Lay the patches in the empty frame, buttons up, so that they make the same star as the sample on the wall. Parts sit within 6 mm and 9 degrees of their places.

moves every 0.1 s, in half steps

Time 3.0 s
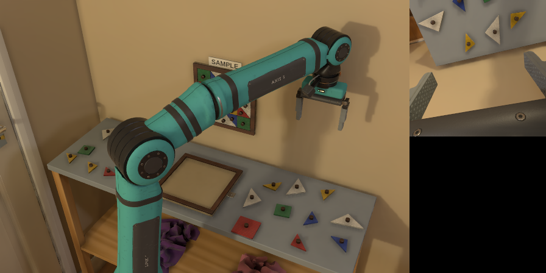C536 R577683511500600500413500549110

R496498498500500500460
R493508497500500500460
R485524494500500500460
R477548488500502500460
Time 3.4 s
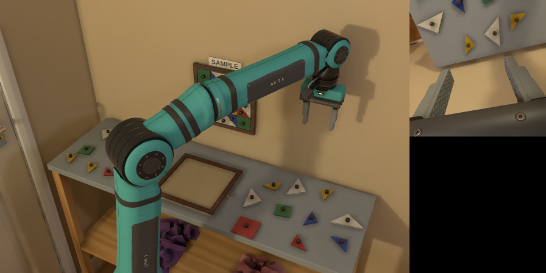C536 R576686510500600500413500549054

R468570483500504500462
R461590480500506500500
R456606475501506498500
R452614474501506498500
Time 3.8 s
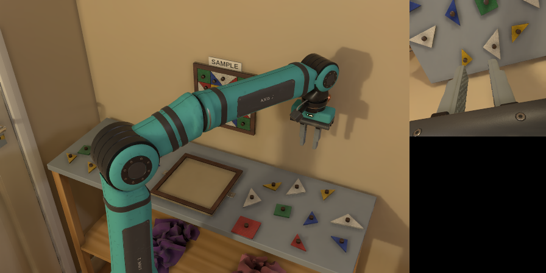C536 R570703507500600500415500552027

R450618473501506498500
R452620474500506500500
R453620477500506500500
R456620475500506500500
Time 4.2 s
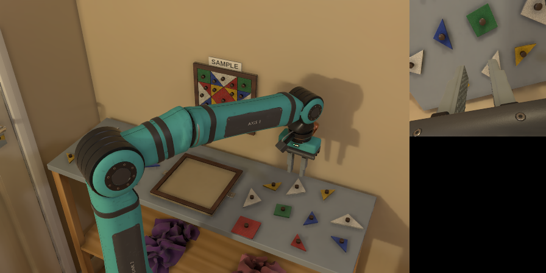C536 R562724503500600500416500555027

R456620475500506500500
R460612477500506500500
R466598482500506500500
R477576488
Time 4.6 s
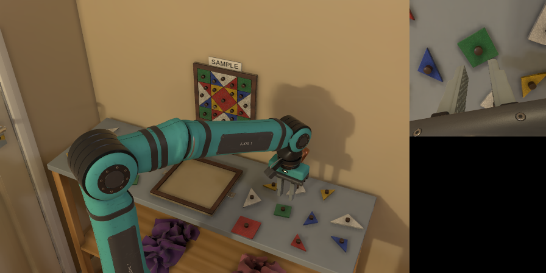C536 R556744499500600500419500558027

R486554492500504500500
R491532496
hold
hold
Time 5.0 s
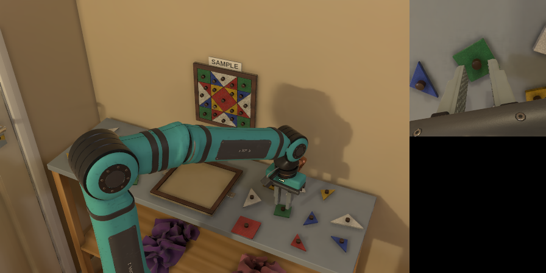C536 R554750498500600500419500559027

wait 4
R499496497
hold
hold
hold
R498512499
R500524500
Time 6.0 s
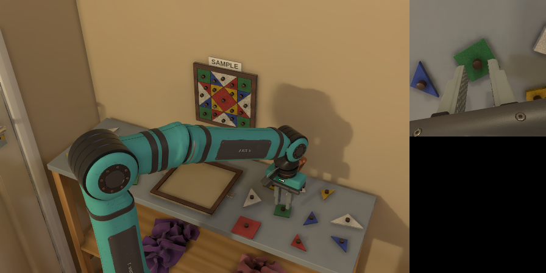C536 R554750498500600500419500559027

R500528500
R500520500
hold
R498502499
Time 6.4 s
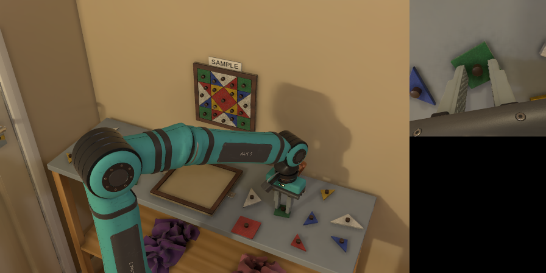C536 R555754498500600500419500559027

hold
R498498499501500498483
hold
hold
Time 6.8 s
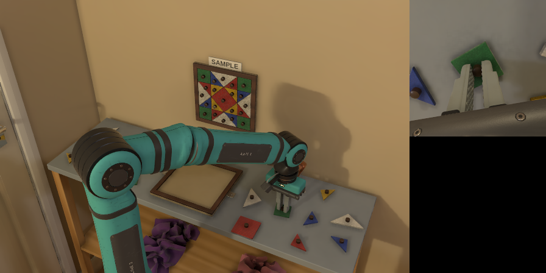C536 R555754498500600500419500559012

hold
hold
R498498499500500500497
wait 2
R494484500
R487470499500502500500
R469454502502504501500
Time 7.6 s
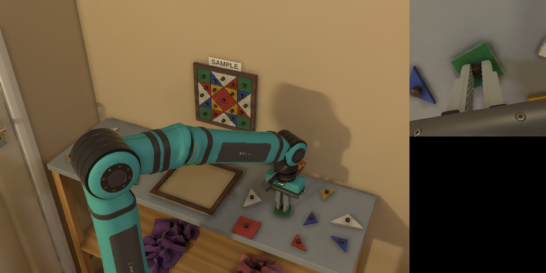C536 R554753498500600500419500559012

R448448507502508501500
R419448514500508500500
R395452519500508500500
R379462520500508500500
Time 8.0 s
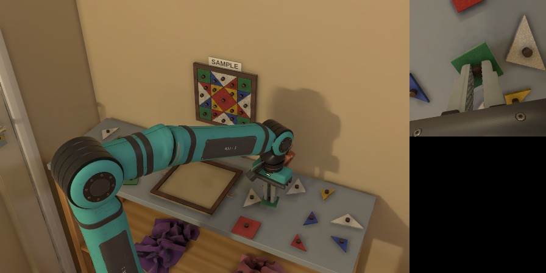C536 R542744501500600500422500563012

R371472518500510500500
R369484520500510500500
R368492521501510503500
R370502522501508503500
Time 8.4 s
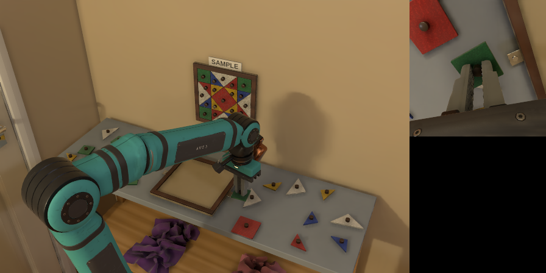C536 R519741504501600500426501567012

R375512520501508503500
R389524517502508501500
R410532513501510503500
R441534508
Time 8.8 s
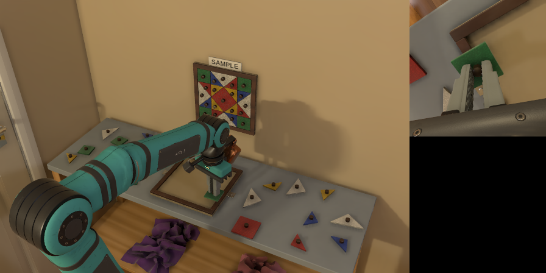C536 R500744508501600500429501571012

R466532503
R486520503500502500500
hold
R498500499
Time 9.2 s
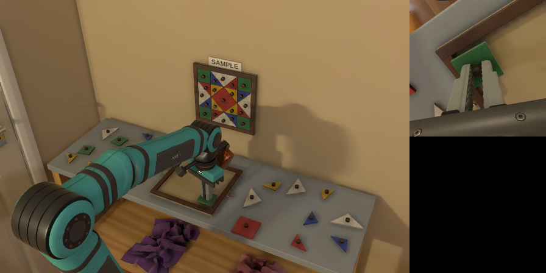C536 R496748509501600500431501572012

hold
hold
R498506499502500501500
R497512501
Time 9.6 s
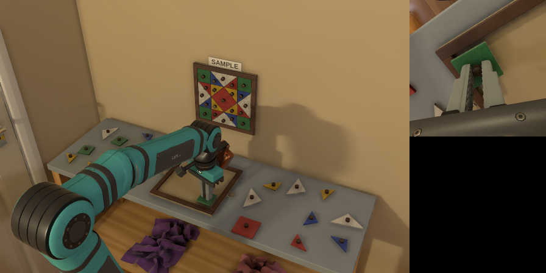C536 R495749508500600500431500572012

R497516501
R498516499
R500514496
R500510494
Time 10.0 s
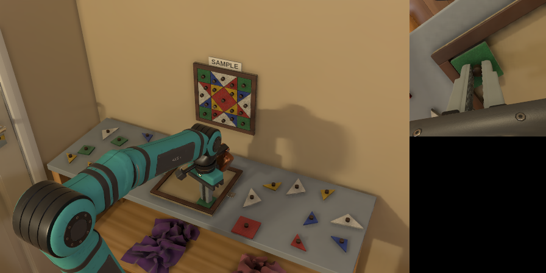C536 R495752509500600501431500572012

R500504494
hold
hold
hold
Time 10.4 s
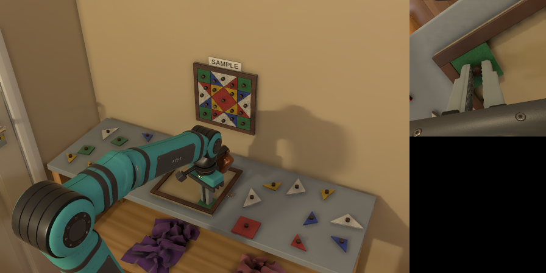C536 R495752508500600501431500572012

R501500498500500500508
hold
hold
hold
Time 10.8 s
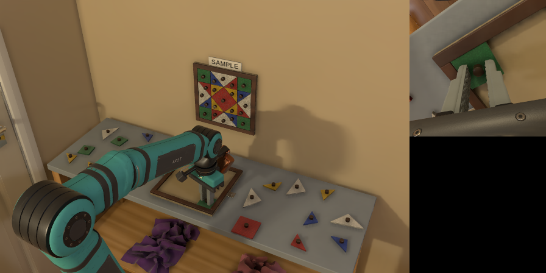C536 R496753508500600501431500572020

R498490499
R498476499
R488460504500502500500
R469450513
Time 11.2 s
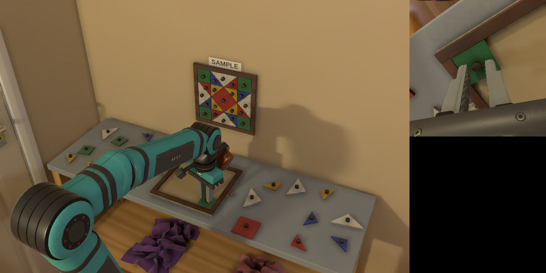C536 R495749508500600500431500573020

R441450528500504500507
R413456542
R393468551500504500500
R381478557
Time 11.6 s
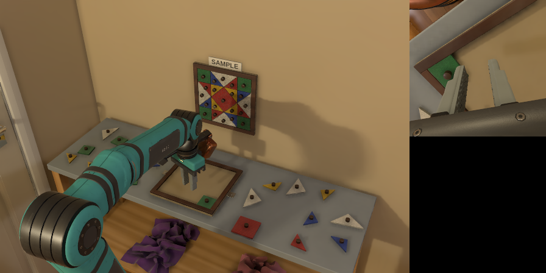C536 R480741516501600500433501574027

R379488558499504502500
R379494558501504503500
R378500560501504503500
R378506560501504503500
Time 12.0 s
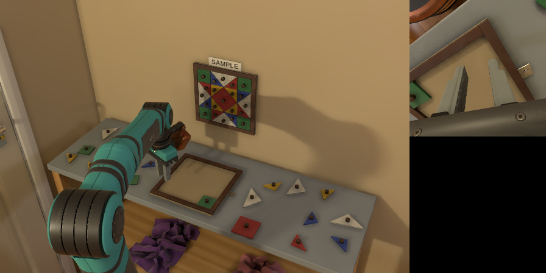C536 R459741527501600500434501576027

R378512560501504503500
R379520558501504503500
R387526553501504503500
R404532545499504502500
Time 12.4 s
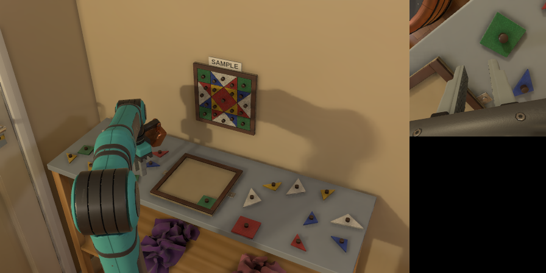C536 R438744537501600500436500577027

R431536532
R457534519
R479526509501502503500
R492514503
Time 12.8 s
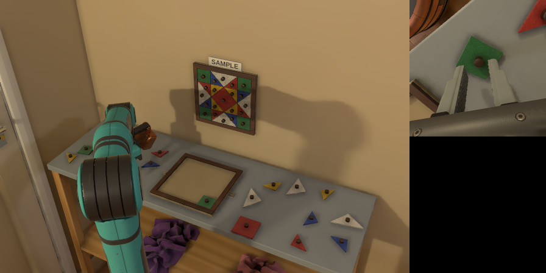C536 R431750540500600500437500578027

R498504499
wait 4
R501498498
hold
hold
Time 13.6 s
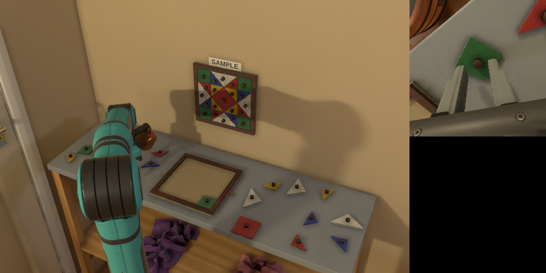C536 R431750540500600500437500578027

R499510497
R499520497
R499522497
R499516497
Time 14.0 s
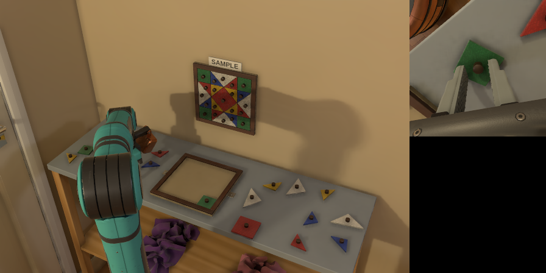C536 R431754540500600500437500578027

R499508497
hold
hold
R501498498500500500482
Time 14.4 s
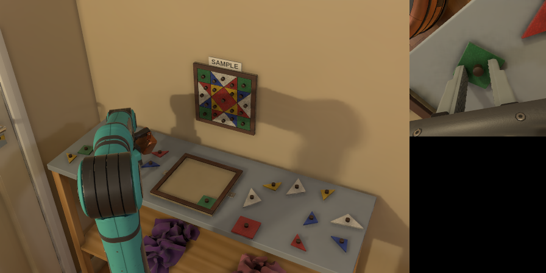C536 R430755540500600500437500578027

hold
hold
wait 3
R503486497500504500500
R509472495500508500500
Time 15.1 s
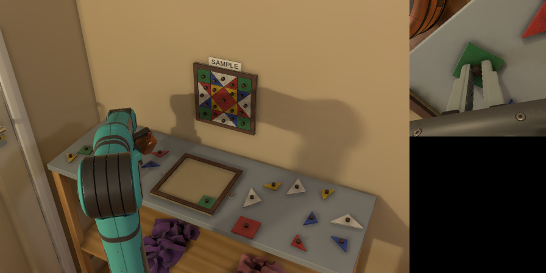C536 R431754540500600500438500578012

R525456486500518500500
R546448478500524500500
R575448466501530498500
R595454457501532498500
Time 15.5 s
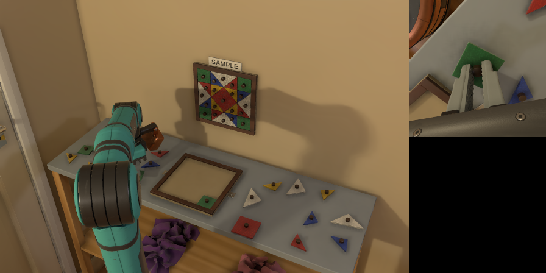C536 R438746537499600500448500586012

R609470452501534498500
R612484449500532500500
R599506454501532498500
R580522464499530497500
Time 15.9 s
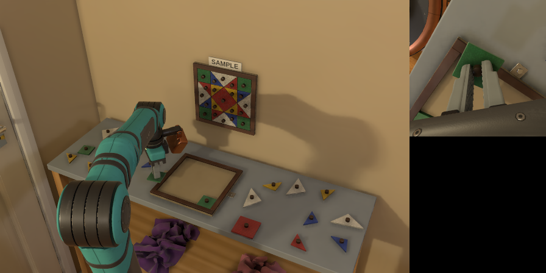C536 R456743529499600501467499594012

R551532476499524497500
R529530488499516497500
R511522494
R503510497501504498500
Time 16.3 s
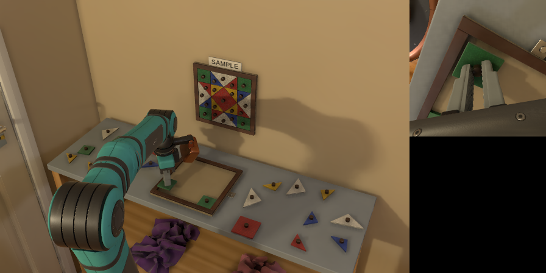C536 R463748526500600500478500597012

R501502498500502500500
hold
hold
R498502499
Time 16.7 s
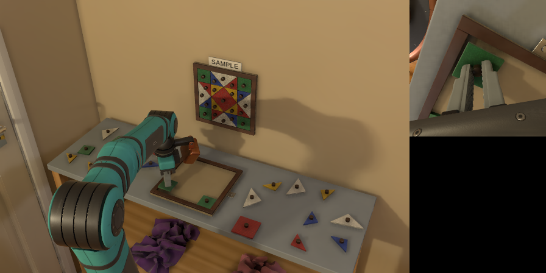C536 R463749526500600500479500598012

R496508498
R496514498
R496516498
R494514498
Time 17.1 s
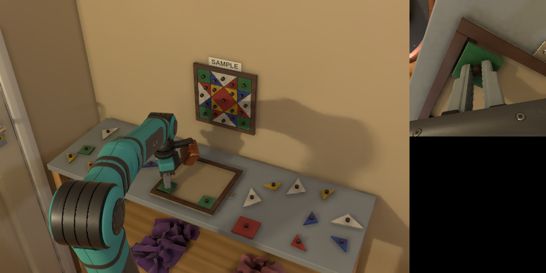C536 R463751526500600500479500598012

R493510497
hold
hold
hold
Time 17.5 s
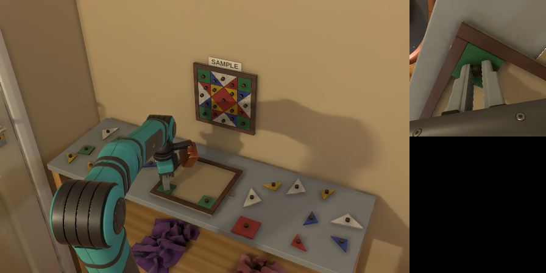C536 R462753526500600500479500598012

R499498497500500500510
R499498497500500500508
hold
hold
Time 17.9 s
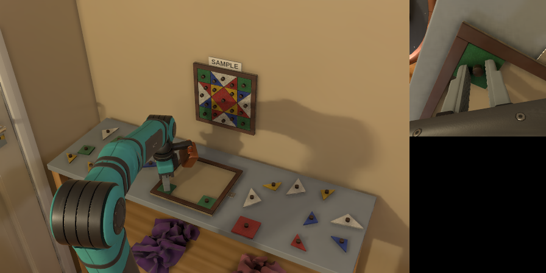C536 R462753526500600500479500598020

R500496500
R500484500500502500500
R497470501500504500500
R480456511500508500500
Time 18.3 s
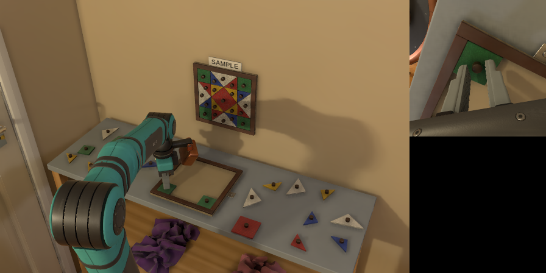C536 R462750526500600500480500598020

R456452527500512500507
R427456552500514500500
R407466568500516500500
R395476578500516500500
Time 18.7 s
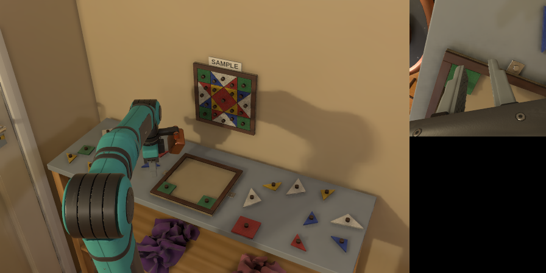C536 R449743536500600500489500599027

R389482580502516501500
R387488581502514501500
R387492581501514503500
R389496582499514502500
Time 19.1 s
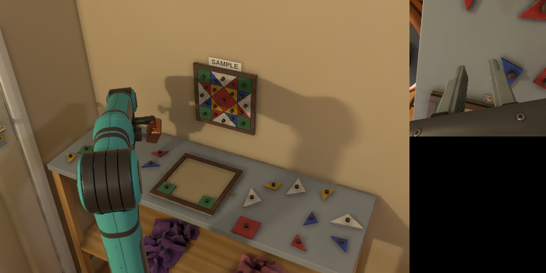C536 R430741550501600500498500600027

R389498582499516502500
R389502582499516502500
R389504580501516503500
R389508580501516503500
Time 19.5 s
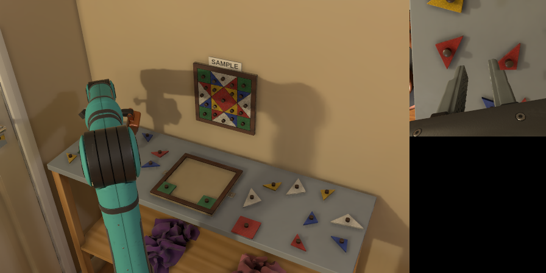C536 R410741564501600500507500600027

R389510580502516501500
R389516580502516501500
R392520579502514501500
R406526570501514503500
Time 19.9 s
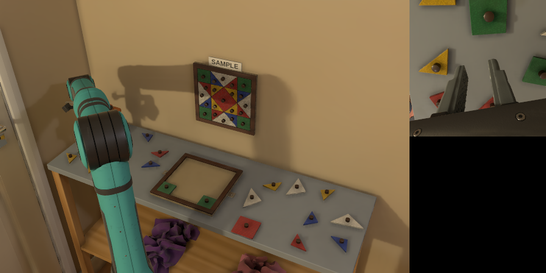C536 R391744579501600500517500599027

R423530557501514503500
R450530538501512503500
R470526520
R488516508500504500500
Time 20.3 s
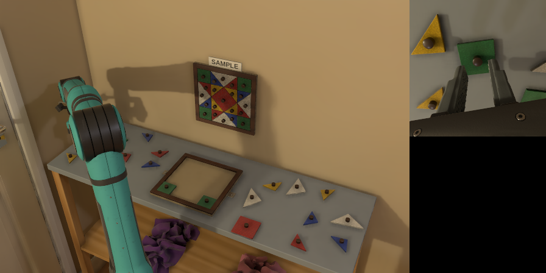C536 R382750585500600500523500597027

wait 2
R501498498
hold
R501500498
R501508498
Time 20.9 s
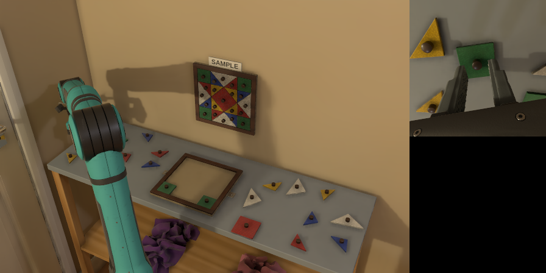C536 R382751585500600500523500597027

R499518497
R499520497
R499516497
R501508498
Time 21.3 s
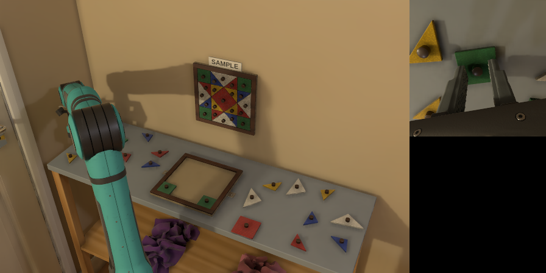C536 R382754585501600500523500597027

hold
hold
R502496496502500501482
hold
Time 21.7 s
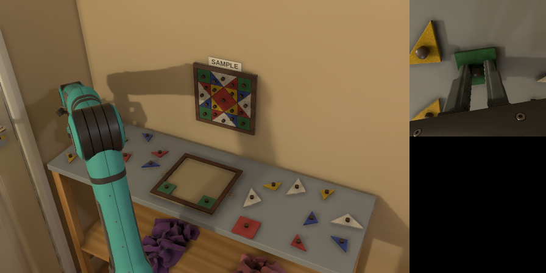C536 R382754585500600500523500597012

hold
R501498498
hold
R501498498500500500497
R501498498500500500505
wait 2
R506484496
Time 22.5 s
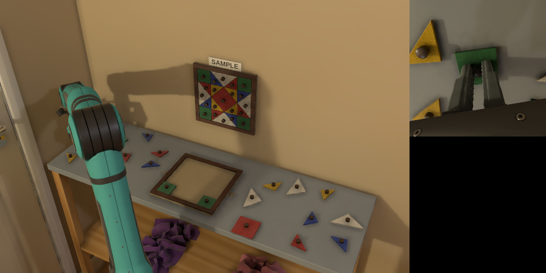C536 R382755585500600500523500597012

R516472493500502500500
R538458487500504500500
R562454480500506500500
R591454473
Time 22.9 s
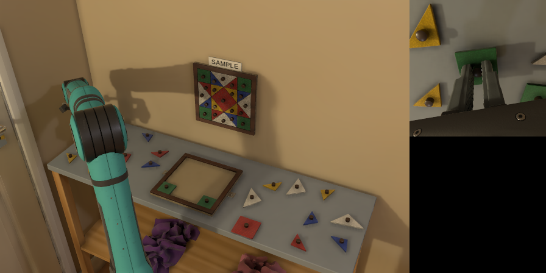C536 R387749584500600500525500597012

R613458467500506500500
R626466463500506500500
R630472463500506500500
R633478461500506500500
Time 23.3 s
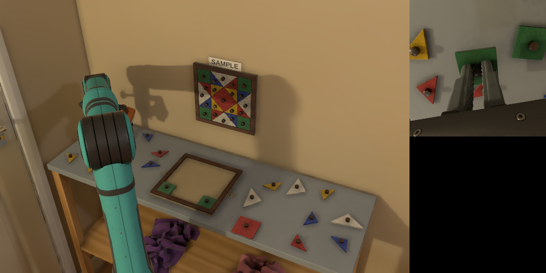C536 R408743578499600500529500596012

R633482461501506498500
R633488460501506498500
R633490460499506497500
R635494460499506497500
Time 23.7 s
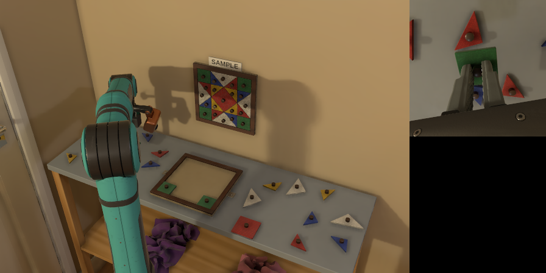C536 R431741572499600500532500595012

R634498462499506497500
R634500462501506498500
R634504462501506498500
R635510460501506498500
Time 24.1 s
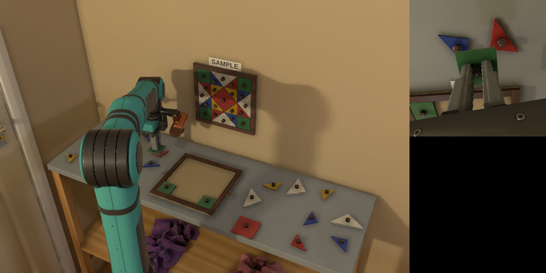C536 R454741565499600500536500593012

R632516463499506497500
R616522465499506497500
R596526472499506497500
R564528481
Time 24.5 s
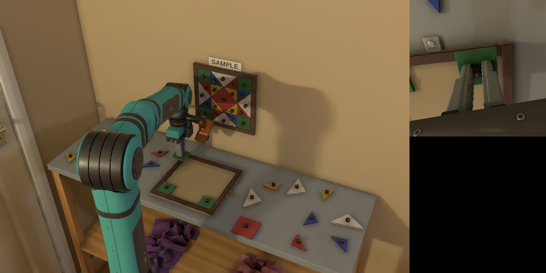C536 R475745560499600500539500592012

R539528488
R518520494501502498500
hold
hold
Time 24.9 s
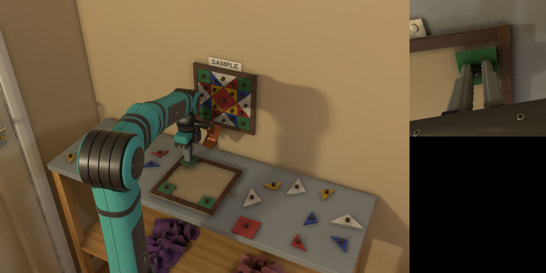C536 R480749558500600500540500592012

hold
R500502500500498500500
R500508500
R500512500
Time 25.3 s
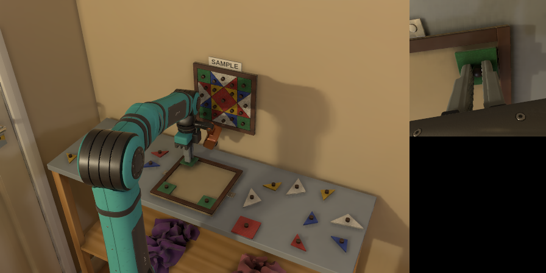C536 R480750558500600500540500592012

R500514500
R499512502
R498510504
R498506504
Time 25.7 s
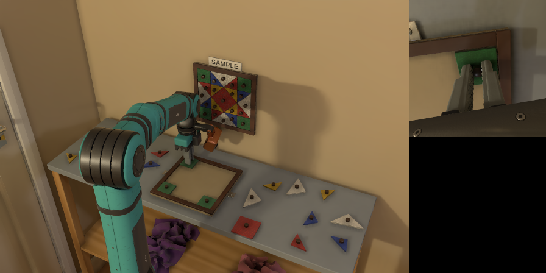C536 R480752559500600500540500592012

hold
hold
R498498499500500500510
R498498499500500500508
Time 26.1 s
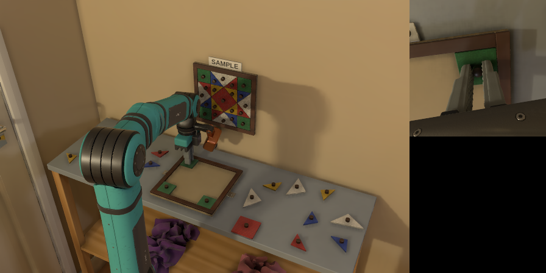C536 R480753559500600500540500592022

hold
R501498498
R501496498
R501484498
R498470499
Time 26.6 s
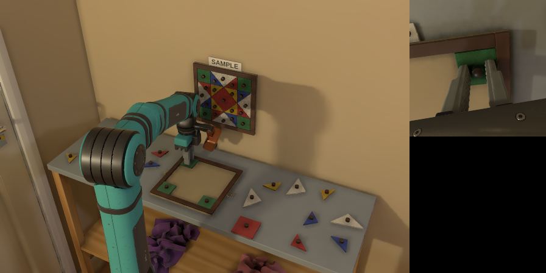C536 R480752560500600500540500592020

R482456508
R462450519500502500507
R433452537500504500500
R411462548500504500500
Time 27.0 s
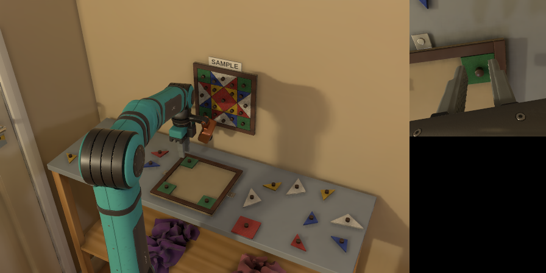C536 R475744563500600500541500591027

R396472559500504500500
R391482559
R389488560501504503500
R389492560501504503500
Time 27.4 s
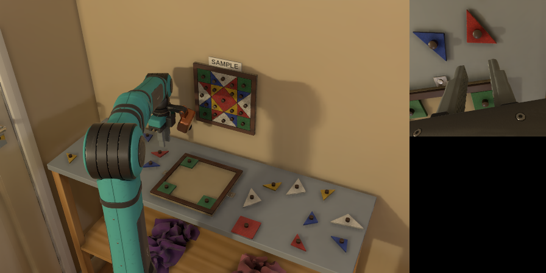C536 R456741573501600500543500591027

R389498560
R390502563502504501500
R391506561
R391510561502504501500
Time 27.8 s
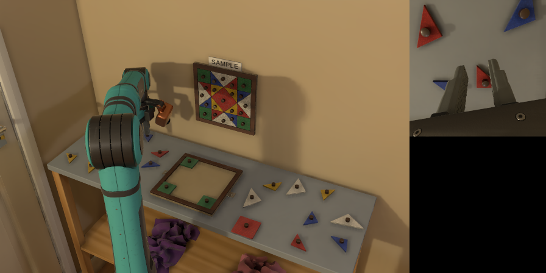C536 R437741584501600500545500589027

R391516561499504502500
R394522558
R408528551499504502500
R425532541
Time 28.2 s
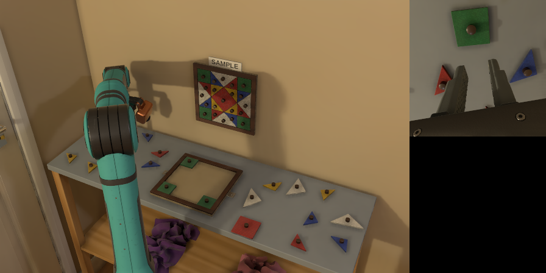C536 R418745595501600499547500588027

R451532525
R472528515502502501500
R488518504
hold
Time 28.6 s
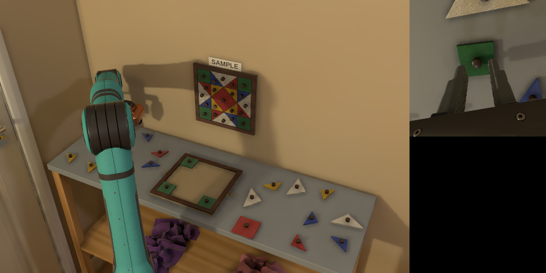C536 R411750598501600500548500588027

hold
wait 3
R503496499
hold
hold
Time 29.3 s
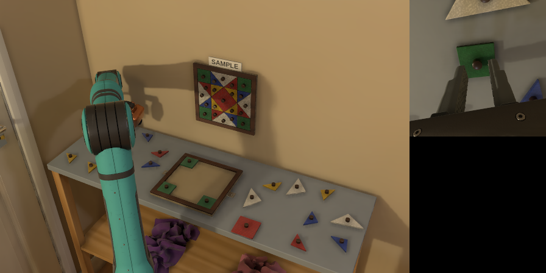C536 R411750599500600500548500588027

hold
R499506497
R499516497
R499520497
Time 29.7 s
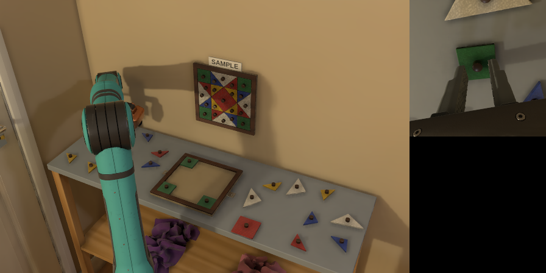C536 R411752599500600500548500588027

R501516498
R502508496
hold
hold
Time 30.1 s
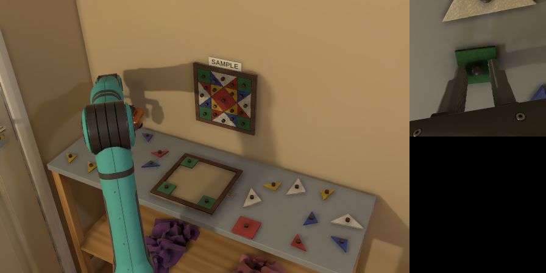C536 R411754598500600500548500588027

R501498498499500502481
hold
hold
hold
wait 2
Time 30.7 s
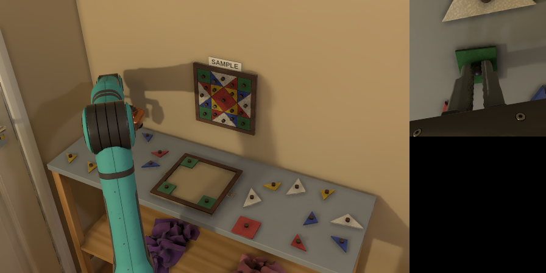C536 R411754599500600499548501588012

R504486495
R513474490
R533460479503498499500
R552456467
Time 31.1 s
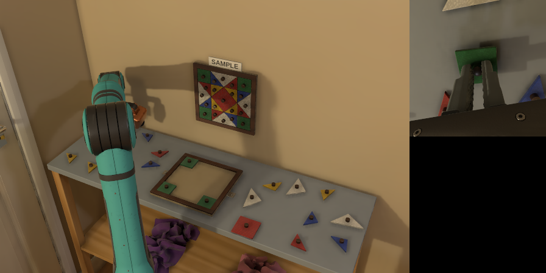C536 R414750597500600500547500588012

R577456456500496500500
R594462446
R605468439500496500500
R609472435
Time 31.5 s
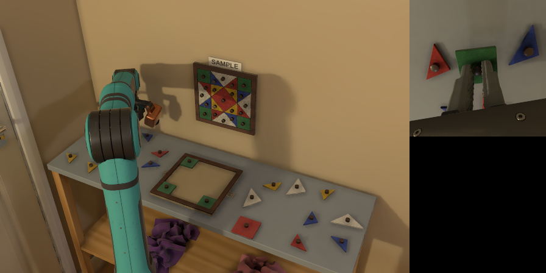C536 R431744588499600500546500589012

R611478435
R611482435499498497500
R611486435499496497500
R611488435
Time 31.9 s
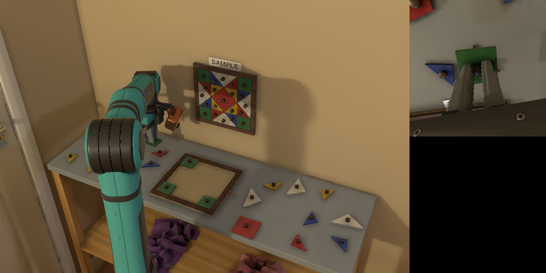C536 R450741577499600500544500590012

R611490435501496498500
R613492436
R614494434
R614496434500498500500
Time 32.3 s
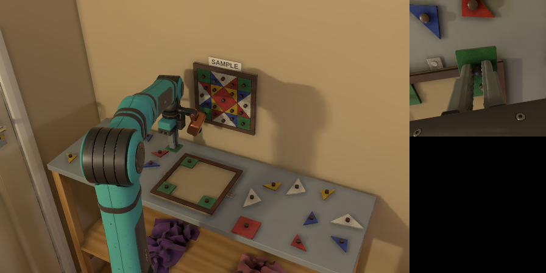C536 R469740565499600501543500590012

R612498433498496499500
R611500435
R613504436499496497500
R613508436
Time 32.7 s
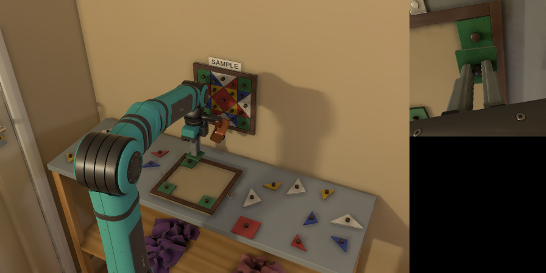C536 R489741554499600500541500591012

R611512435
R608514438501498498500
R596520444501496498500
R579524455
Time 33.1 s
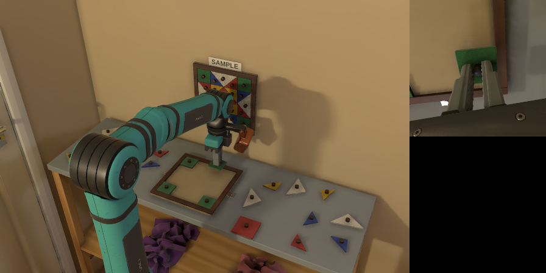C536 R507744544499600501539500592012

R554528468
R532526481499498497500
R515518491
hold
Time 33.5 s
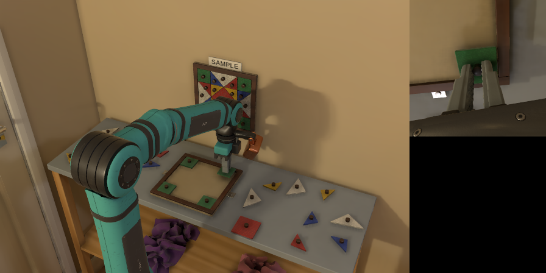C536 R513748541500600500538500593012

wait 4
R498498499
hold
hold
R498504499500502500500
R498508499
R498514499
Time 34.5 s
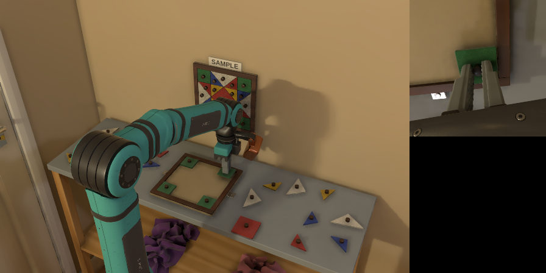C536 R513749541500600500539500592012

R501514498
R503514499
R504510500
R504506500
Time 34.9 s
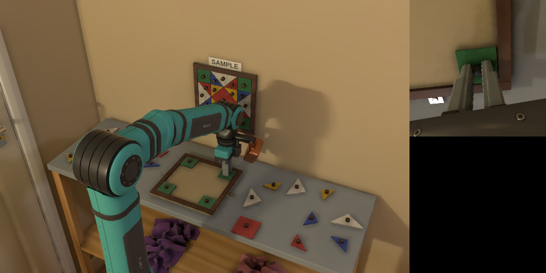C536 R513752541500600500539500592012

hold
hold
hold
R500500500500502500510
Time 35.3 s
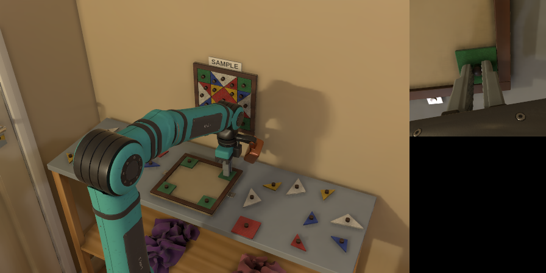C536 R513752541500600500539500592013

R500500500500502500508
hold
R499496497
R499490497
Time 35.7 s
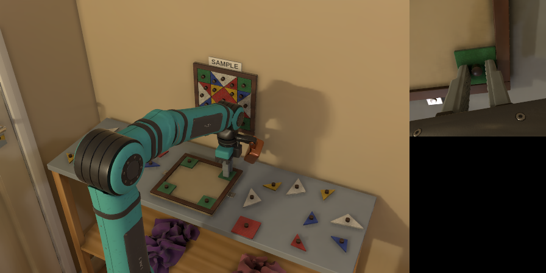C536 R514752541499600500540500592020

R499476497
R509462495501498498500
R528448490
R558446480500498500507
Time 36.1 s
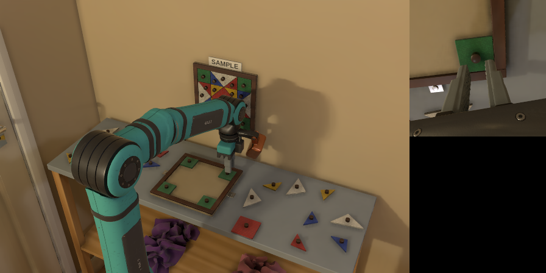C536 R516746540500600500539500592022

R590454470500498500500
R612468464
R623480460500498500500
R625490458
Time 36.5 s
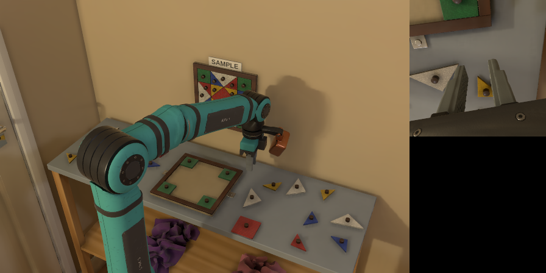C536 R535741534499600500538500593027

R627500459
R628510457499498497500
R627518459
R616528461499498497500
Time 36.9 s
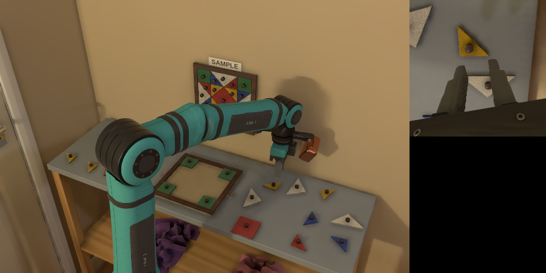C536 R558743527499600500537500593027

R597534469
R568538476
R540536486501498498500
R518528492
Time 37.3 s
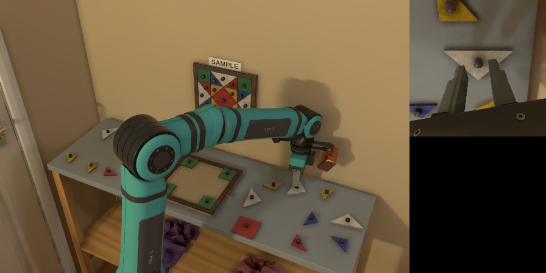C536 R570749524500600501536500593027

hold
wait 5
R497498501
hold
hold
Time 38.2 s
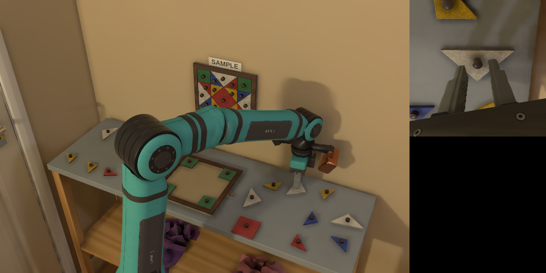C536 R570751524500600501536499593027

hold
R496508500
R496516500
R496520500
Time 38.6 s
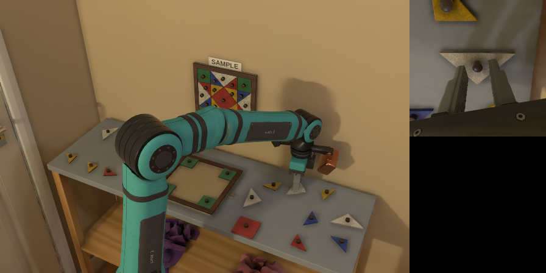C536 R570753524500600501536499593027

R496514498
R496508498
hold
hold
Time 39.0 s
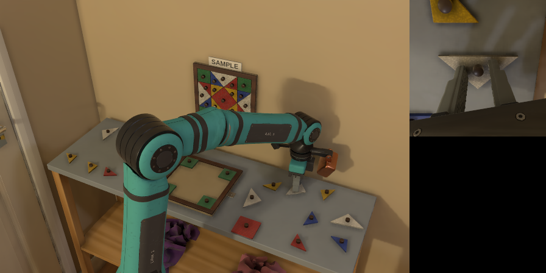C536 R570754524500600501536499593027

R498498499498500499482
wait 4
R498496499500500500496
hold
hold
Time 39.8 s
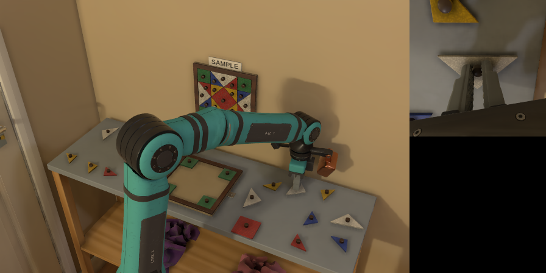C536 R570754524500600500536500593012

R498498499
R497496501
R493486501
R484472502
R461458506500498500500
R435454510
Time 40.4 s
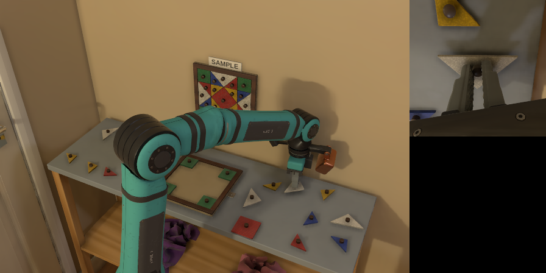C536 R567751524500600500536500593012

R404454517500496500500
R382460523
R369466524502496501500
R366472527502496501500
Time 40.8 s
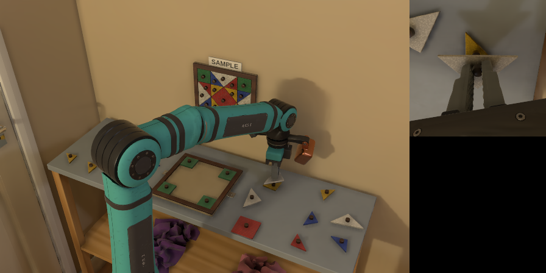C536 R549744528501600500534500594012

R364478526501496503500
R364482526499496502500
R362488525499496502500
R364490526501496503500
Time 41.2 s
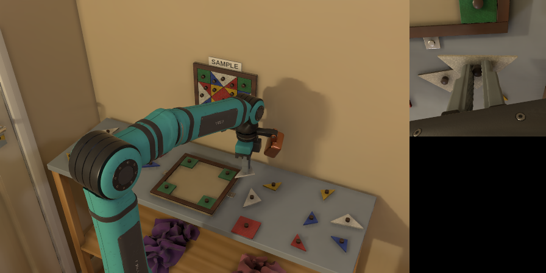C536 R525741533501600499531500595012

R364494526501496503500
R364496526
R362502525502496501500
R362506525502496501500
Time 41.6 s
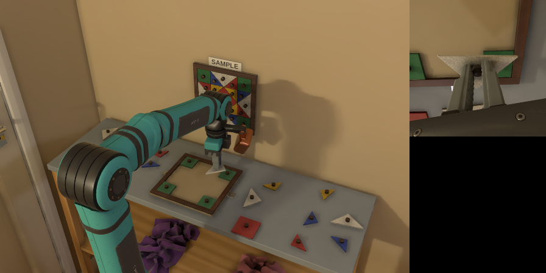C536 R502740537501600500529500596012

R364510526501496503500
R366516525501496503500
R382522523501496503500
R402526518
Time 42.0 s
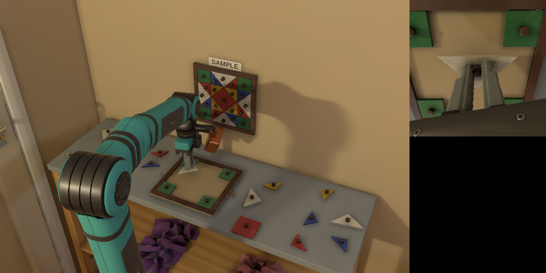C536 R479743542501600500527500596012

R435528512499498502500
R460528507499498502500
R481518503
hold
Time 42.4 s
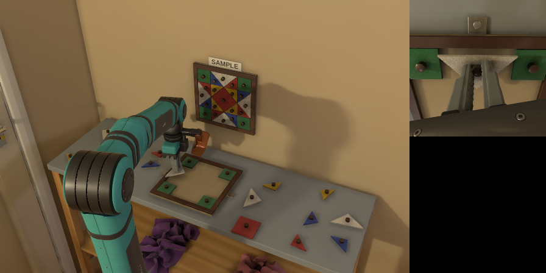C536 R470748544500600500526500597012

hold
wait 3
R501498498
R502498496
hold
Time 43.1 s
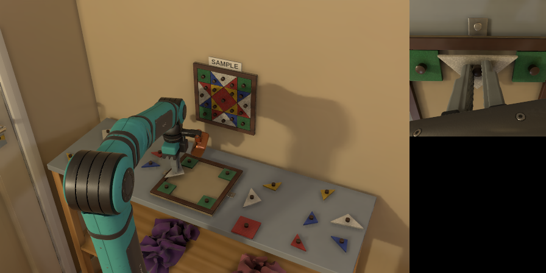C536 R470748544500600500526500597012

hold
R501498498
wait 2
R501504498
R501512498
R501516498
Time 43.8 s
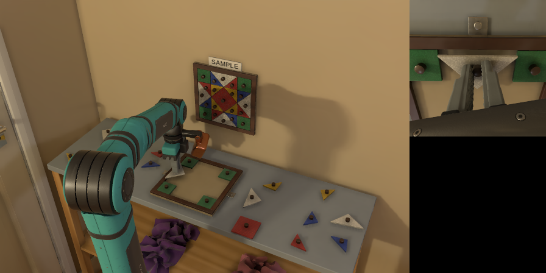C536 R470749543500600500526500597012

R500516500
R497512501
R496510500
R496506500
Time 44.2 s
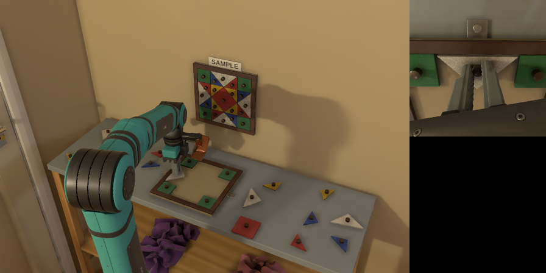C536 R470752544500600500526500597012

hold
hold
hold
R501498498500500500510
R501498498500500500508
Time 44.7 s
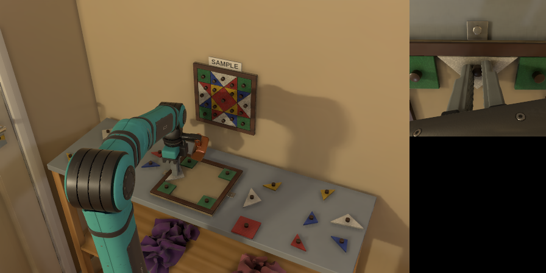C536 R469752544500600500526500597015

hold
hold
R498490499
R498476499
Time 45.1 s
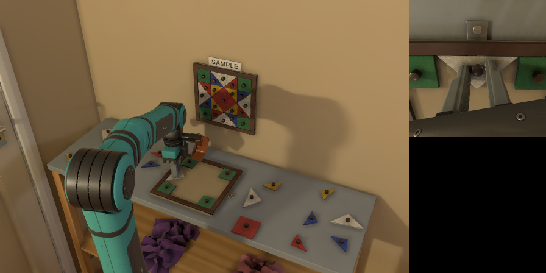C536 R469752544500600500526500597020

R491462507
R473452524
R451452547500498500507
R426460569
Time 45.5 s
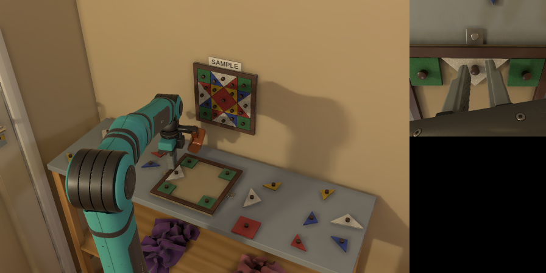C536 R465745548500600500525500597023

R411470585
R402480592
R399486593
R398490595
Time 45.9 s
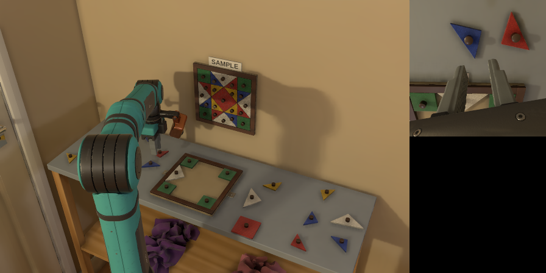C536 R449741563501600499525500597027

R400492595
R400496595
R401500593501498503500
R401502593
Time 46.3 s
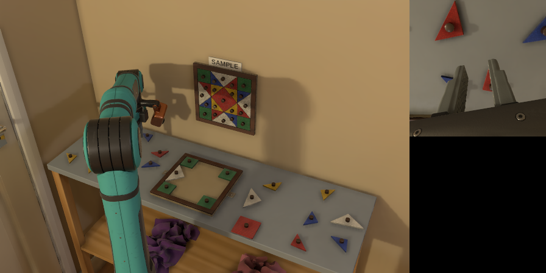C536 R432740580501600499525500597027

R401506593
R401508593
R402514592502500501500
R402518592
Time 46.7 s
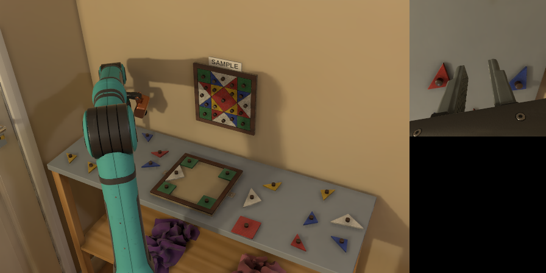C536 R414742597500600499524501597027

R411522585
R422528574
R444530553
R465530533
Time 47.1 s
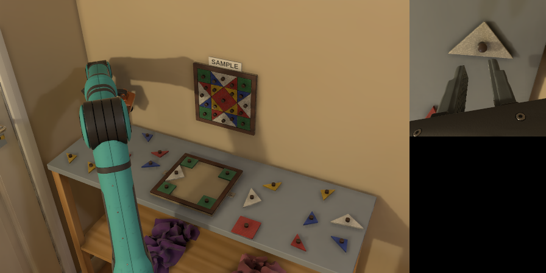C536 R400747611501600500524500597027

R482522517
R493510506502498501500
hold
hold
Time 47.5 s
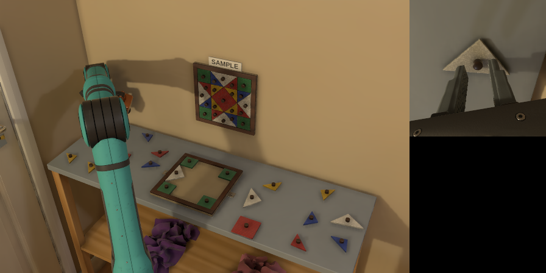C536 R398750613500600500523500597027

hold
hold
R502506496
R502516496
R502520496
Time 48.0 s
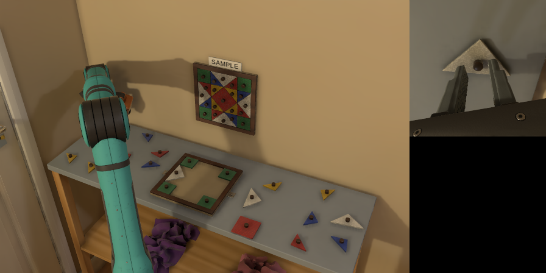C536 R398752613500600500523500597027

R501516498
hold
hold
hold
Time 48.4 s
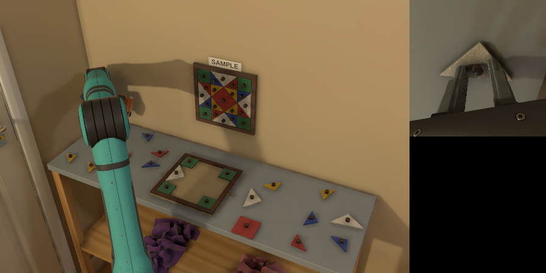C536 R398754613500600500523500597027

R499498497500500500481
hold
hold
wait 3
R508484492
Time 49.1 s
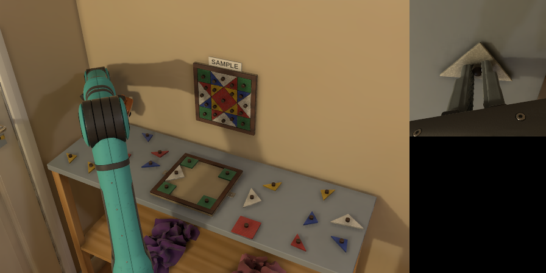C536 R398754613500600500523500597012

R514472486
R534460471
R553458455
R576460436500498500500
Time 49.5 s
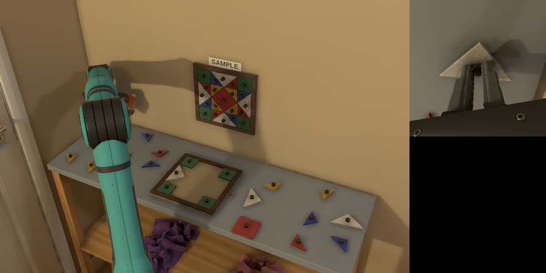C536 R402749609500600500523500597012

R592462423
R600468414
R606474411
R606478410
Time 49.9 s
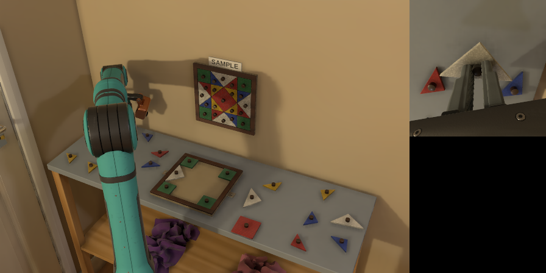C536 R419744595500600500522500598012

R606482411498498499500
R606484410
R608486410
R608488410
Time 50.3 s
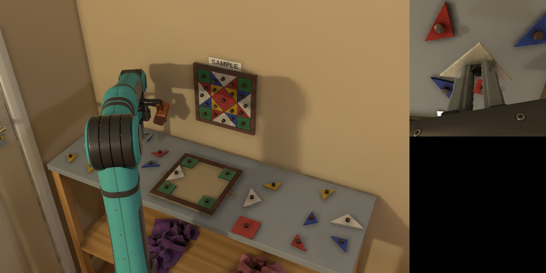C536 R438741580499600500521500598012

R608490410501498498500
R606494410
R606494410
R608496410
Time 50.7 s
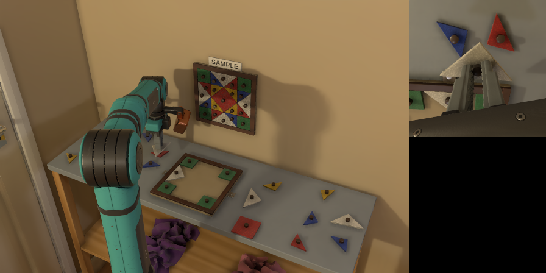C536 R456740564499600500520500598012

R608496410498498499500
R608500410
R608502410
R608504410499498497500
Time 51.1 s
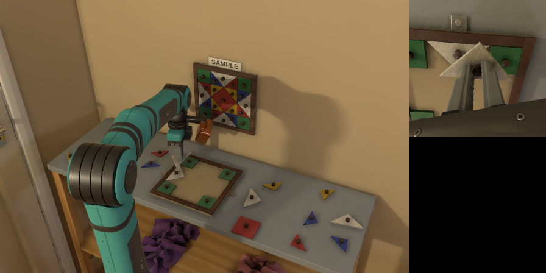C536 R475741549499600500520500598012

R608506410
R606510410
R605514413
R593520421499498497500
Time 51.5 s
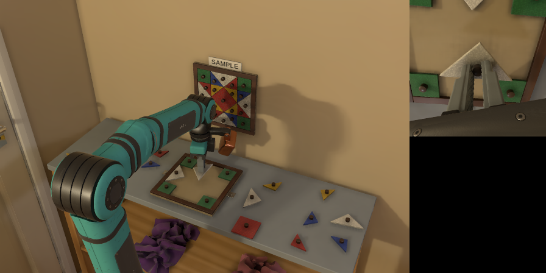C536 R494743533499600500519500598012

R578524437
R553526455
R533524472
R514516486
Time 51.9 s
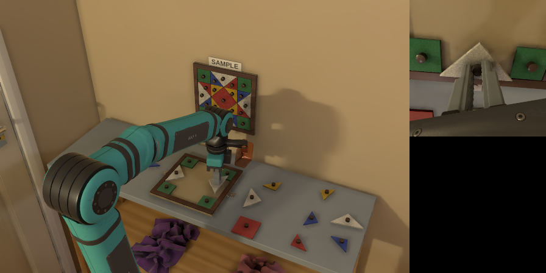C536 R505747524500600500518501598012

R507506494
hold
hold
R498498499
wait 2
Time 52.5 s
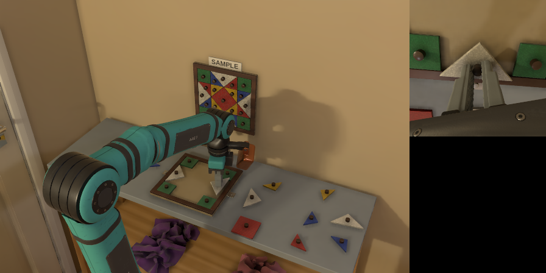C536 R506748524500600499518501598012

hold
R498498499
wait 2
R501504498
R501510498502500501500
R501516498
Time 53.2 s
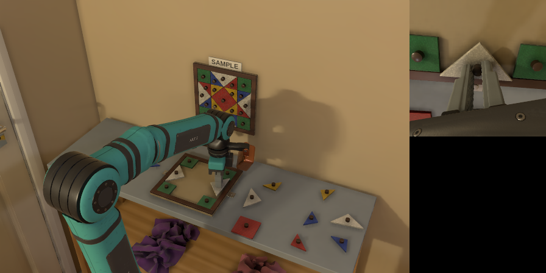C536 R506750524500600500518500598012

R501516498
R501514498
R503510497
hold
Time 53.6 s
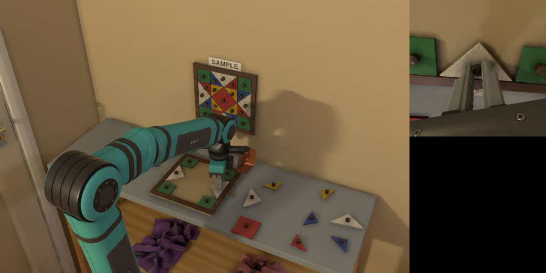C536 R506752524500600500518500598012

hold
hold
R501498498500500500510
R501498498500500500508
hold
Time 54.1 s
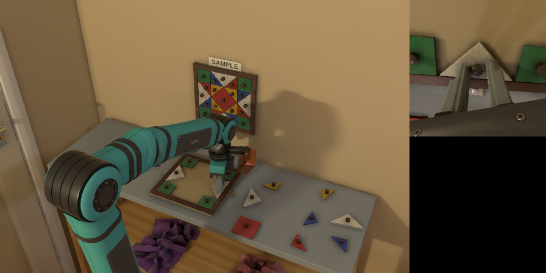C536 R506752524499600500518500598021

hold
R498496499
R498486499500496500500
R502472496500492500500
R519458491500480500500
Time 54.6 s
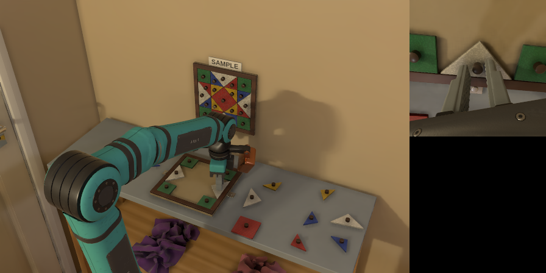C536 R506751524499600500516500599020

R543452481500470500507
R573456469500464500500
R597464460501462498500
R610474452501462498500
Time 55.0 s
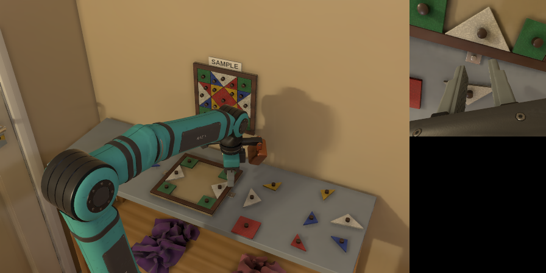C536 R517743519499600500496500600027

R616482450499462497500
R616488450498462499500
R618492449498462499500
R618494449500460500500
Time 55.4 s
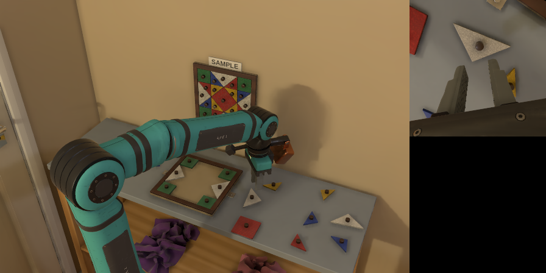C536 R538741511499600500473500596027

R618496449501460498500
R618498449499462497500
R618500449499462497500
R617504451499462497500
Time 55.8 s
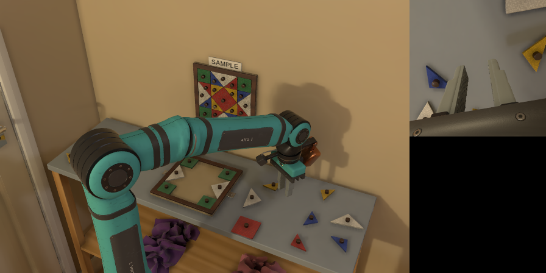C536 R558740502499600500451499587027

R617506451499460497500
R616510450498462499500
R616512450498462499500
R616516450500462500500
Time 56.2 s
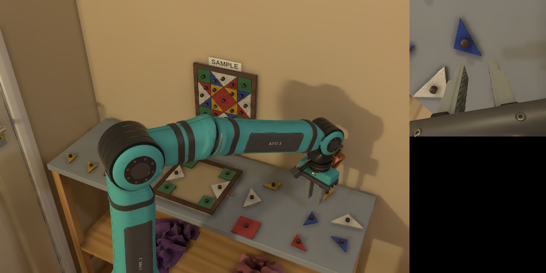C536 R579742494499600500432500574027

R612520453501460498500
R597526458501460498500
R579528465499464497500
R553528476499472497500
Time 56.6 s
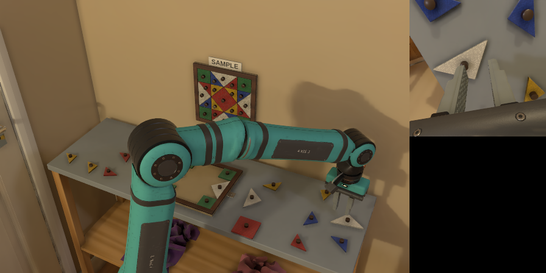C536 R597746486499600500417499555027

R529526486498480499500
R511516494
R503506497
R498498499501500498500
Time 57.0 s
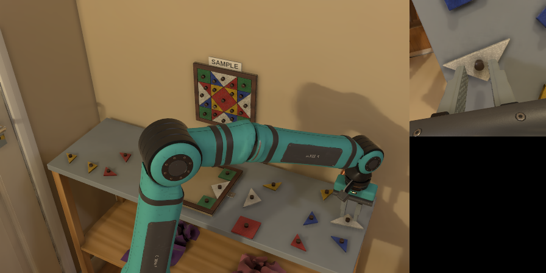C536 R602750484499600500412500548027

R498498499
hold
hold
R497508503
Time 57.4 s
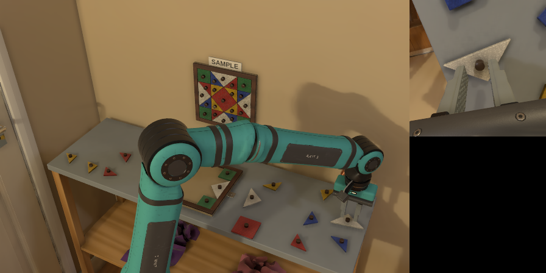C536 R602750484500600500412500548027

R496516505
R497520503
R497516501
R498508499
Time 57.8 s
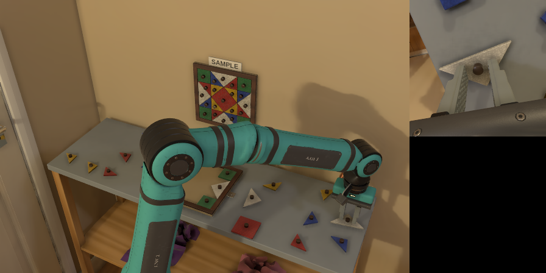C536 R601754485500600500412500548027

hold
hold
R498498499500500500482
hold
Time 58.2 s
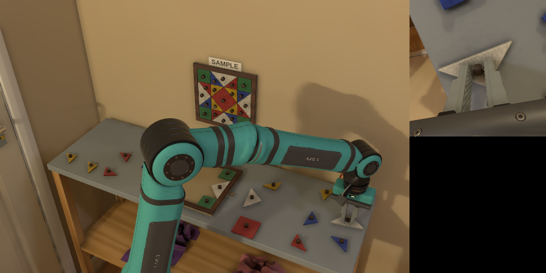C536 R601754485500600500412500548012

hold
hold
hold
R498496499500500500496
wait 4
R491486501
R481472505
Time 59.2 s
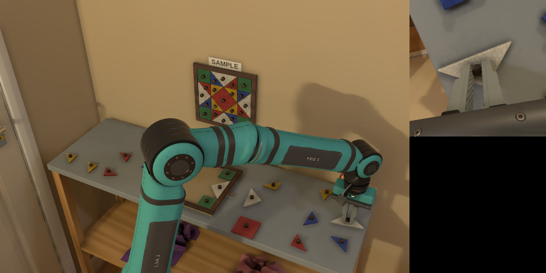C536 R601754485500600500412500548012

R457460510501502498500
R433456516501504498500
R405458521500504500500
R383462528500504500500
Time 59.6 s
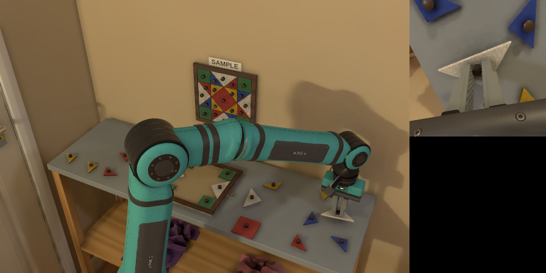C536 R591747487501600500413501549012

R370468531500504500500
R366474531502506501500
R366478531
R366482531501506503500
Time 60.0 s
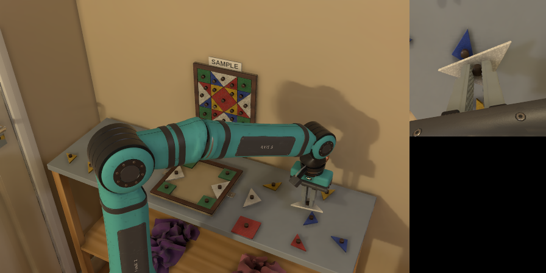C536 R569743493501600500415501552012

R365486533
R363488533499504502500
R363492533502504501500
R363492533502506501500
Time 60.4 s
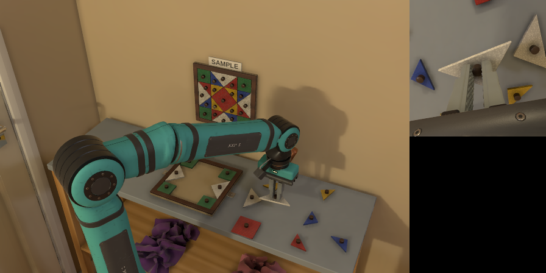C536 R545741499501600499416501554012

R363494533
R364496535501504503500
R363498533501504503500
R365500533501506503500
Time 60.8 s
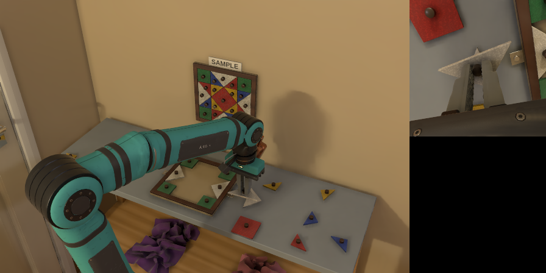C536 R522740505501600500417501556012

R363504533
R365508533502506501500
R365512533
R368516532501504503500
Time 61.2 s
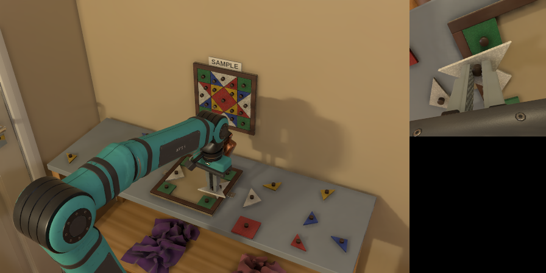C536 R498742511501600500419501559012

R383520528501504503500
R404524523501506503500
R433526516
R459524509
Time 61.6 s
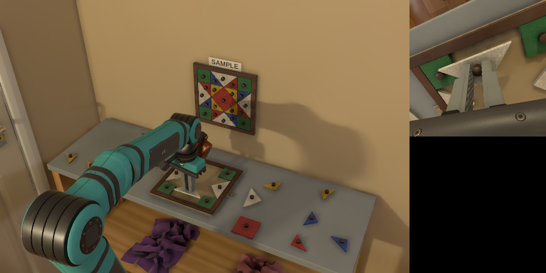C536 R480746515501600500421501561012

R481518505
R493508501
hold
hold
R498502499500502500500
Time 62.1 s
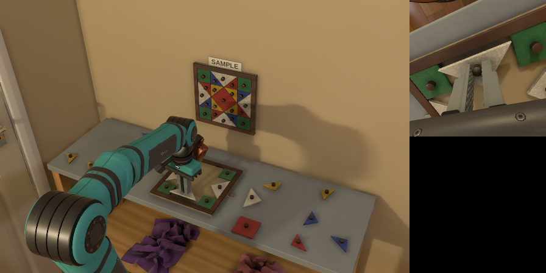C536 R478748516500600500421500562012

R498508499
R498514499
R499514497
R500514496
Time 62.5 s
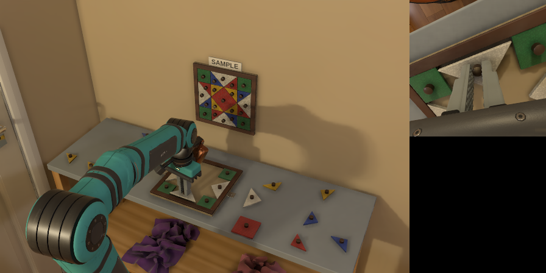C536 R478750516500600500422500562012

R498510495
R498506495
hold
hold
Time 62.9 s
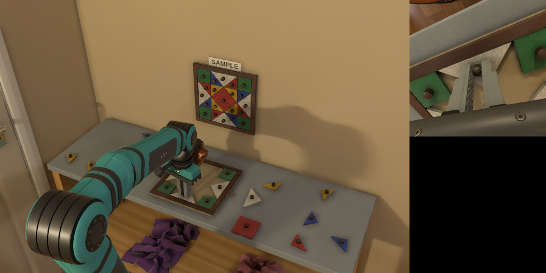C536 R478752515500600500422500562012

hold
R498498499500500500510
R498498499500500500508
hold
hold
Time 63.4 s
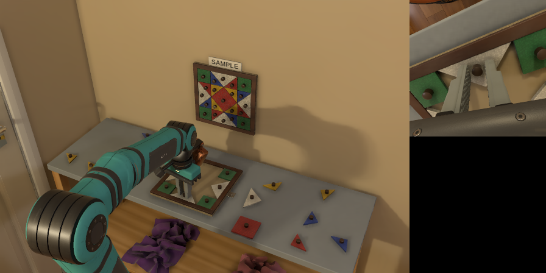C536 R478752515500600500422500562020

R501492498
R501478498
R510462497
R525448497500498500500
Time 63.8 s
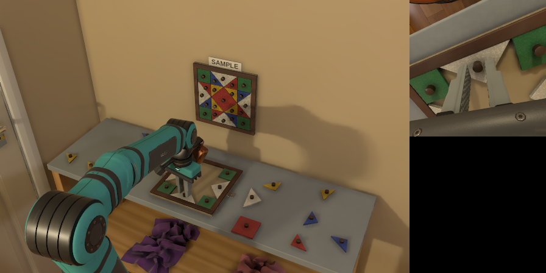C536 R478749515500600500422500562020

R554448496500498500507
R584454496
R607468492
R620480493498498499500
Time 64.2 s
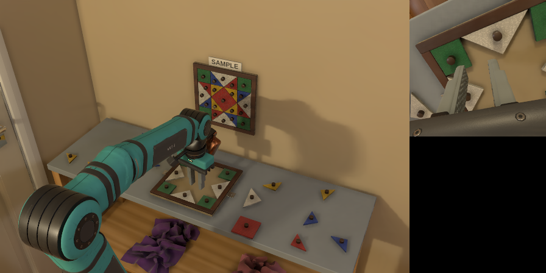C536 R490741515499600500421499562027

R624490493
R625500491
R625508491501498498500
R623518490
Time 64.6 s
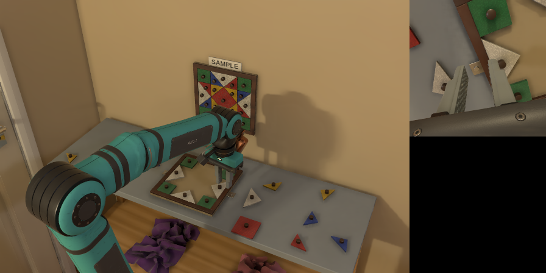C536 R512741514499600500421499561027

R611526492499496497500
R594536493
R567540495
R540536497501498498500
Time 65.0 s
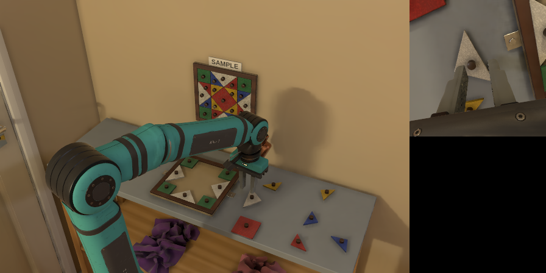C536 R530746513499600500420500559027

R519526497
hold
hold
R498500499
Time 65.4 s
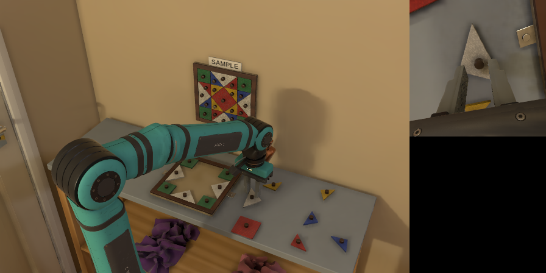C536 R532750512500600500419500559027

hold
hold
R498510499
R496520500
R496524500
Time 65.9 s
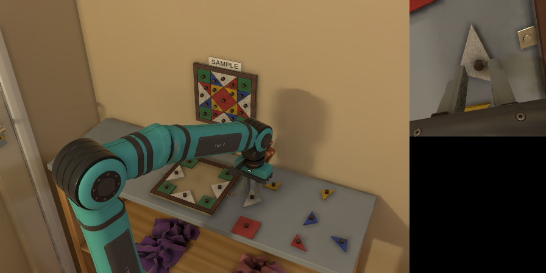C536 R532752512500600500419500559027

R498516499
R498508499
hold
hold
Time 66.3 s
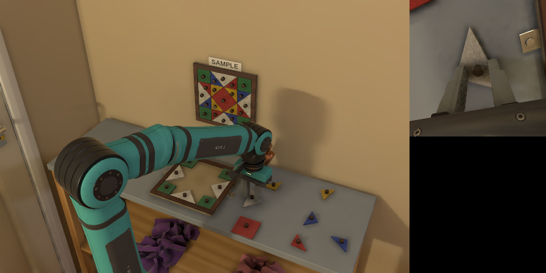C536 R532754513500600500419500559027

R499498497500500500481
hold
hold
hold
hold
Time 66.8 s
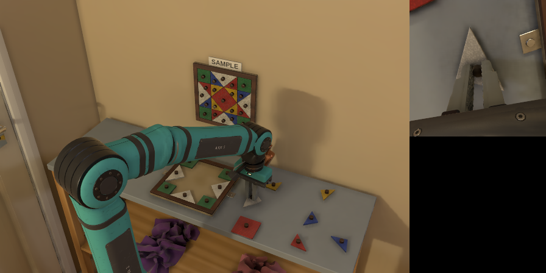C536 R532754512500600500419500559012

hold
R500490500500506500500
R497484501500512500500
R493472506500524500500
R487466512501536498500
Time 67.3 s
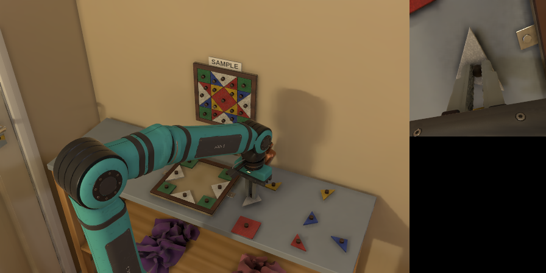C536 R531752513500600500423500564012

R480460522500544500500
R473460530500548500500
R468464536500546500500
R462468540500546500500
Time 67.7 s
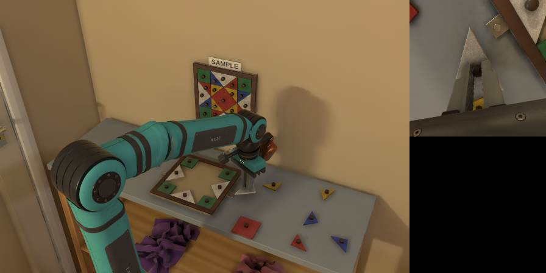C536 R527746518500600500444500583012

R461476542500546500500
R458480543500548500500
R458484545500548500500
R458486545502548501500
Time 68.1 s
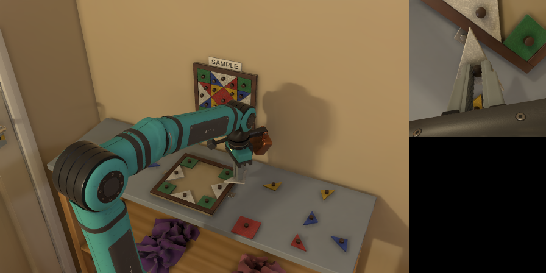C536 R520742525501600499470501595012

R459488546502548501500
R459490546502548501500
R457492547500546500500
R457496547500546500500
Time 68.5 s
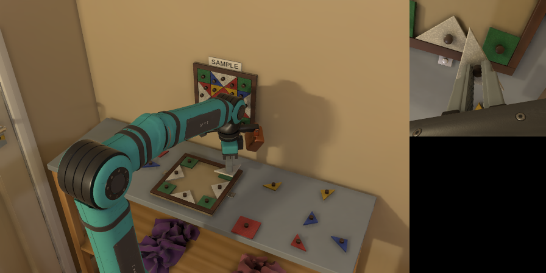C536 R513741534500600500499500600012

R457498547500546500500
R458502545502548501500
R458506545502548501500
R458510545502548501500
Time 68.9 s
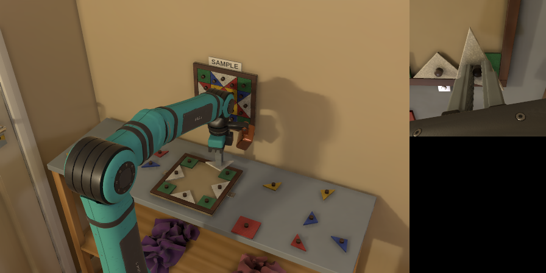C536 R506741542501600500528500596012

R459514546500546500500
R461518542500546500500
R469524533499546502500
R477526525501546503500
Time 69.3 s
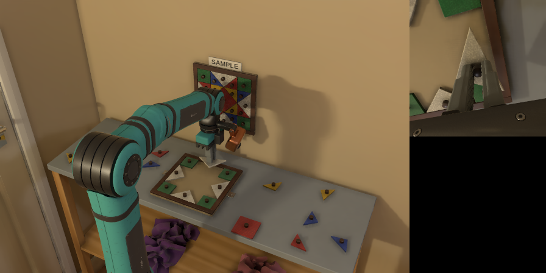C536 R499745550501600499554500584012

R486524514502536501500
R493518506500524500500
R496510500500512500500
hold
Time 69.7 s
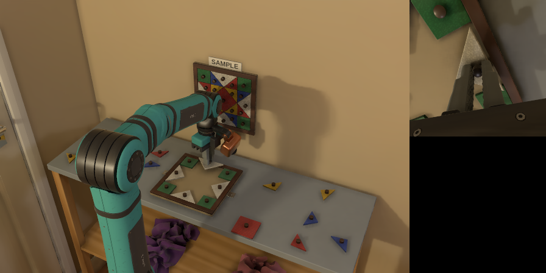C536 R497748552500600500568500574012

hold
hold
R502504496
R502510496500502500500
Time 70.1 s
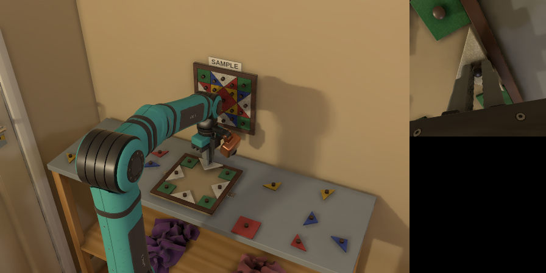C536 R497749552500600500568500573012

R502514496
R501514498
R502512501
R501510503
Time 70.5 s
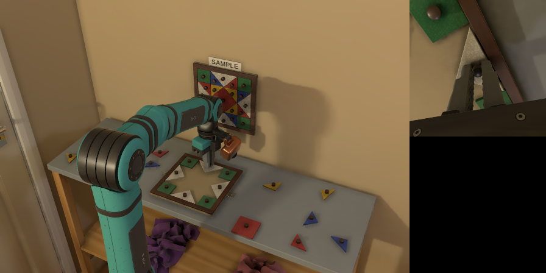C536 R498752552500600500569500572012

hold
hold
hold
R501500498500500500510
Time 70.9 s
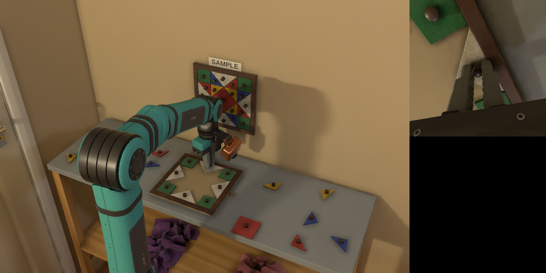C536 R498752552500600500569500573013

R501500498500500500508
hold
hold
R498490499
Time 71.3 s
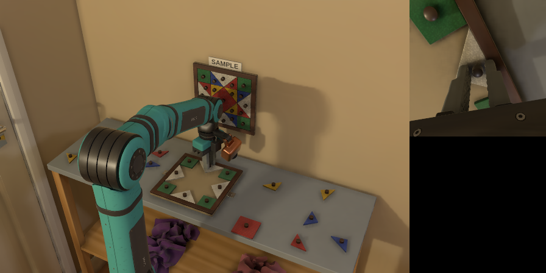C536 R498753552500600500569500573020

R498478499501496498500
R490462503501492498500
R479450509500488500500
R457448521500484500507
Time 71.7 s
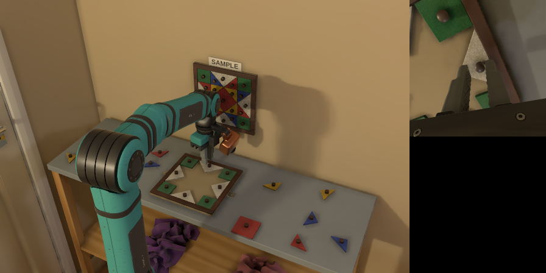C536 R496746553501600500565500576020

R431454536500482500500
R407466546500480500500
R396478553500480500500
R394490554501480503500
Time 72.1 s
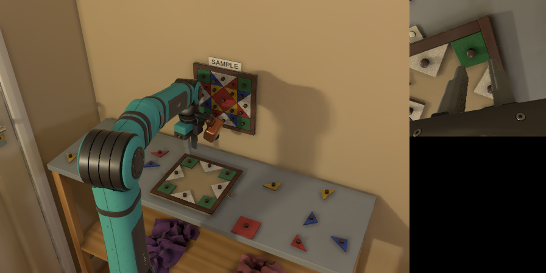C536 R480741561501600500556500583027

R395500554501480503500
R395508554501480503500
R395518554502480501500
R404526549502482501500
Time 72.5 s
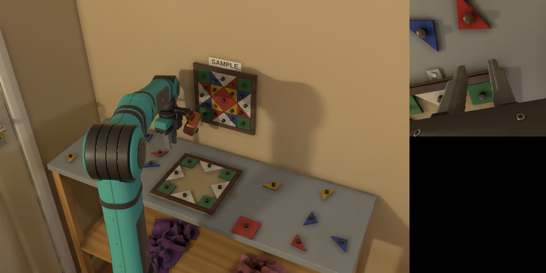C536 R462743571501600500545500589027

R421534539502482501500
R446536527499484502500
R468536515499488502500
R484526507501492503500
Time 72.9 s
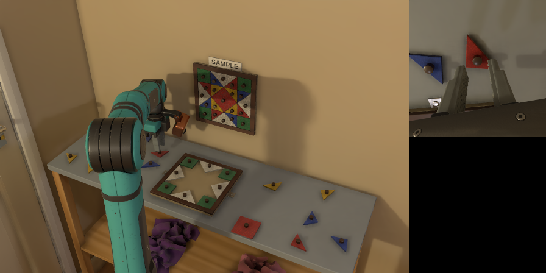C536 R453749576501600499537500593027

hold
hold
R501498498500500500500
hold
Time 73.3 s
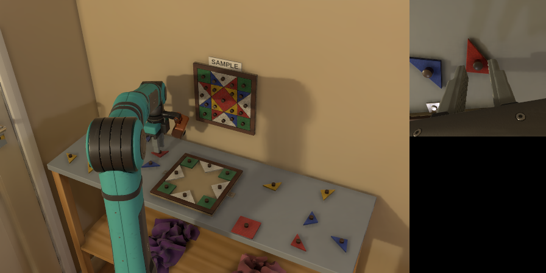C536 R452751576500600500536500593027

hold
R501506498
R502516496
R503520499
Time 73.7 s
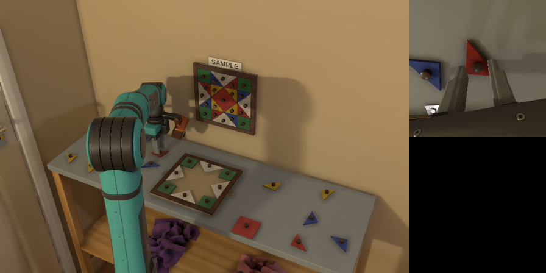C536 R452752576500600500536500593027

R501516498
R501508498
hold
hold
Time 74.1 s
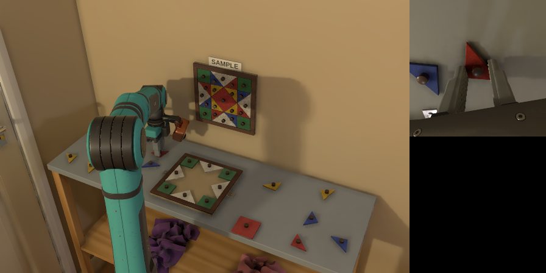C536 R452754576500600500536500593027

R501496498500500500482
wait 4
R501498498500500500497
R501498498500500500497
R501498498500500500505
hold
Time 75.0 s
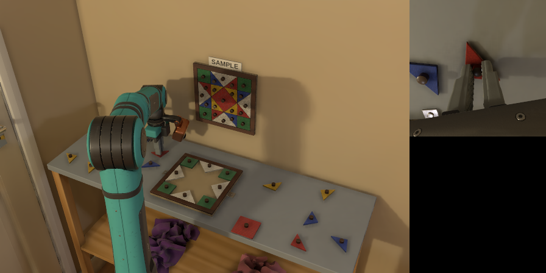C536 R452754577500600499536500593012

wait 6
R502496496
hold
R504496495
hold
hold
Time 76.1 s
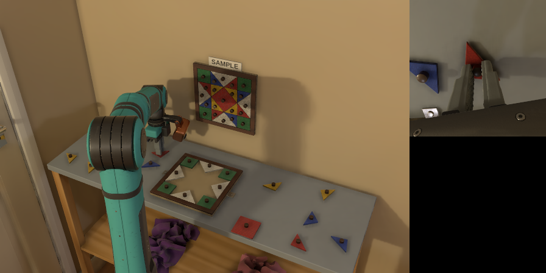C536 R453754576500600499536500593012

hold
R502484496
R508470492502498501500
R525454482502496501500
R545446469500492500500
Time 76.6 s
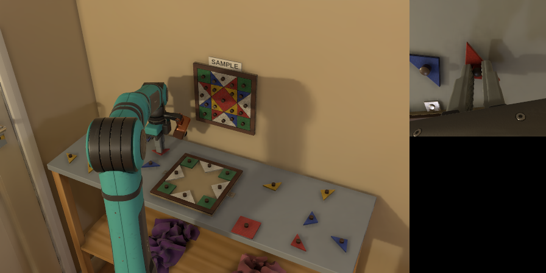C536 R454750575500600500535500594012

R571448453500490500500
R590452440500490500500
R602462431500492500500
R608472427501492498500
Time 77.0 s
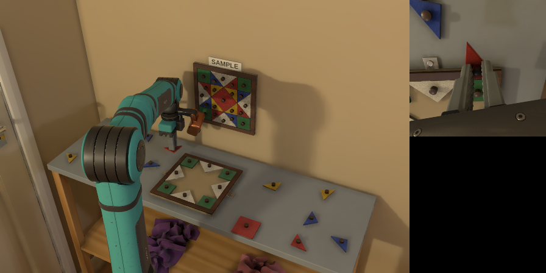C536 R468742566499600500530500596012

R609484428499490497500
R612492427499490497500
R612504427499490497500
R607512429501492498500
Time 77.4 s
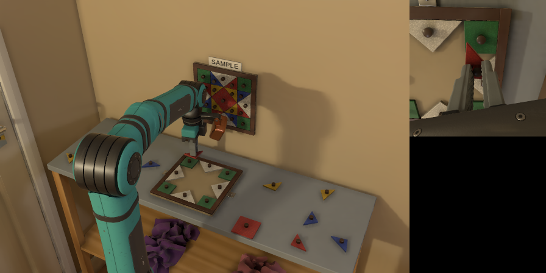C536 R488741554500600500524500597012

R592522438501492498500
R575530449499492497500
R550534467499492497500
R529532482
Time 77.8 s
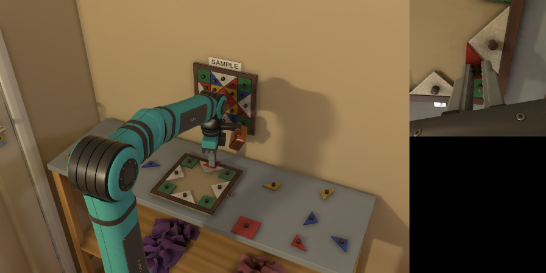C536 R502745545500600500519500598012

R512520492
hold
R499500497
hold
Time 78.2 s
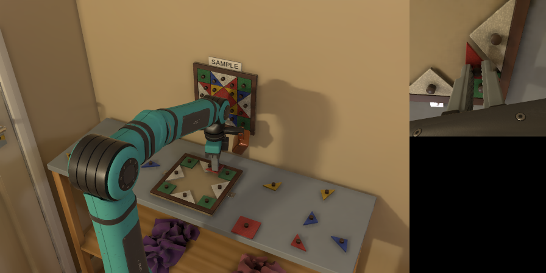C536 R503748544501600500518500598012

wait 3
R498498499
hold
hold
R500500500
hold
hold
R496502498500498500500
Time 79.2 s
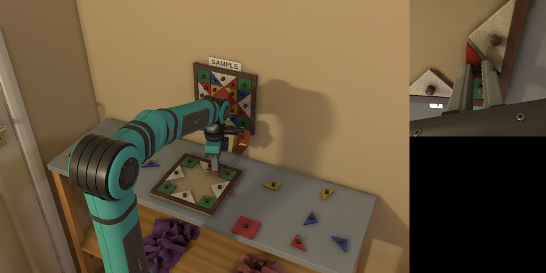C536 R503748544500600500518500598012

R496508498
R496514498
R498516499500498500500
R501514503
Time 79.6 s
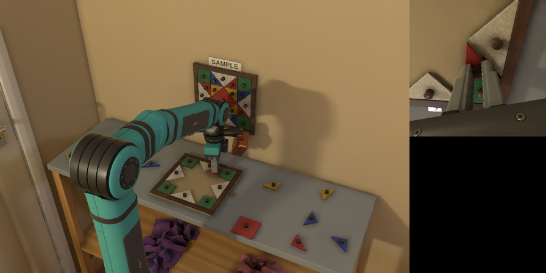C536 R503751544500600500517500599012

R503510503
hold
hold
hold
hold
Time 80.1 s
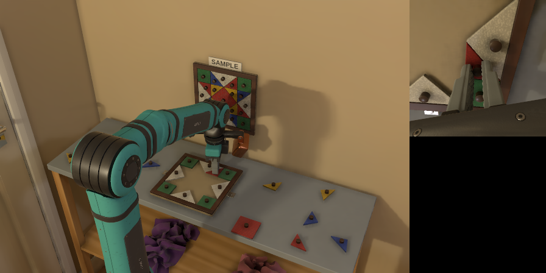C536 R503752545500600500517500599012

hold
R500498500500500500510
R500498500500500500508
hold
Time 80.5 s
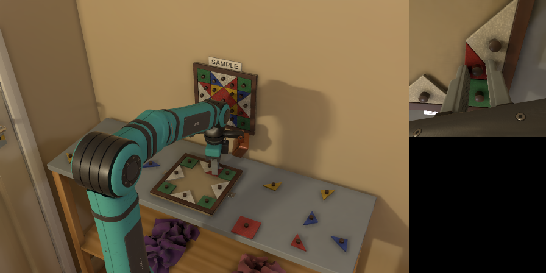C536 R503752545500600500517500599020

hold
R499490497
R499476497500498500500
R509462489500492500500
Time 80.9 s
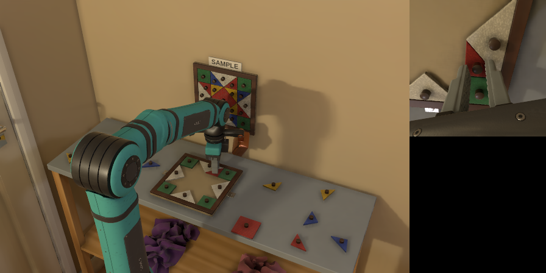C536 R503750545500600500516500599020

R526454474500486500500
R549456453500482500507
R573462433500480500500
R587472419500480500500
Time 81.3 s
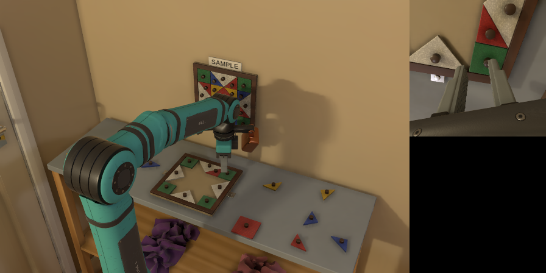C536 R513743536500600500505500600027

R595478411500480500500
R597484410500480500500
R598488408500480500500
R598492408498480499500
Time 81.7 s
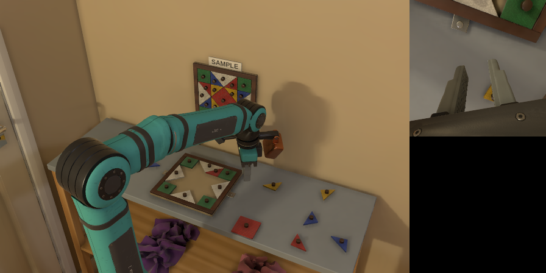C536 R530741521499600501493499600027

R598494408499480497500
R598496408499480497500
R598498408499480497500
R598500408498480499500
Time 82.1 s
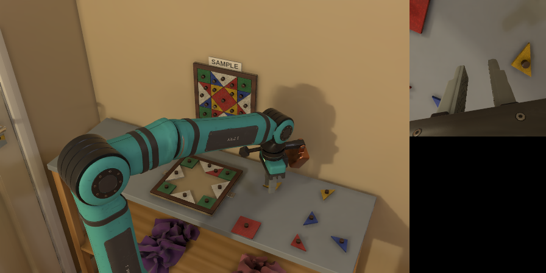C536 R547740505499600501481499598027

R597502410498480499500
R597504410498480499500
R598506408499480497500
R596508408499480497500
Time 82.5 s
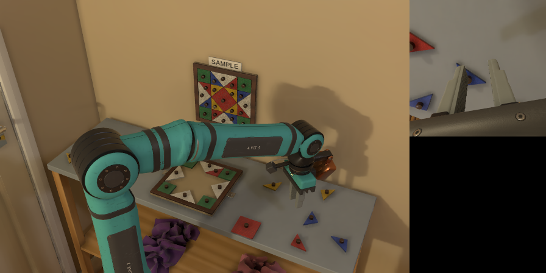C536 R564741490499600501469499595027

R598512408499480497500
R597514410499480497500
R597520410498480499500
R588522417498480499500
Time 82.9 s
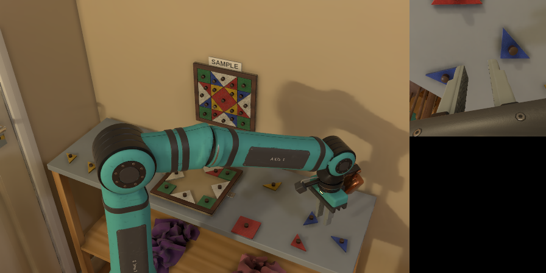C536 R582744474499600501458499591027

R575526427498480499500
R556528447499482497500
R536528465499486497500
R518522482
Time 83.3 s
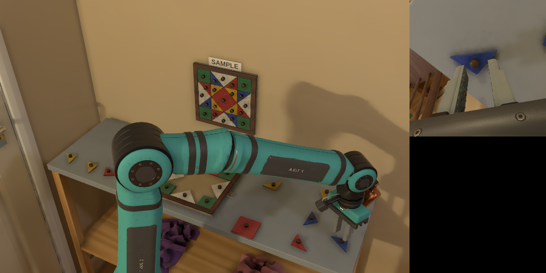C536 R591749465500600501449499586027

R506512492498496499500
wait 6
R497496501
hold
hold
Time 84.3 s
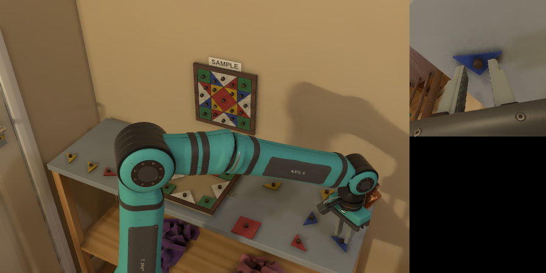C536 R592750465500600500448500585027

hold
R496508498
R496518498
R496522498
R498516499
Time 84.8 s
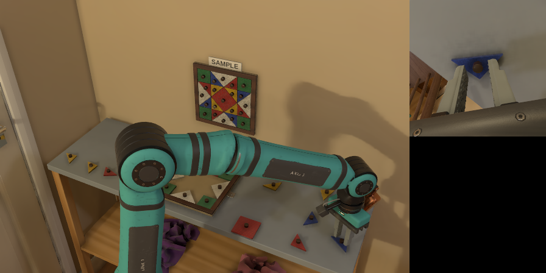C536 R592753465500600500448500585027

R498508499
hold
hold
R496498498500500500481
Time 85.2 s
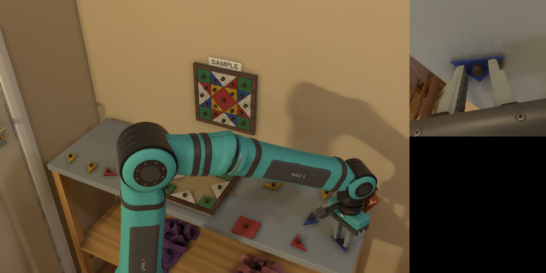C536 R592754465500600500448500585027

hold
hold
hold
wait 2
R494486504500496500500
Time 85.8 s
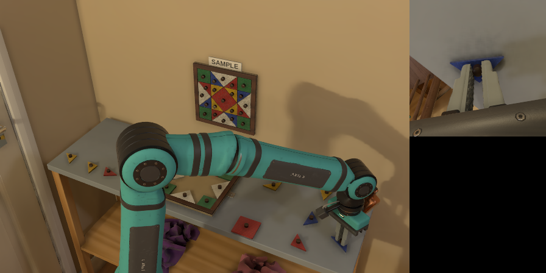C536 R592754465500600500448500585012

R486472507500490500500
R466460519500478500500
R446454532501466498500
R421456550501460498500
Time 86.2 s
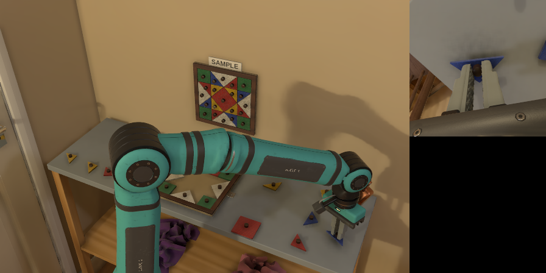C536 R587749467500600500438500579012

R404460560500456500500
R392466568502456501500
R391472572501456503500
R390478574502458501500
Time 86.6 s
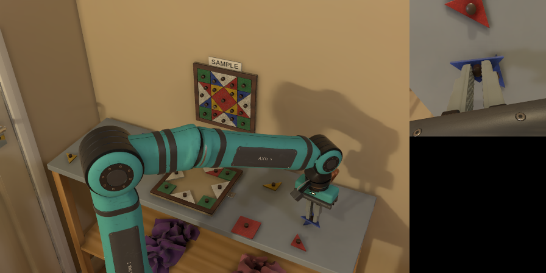C536 R570743479501600500420501560012

R391484576501458503500
R390486578502456501500
R392488579502456501500
R393492581502456501500
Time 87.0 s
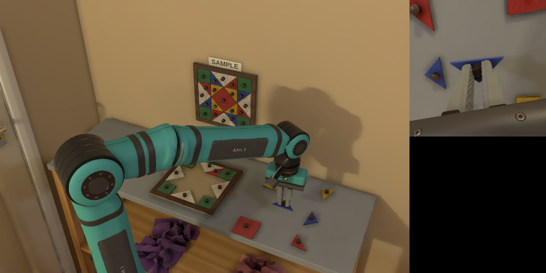C536 R551741492501600499407501536012

R395494582501456503500
R396498585501456503500
R397500587501456503500
R399502588502458501500
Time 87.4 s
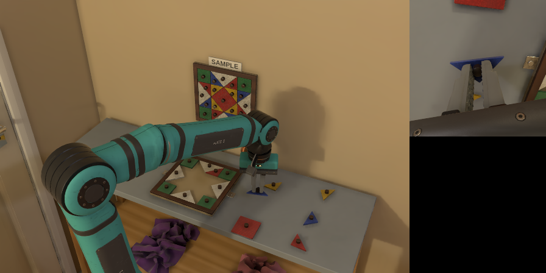C536 R533740507501600499401501510012

R400506591502458501500
R403510590502458501500
R405516589501456503500
R418522579501456503500
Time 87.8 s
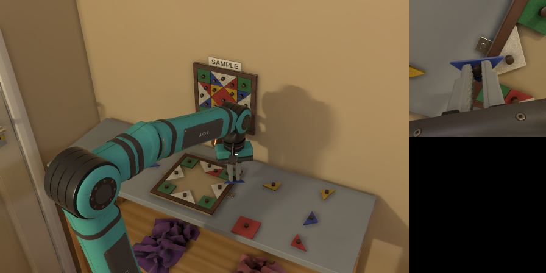C536 R516742523501600499401501484012

R431526567501458503500
R453528546501466503500
R470526526502478501500
R487518512502488501500
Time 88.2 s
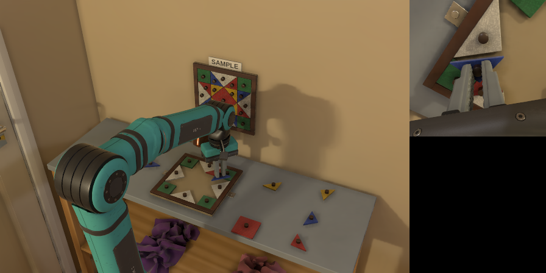C536 R506747532500600500407500463012

hold
hold
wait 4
R501498498
hold
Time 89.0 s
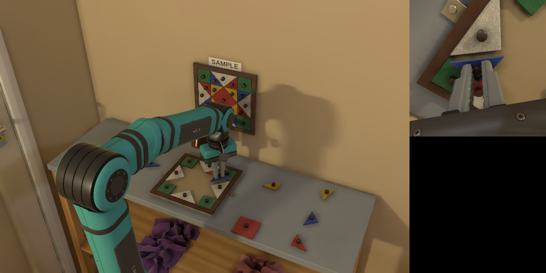C536 R506748533500600500408500461012

hold
hold
R498504499500502500500
R500510500500504500500
R500516500
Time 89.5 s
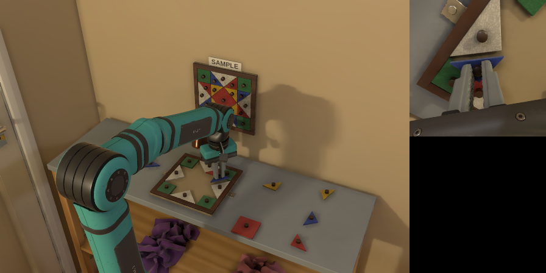C536 R506749533500600500407500462012

R501516498
R503514499
R505510498
hold
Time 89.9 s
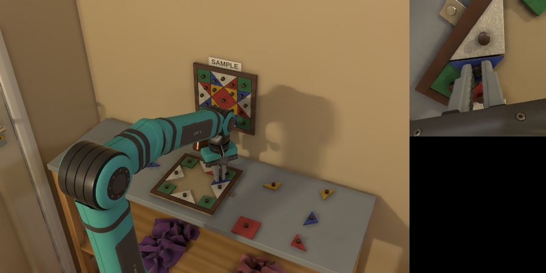C536 R507752533500600500407500463012

hold
hold
R499498497500500500510
R499498497500500500508
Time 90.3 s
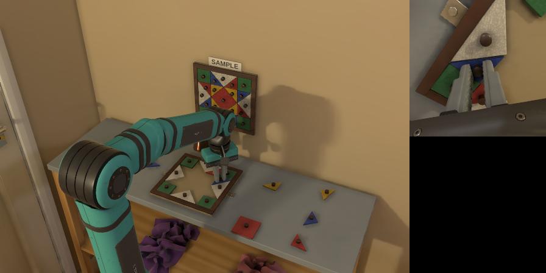C536 R507752533500600500407500463022

hold
hold
R500496500
R500484500
R502470496
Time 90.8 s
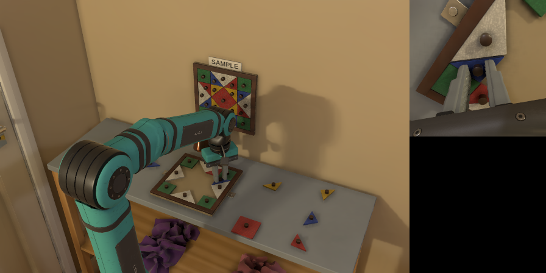C536 R507752533500600500407500463020

R517456485500502500500
R537450474500504500507
R566454456
R587464441500504500500
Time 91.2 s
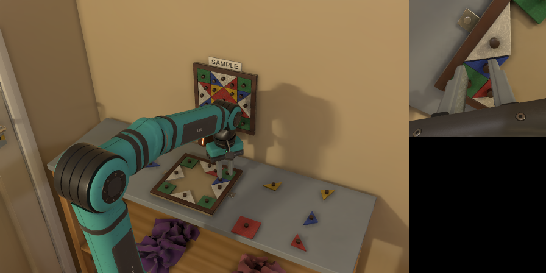C536 R512744529500600500407500464027

R600474431
R605482429500504500500
R608488427499504497500
R608494426499504497500
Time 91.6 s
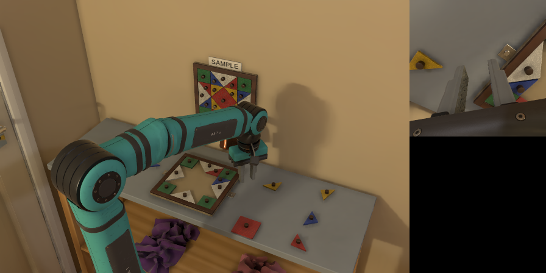C536 R530740518499600501406499466027

R608498426499504497500
R608502426
R608506427498504499500
R608512427
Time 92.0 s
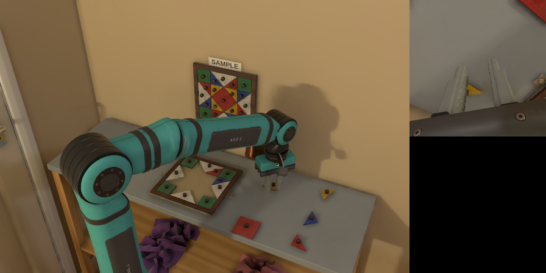C536 R549741505499600501405499468027

R608516427499504497500
R603522428499504497500
R590528438499504497500
R573532450
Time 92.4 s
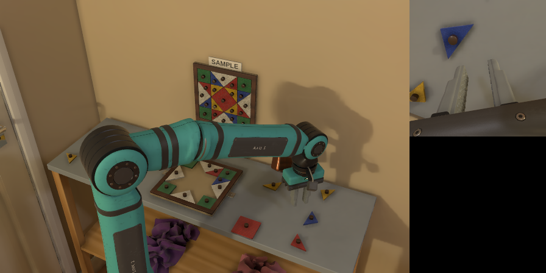C536 R568744493499600501404500470027

R548534468498502499500
R527530481
R510520491
hold
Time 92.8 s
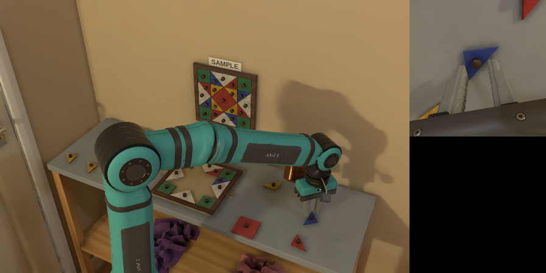C536 R574750488499600500404499471027

hold
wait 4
R496496500
hold
hold
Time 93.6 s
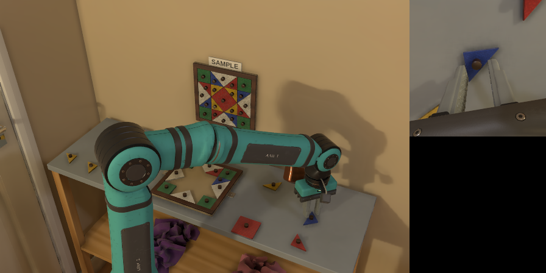C536 R574750488499600500404500471027

hold
R501508498
R503518499501502498500
R501522498
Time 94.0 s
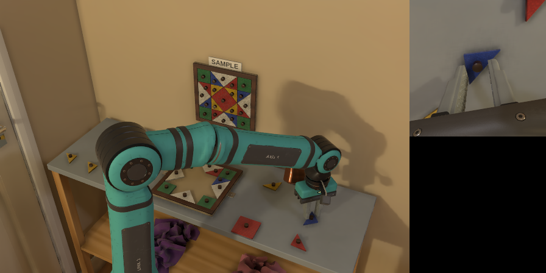C536 R575752488500600500404500472027

R498516499
R498508499
R498502499
hold
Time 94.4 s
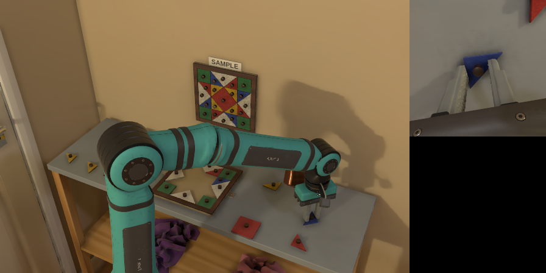C536 R575754488500600500404500472027

R498498499500500500482
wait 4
R496498498500500500496
hold
hold
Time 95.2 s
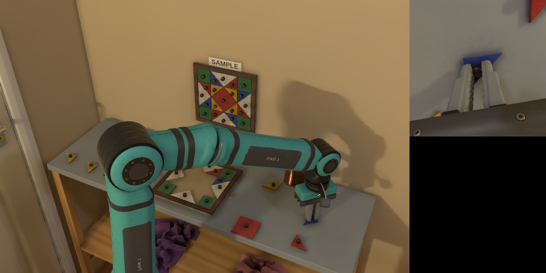C536 R575754488500600500404500472012

hold
R492484503
R484472507500504500500
R461458516500510500500
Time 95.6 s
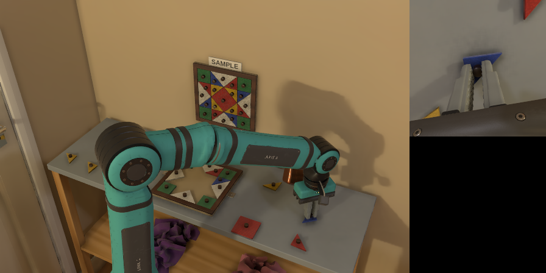C536 R573752489500600500404500473012

R438456524500516500500
R409456536500520500500
R390462546500522500500
R377468551500522500500
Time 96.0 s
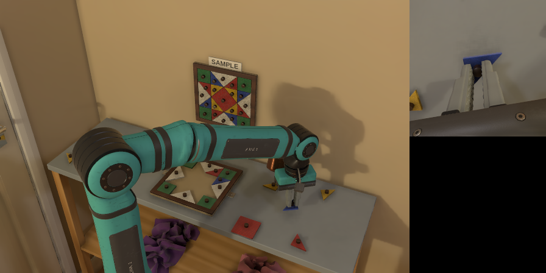C536 R558745496500600500401500485012

R374472554502522501500
R372478553502520501500
R371482555502520501500
R371488555502522501500
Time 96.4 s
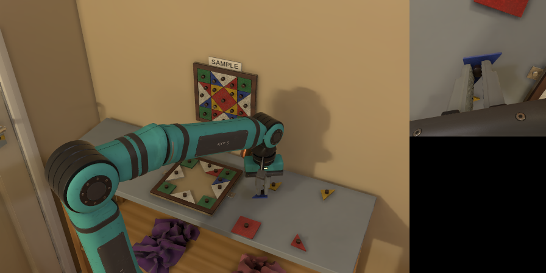C536 R536741505501600500400501498012

R371490555502522501500
R372492553501522503500
R372494553501520503500
R371498555501520503500
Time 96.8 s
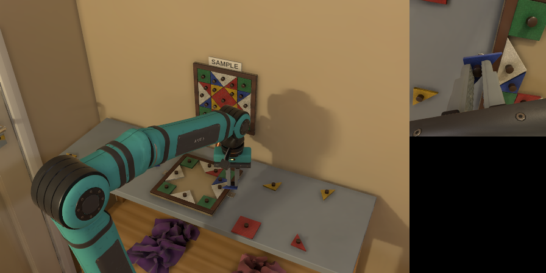C536 R514740515501600500401501511012

R371500555502522501500
R371504555502522501500
R371506555502522501500
R372512553501520503500
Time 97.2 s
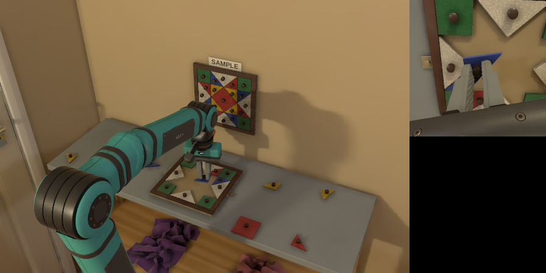C536 R491741525502600500403502524012

R375516552501522503500
R390522546501522503500
R409526538501520503500
R437528526501516503500
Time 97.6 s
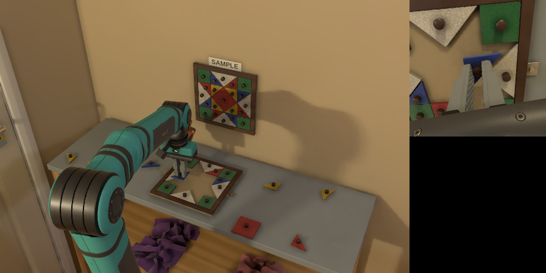C536 R473746533501600500407501536012

R461526516501510503500
R482518508502506501500
hold
hold
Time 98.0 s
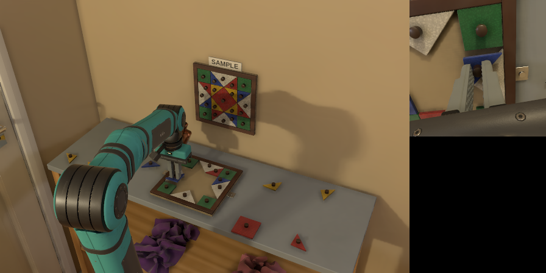C536 R469749534500600500408500539012

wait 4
R501498498
hold
hold
R501502498
R501508498
R501514498
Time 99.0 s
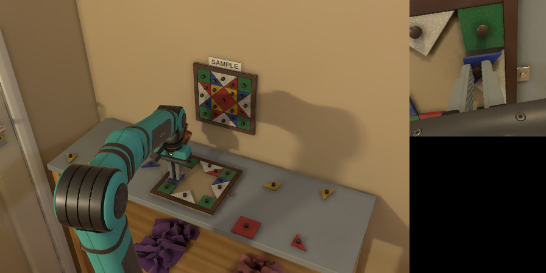C536 R470750534500600500408500539012

R499516497
R496512498500502500500
R494508500
R494504500
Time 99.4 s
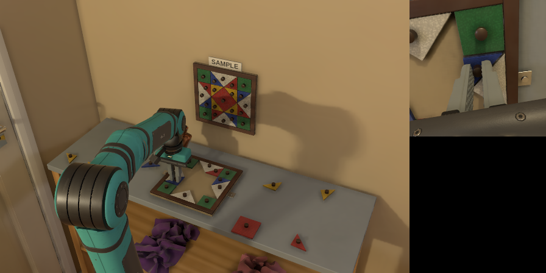C536 R469752534500600500408500540012

hold
hold
hold
R499500497500500500510
R499500497500500500508
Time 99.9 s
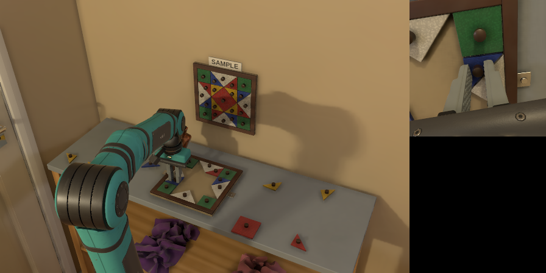C536 R469752534500600500408500540022

hold
hold
R500490500
R500476500
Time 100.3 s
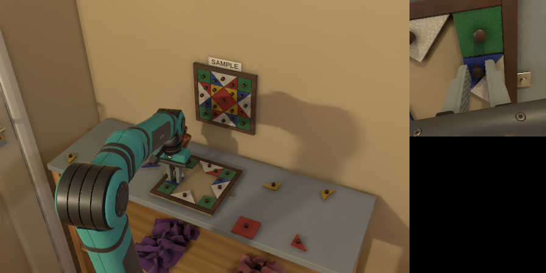C536 R469752534500600500408500540020

R492462508500502500500
R477452523500504500500
R458454545500504500507
R437462569500506500500
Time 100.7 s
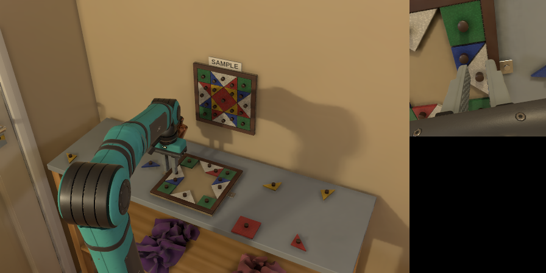C536 R464744539500600500409500542027

R422478585500506500500
R414494592499506502500
R419512586499506502500
R434528572499506502500
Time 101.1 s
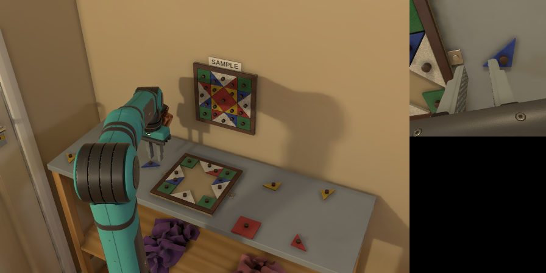C536 R450744555500600499411501545027

R452536549502506501500
R472536527502504501500
R487526512
R497514503
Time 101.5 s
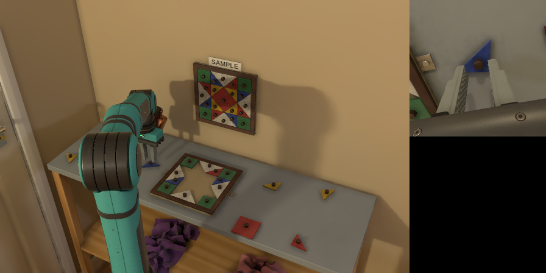C536 R445750560500600500412501547027

R500504500
hold
hold
R501508498
R501516498
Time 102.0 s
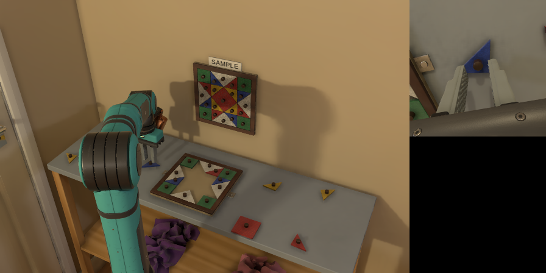C536 R445751561500600500412500547027

R501520498
R501516498
hold
hold
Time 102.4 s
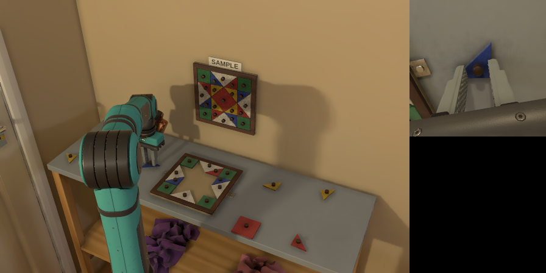C536 R445754561500600500412500547027

hold
R501498498500500500481
hold
hold
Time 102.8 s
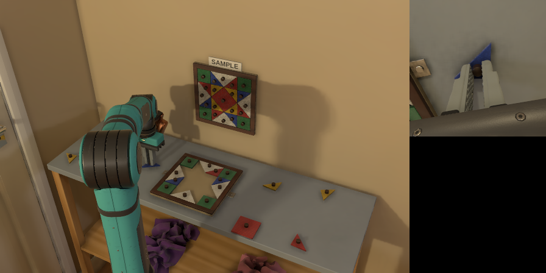C536 R445754561500600500412500547012

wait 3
R501492498502496501500
R502486496502490501500
R506478496500476500500
R510472496500464500500
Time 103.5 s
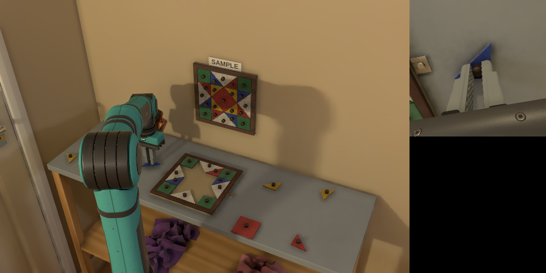C536 R446753560500600500409500542012

R521466496500458500500
R529464492500456500500
R537466489500454500500
R541470489500454500500
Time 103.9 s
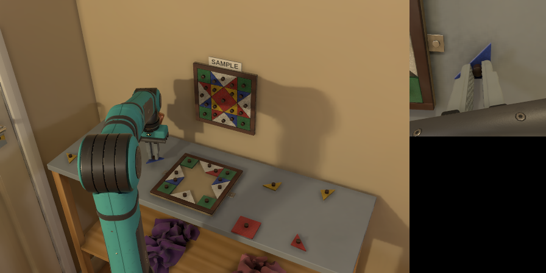C536 R450747560500600500401500517012

R544474488500454500500
R546478489500454500500
R546482489500454500500
R548484489500454500500
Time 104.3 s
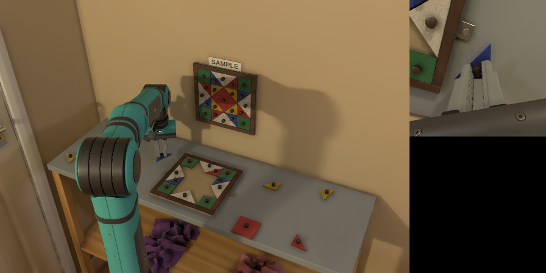C536 R458743558500600500401500488012

R548486489501454498500
R548488487501454498500
R548490487501456498500
R548492487500456500500
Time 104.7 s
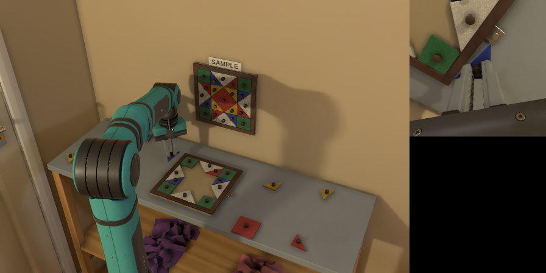C536 R466742556500600500408500461012

R548494487500454500500
R550496488500454500500
R550498488500454500500
R550502488500454500500
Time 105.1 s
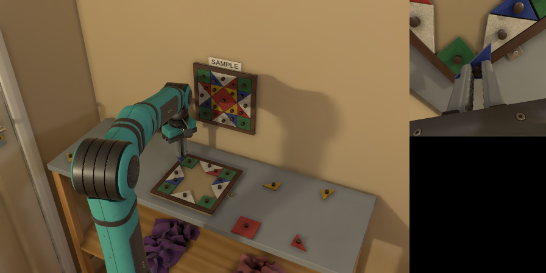C536 R475741554499600500423500437012

R548504487501454498500
R546508489501454498500
R546514489501456498500
R541520489498456499500
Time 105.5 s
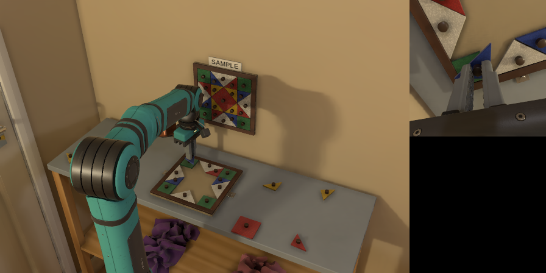C536 R483743553500600501443500418012

R534524492498456499500
R522524494500456500500
R512520496500464500500
R506514496500476500500
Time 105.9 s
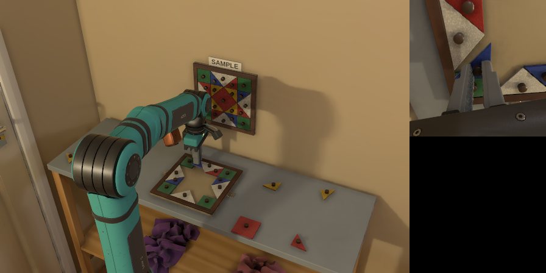C536 R488747552500600500467500406012

hold
R501502498
hold
hold
R498504499
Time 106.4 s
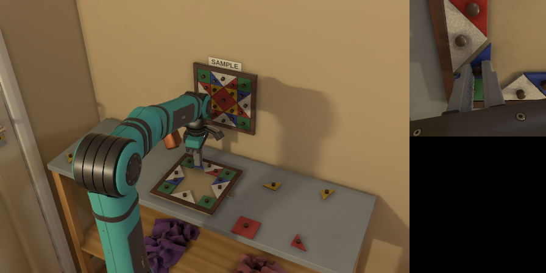C536 R489748552500600500471500404012

R498510499
R498514499
R498514499
R499512502
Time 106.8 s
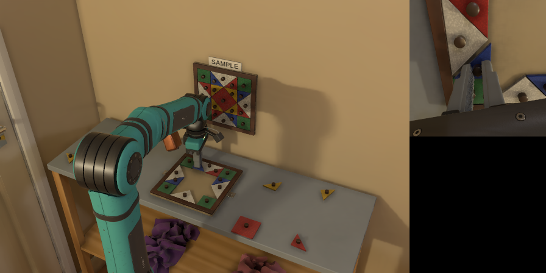C536 R488751552500600500471500404012

R500510504
R500506504
hold
hold
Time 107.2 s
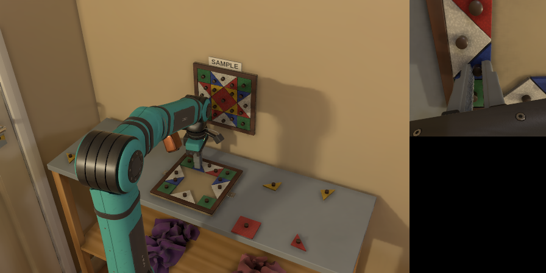C536 R488752553500600500471500404012

hold
R498498499502498501510
R498498499502498501508
hold
R501498498
R501490498
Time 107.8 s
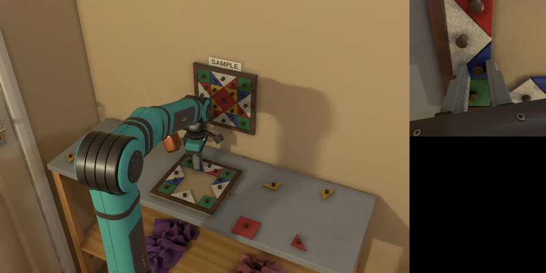C536 R488752553499600500472500404022

R501478498
R488462502
R469450507
R439448516501498498507
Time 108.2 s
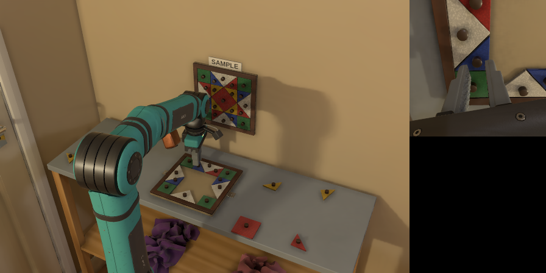C536 R487747553500600501472500404020

R410454526
R387468533500498500500
R376478538499498502500
R374488537499498502500
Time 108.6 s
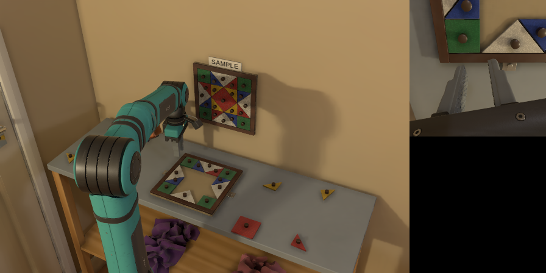C536 R469741559501600500473500404027

R374494537
R373500536502498501500
R373506536
R373512536499496502500
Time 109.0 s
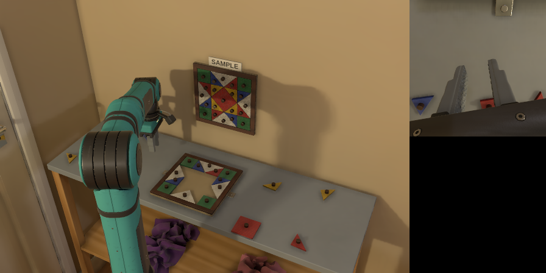C536 R447741565501600500474501403027

R374518537
R384524535
R402532529501498503500
R429534521
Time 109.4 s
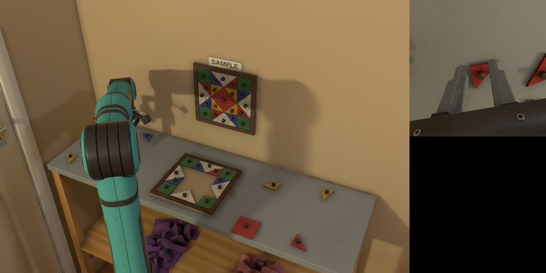C536 R426745572501600500476500403027

R456534512
R479526504502498501500
hold
hold
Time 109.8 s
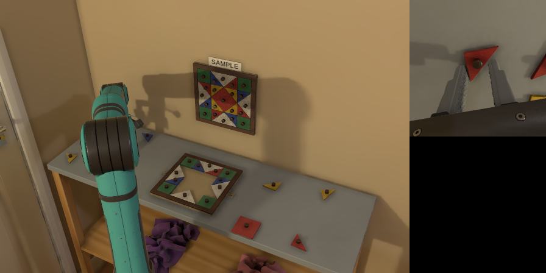C536 R420750574501600500477500403027

hold
hold
hold
R503510499
R502518501
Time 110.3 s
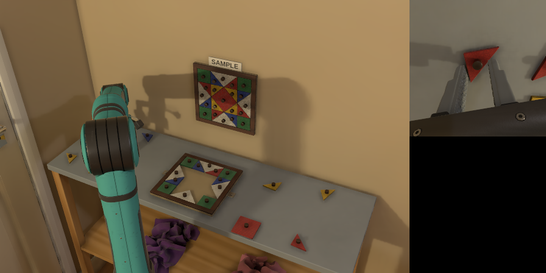C536 R421751574500600501477501403027

R502522501
R501516498
hold
R501502498
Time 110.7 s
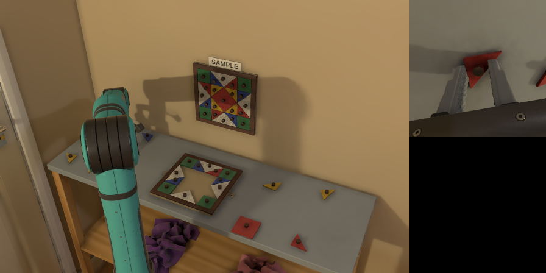C536 R421754574500600500477500403027

R501498498
R501498498499500502481
hold
hold
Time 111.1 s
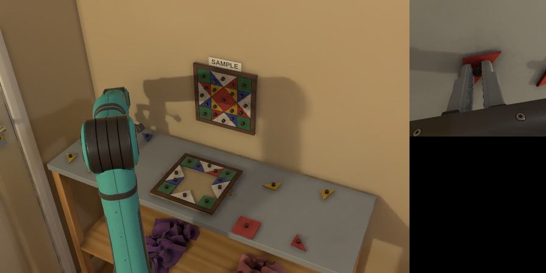C536 R421754574500600500477500403012

hold
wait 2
R503484497
R511470494500502500500
R530452484500506500500
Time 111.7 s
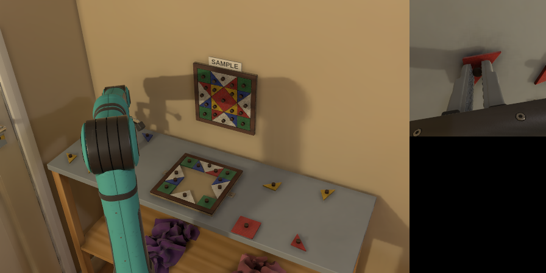C536 R422752574500600500476500403012

R552446474500510500500
R578448463501510498500
R601454453501510498500
R615464448501510498500
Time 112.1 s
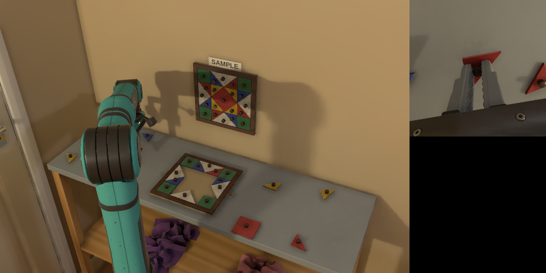C536 R436743567500600500470500404012

R622472444500512500500
R623484442498512499500
R625492443499512497500
R625502443499510497500
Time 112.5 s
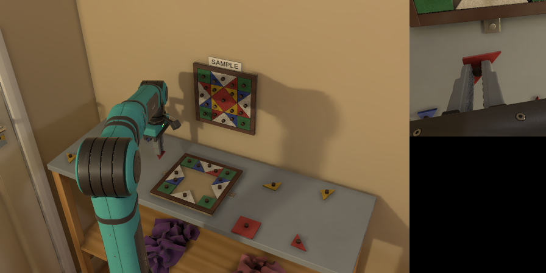C536 R457740558499600500464500407012

R620512444501510498500
R607524451501510498500
R586530460501510498500
R556534473499508497500
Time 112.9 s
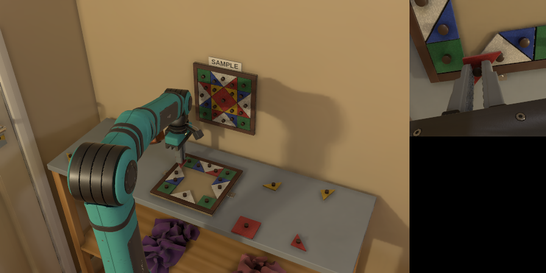C536 R475745550499600501458500409012

R532532485499506497500
R514522493
hold
hold
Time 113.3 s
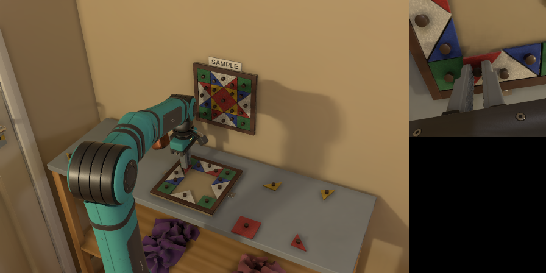C536 R478748549500600500456500410012

hold
R498504499
R496510498500502500500
R496514498
R498516499
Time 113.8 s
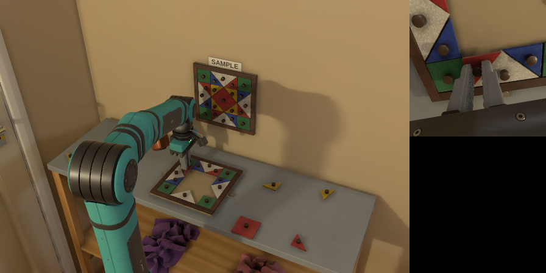C536 R478750549500600500456500410012

R497514501
R495510502
R495504502
hold
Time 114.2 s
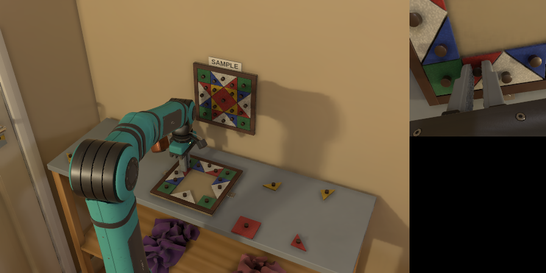C536 R477752549500600500456500410012

hold
hold
R498498499500500500510
R498498499500500500508
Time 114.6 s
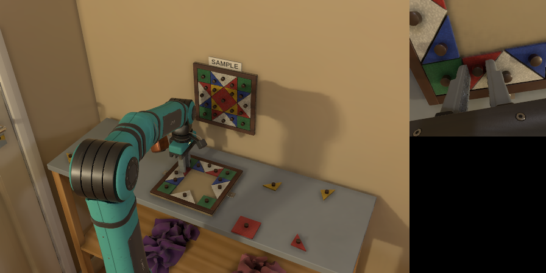C536 R477752549500600500456500410022

hold
R501498498
R501490498
R501478498
R493462506
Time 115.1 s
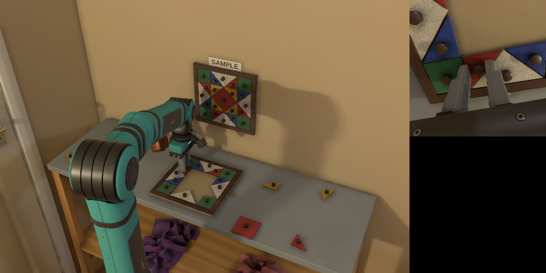C536 R477751549500600500456500410020

R483450521
R466448546500502500507
R449456572
R438468589
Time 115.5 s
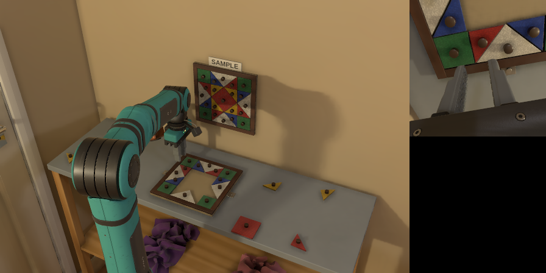C536 R472743556500600500455500411027

R429478599
R427486600502502501500
R426492601
R426500601
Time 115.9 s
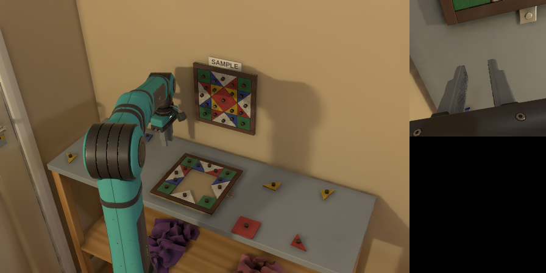C536 R459740574501600500454500411027

R428504602501502503500
R428512600
R429518599
R435526590502502501500
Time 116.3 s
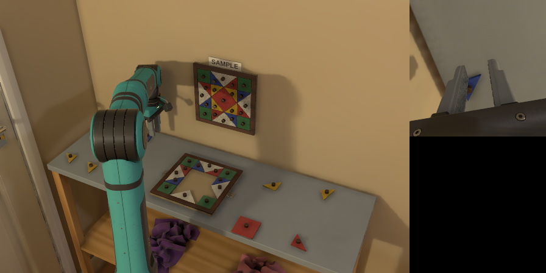C536 R446742592500600500453500412027

R445532577
R460532555
R476530531
R488522513
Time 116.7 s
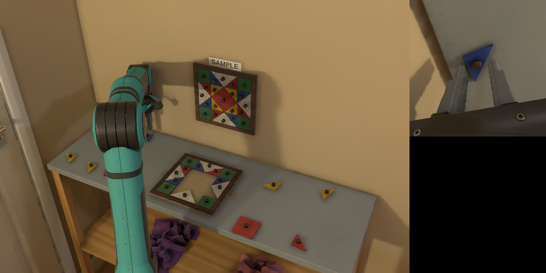C536 R438748604500600500453500412027

R497512503
hold
hold
hold
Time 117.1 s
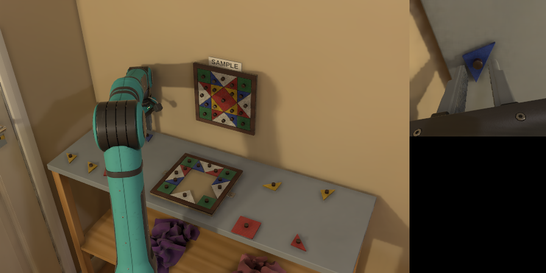C536 R438750604500600500453500412027

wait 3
R502496496
hold
hold
R501496498
hold
hold
R501508498
R501518498
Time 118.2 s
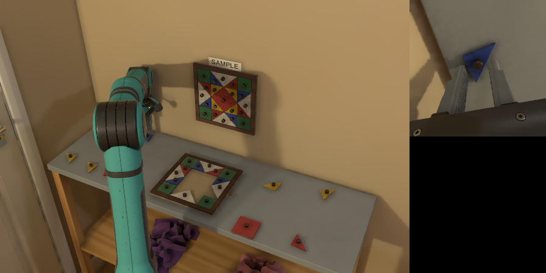C536 R438751604500600501453500412027

R501522498
R501518498
hold
hold
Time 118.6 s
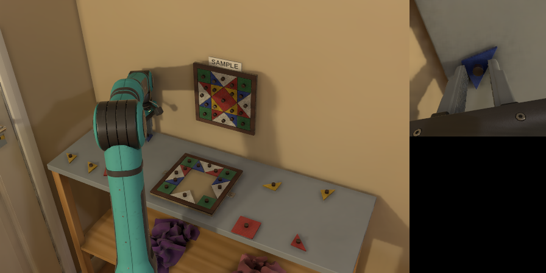C536 R438754604500600500453500412027

hold
R501496498500502500481
hold
hold
hold
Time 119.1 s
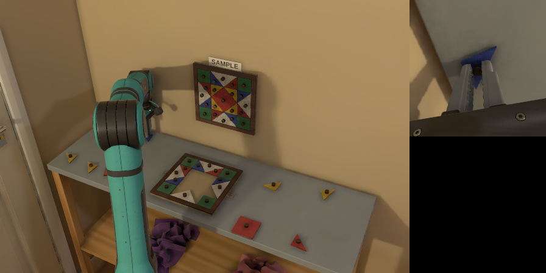C536 R438754604500600500452500412012

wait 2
R503486493
R507472483
R519458465500502500500
R531452441500504500500
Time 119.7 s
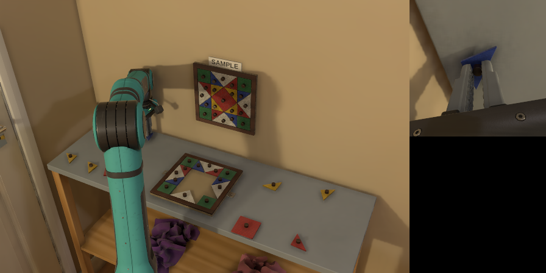C536 R439751602500600500452500412012

R547454418500506500500
R558458396500506500500
R565466384500506500500
R565472380498506499500
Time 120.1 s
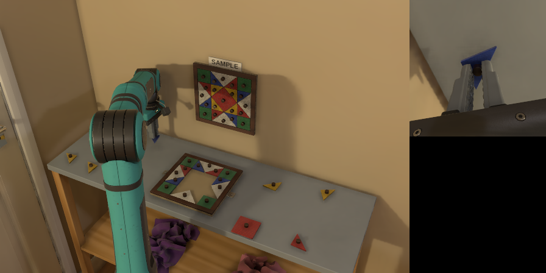C536 R448744586499600501449500414012

R565478378498506499500
R565484380498506499500
R567488378500506500500
R567490378500506500500
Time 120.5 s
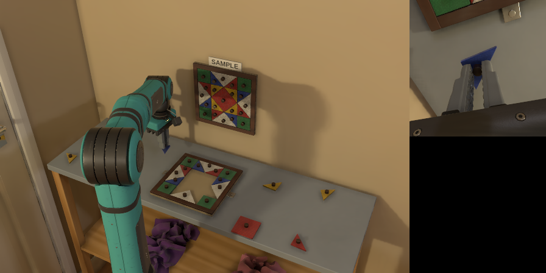C536 R460741565499600500446500416012

R568494377498506499500
R567496378499506497500
R567500378499506497500
R567504378499508497500
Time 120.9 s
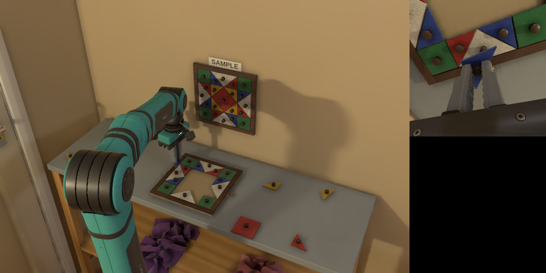C536 R472740544499600501443500418012

R567510378
R564516381498506499500
R557522394498506499500
R546526413498506499500
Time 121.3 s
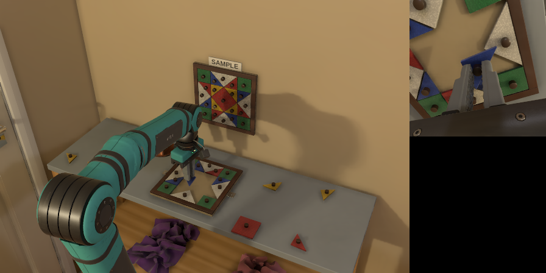C536 R483743523499600501439500421012

R532528442
R519526465499504497500
R509518484
hold
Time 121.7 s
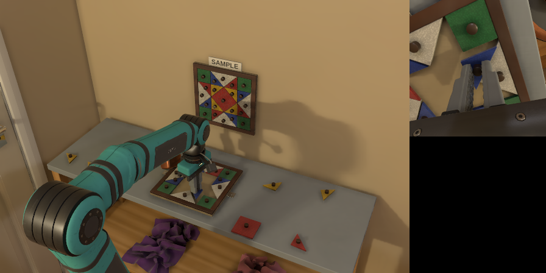C536 R487748516500600500437500422012

hold
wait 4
R498500499
hold
hold
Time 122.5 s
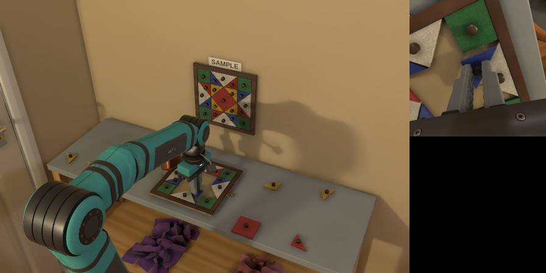C536 R487748516500600500437500422012

hold
R499504497
R499508497
R499514497502498501500
R499514497
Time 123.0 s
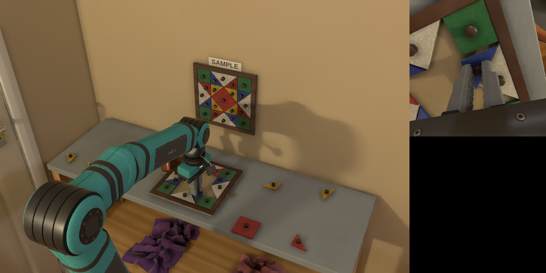C536 R487750515500600500438500422012

R499514493
R499510493
R499506493
hold
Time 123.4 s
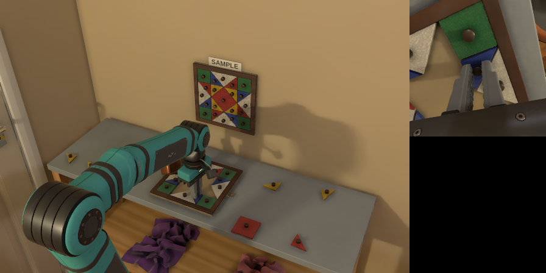C536 R487752515500600501438500422012

hold
hold
R499498497500500500510
R499498497500500500508
hold
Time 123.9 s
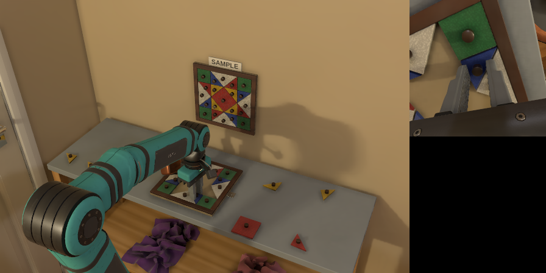C536 R487752514500600500438500422020

hold
R501490498500502500500
R501476498500506500500
R510462491500514500500
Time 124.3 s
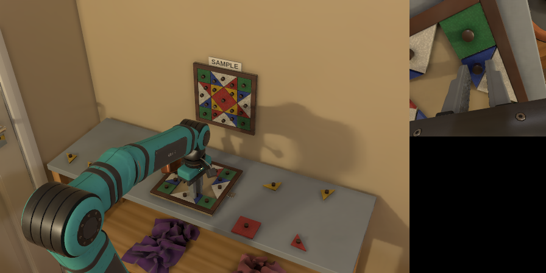C536 R487750514500600500436500423020

R530452480500526500500
R557452461500534500507
R586460442500538500500
R605470429500538500500
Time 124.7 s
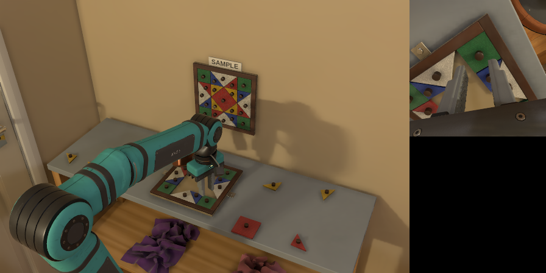C536 R498742507499600501422500437027

R614480423498538499500
R614488422498538499500
R617492420499538497500
R617496420499538497500
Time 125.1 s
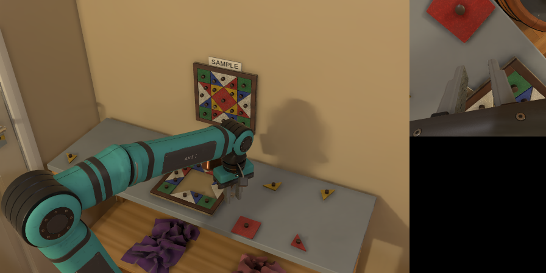C536 R518740494499600501410499457027

R617500420497538497500
R617506420496538498500
R617510420498538499500
R617514420499538497500
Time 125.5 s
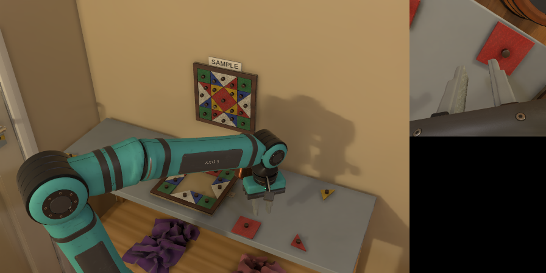C536 R539741481499600501402499479027

R615520420499538497500
R608526427497538497500
R593532437496538498500
R568534455498532499500
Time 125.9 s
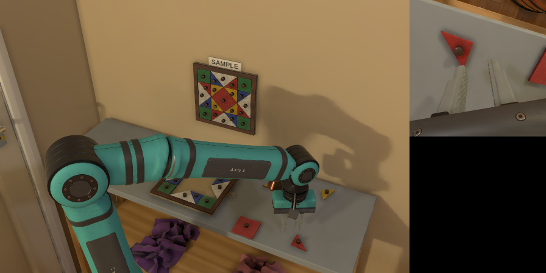C536 R557746469499600501400499502027

R543534470498524499500
R521524485499514497500
R508514492
hold
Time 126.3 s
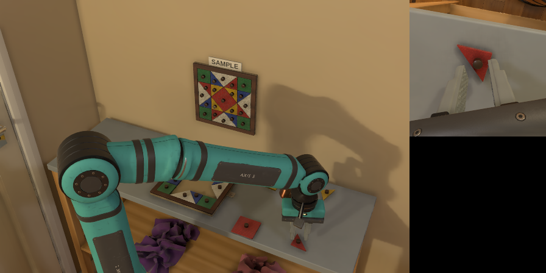C536 R561750466500600500401499510027

hold
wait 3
R496498500
hold
hold
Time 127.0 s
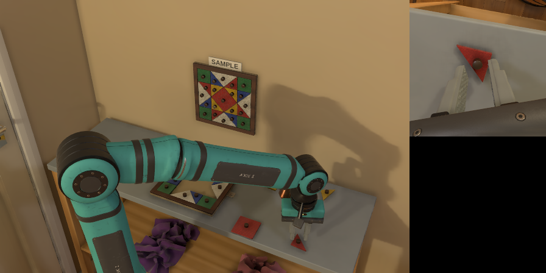C536 R561751466500600500401500510027

hold
R498508499
R499516497
R499520497
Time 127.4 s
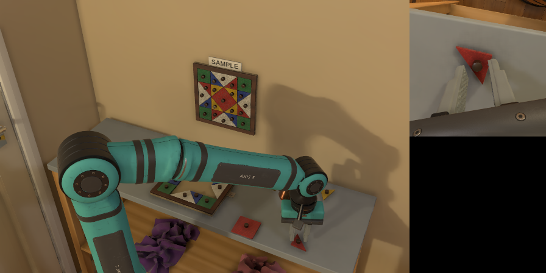C536 R561752466500600500401500510027

R499516497
hold
R498502499
hold
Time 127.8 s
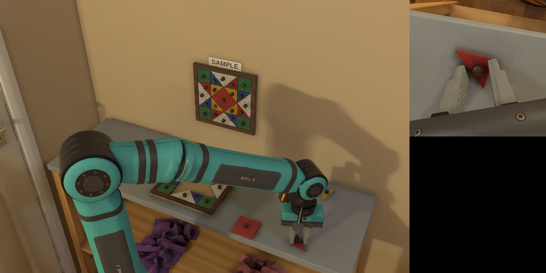C536 R561754466500600500401500510027

R498498499500500500481
hold
hold
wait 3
R493486501500504500500
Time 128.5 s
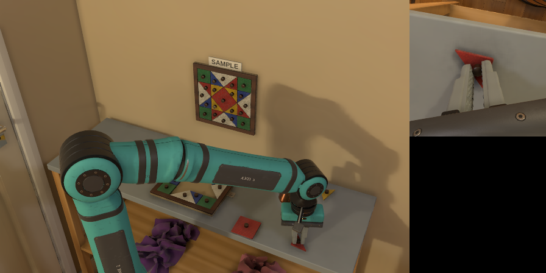C536 R561754466500600500401500510012

R486474507500512500500
R469460518500524500500
R448456531500536500500
R425458547500542500500
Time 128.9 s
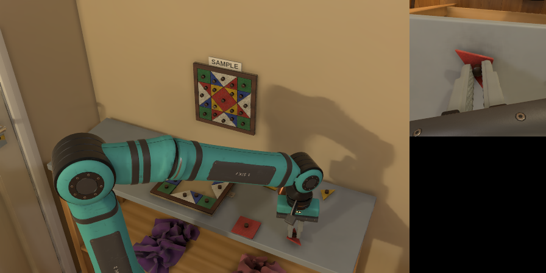C536 R557749468500600500403500523012

R408462560500544500500
R397468566500546500500
R395472567502546501500
R392478568502546501500
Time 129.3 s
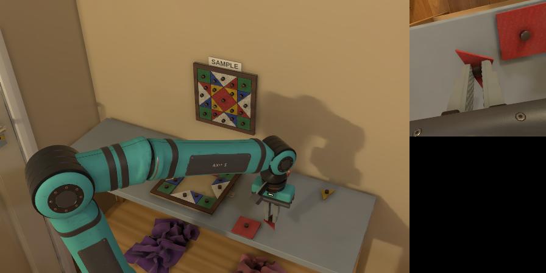C536 R540743479500600499413501548012

R392482568502546501500
R391486570502546501500
R392490568502546501500
R392494568502546501500
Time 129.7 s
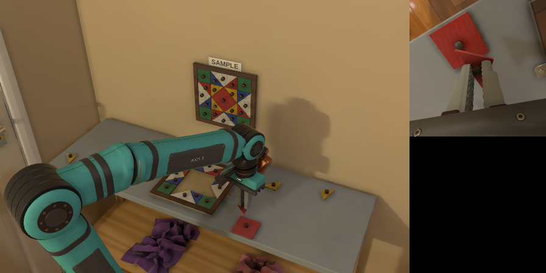C536 R521741491501600499429501571012

R392496568502546501500
R391496570502546501500
R391500570501546503500
R391502570501546503500
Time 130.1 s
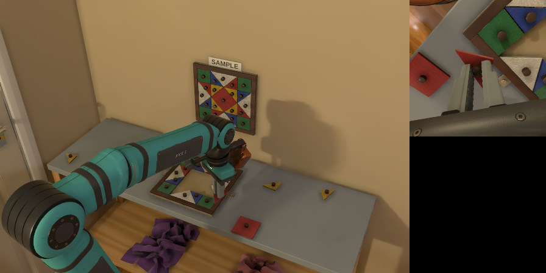C536 R503740504501600499452501588012

R391506570501546503500
R394512569502546501500
R396518568501546503500
R407522559501546503500
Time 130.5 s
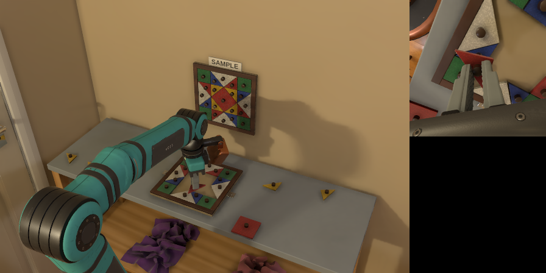C536 R484742516501600499478501598012

R424526549501544503500
R448528533502534501500
R468526519502524501500
R484518508
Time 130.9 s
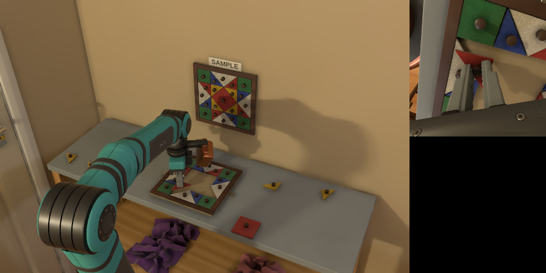C536 R474747523501600500500500600012

hold
hold
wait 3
R501498498
R503498499
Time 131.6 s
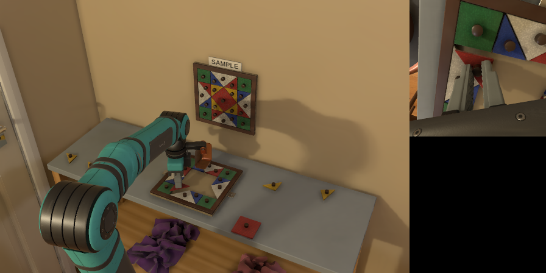C536 R473748523500600500502500600012

hold
hold
hold
R497504497
R497510497
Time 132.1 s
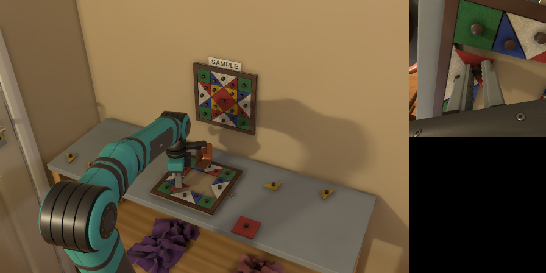C536 R473748523500600500502500600012

R496514498
R498516499
R497514497
R494510493
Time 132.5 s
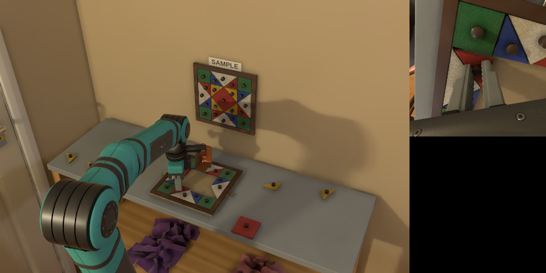C536 R473751523500600500502500600012

R494504493
hold
hold
hold
R501500498500500500510
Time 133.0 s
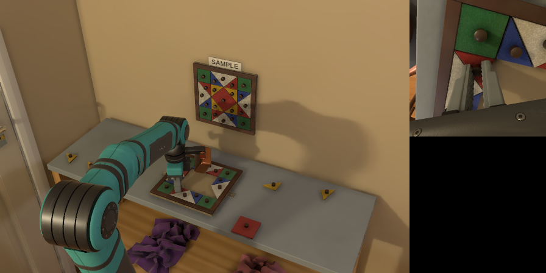C536 R472752523500600500502500600012

R501498498500500500508
hold
R498498499
R498492499
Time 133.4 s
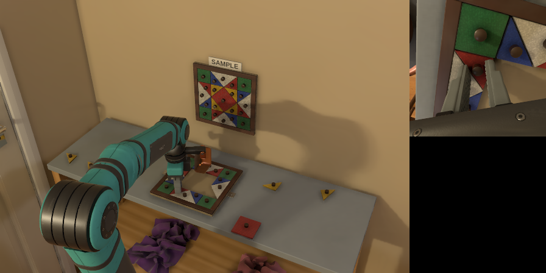C536 R472752523500600500502500600020

R498478499
R490462503
R472450510
R445450523500498500507
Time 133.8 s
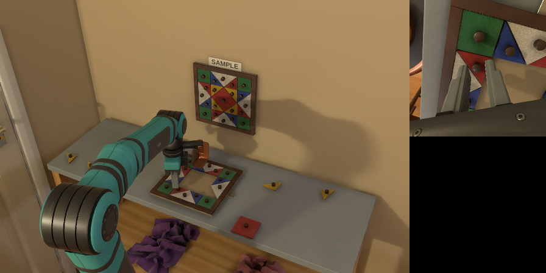C536 R469746524500600500502500600021

R416456537
R395468545
R384478550499498502500
R382488551
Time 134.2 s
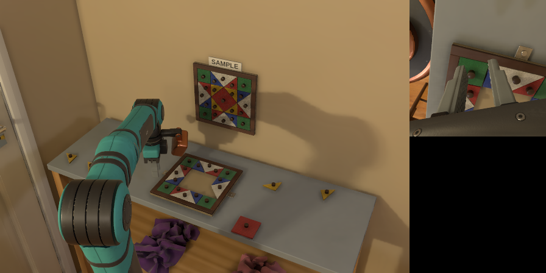C536 R452741532501600500501500600027

R381494553501496503500
R379502552
R379506552
R381512553499498502500
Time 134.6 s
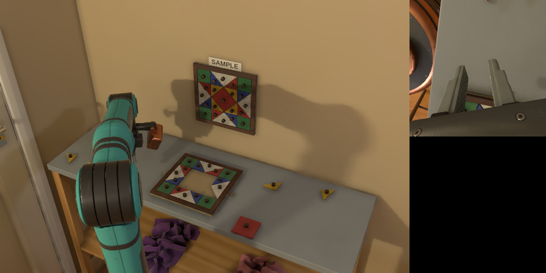C536 R431741541501600500500500600027

R381518553
R392526547499498502500
R408534540501498503500
R433536526
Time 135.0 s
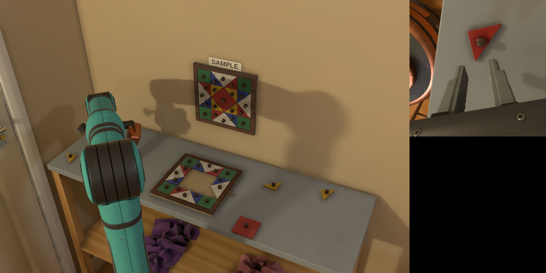C536 R413746549501600499498501600027

R459534516501498503500
R480524507
R493514501
hold
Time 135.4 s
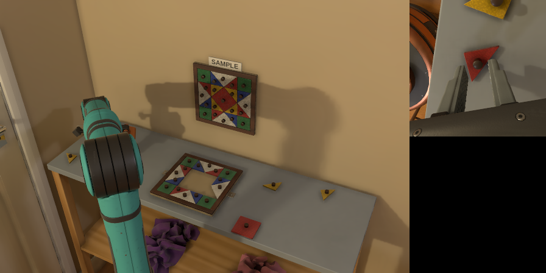C536 R409750551500600500498500600027

hold
hold
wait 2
R501508498
R501518498
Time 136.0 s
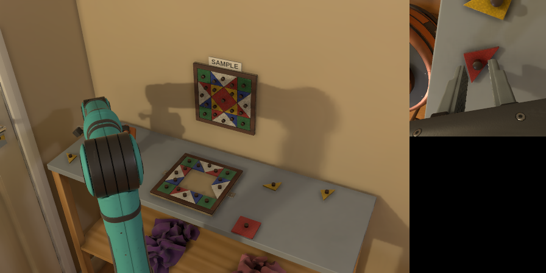C536 R409751551500600500498500600027

R501522498
R501516498
hold
hold
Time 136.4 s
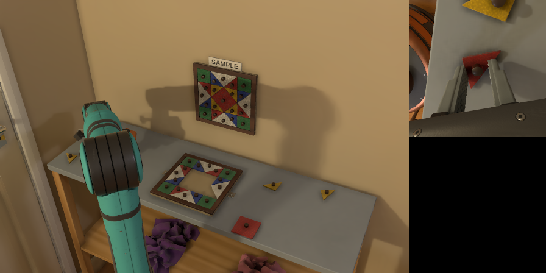C536 R409754551500600500498500600027

hold
R501498498501500498481
hold
hold
hold
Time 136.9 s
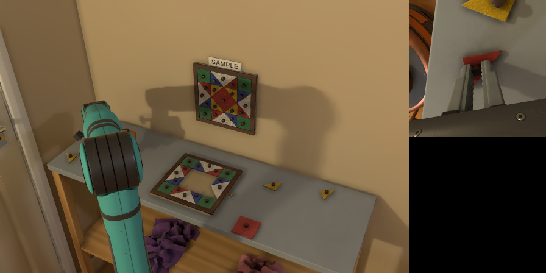C536 R409754551500600500498500600012

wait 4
R502496496
hold
hold
R506486496
R514472493500504500500
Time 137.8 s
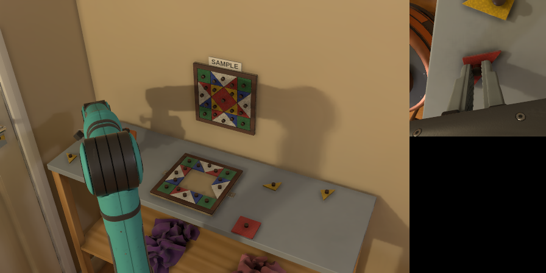C536 R410753551500600500498500600012

R532460485502508501500
R555454477500514500500
R580456468500516500500
R602458462500516500500
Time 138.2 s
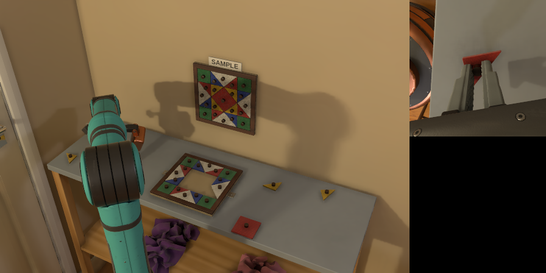C536 R420746547500600500506500600012

R613466456500516500500
R620472454500516500500
R621480452499518497500
R623484453499516497500
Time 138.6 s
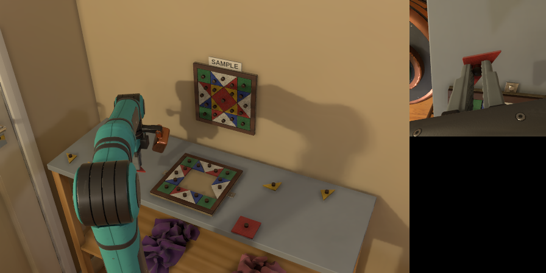C536 R440741540499600500516500599012

R623488453499516497500
R623492453499516497500
R623496453499518497500
R622498455501518498500
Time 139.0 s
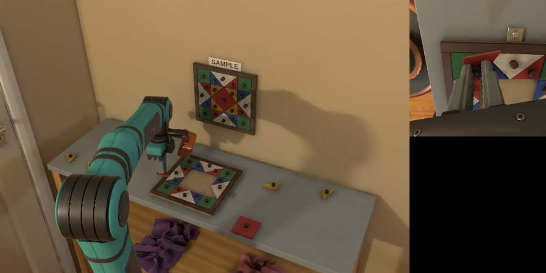C536 R462740532499600500526500597012

R621502452501516498500
R621506452499516497500
R621512452499516497500
R620516456499516497500
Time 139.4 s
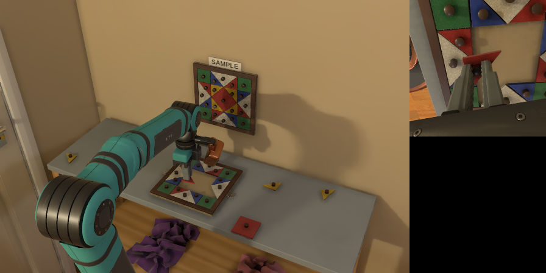C536 R483742524498600500535500594012

R605522461499516497500
R586528468499516497500
R559530477499514497500
R534528486
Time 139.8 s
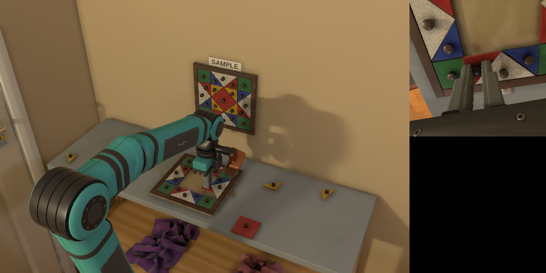C536 R497746519499600500544500590012

R516518492499504497500
hold
R501500498
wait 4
R497498501
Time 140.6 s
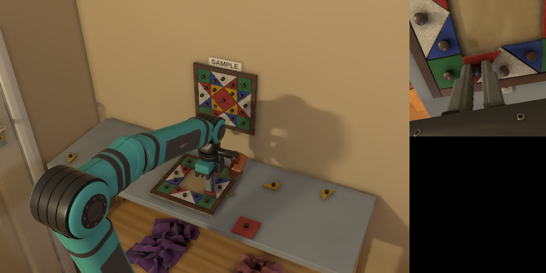C536 R499748518500600500545500589012

hold
hold
hold
R499504497
R499510497
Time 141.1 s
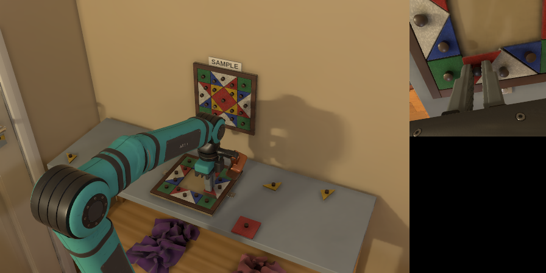C536 R498748519500600500545500589012

R499516497
R499516497
R502514496
R502510494
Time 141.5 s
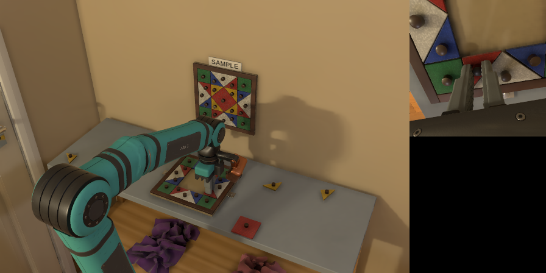C536 R498751518500600500545500589012

R504506495
hold
hold
hold
R501498498501500498510
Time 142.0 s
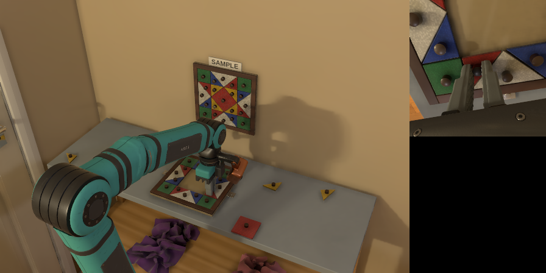C536 R499752518500600500545500589012

R501498498501500498508
hold
hold
R498492499
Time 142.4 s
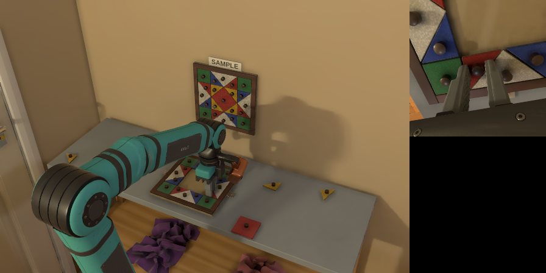C536 R499752518500600500545500589020

R498478499
R510464497
R531452498500502500500
R564452498500502500507
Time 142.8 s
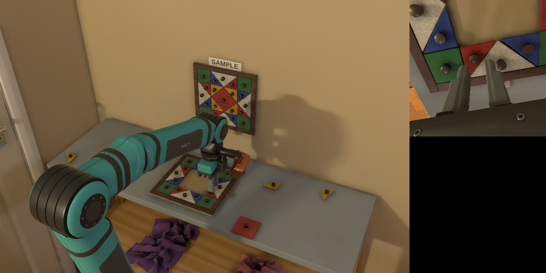C536 R502746518500600500545500589020

R596458498
R616470496
R627480496500502500500
R629486497
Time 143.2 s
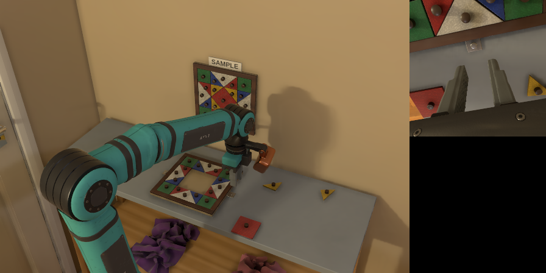C536 R522741518500600500546500589027

R629490497
R629494497
R632498496
R632500496
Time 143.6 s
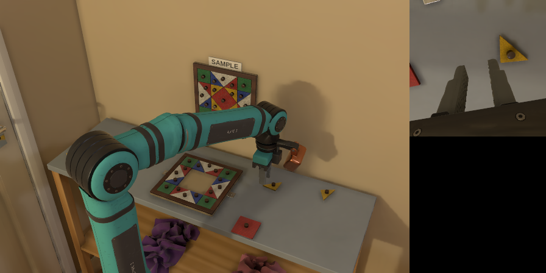C536 R545740517499600500546500589027

R631504498
R629506497
R629510497501502498500
R629514497
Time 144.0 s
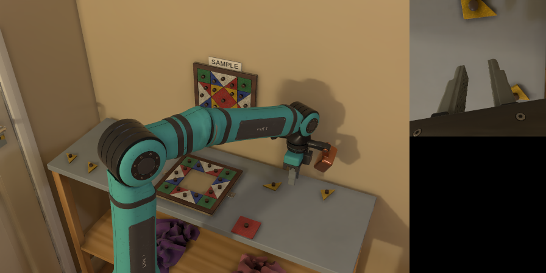C536 R568742517499600501547500588027

R628520499
R617524498
R600530498
R574530498498502499500
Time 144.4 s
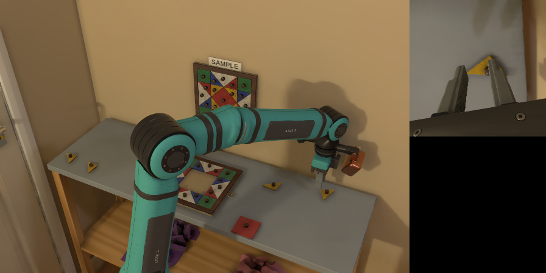C536 R588746517499600501547500588027

R546530499
R522522500
R507512499
hold
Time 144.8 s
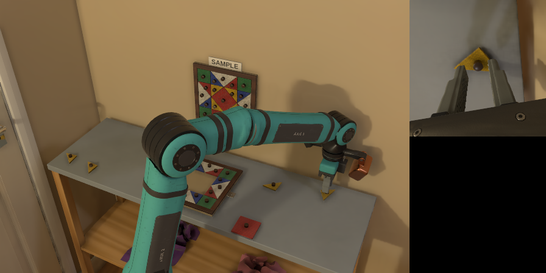C536 R592750517499600500548500588027

hold
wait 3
R496496500
hold
hold
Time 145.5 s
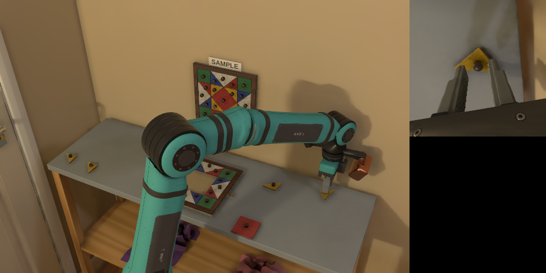C536 R592750517499600500548500588027

hold
R501508498
R501516498501500498500
R501520498
R499514497
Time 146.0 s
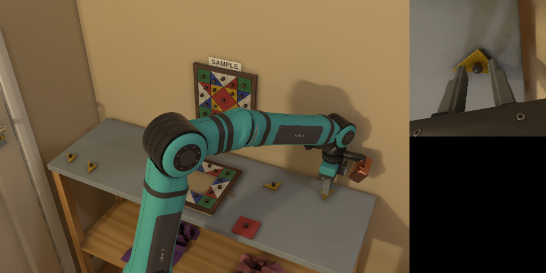C536 R593753517500600500548500588027

R498508499
hold
hold
R498498499500500500482
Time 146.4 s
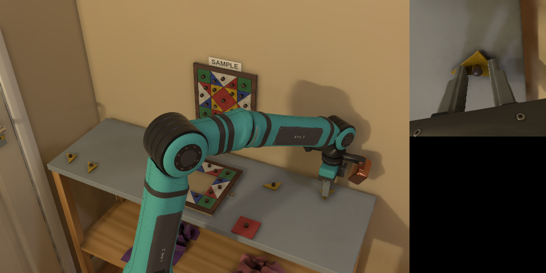C536 R593754517500600500548500588027

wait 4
R496496498500500500496
hold
hold
R498498499
hold
R498496499
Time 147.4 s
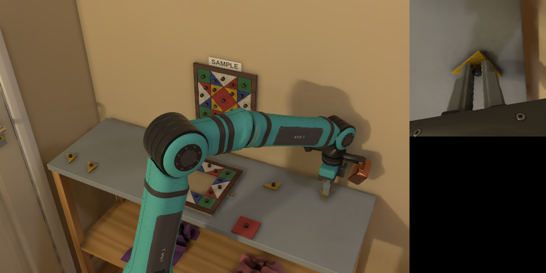C536 R593754516500600500548500588012

R494486500500496500500
R484474502500492500500
R462462504500484500500
R439456507501476498500
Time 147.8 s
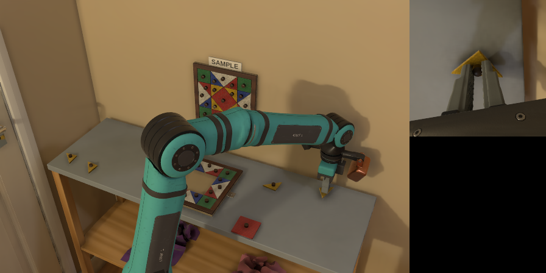C536 R591751517500600500544500590012

R410456508501472498500
R391460512500470500500
R378468513500470500500
R375474516499468502500
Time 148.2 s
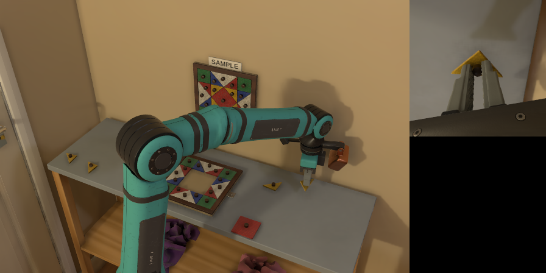C536 R574745519501600500527500596012

R371478514499470502500
R373482515501470503500
R371484514502470501500
R371488514502468501500
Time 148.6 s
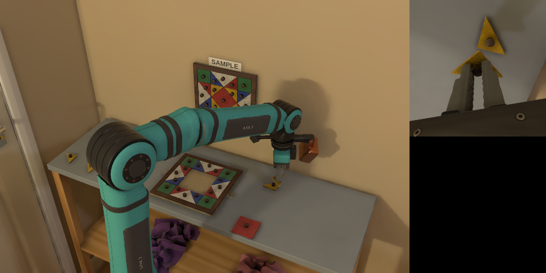C536 R551742521500600500509500600012

R371490514500468500500
R371492514499470502500
R373494515501470503500
R373496515501470503500
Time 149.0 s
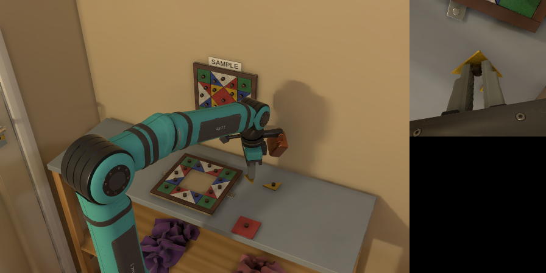C536 R529740524501600500490500600012

R373498515502470501500
R371500514502470501500
R371504514501470503500
R371506514501470503500
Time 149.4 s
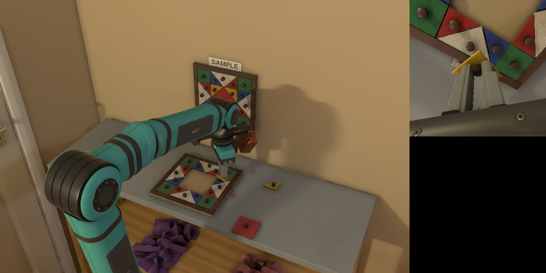C536 R507741527501600500472500596012

R373512515499470502500
R375516514499468502500
R391522513499468502500
R409524510501470503500
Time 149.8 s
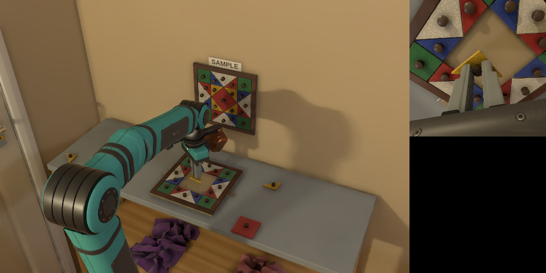C536 R485744529501600499454501589012

R439526507501478503500
R462524504501486503500
R482516501502492501500
hold
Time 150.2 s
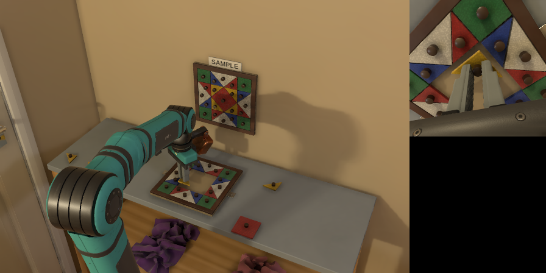C536 R477748530500600500444500583012

hold
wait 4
R501500498
hold
hold
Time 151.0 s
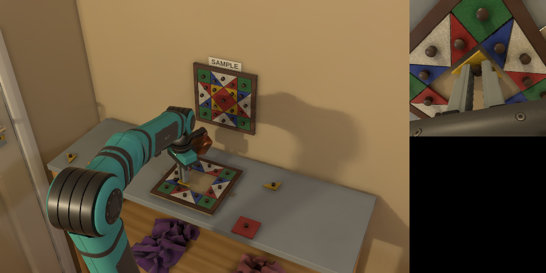C536 R477749530500600500444500583012

R501498498
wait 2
R500502500
R501506498500498500500
R501512498
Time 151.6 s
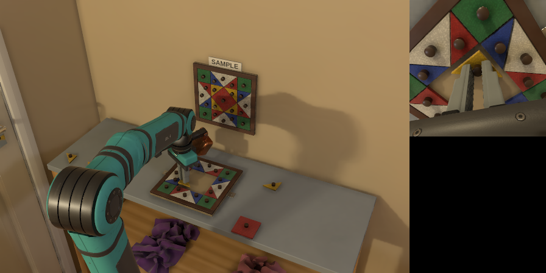C536 R477749530500600500443500582012

R499514497
R494514498
R492510499
hold
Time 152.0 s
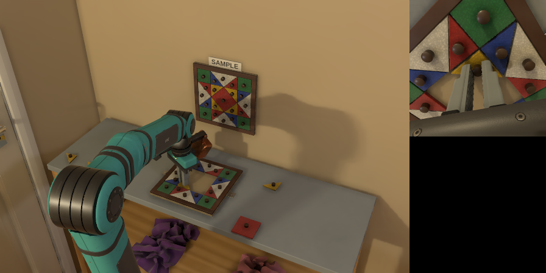C536 R476752530500600500443500582012

hold
hold
R499498497500500500510
R499498497500500500508
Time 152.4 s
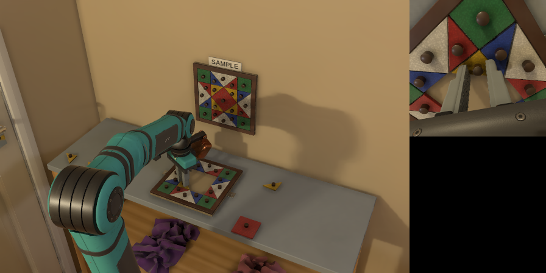C536 R476752530500600500443500582021

hold
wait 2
R501486498
R496472500
R480458507
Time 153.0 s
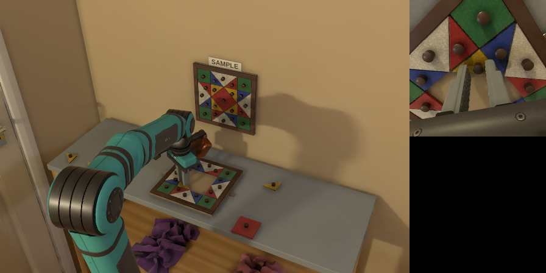C536 R476750530500600500443500582020

R456452517500498500507
R425458530
R402466540
R388476547499498502500
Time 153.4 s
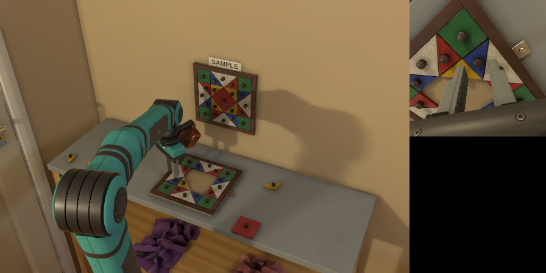C536 R465743535501600500442500582027

R383482549
R381486548499498502500
R381490548
R381492548502498501500
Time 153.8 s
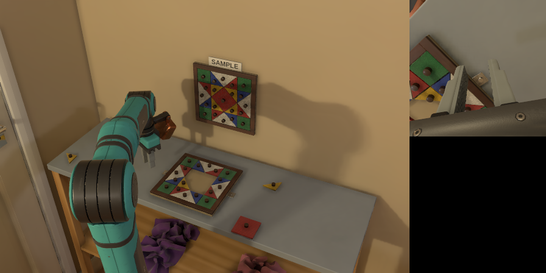C536 R445741544501600500441501581027

R381496548501498503500
R381498548501496503500
R381500548
R381500548
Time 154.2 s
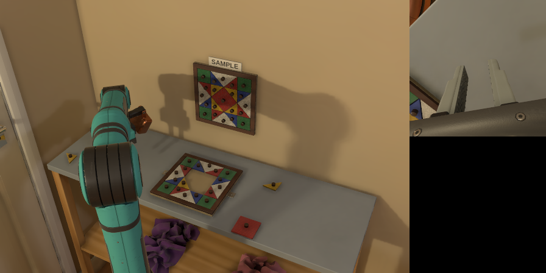C536 R424740552501600500440500580027

R381502548
R381504548499498502500
R383506549
R383510549
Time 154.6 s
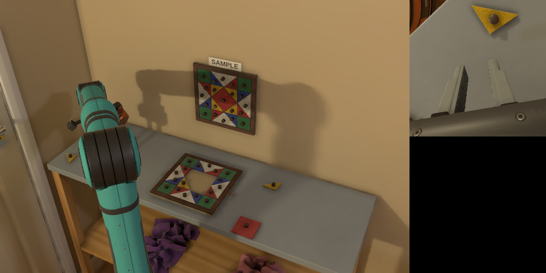C536 R403741561501600499439501579027

R383512547501498503500
R383516547
R386520546502498501500
R399526541
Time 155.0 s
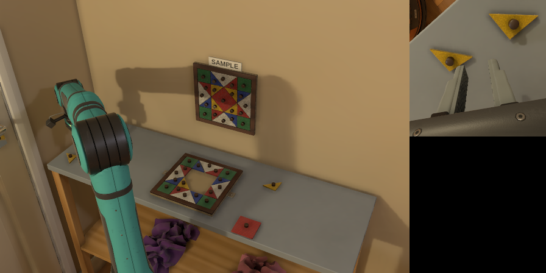C536 R383744570500600500438500579027

R417528533499498502500
R445528523
R469524513501498503500
R485516505
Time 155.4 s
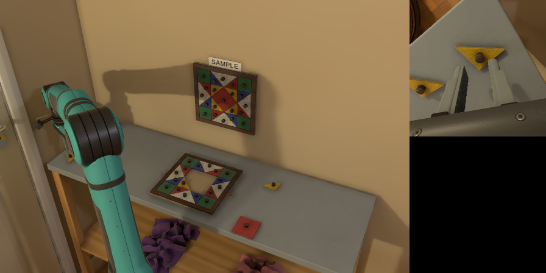C536 R371749575500600499437501578027

hold
hold
R501498498500500500500
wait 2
R498506495
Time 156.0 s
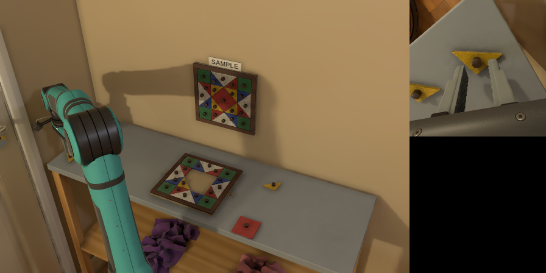C536 R370750575500600500437500578027

R496516494
R496520494
R500516496
R502508496
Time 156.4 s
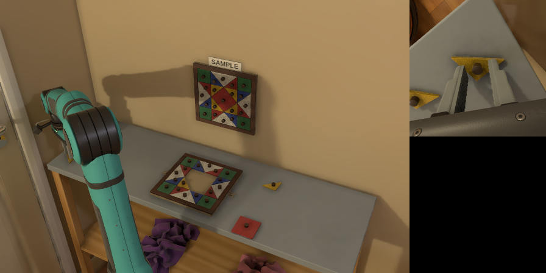C536 R370754574500600500437500578027

hold
hold
R501498498500500500481
hold
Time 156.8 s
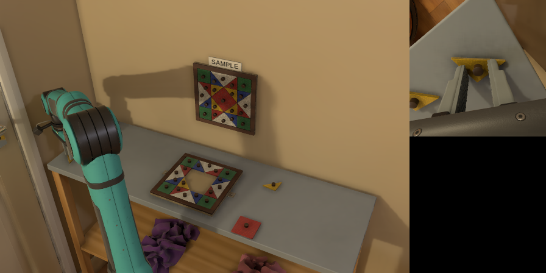C536 R370754574500600500437500578015

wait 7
R502496496
hold
hold
R506486496500496500500
R515474495500490500500
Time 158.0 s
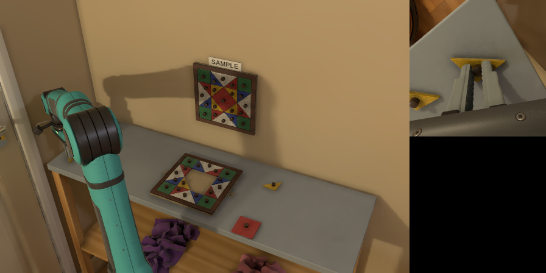C536 R370754574500600500437500577012

R537460489500478500500
R559456483500470500500
R586458475500462500500
R605462470500460500500
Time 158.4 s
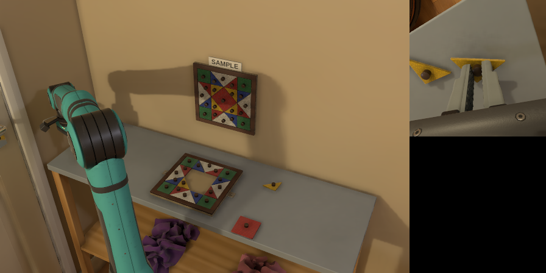C536 R379747572500600499425500566012

R618468466500460500500
R625472465501460498500
R625478465501460498500
R625482465501458498500
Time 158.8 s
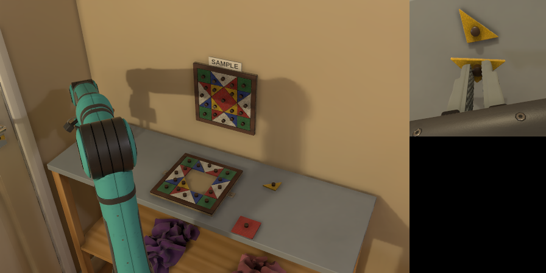C536 R400743566500600500411500546012

R625486465501458498500
R627488466501460498500
R627490466501460498500
R627490466500460500500
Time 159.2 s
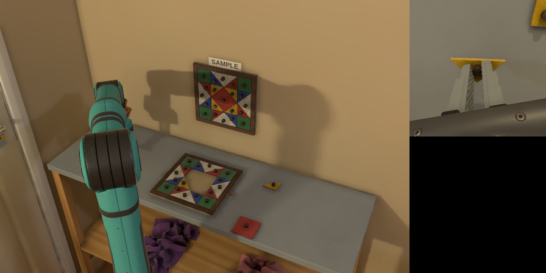C536 R422741561500600500402500522012

R627494466500460500500
R627496466501460498500
R627498466501460498500
R625500465501458498500
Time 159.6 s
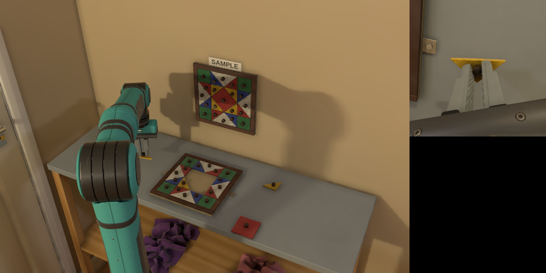C536 R444740555499600500400499497012

R627502466501458498500
R627508466501458498500
R626510467499460497500
R621514468499460497500
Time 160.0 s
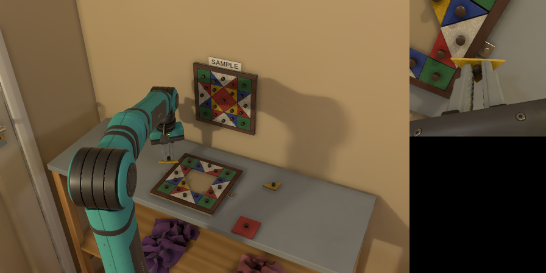C536 R466742549499600500404499472012

R609520471499460497500
R590526476501462498500
R561528484501470498500
R537524489501478498500
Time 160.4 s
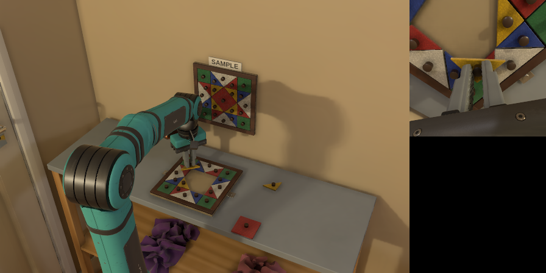C536 R483746545499600500413500451012

R518516494
hold
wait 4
R498498499
hold
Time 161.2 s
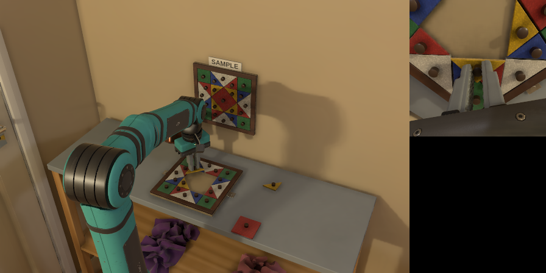C536 R485748544500600500415500447012

hold
hold
R500504500500502500500
R500510500
R500514500
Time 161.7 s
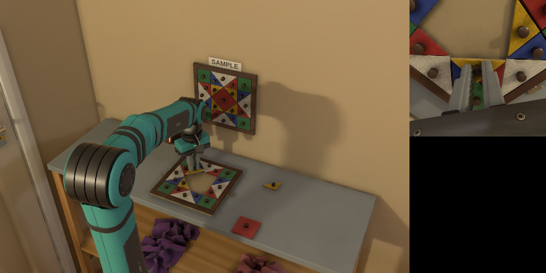C536 R485750544500600500415500447012

R498516499500502500500
R497512503
R498510506
hold
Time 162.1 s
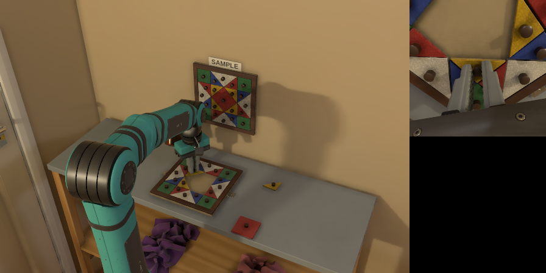C536 R484752545500600500414500448012

R499502502
hold
hold
R499498497500500500510
R499498497500500500508
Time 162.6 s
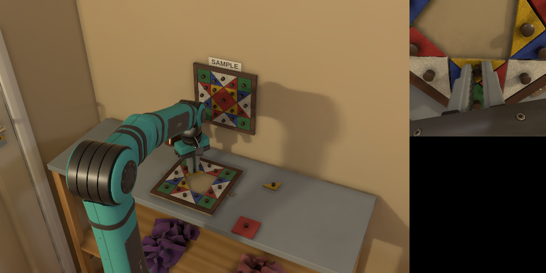C536 R484752546500600500414500448017

hold
hold
R500490500
R500478500500498500500
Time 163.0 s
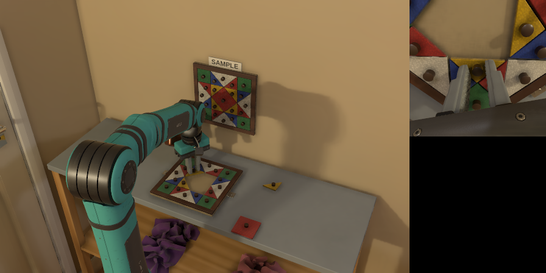C536 R484752546500600500414500448020

R489462500500496500500
R467452502500494500500
R436452508500492500507
R406458513500490500500
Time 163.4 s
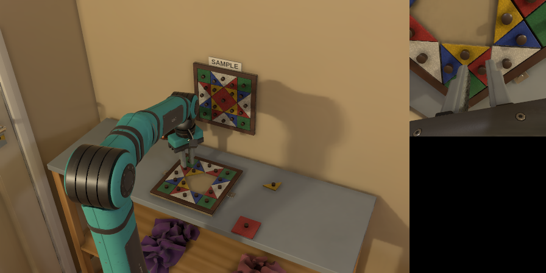C536 R478744547500600500417500445027

R385468517500490500500
R374478517500492500500
R371486518499492502500
R371492518501492503500
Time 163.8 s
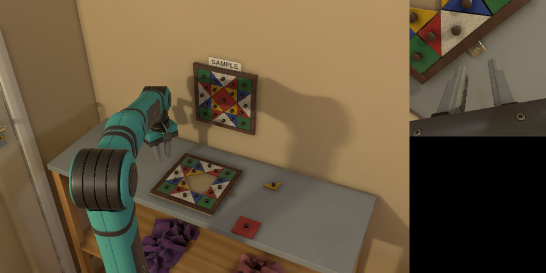C536 R456741550501600500420500440027

R371494518501490503500
R371496518501490503500
R371500518499490502500
R371504518499492502500
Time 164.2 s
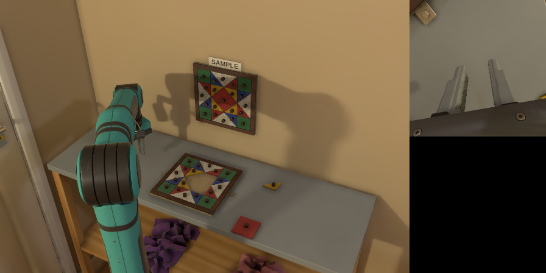C536 R434740554501600500423500436027

R369508518499492502500
R371510518501492503500
R371512518501490503500
R374518517501490503500
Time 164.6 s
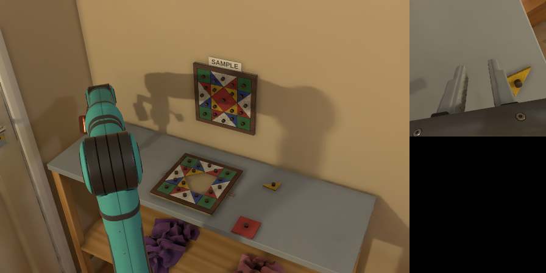C536 R411742557501600500427500432027

R383524517499490502500
R400530513499492502500
R425532510499492502500
R453530504
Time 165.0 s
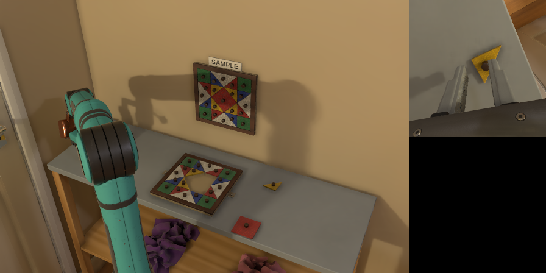C536 R394748560501600499431500428027

R476522501
R492512499
R498504499
hold
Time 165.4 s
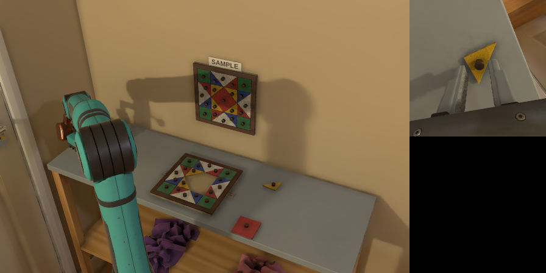C536 R392750560500600499431500428027

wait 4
R502496496
hold
hold
hold
R499510497
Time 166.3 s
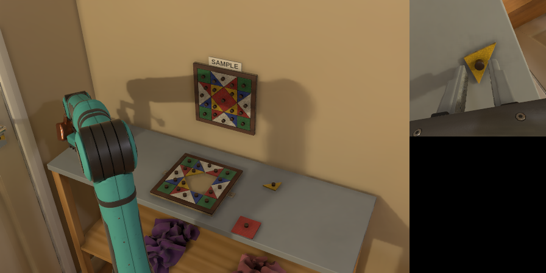C536 R392750560500600499431499428027

R497520497
R497522497
R497516497
hold
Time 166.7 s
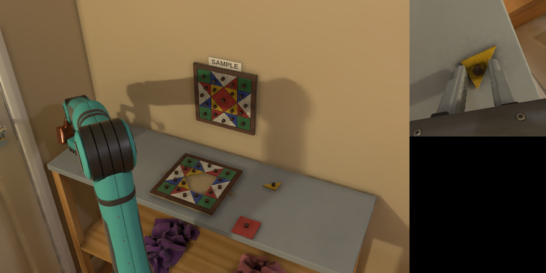C536 R392754560500600499431499428027

R501502498502500501500
R501498498
R501498498502500501481
hold
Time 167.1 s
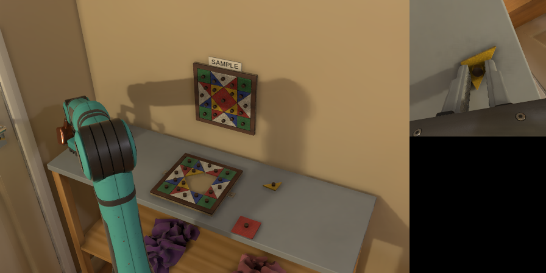C536 R392754560500600500431500428012

hold
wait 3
R506484496
R515472495
R537460489500498500500
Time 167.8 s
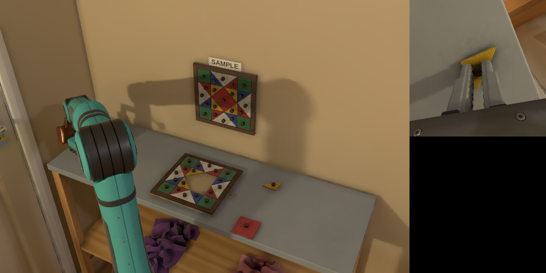C536 R393753559500600500431500428012

R560456486
R589458478
R609460476
R624468473501498498500
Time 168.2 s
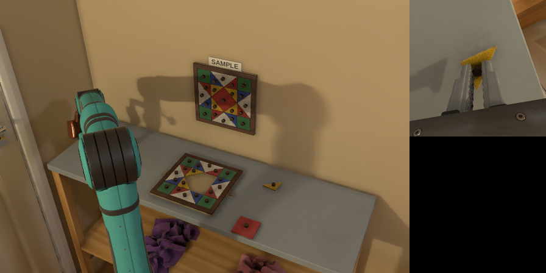C536 R406746557499600500432499427012

R629472471
R629478471
R629482471
R631486472
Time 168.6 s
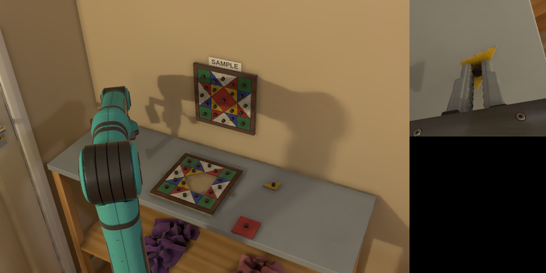C536 R428742552499600500432500426012

R631490470499498497500
R631492470
R631494470
R631498472
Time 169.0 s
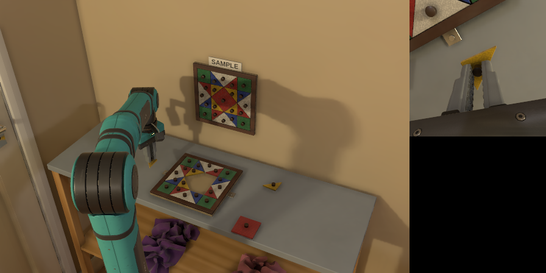C536 R451740547499600500433499426012

R631500472
R631504472499498497500
R631506470
R631512472
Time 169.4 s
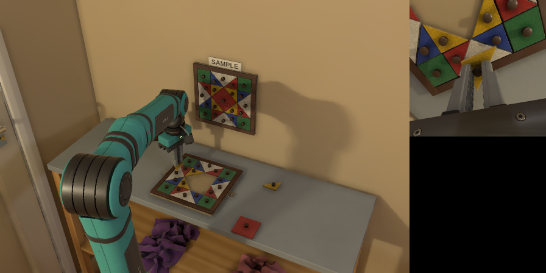C536 R474741542499600500433499425012

R628516473
R612522475501498498500
R593526478
R563528485
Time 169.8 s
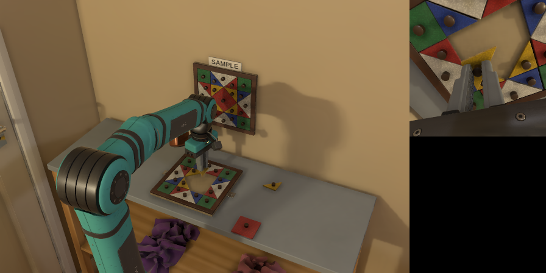C536 R494744538499600500434500425012

R539526490
R517518496
hold
hold
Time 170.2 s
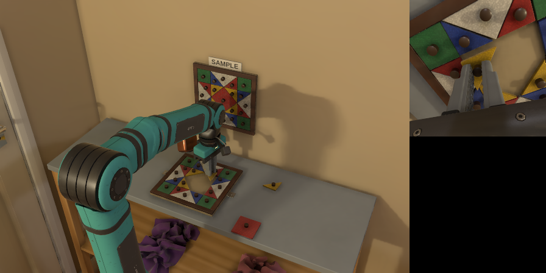C536 R499748537500600500434500425012

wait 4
R498500499
hold
hold
hold
R499502497
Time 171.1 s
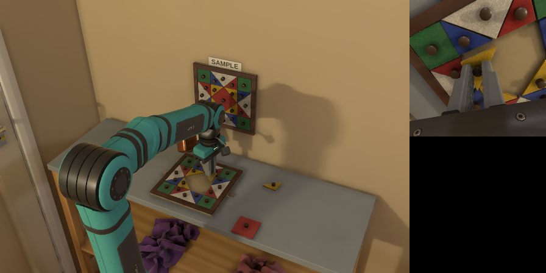C536 R499748537500600500434500425012

R499508497
R499514497
R501516498
R503514499
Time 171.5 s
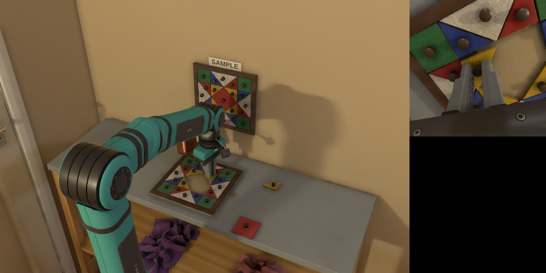C536 R499751537500600500434500425012

R504510500
hold
hold
hold
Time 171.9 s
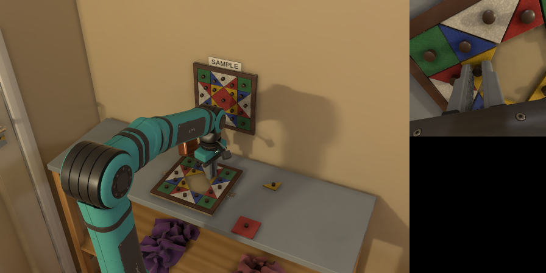C536 R500752537500600500434500425012

R501498498500500500510
R501498498500500500508
hold
R498498499
R498496499
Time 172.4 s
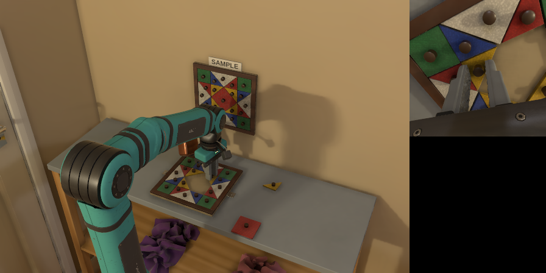C536 R500752537500600500434500425020

R498486499
R501472498500498500500
R515456495
R534446490500496500507
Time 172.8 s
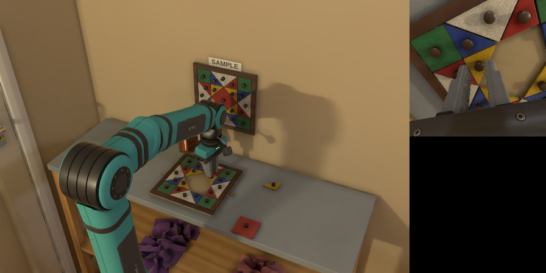C536 R501747537500600500435500424020

R564450485500496500500
R591460479500496500500
R609474478498496499500
R614484475499496497500
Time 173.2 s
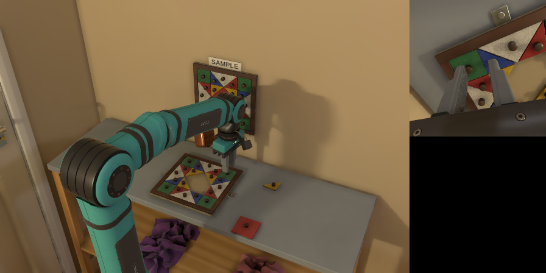C536 R517741534499600500437500422027

R616494474499494497500
R616502474
R616512474501496498500
R612522475501496498500
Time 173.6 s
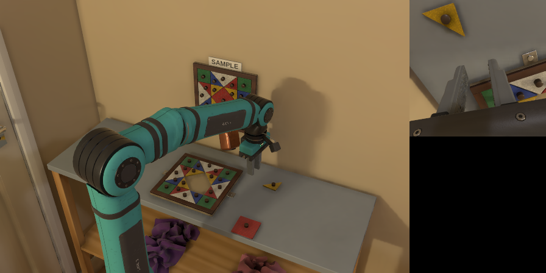C536 R537742530500600500439500421027

R595530479
R577538482498496499500
R548538489498496499500
R526532494
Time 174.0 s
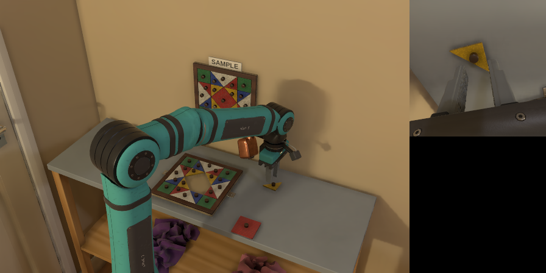C536 R550748527499600500441500419027

R508518497
hold
hold
hold
R500510500
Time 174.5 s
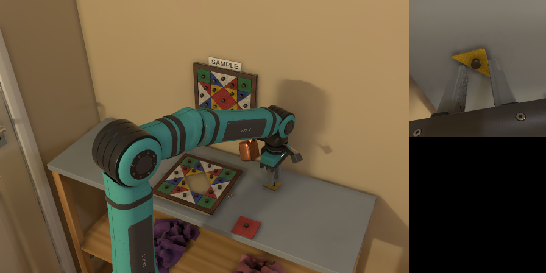C536 R551750527500600500441500419027

R502520501
R502524501
R500516500
R498506499
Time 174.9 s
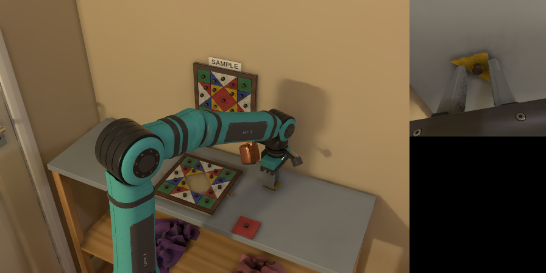C536 R551754527500600500441500419027

hold
hold
R500498500501500498481
hold
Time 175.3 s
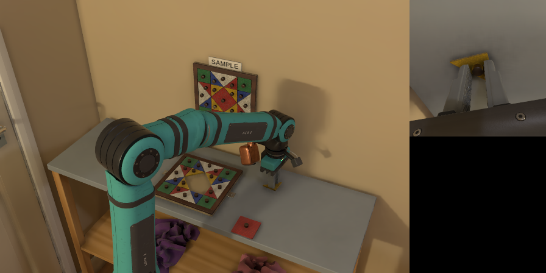C536 R551754527500600500441500419012

hold
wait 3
R494484498
R488470497500498500500
R467454497
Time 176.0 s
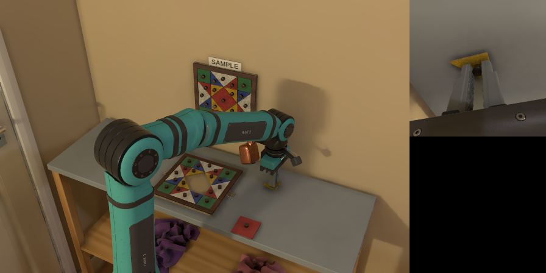C536 R551752527501600500442500419012

R446448495500496500500
R414448493500496500500
R392452490500494500500
R376464490499494502500
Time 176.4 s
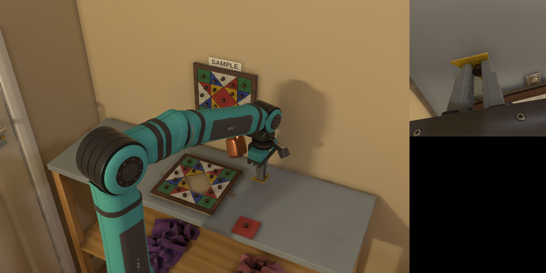C536 R538744526501600500444500417012

R371474488499494502500
R368484489499494502500
R366492488
R368502489501496503500
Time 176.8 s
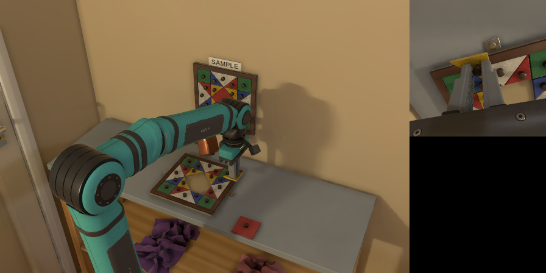C536 R515740524501600499447500416012

R373514489501496503500
R388524489501494503500
R409532491
R440534493501496503500
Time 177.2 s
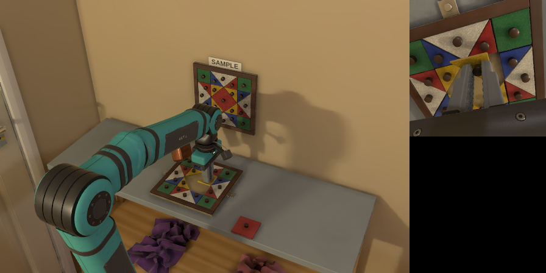C536 R495744523501600500449500414012

R467532497
R486520498500498500500
hold
hold
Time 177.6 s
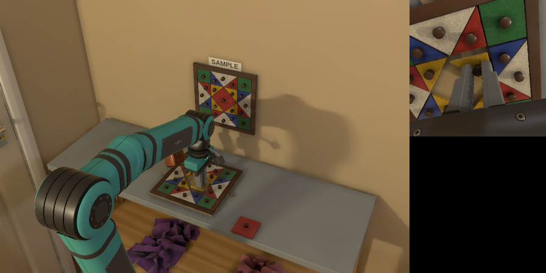C536 R491748522500600500450500413012

R499498497
hold
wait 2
R500504500
R500510500
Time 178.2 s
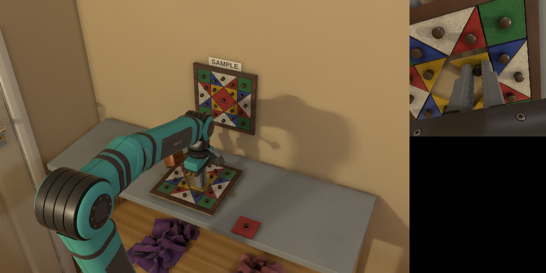C536 R491749522501600500450500413012

R500514500
R501516498
R502514496
R502510494
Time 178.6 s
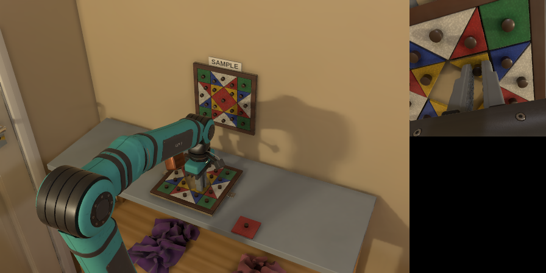C536 R491752522501600500450500413012

hold
R500500496502500501500
hold
hold
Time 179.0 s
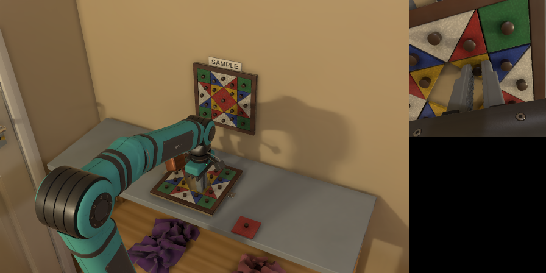C536 R491752522500600500450500413012

hold
R500498500500500500510
R500498500500500500508
hold
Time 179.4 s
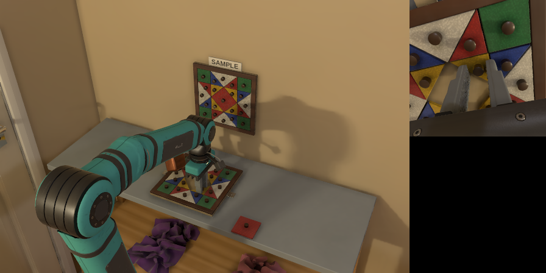C536 R491752522500600500450500413020

hold
R499496497
R499486497
R502474496
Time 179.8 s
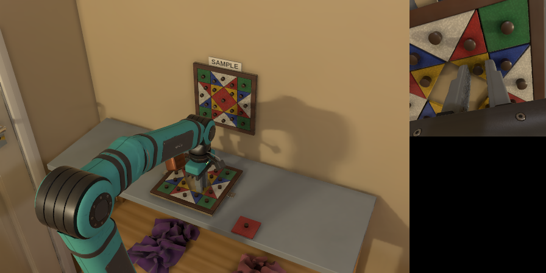C536 R491751522500600500450500413020

R510456487
R520448472500498500507
R541450448
R558460427
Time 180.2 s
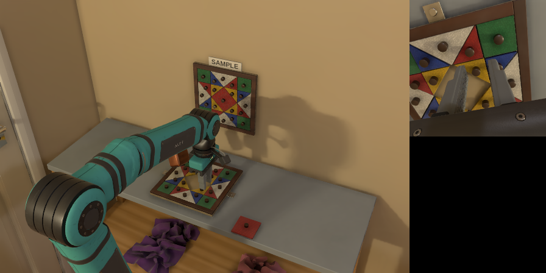C536 R496743516500600501451500413027

R572474415
R575484407
R577496406498498499500
R576504406
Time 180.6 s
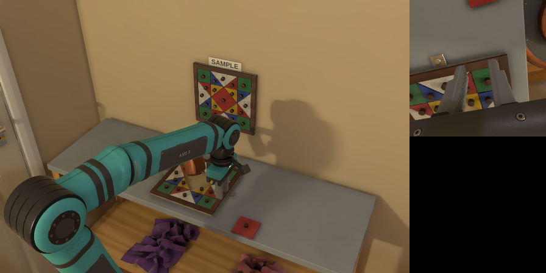C536 R509741501499600501452501413027

R577514408
R573522411
R564532423
R550538436
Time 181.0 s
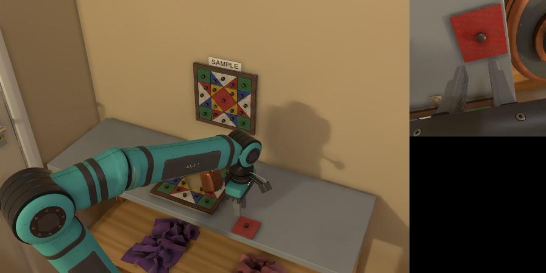C536 R522745486499600501452500412027

R532538459
R516532476499498497500
R506520490
hold
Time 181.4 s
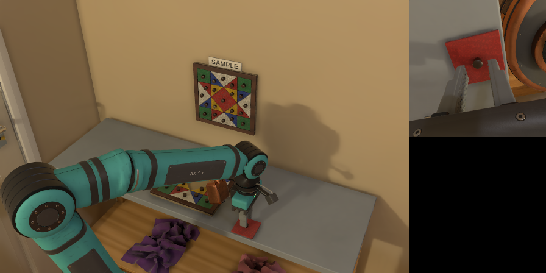C536 R525750482500600500453500412027

hold
hold
R500510500
R500520500
R500524500
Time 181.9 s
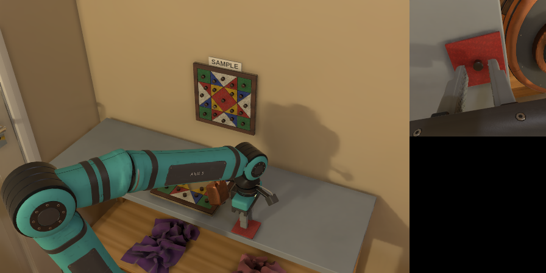C536 R525752482500600500453500412027

R499518497
hold
hold
hold
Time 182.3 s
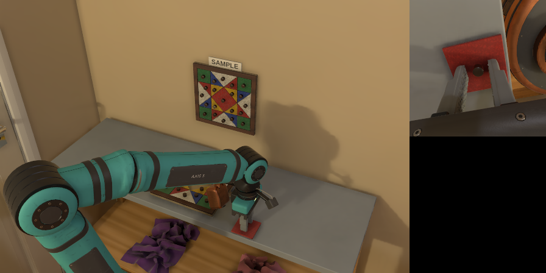C536 R525754482500600500453500412027

R498498499500500500482
hold
hold
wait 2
R501498498500500500496
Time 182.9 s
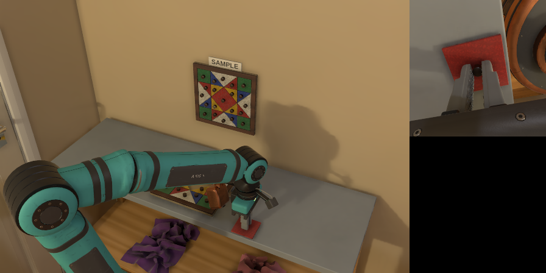C536 R525754482500600500453500412012

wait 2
R498498499
hold
R497490501500498500500
R494478504500494500500
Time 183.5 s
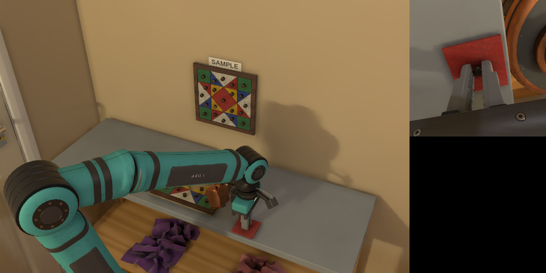C536 R525754482500600500453500412012

R487462516500486500500
R474452532500476500500
R457448558500468500500
R441450582500462500500
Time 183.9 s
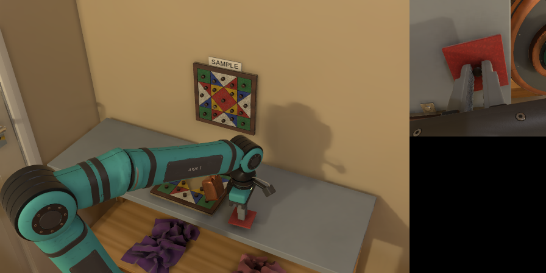C536 R521747488501600500464500407012

R427458598501460503500
R422468606501460503500
R419480607501462503500
R418488609502462501500
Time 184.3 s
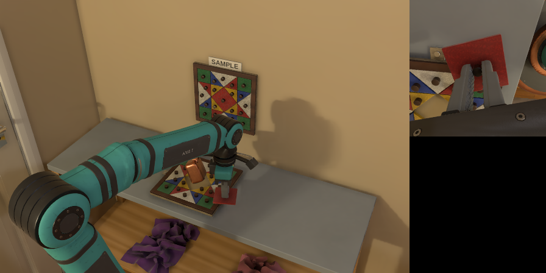C536 R508741505501600499487499401012

R418498611502462501500
R418508611501460503500
R425518603501460503500
R436530586501462503500
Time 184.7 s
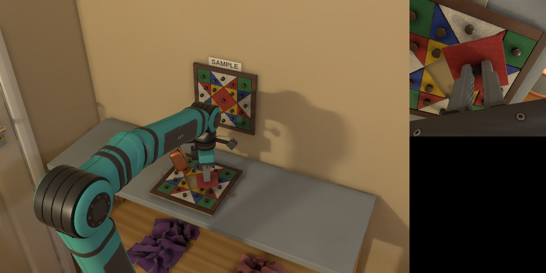C536 R494742525501600499511499401012

R453534563502466501500
R470534537502476501500
R484526517502484501500
R495514507
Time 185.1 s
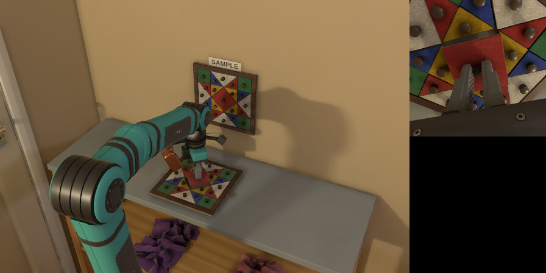C536 R488748533500600499527499404012

hold
hold
R499498497
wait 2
R498504499
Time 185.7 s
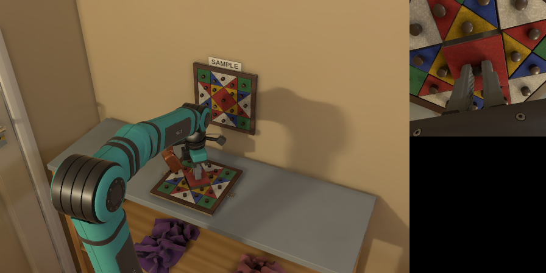C536 R488749534500600500528500404012

R498510499
R498514499
R501514498
R501512498502502501500
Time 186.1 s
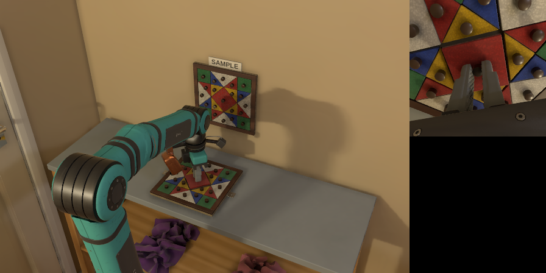C536 R488751534500600500528500404012

R501510498
hold
R498502499500500500500
hold
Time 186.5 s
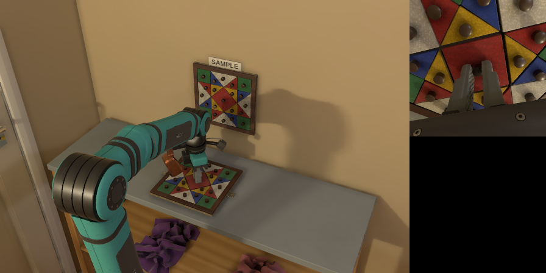C536 R488752534500600500527500404012

hold
R500498500500500500510
R501498498500500500508
hold
R499498497
hold
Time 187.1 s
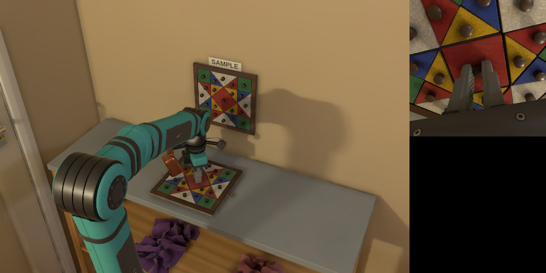C536 R488752534500600500527500404019

hold
R498492499500502500500
R498480499500506500500
R501458498500514500500
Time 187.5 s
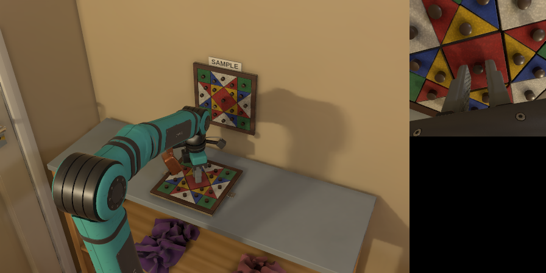C536 R488751534500600500525500403020

R503436497500524500500
R512414492500534500540
R521396487500538500540
R532388481500538500540
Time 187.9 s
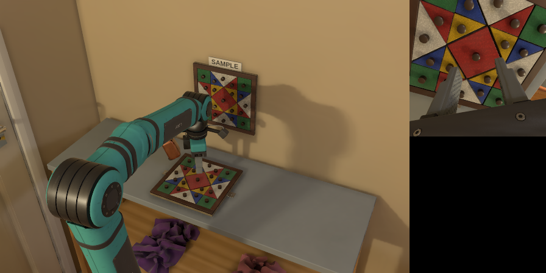C536 R490736532500600500506500400054

R540386475500538500540
R549388470500538500540
R558392465500540500528
R563396463500540500500
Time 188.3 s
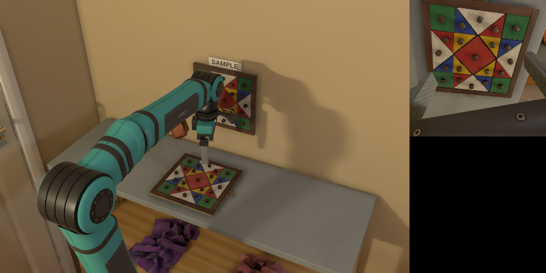C536 R499716528499600500482500402110

R568400461501540498500
R565408462499538497500
R560422464498538499500
R549440470498534499500
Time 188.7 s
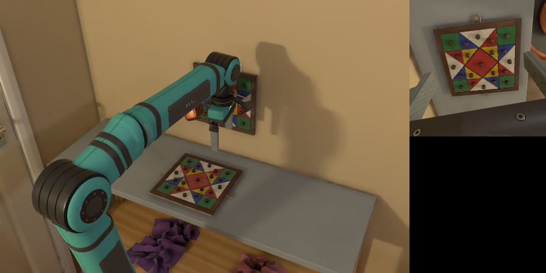C536 R510701521499600500460500409110

R537458478498524499500
R521474485499514497500
hold
hold
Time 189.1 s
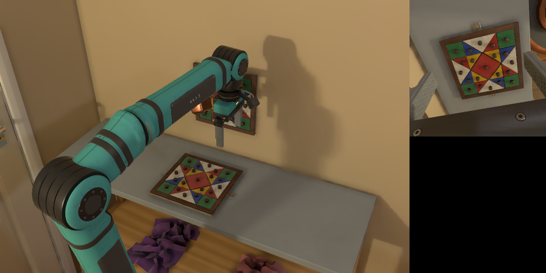C536 R514697519500600500452500412110

hold
R500498500500500500500
hold
hold
R499498497
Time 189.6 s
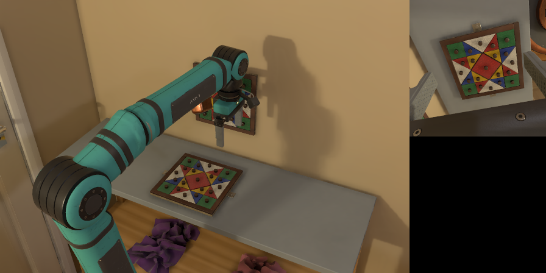C536 R514697519500600500452500413110

hold
hold
hold
hold
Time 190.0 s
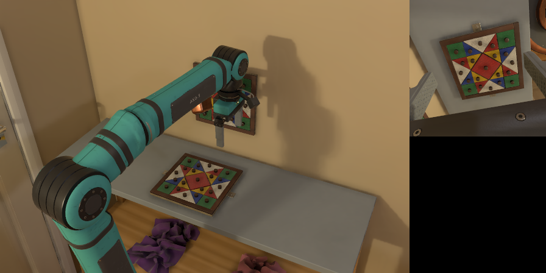C536 R514697519500600500452500413110

hold
hold
hold
hold
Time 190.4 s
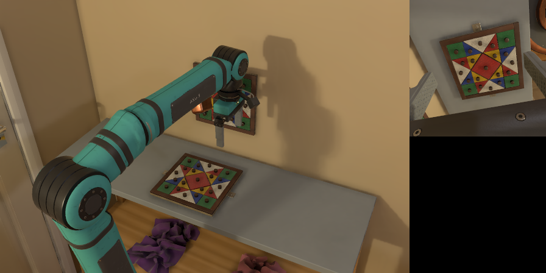C536 R514697519500600500452500413110

done
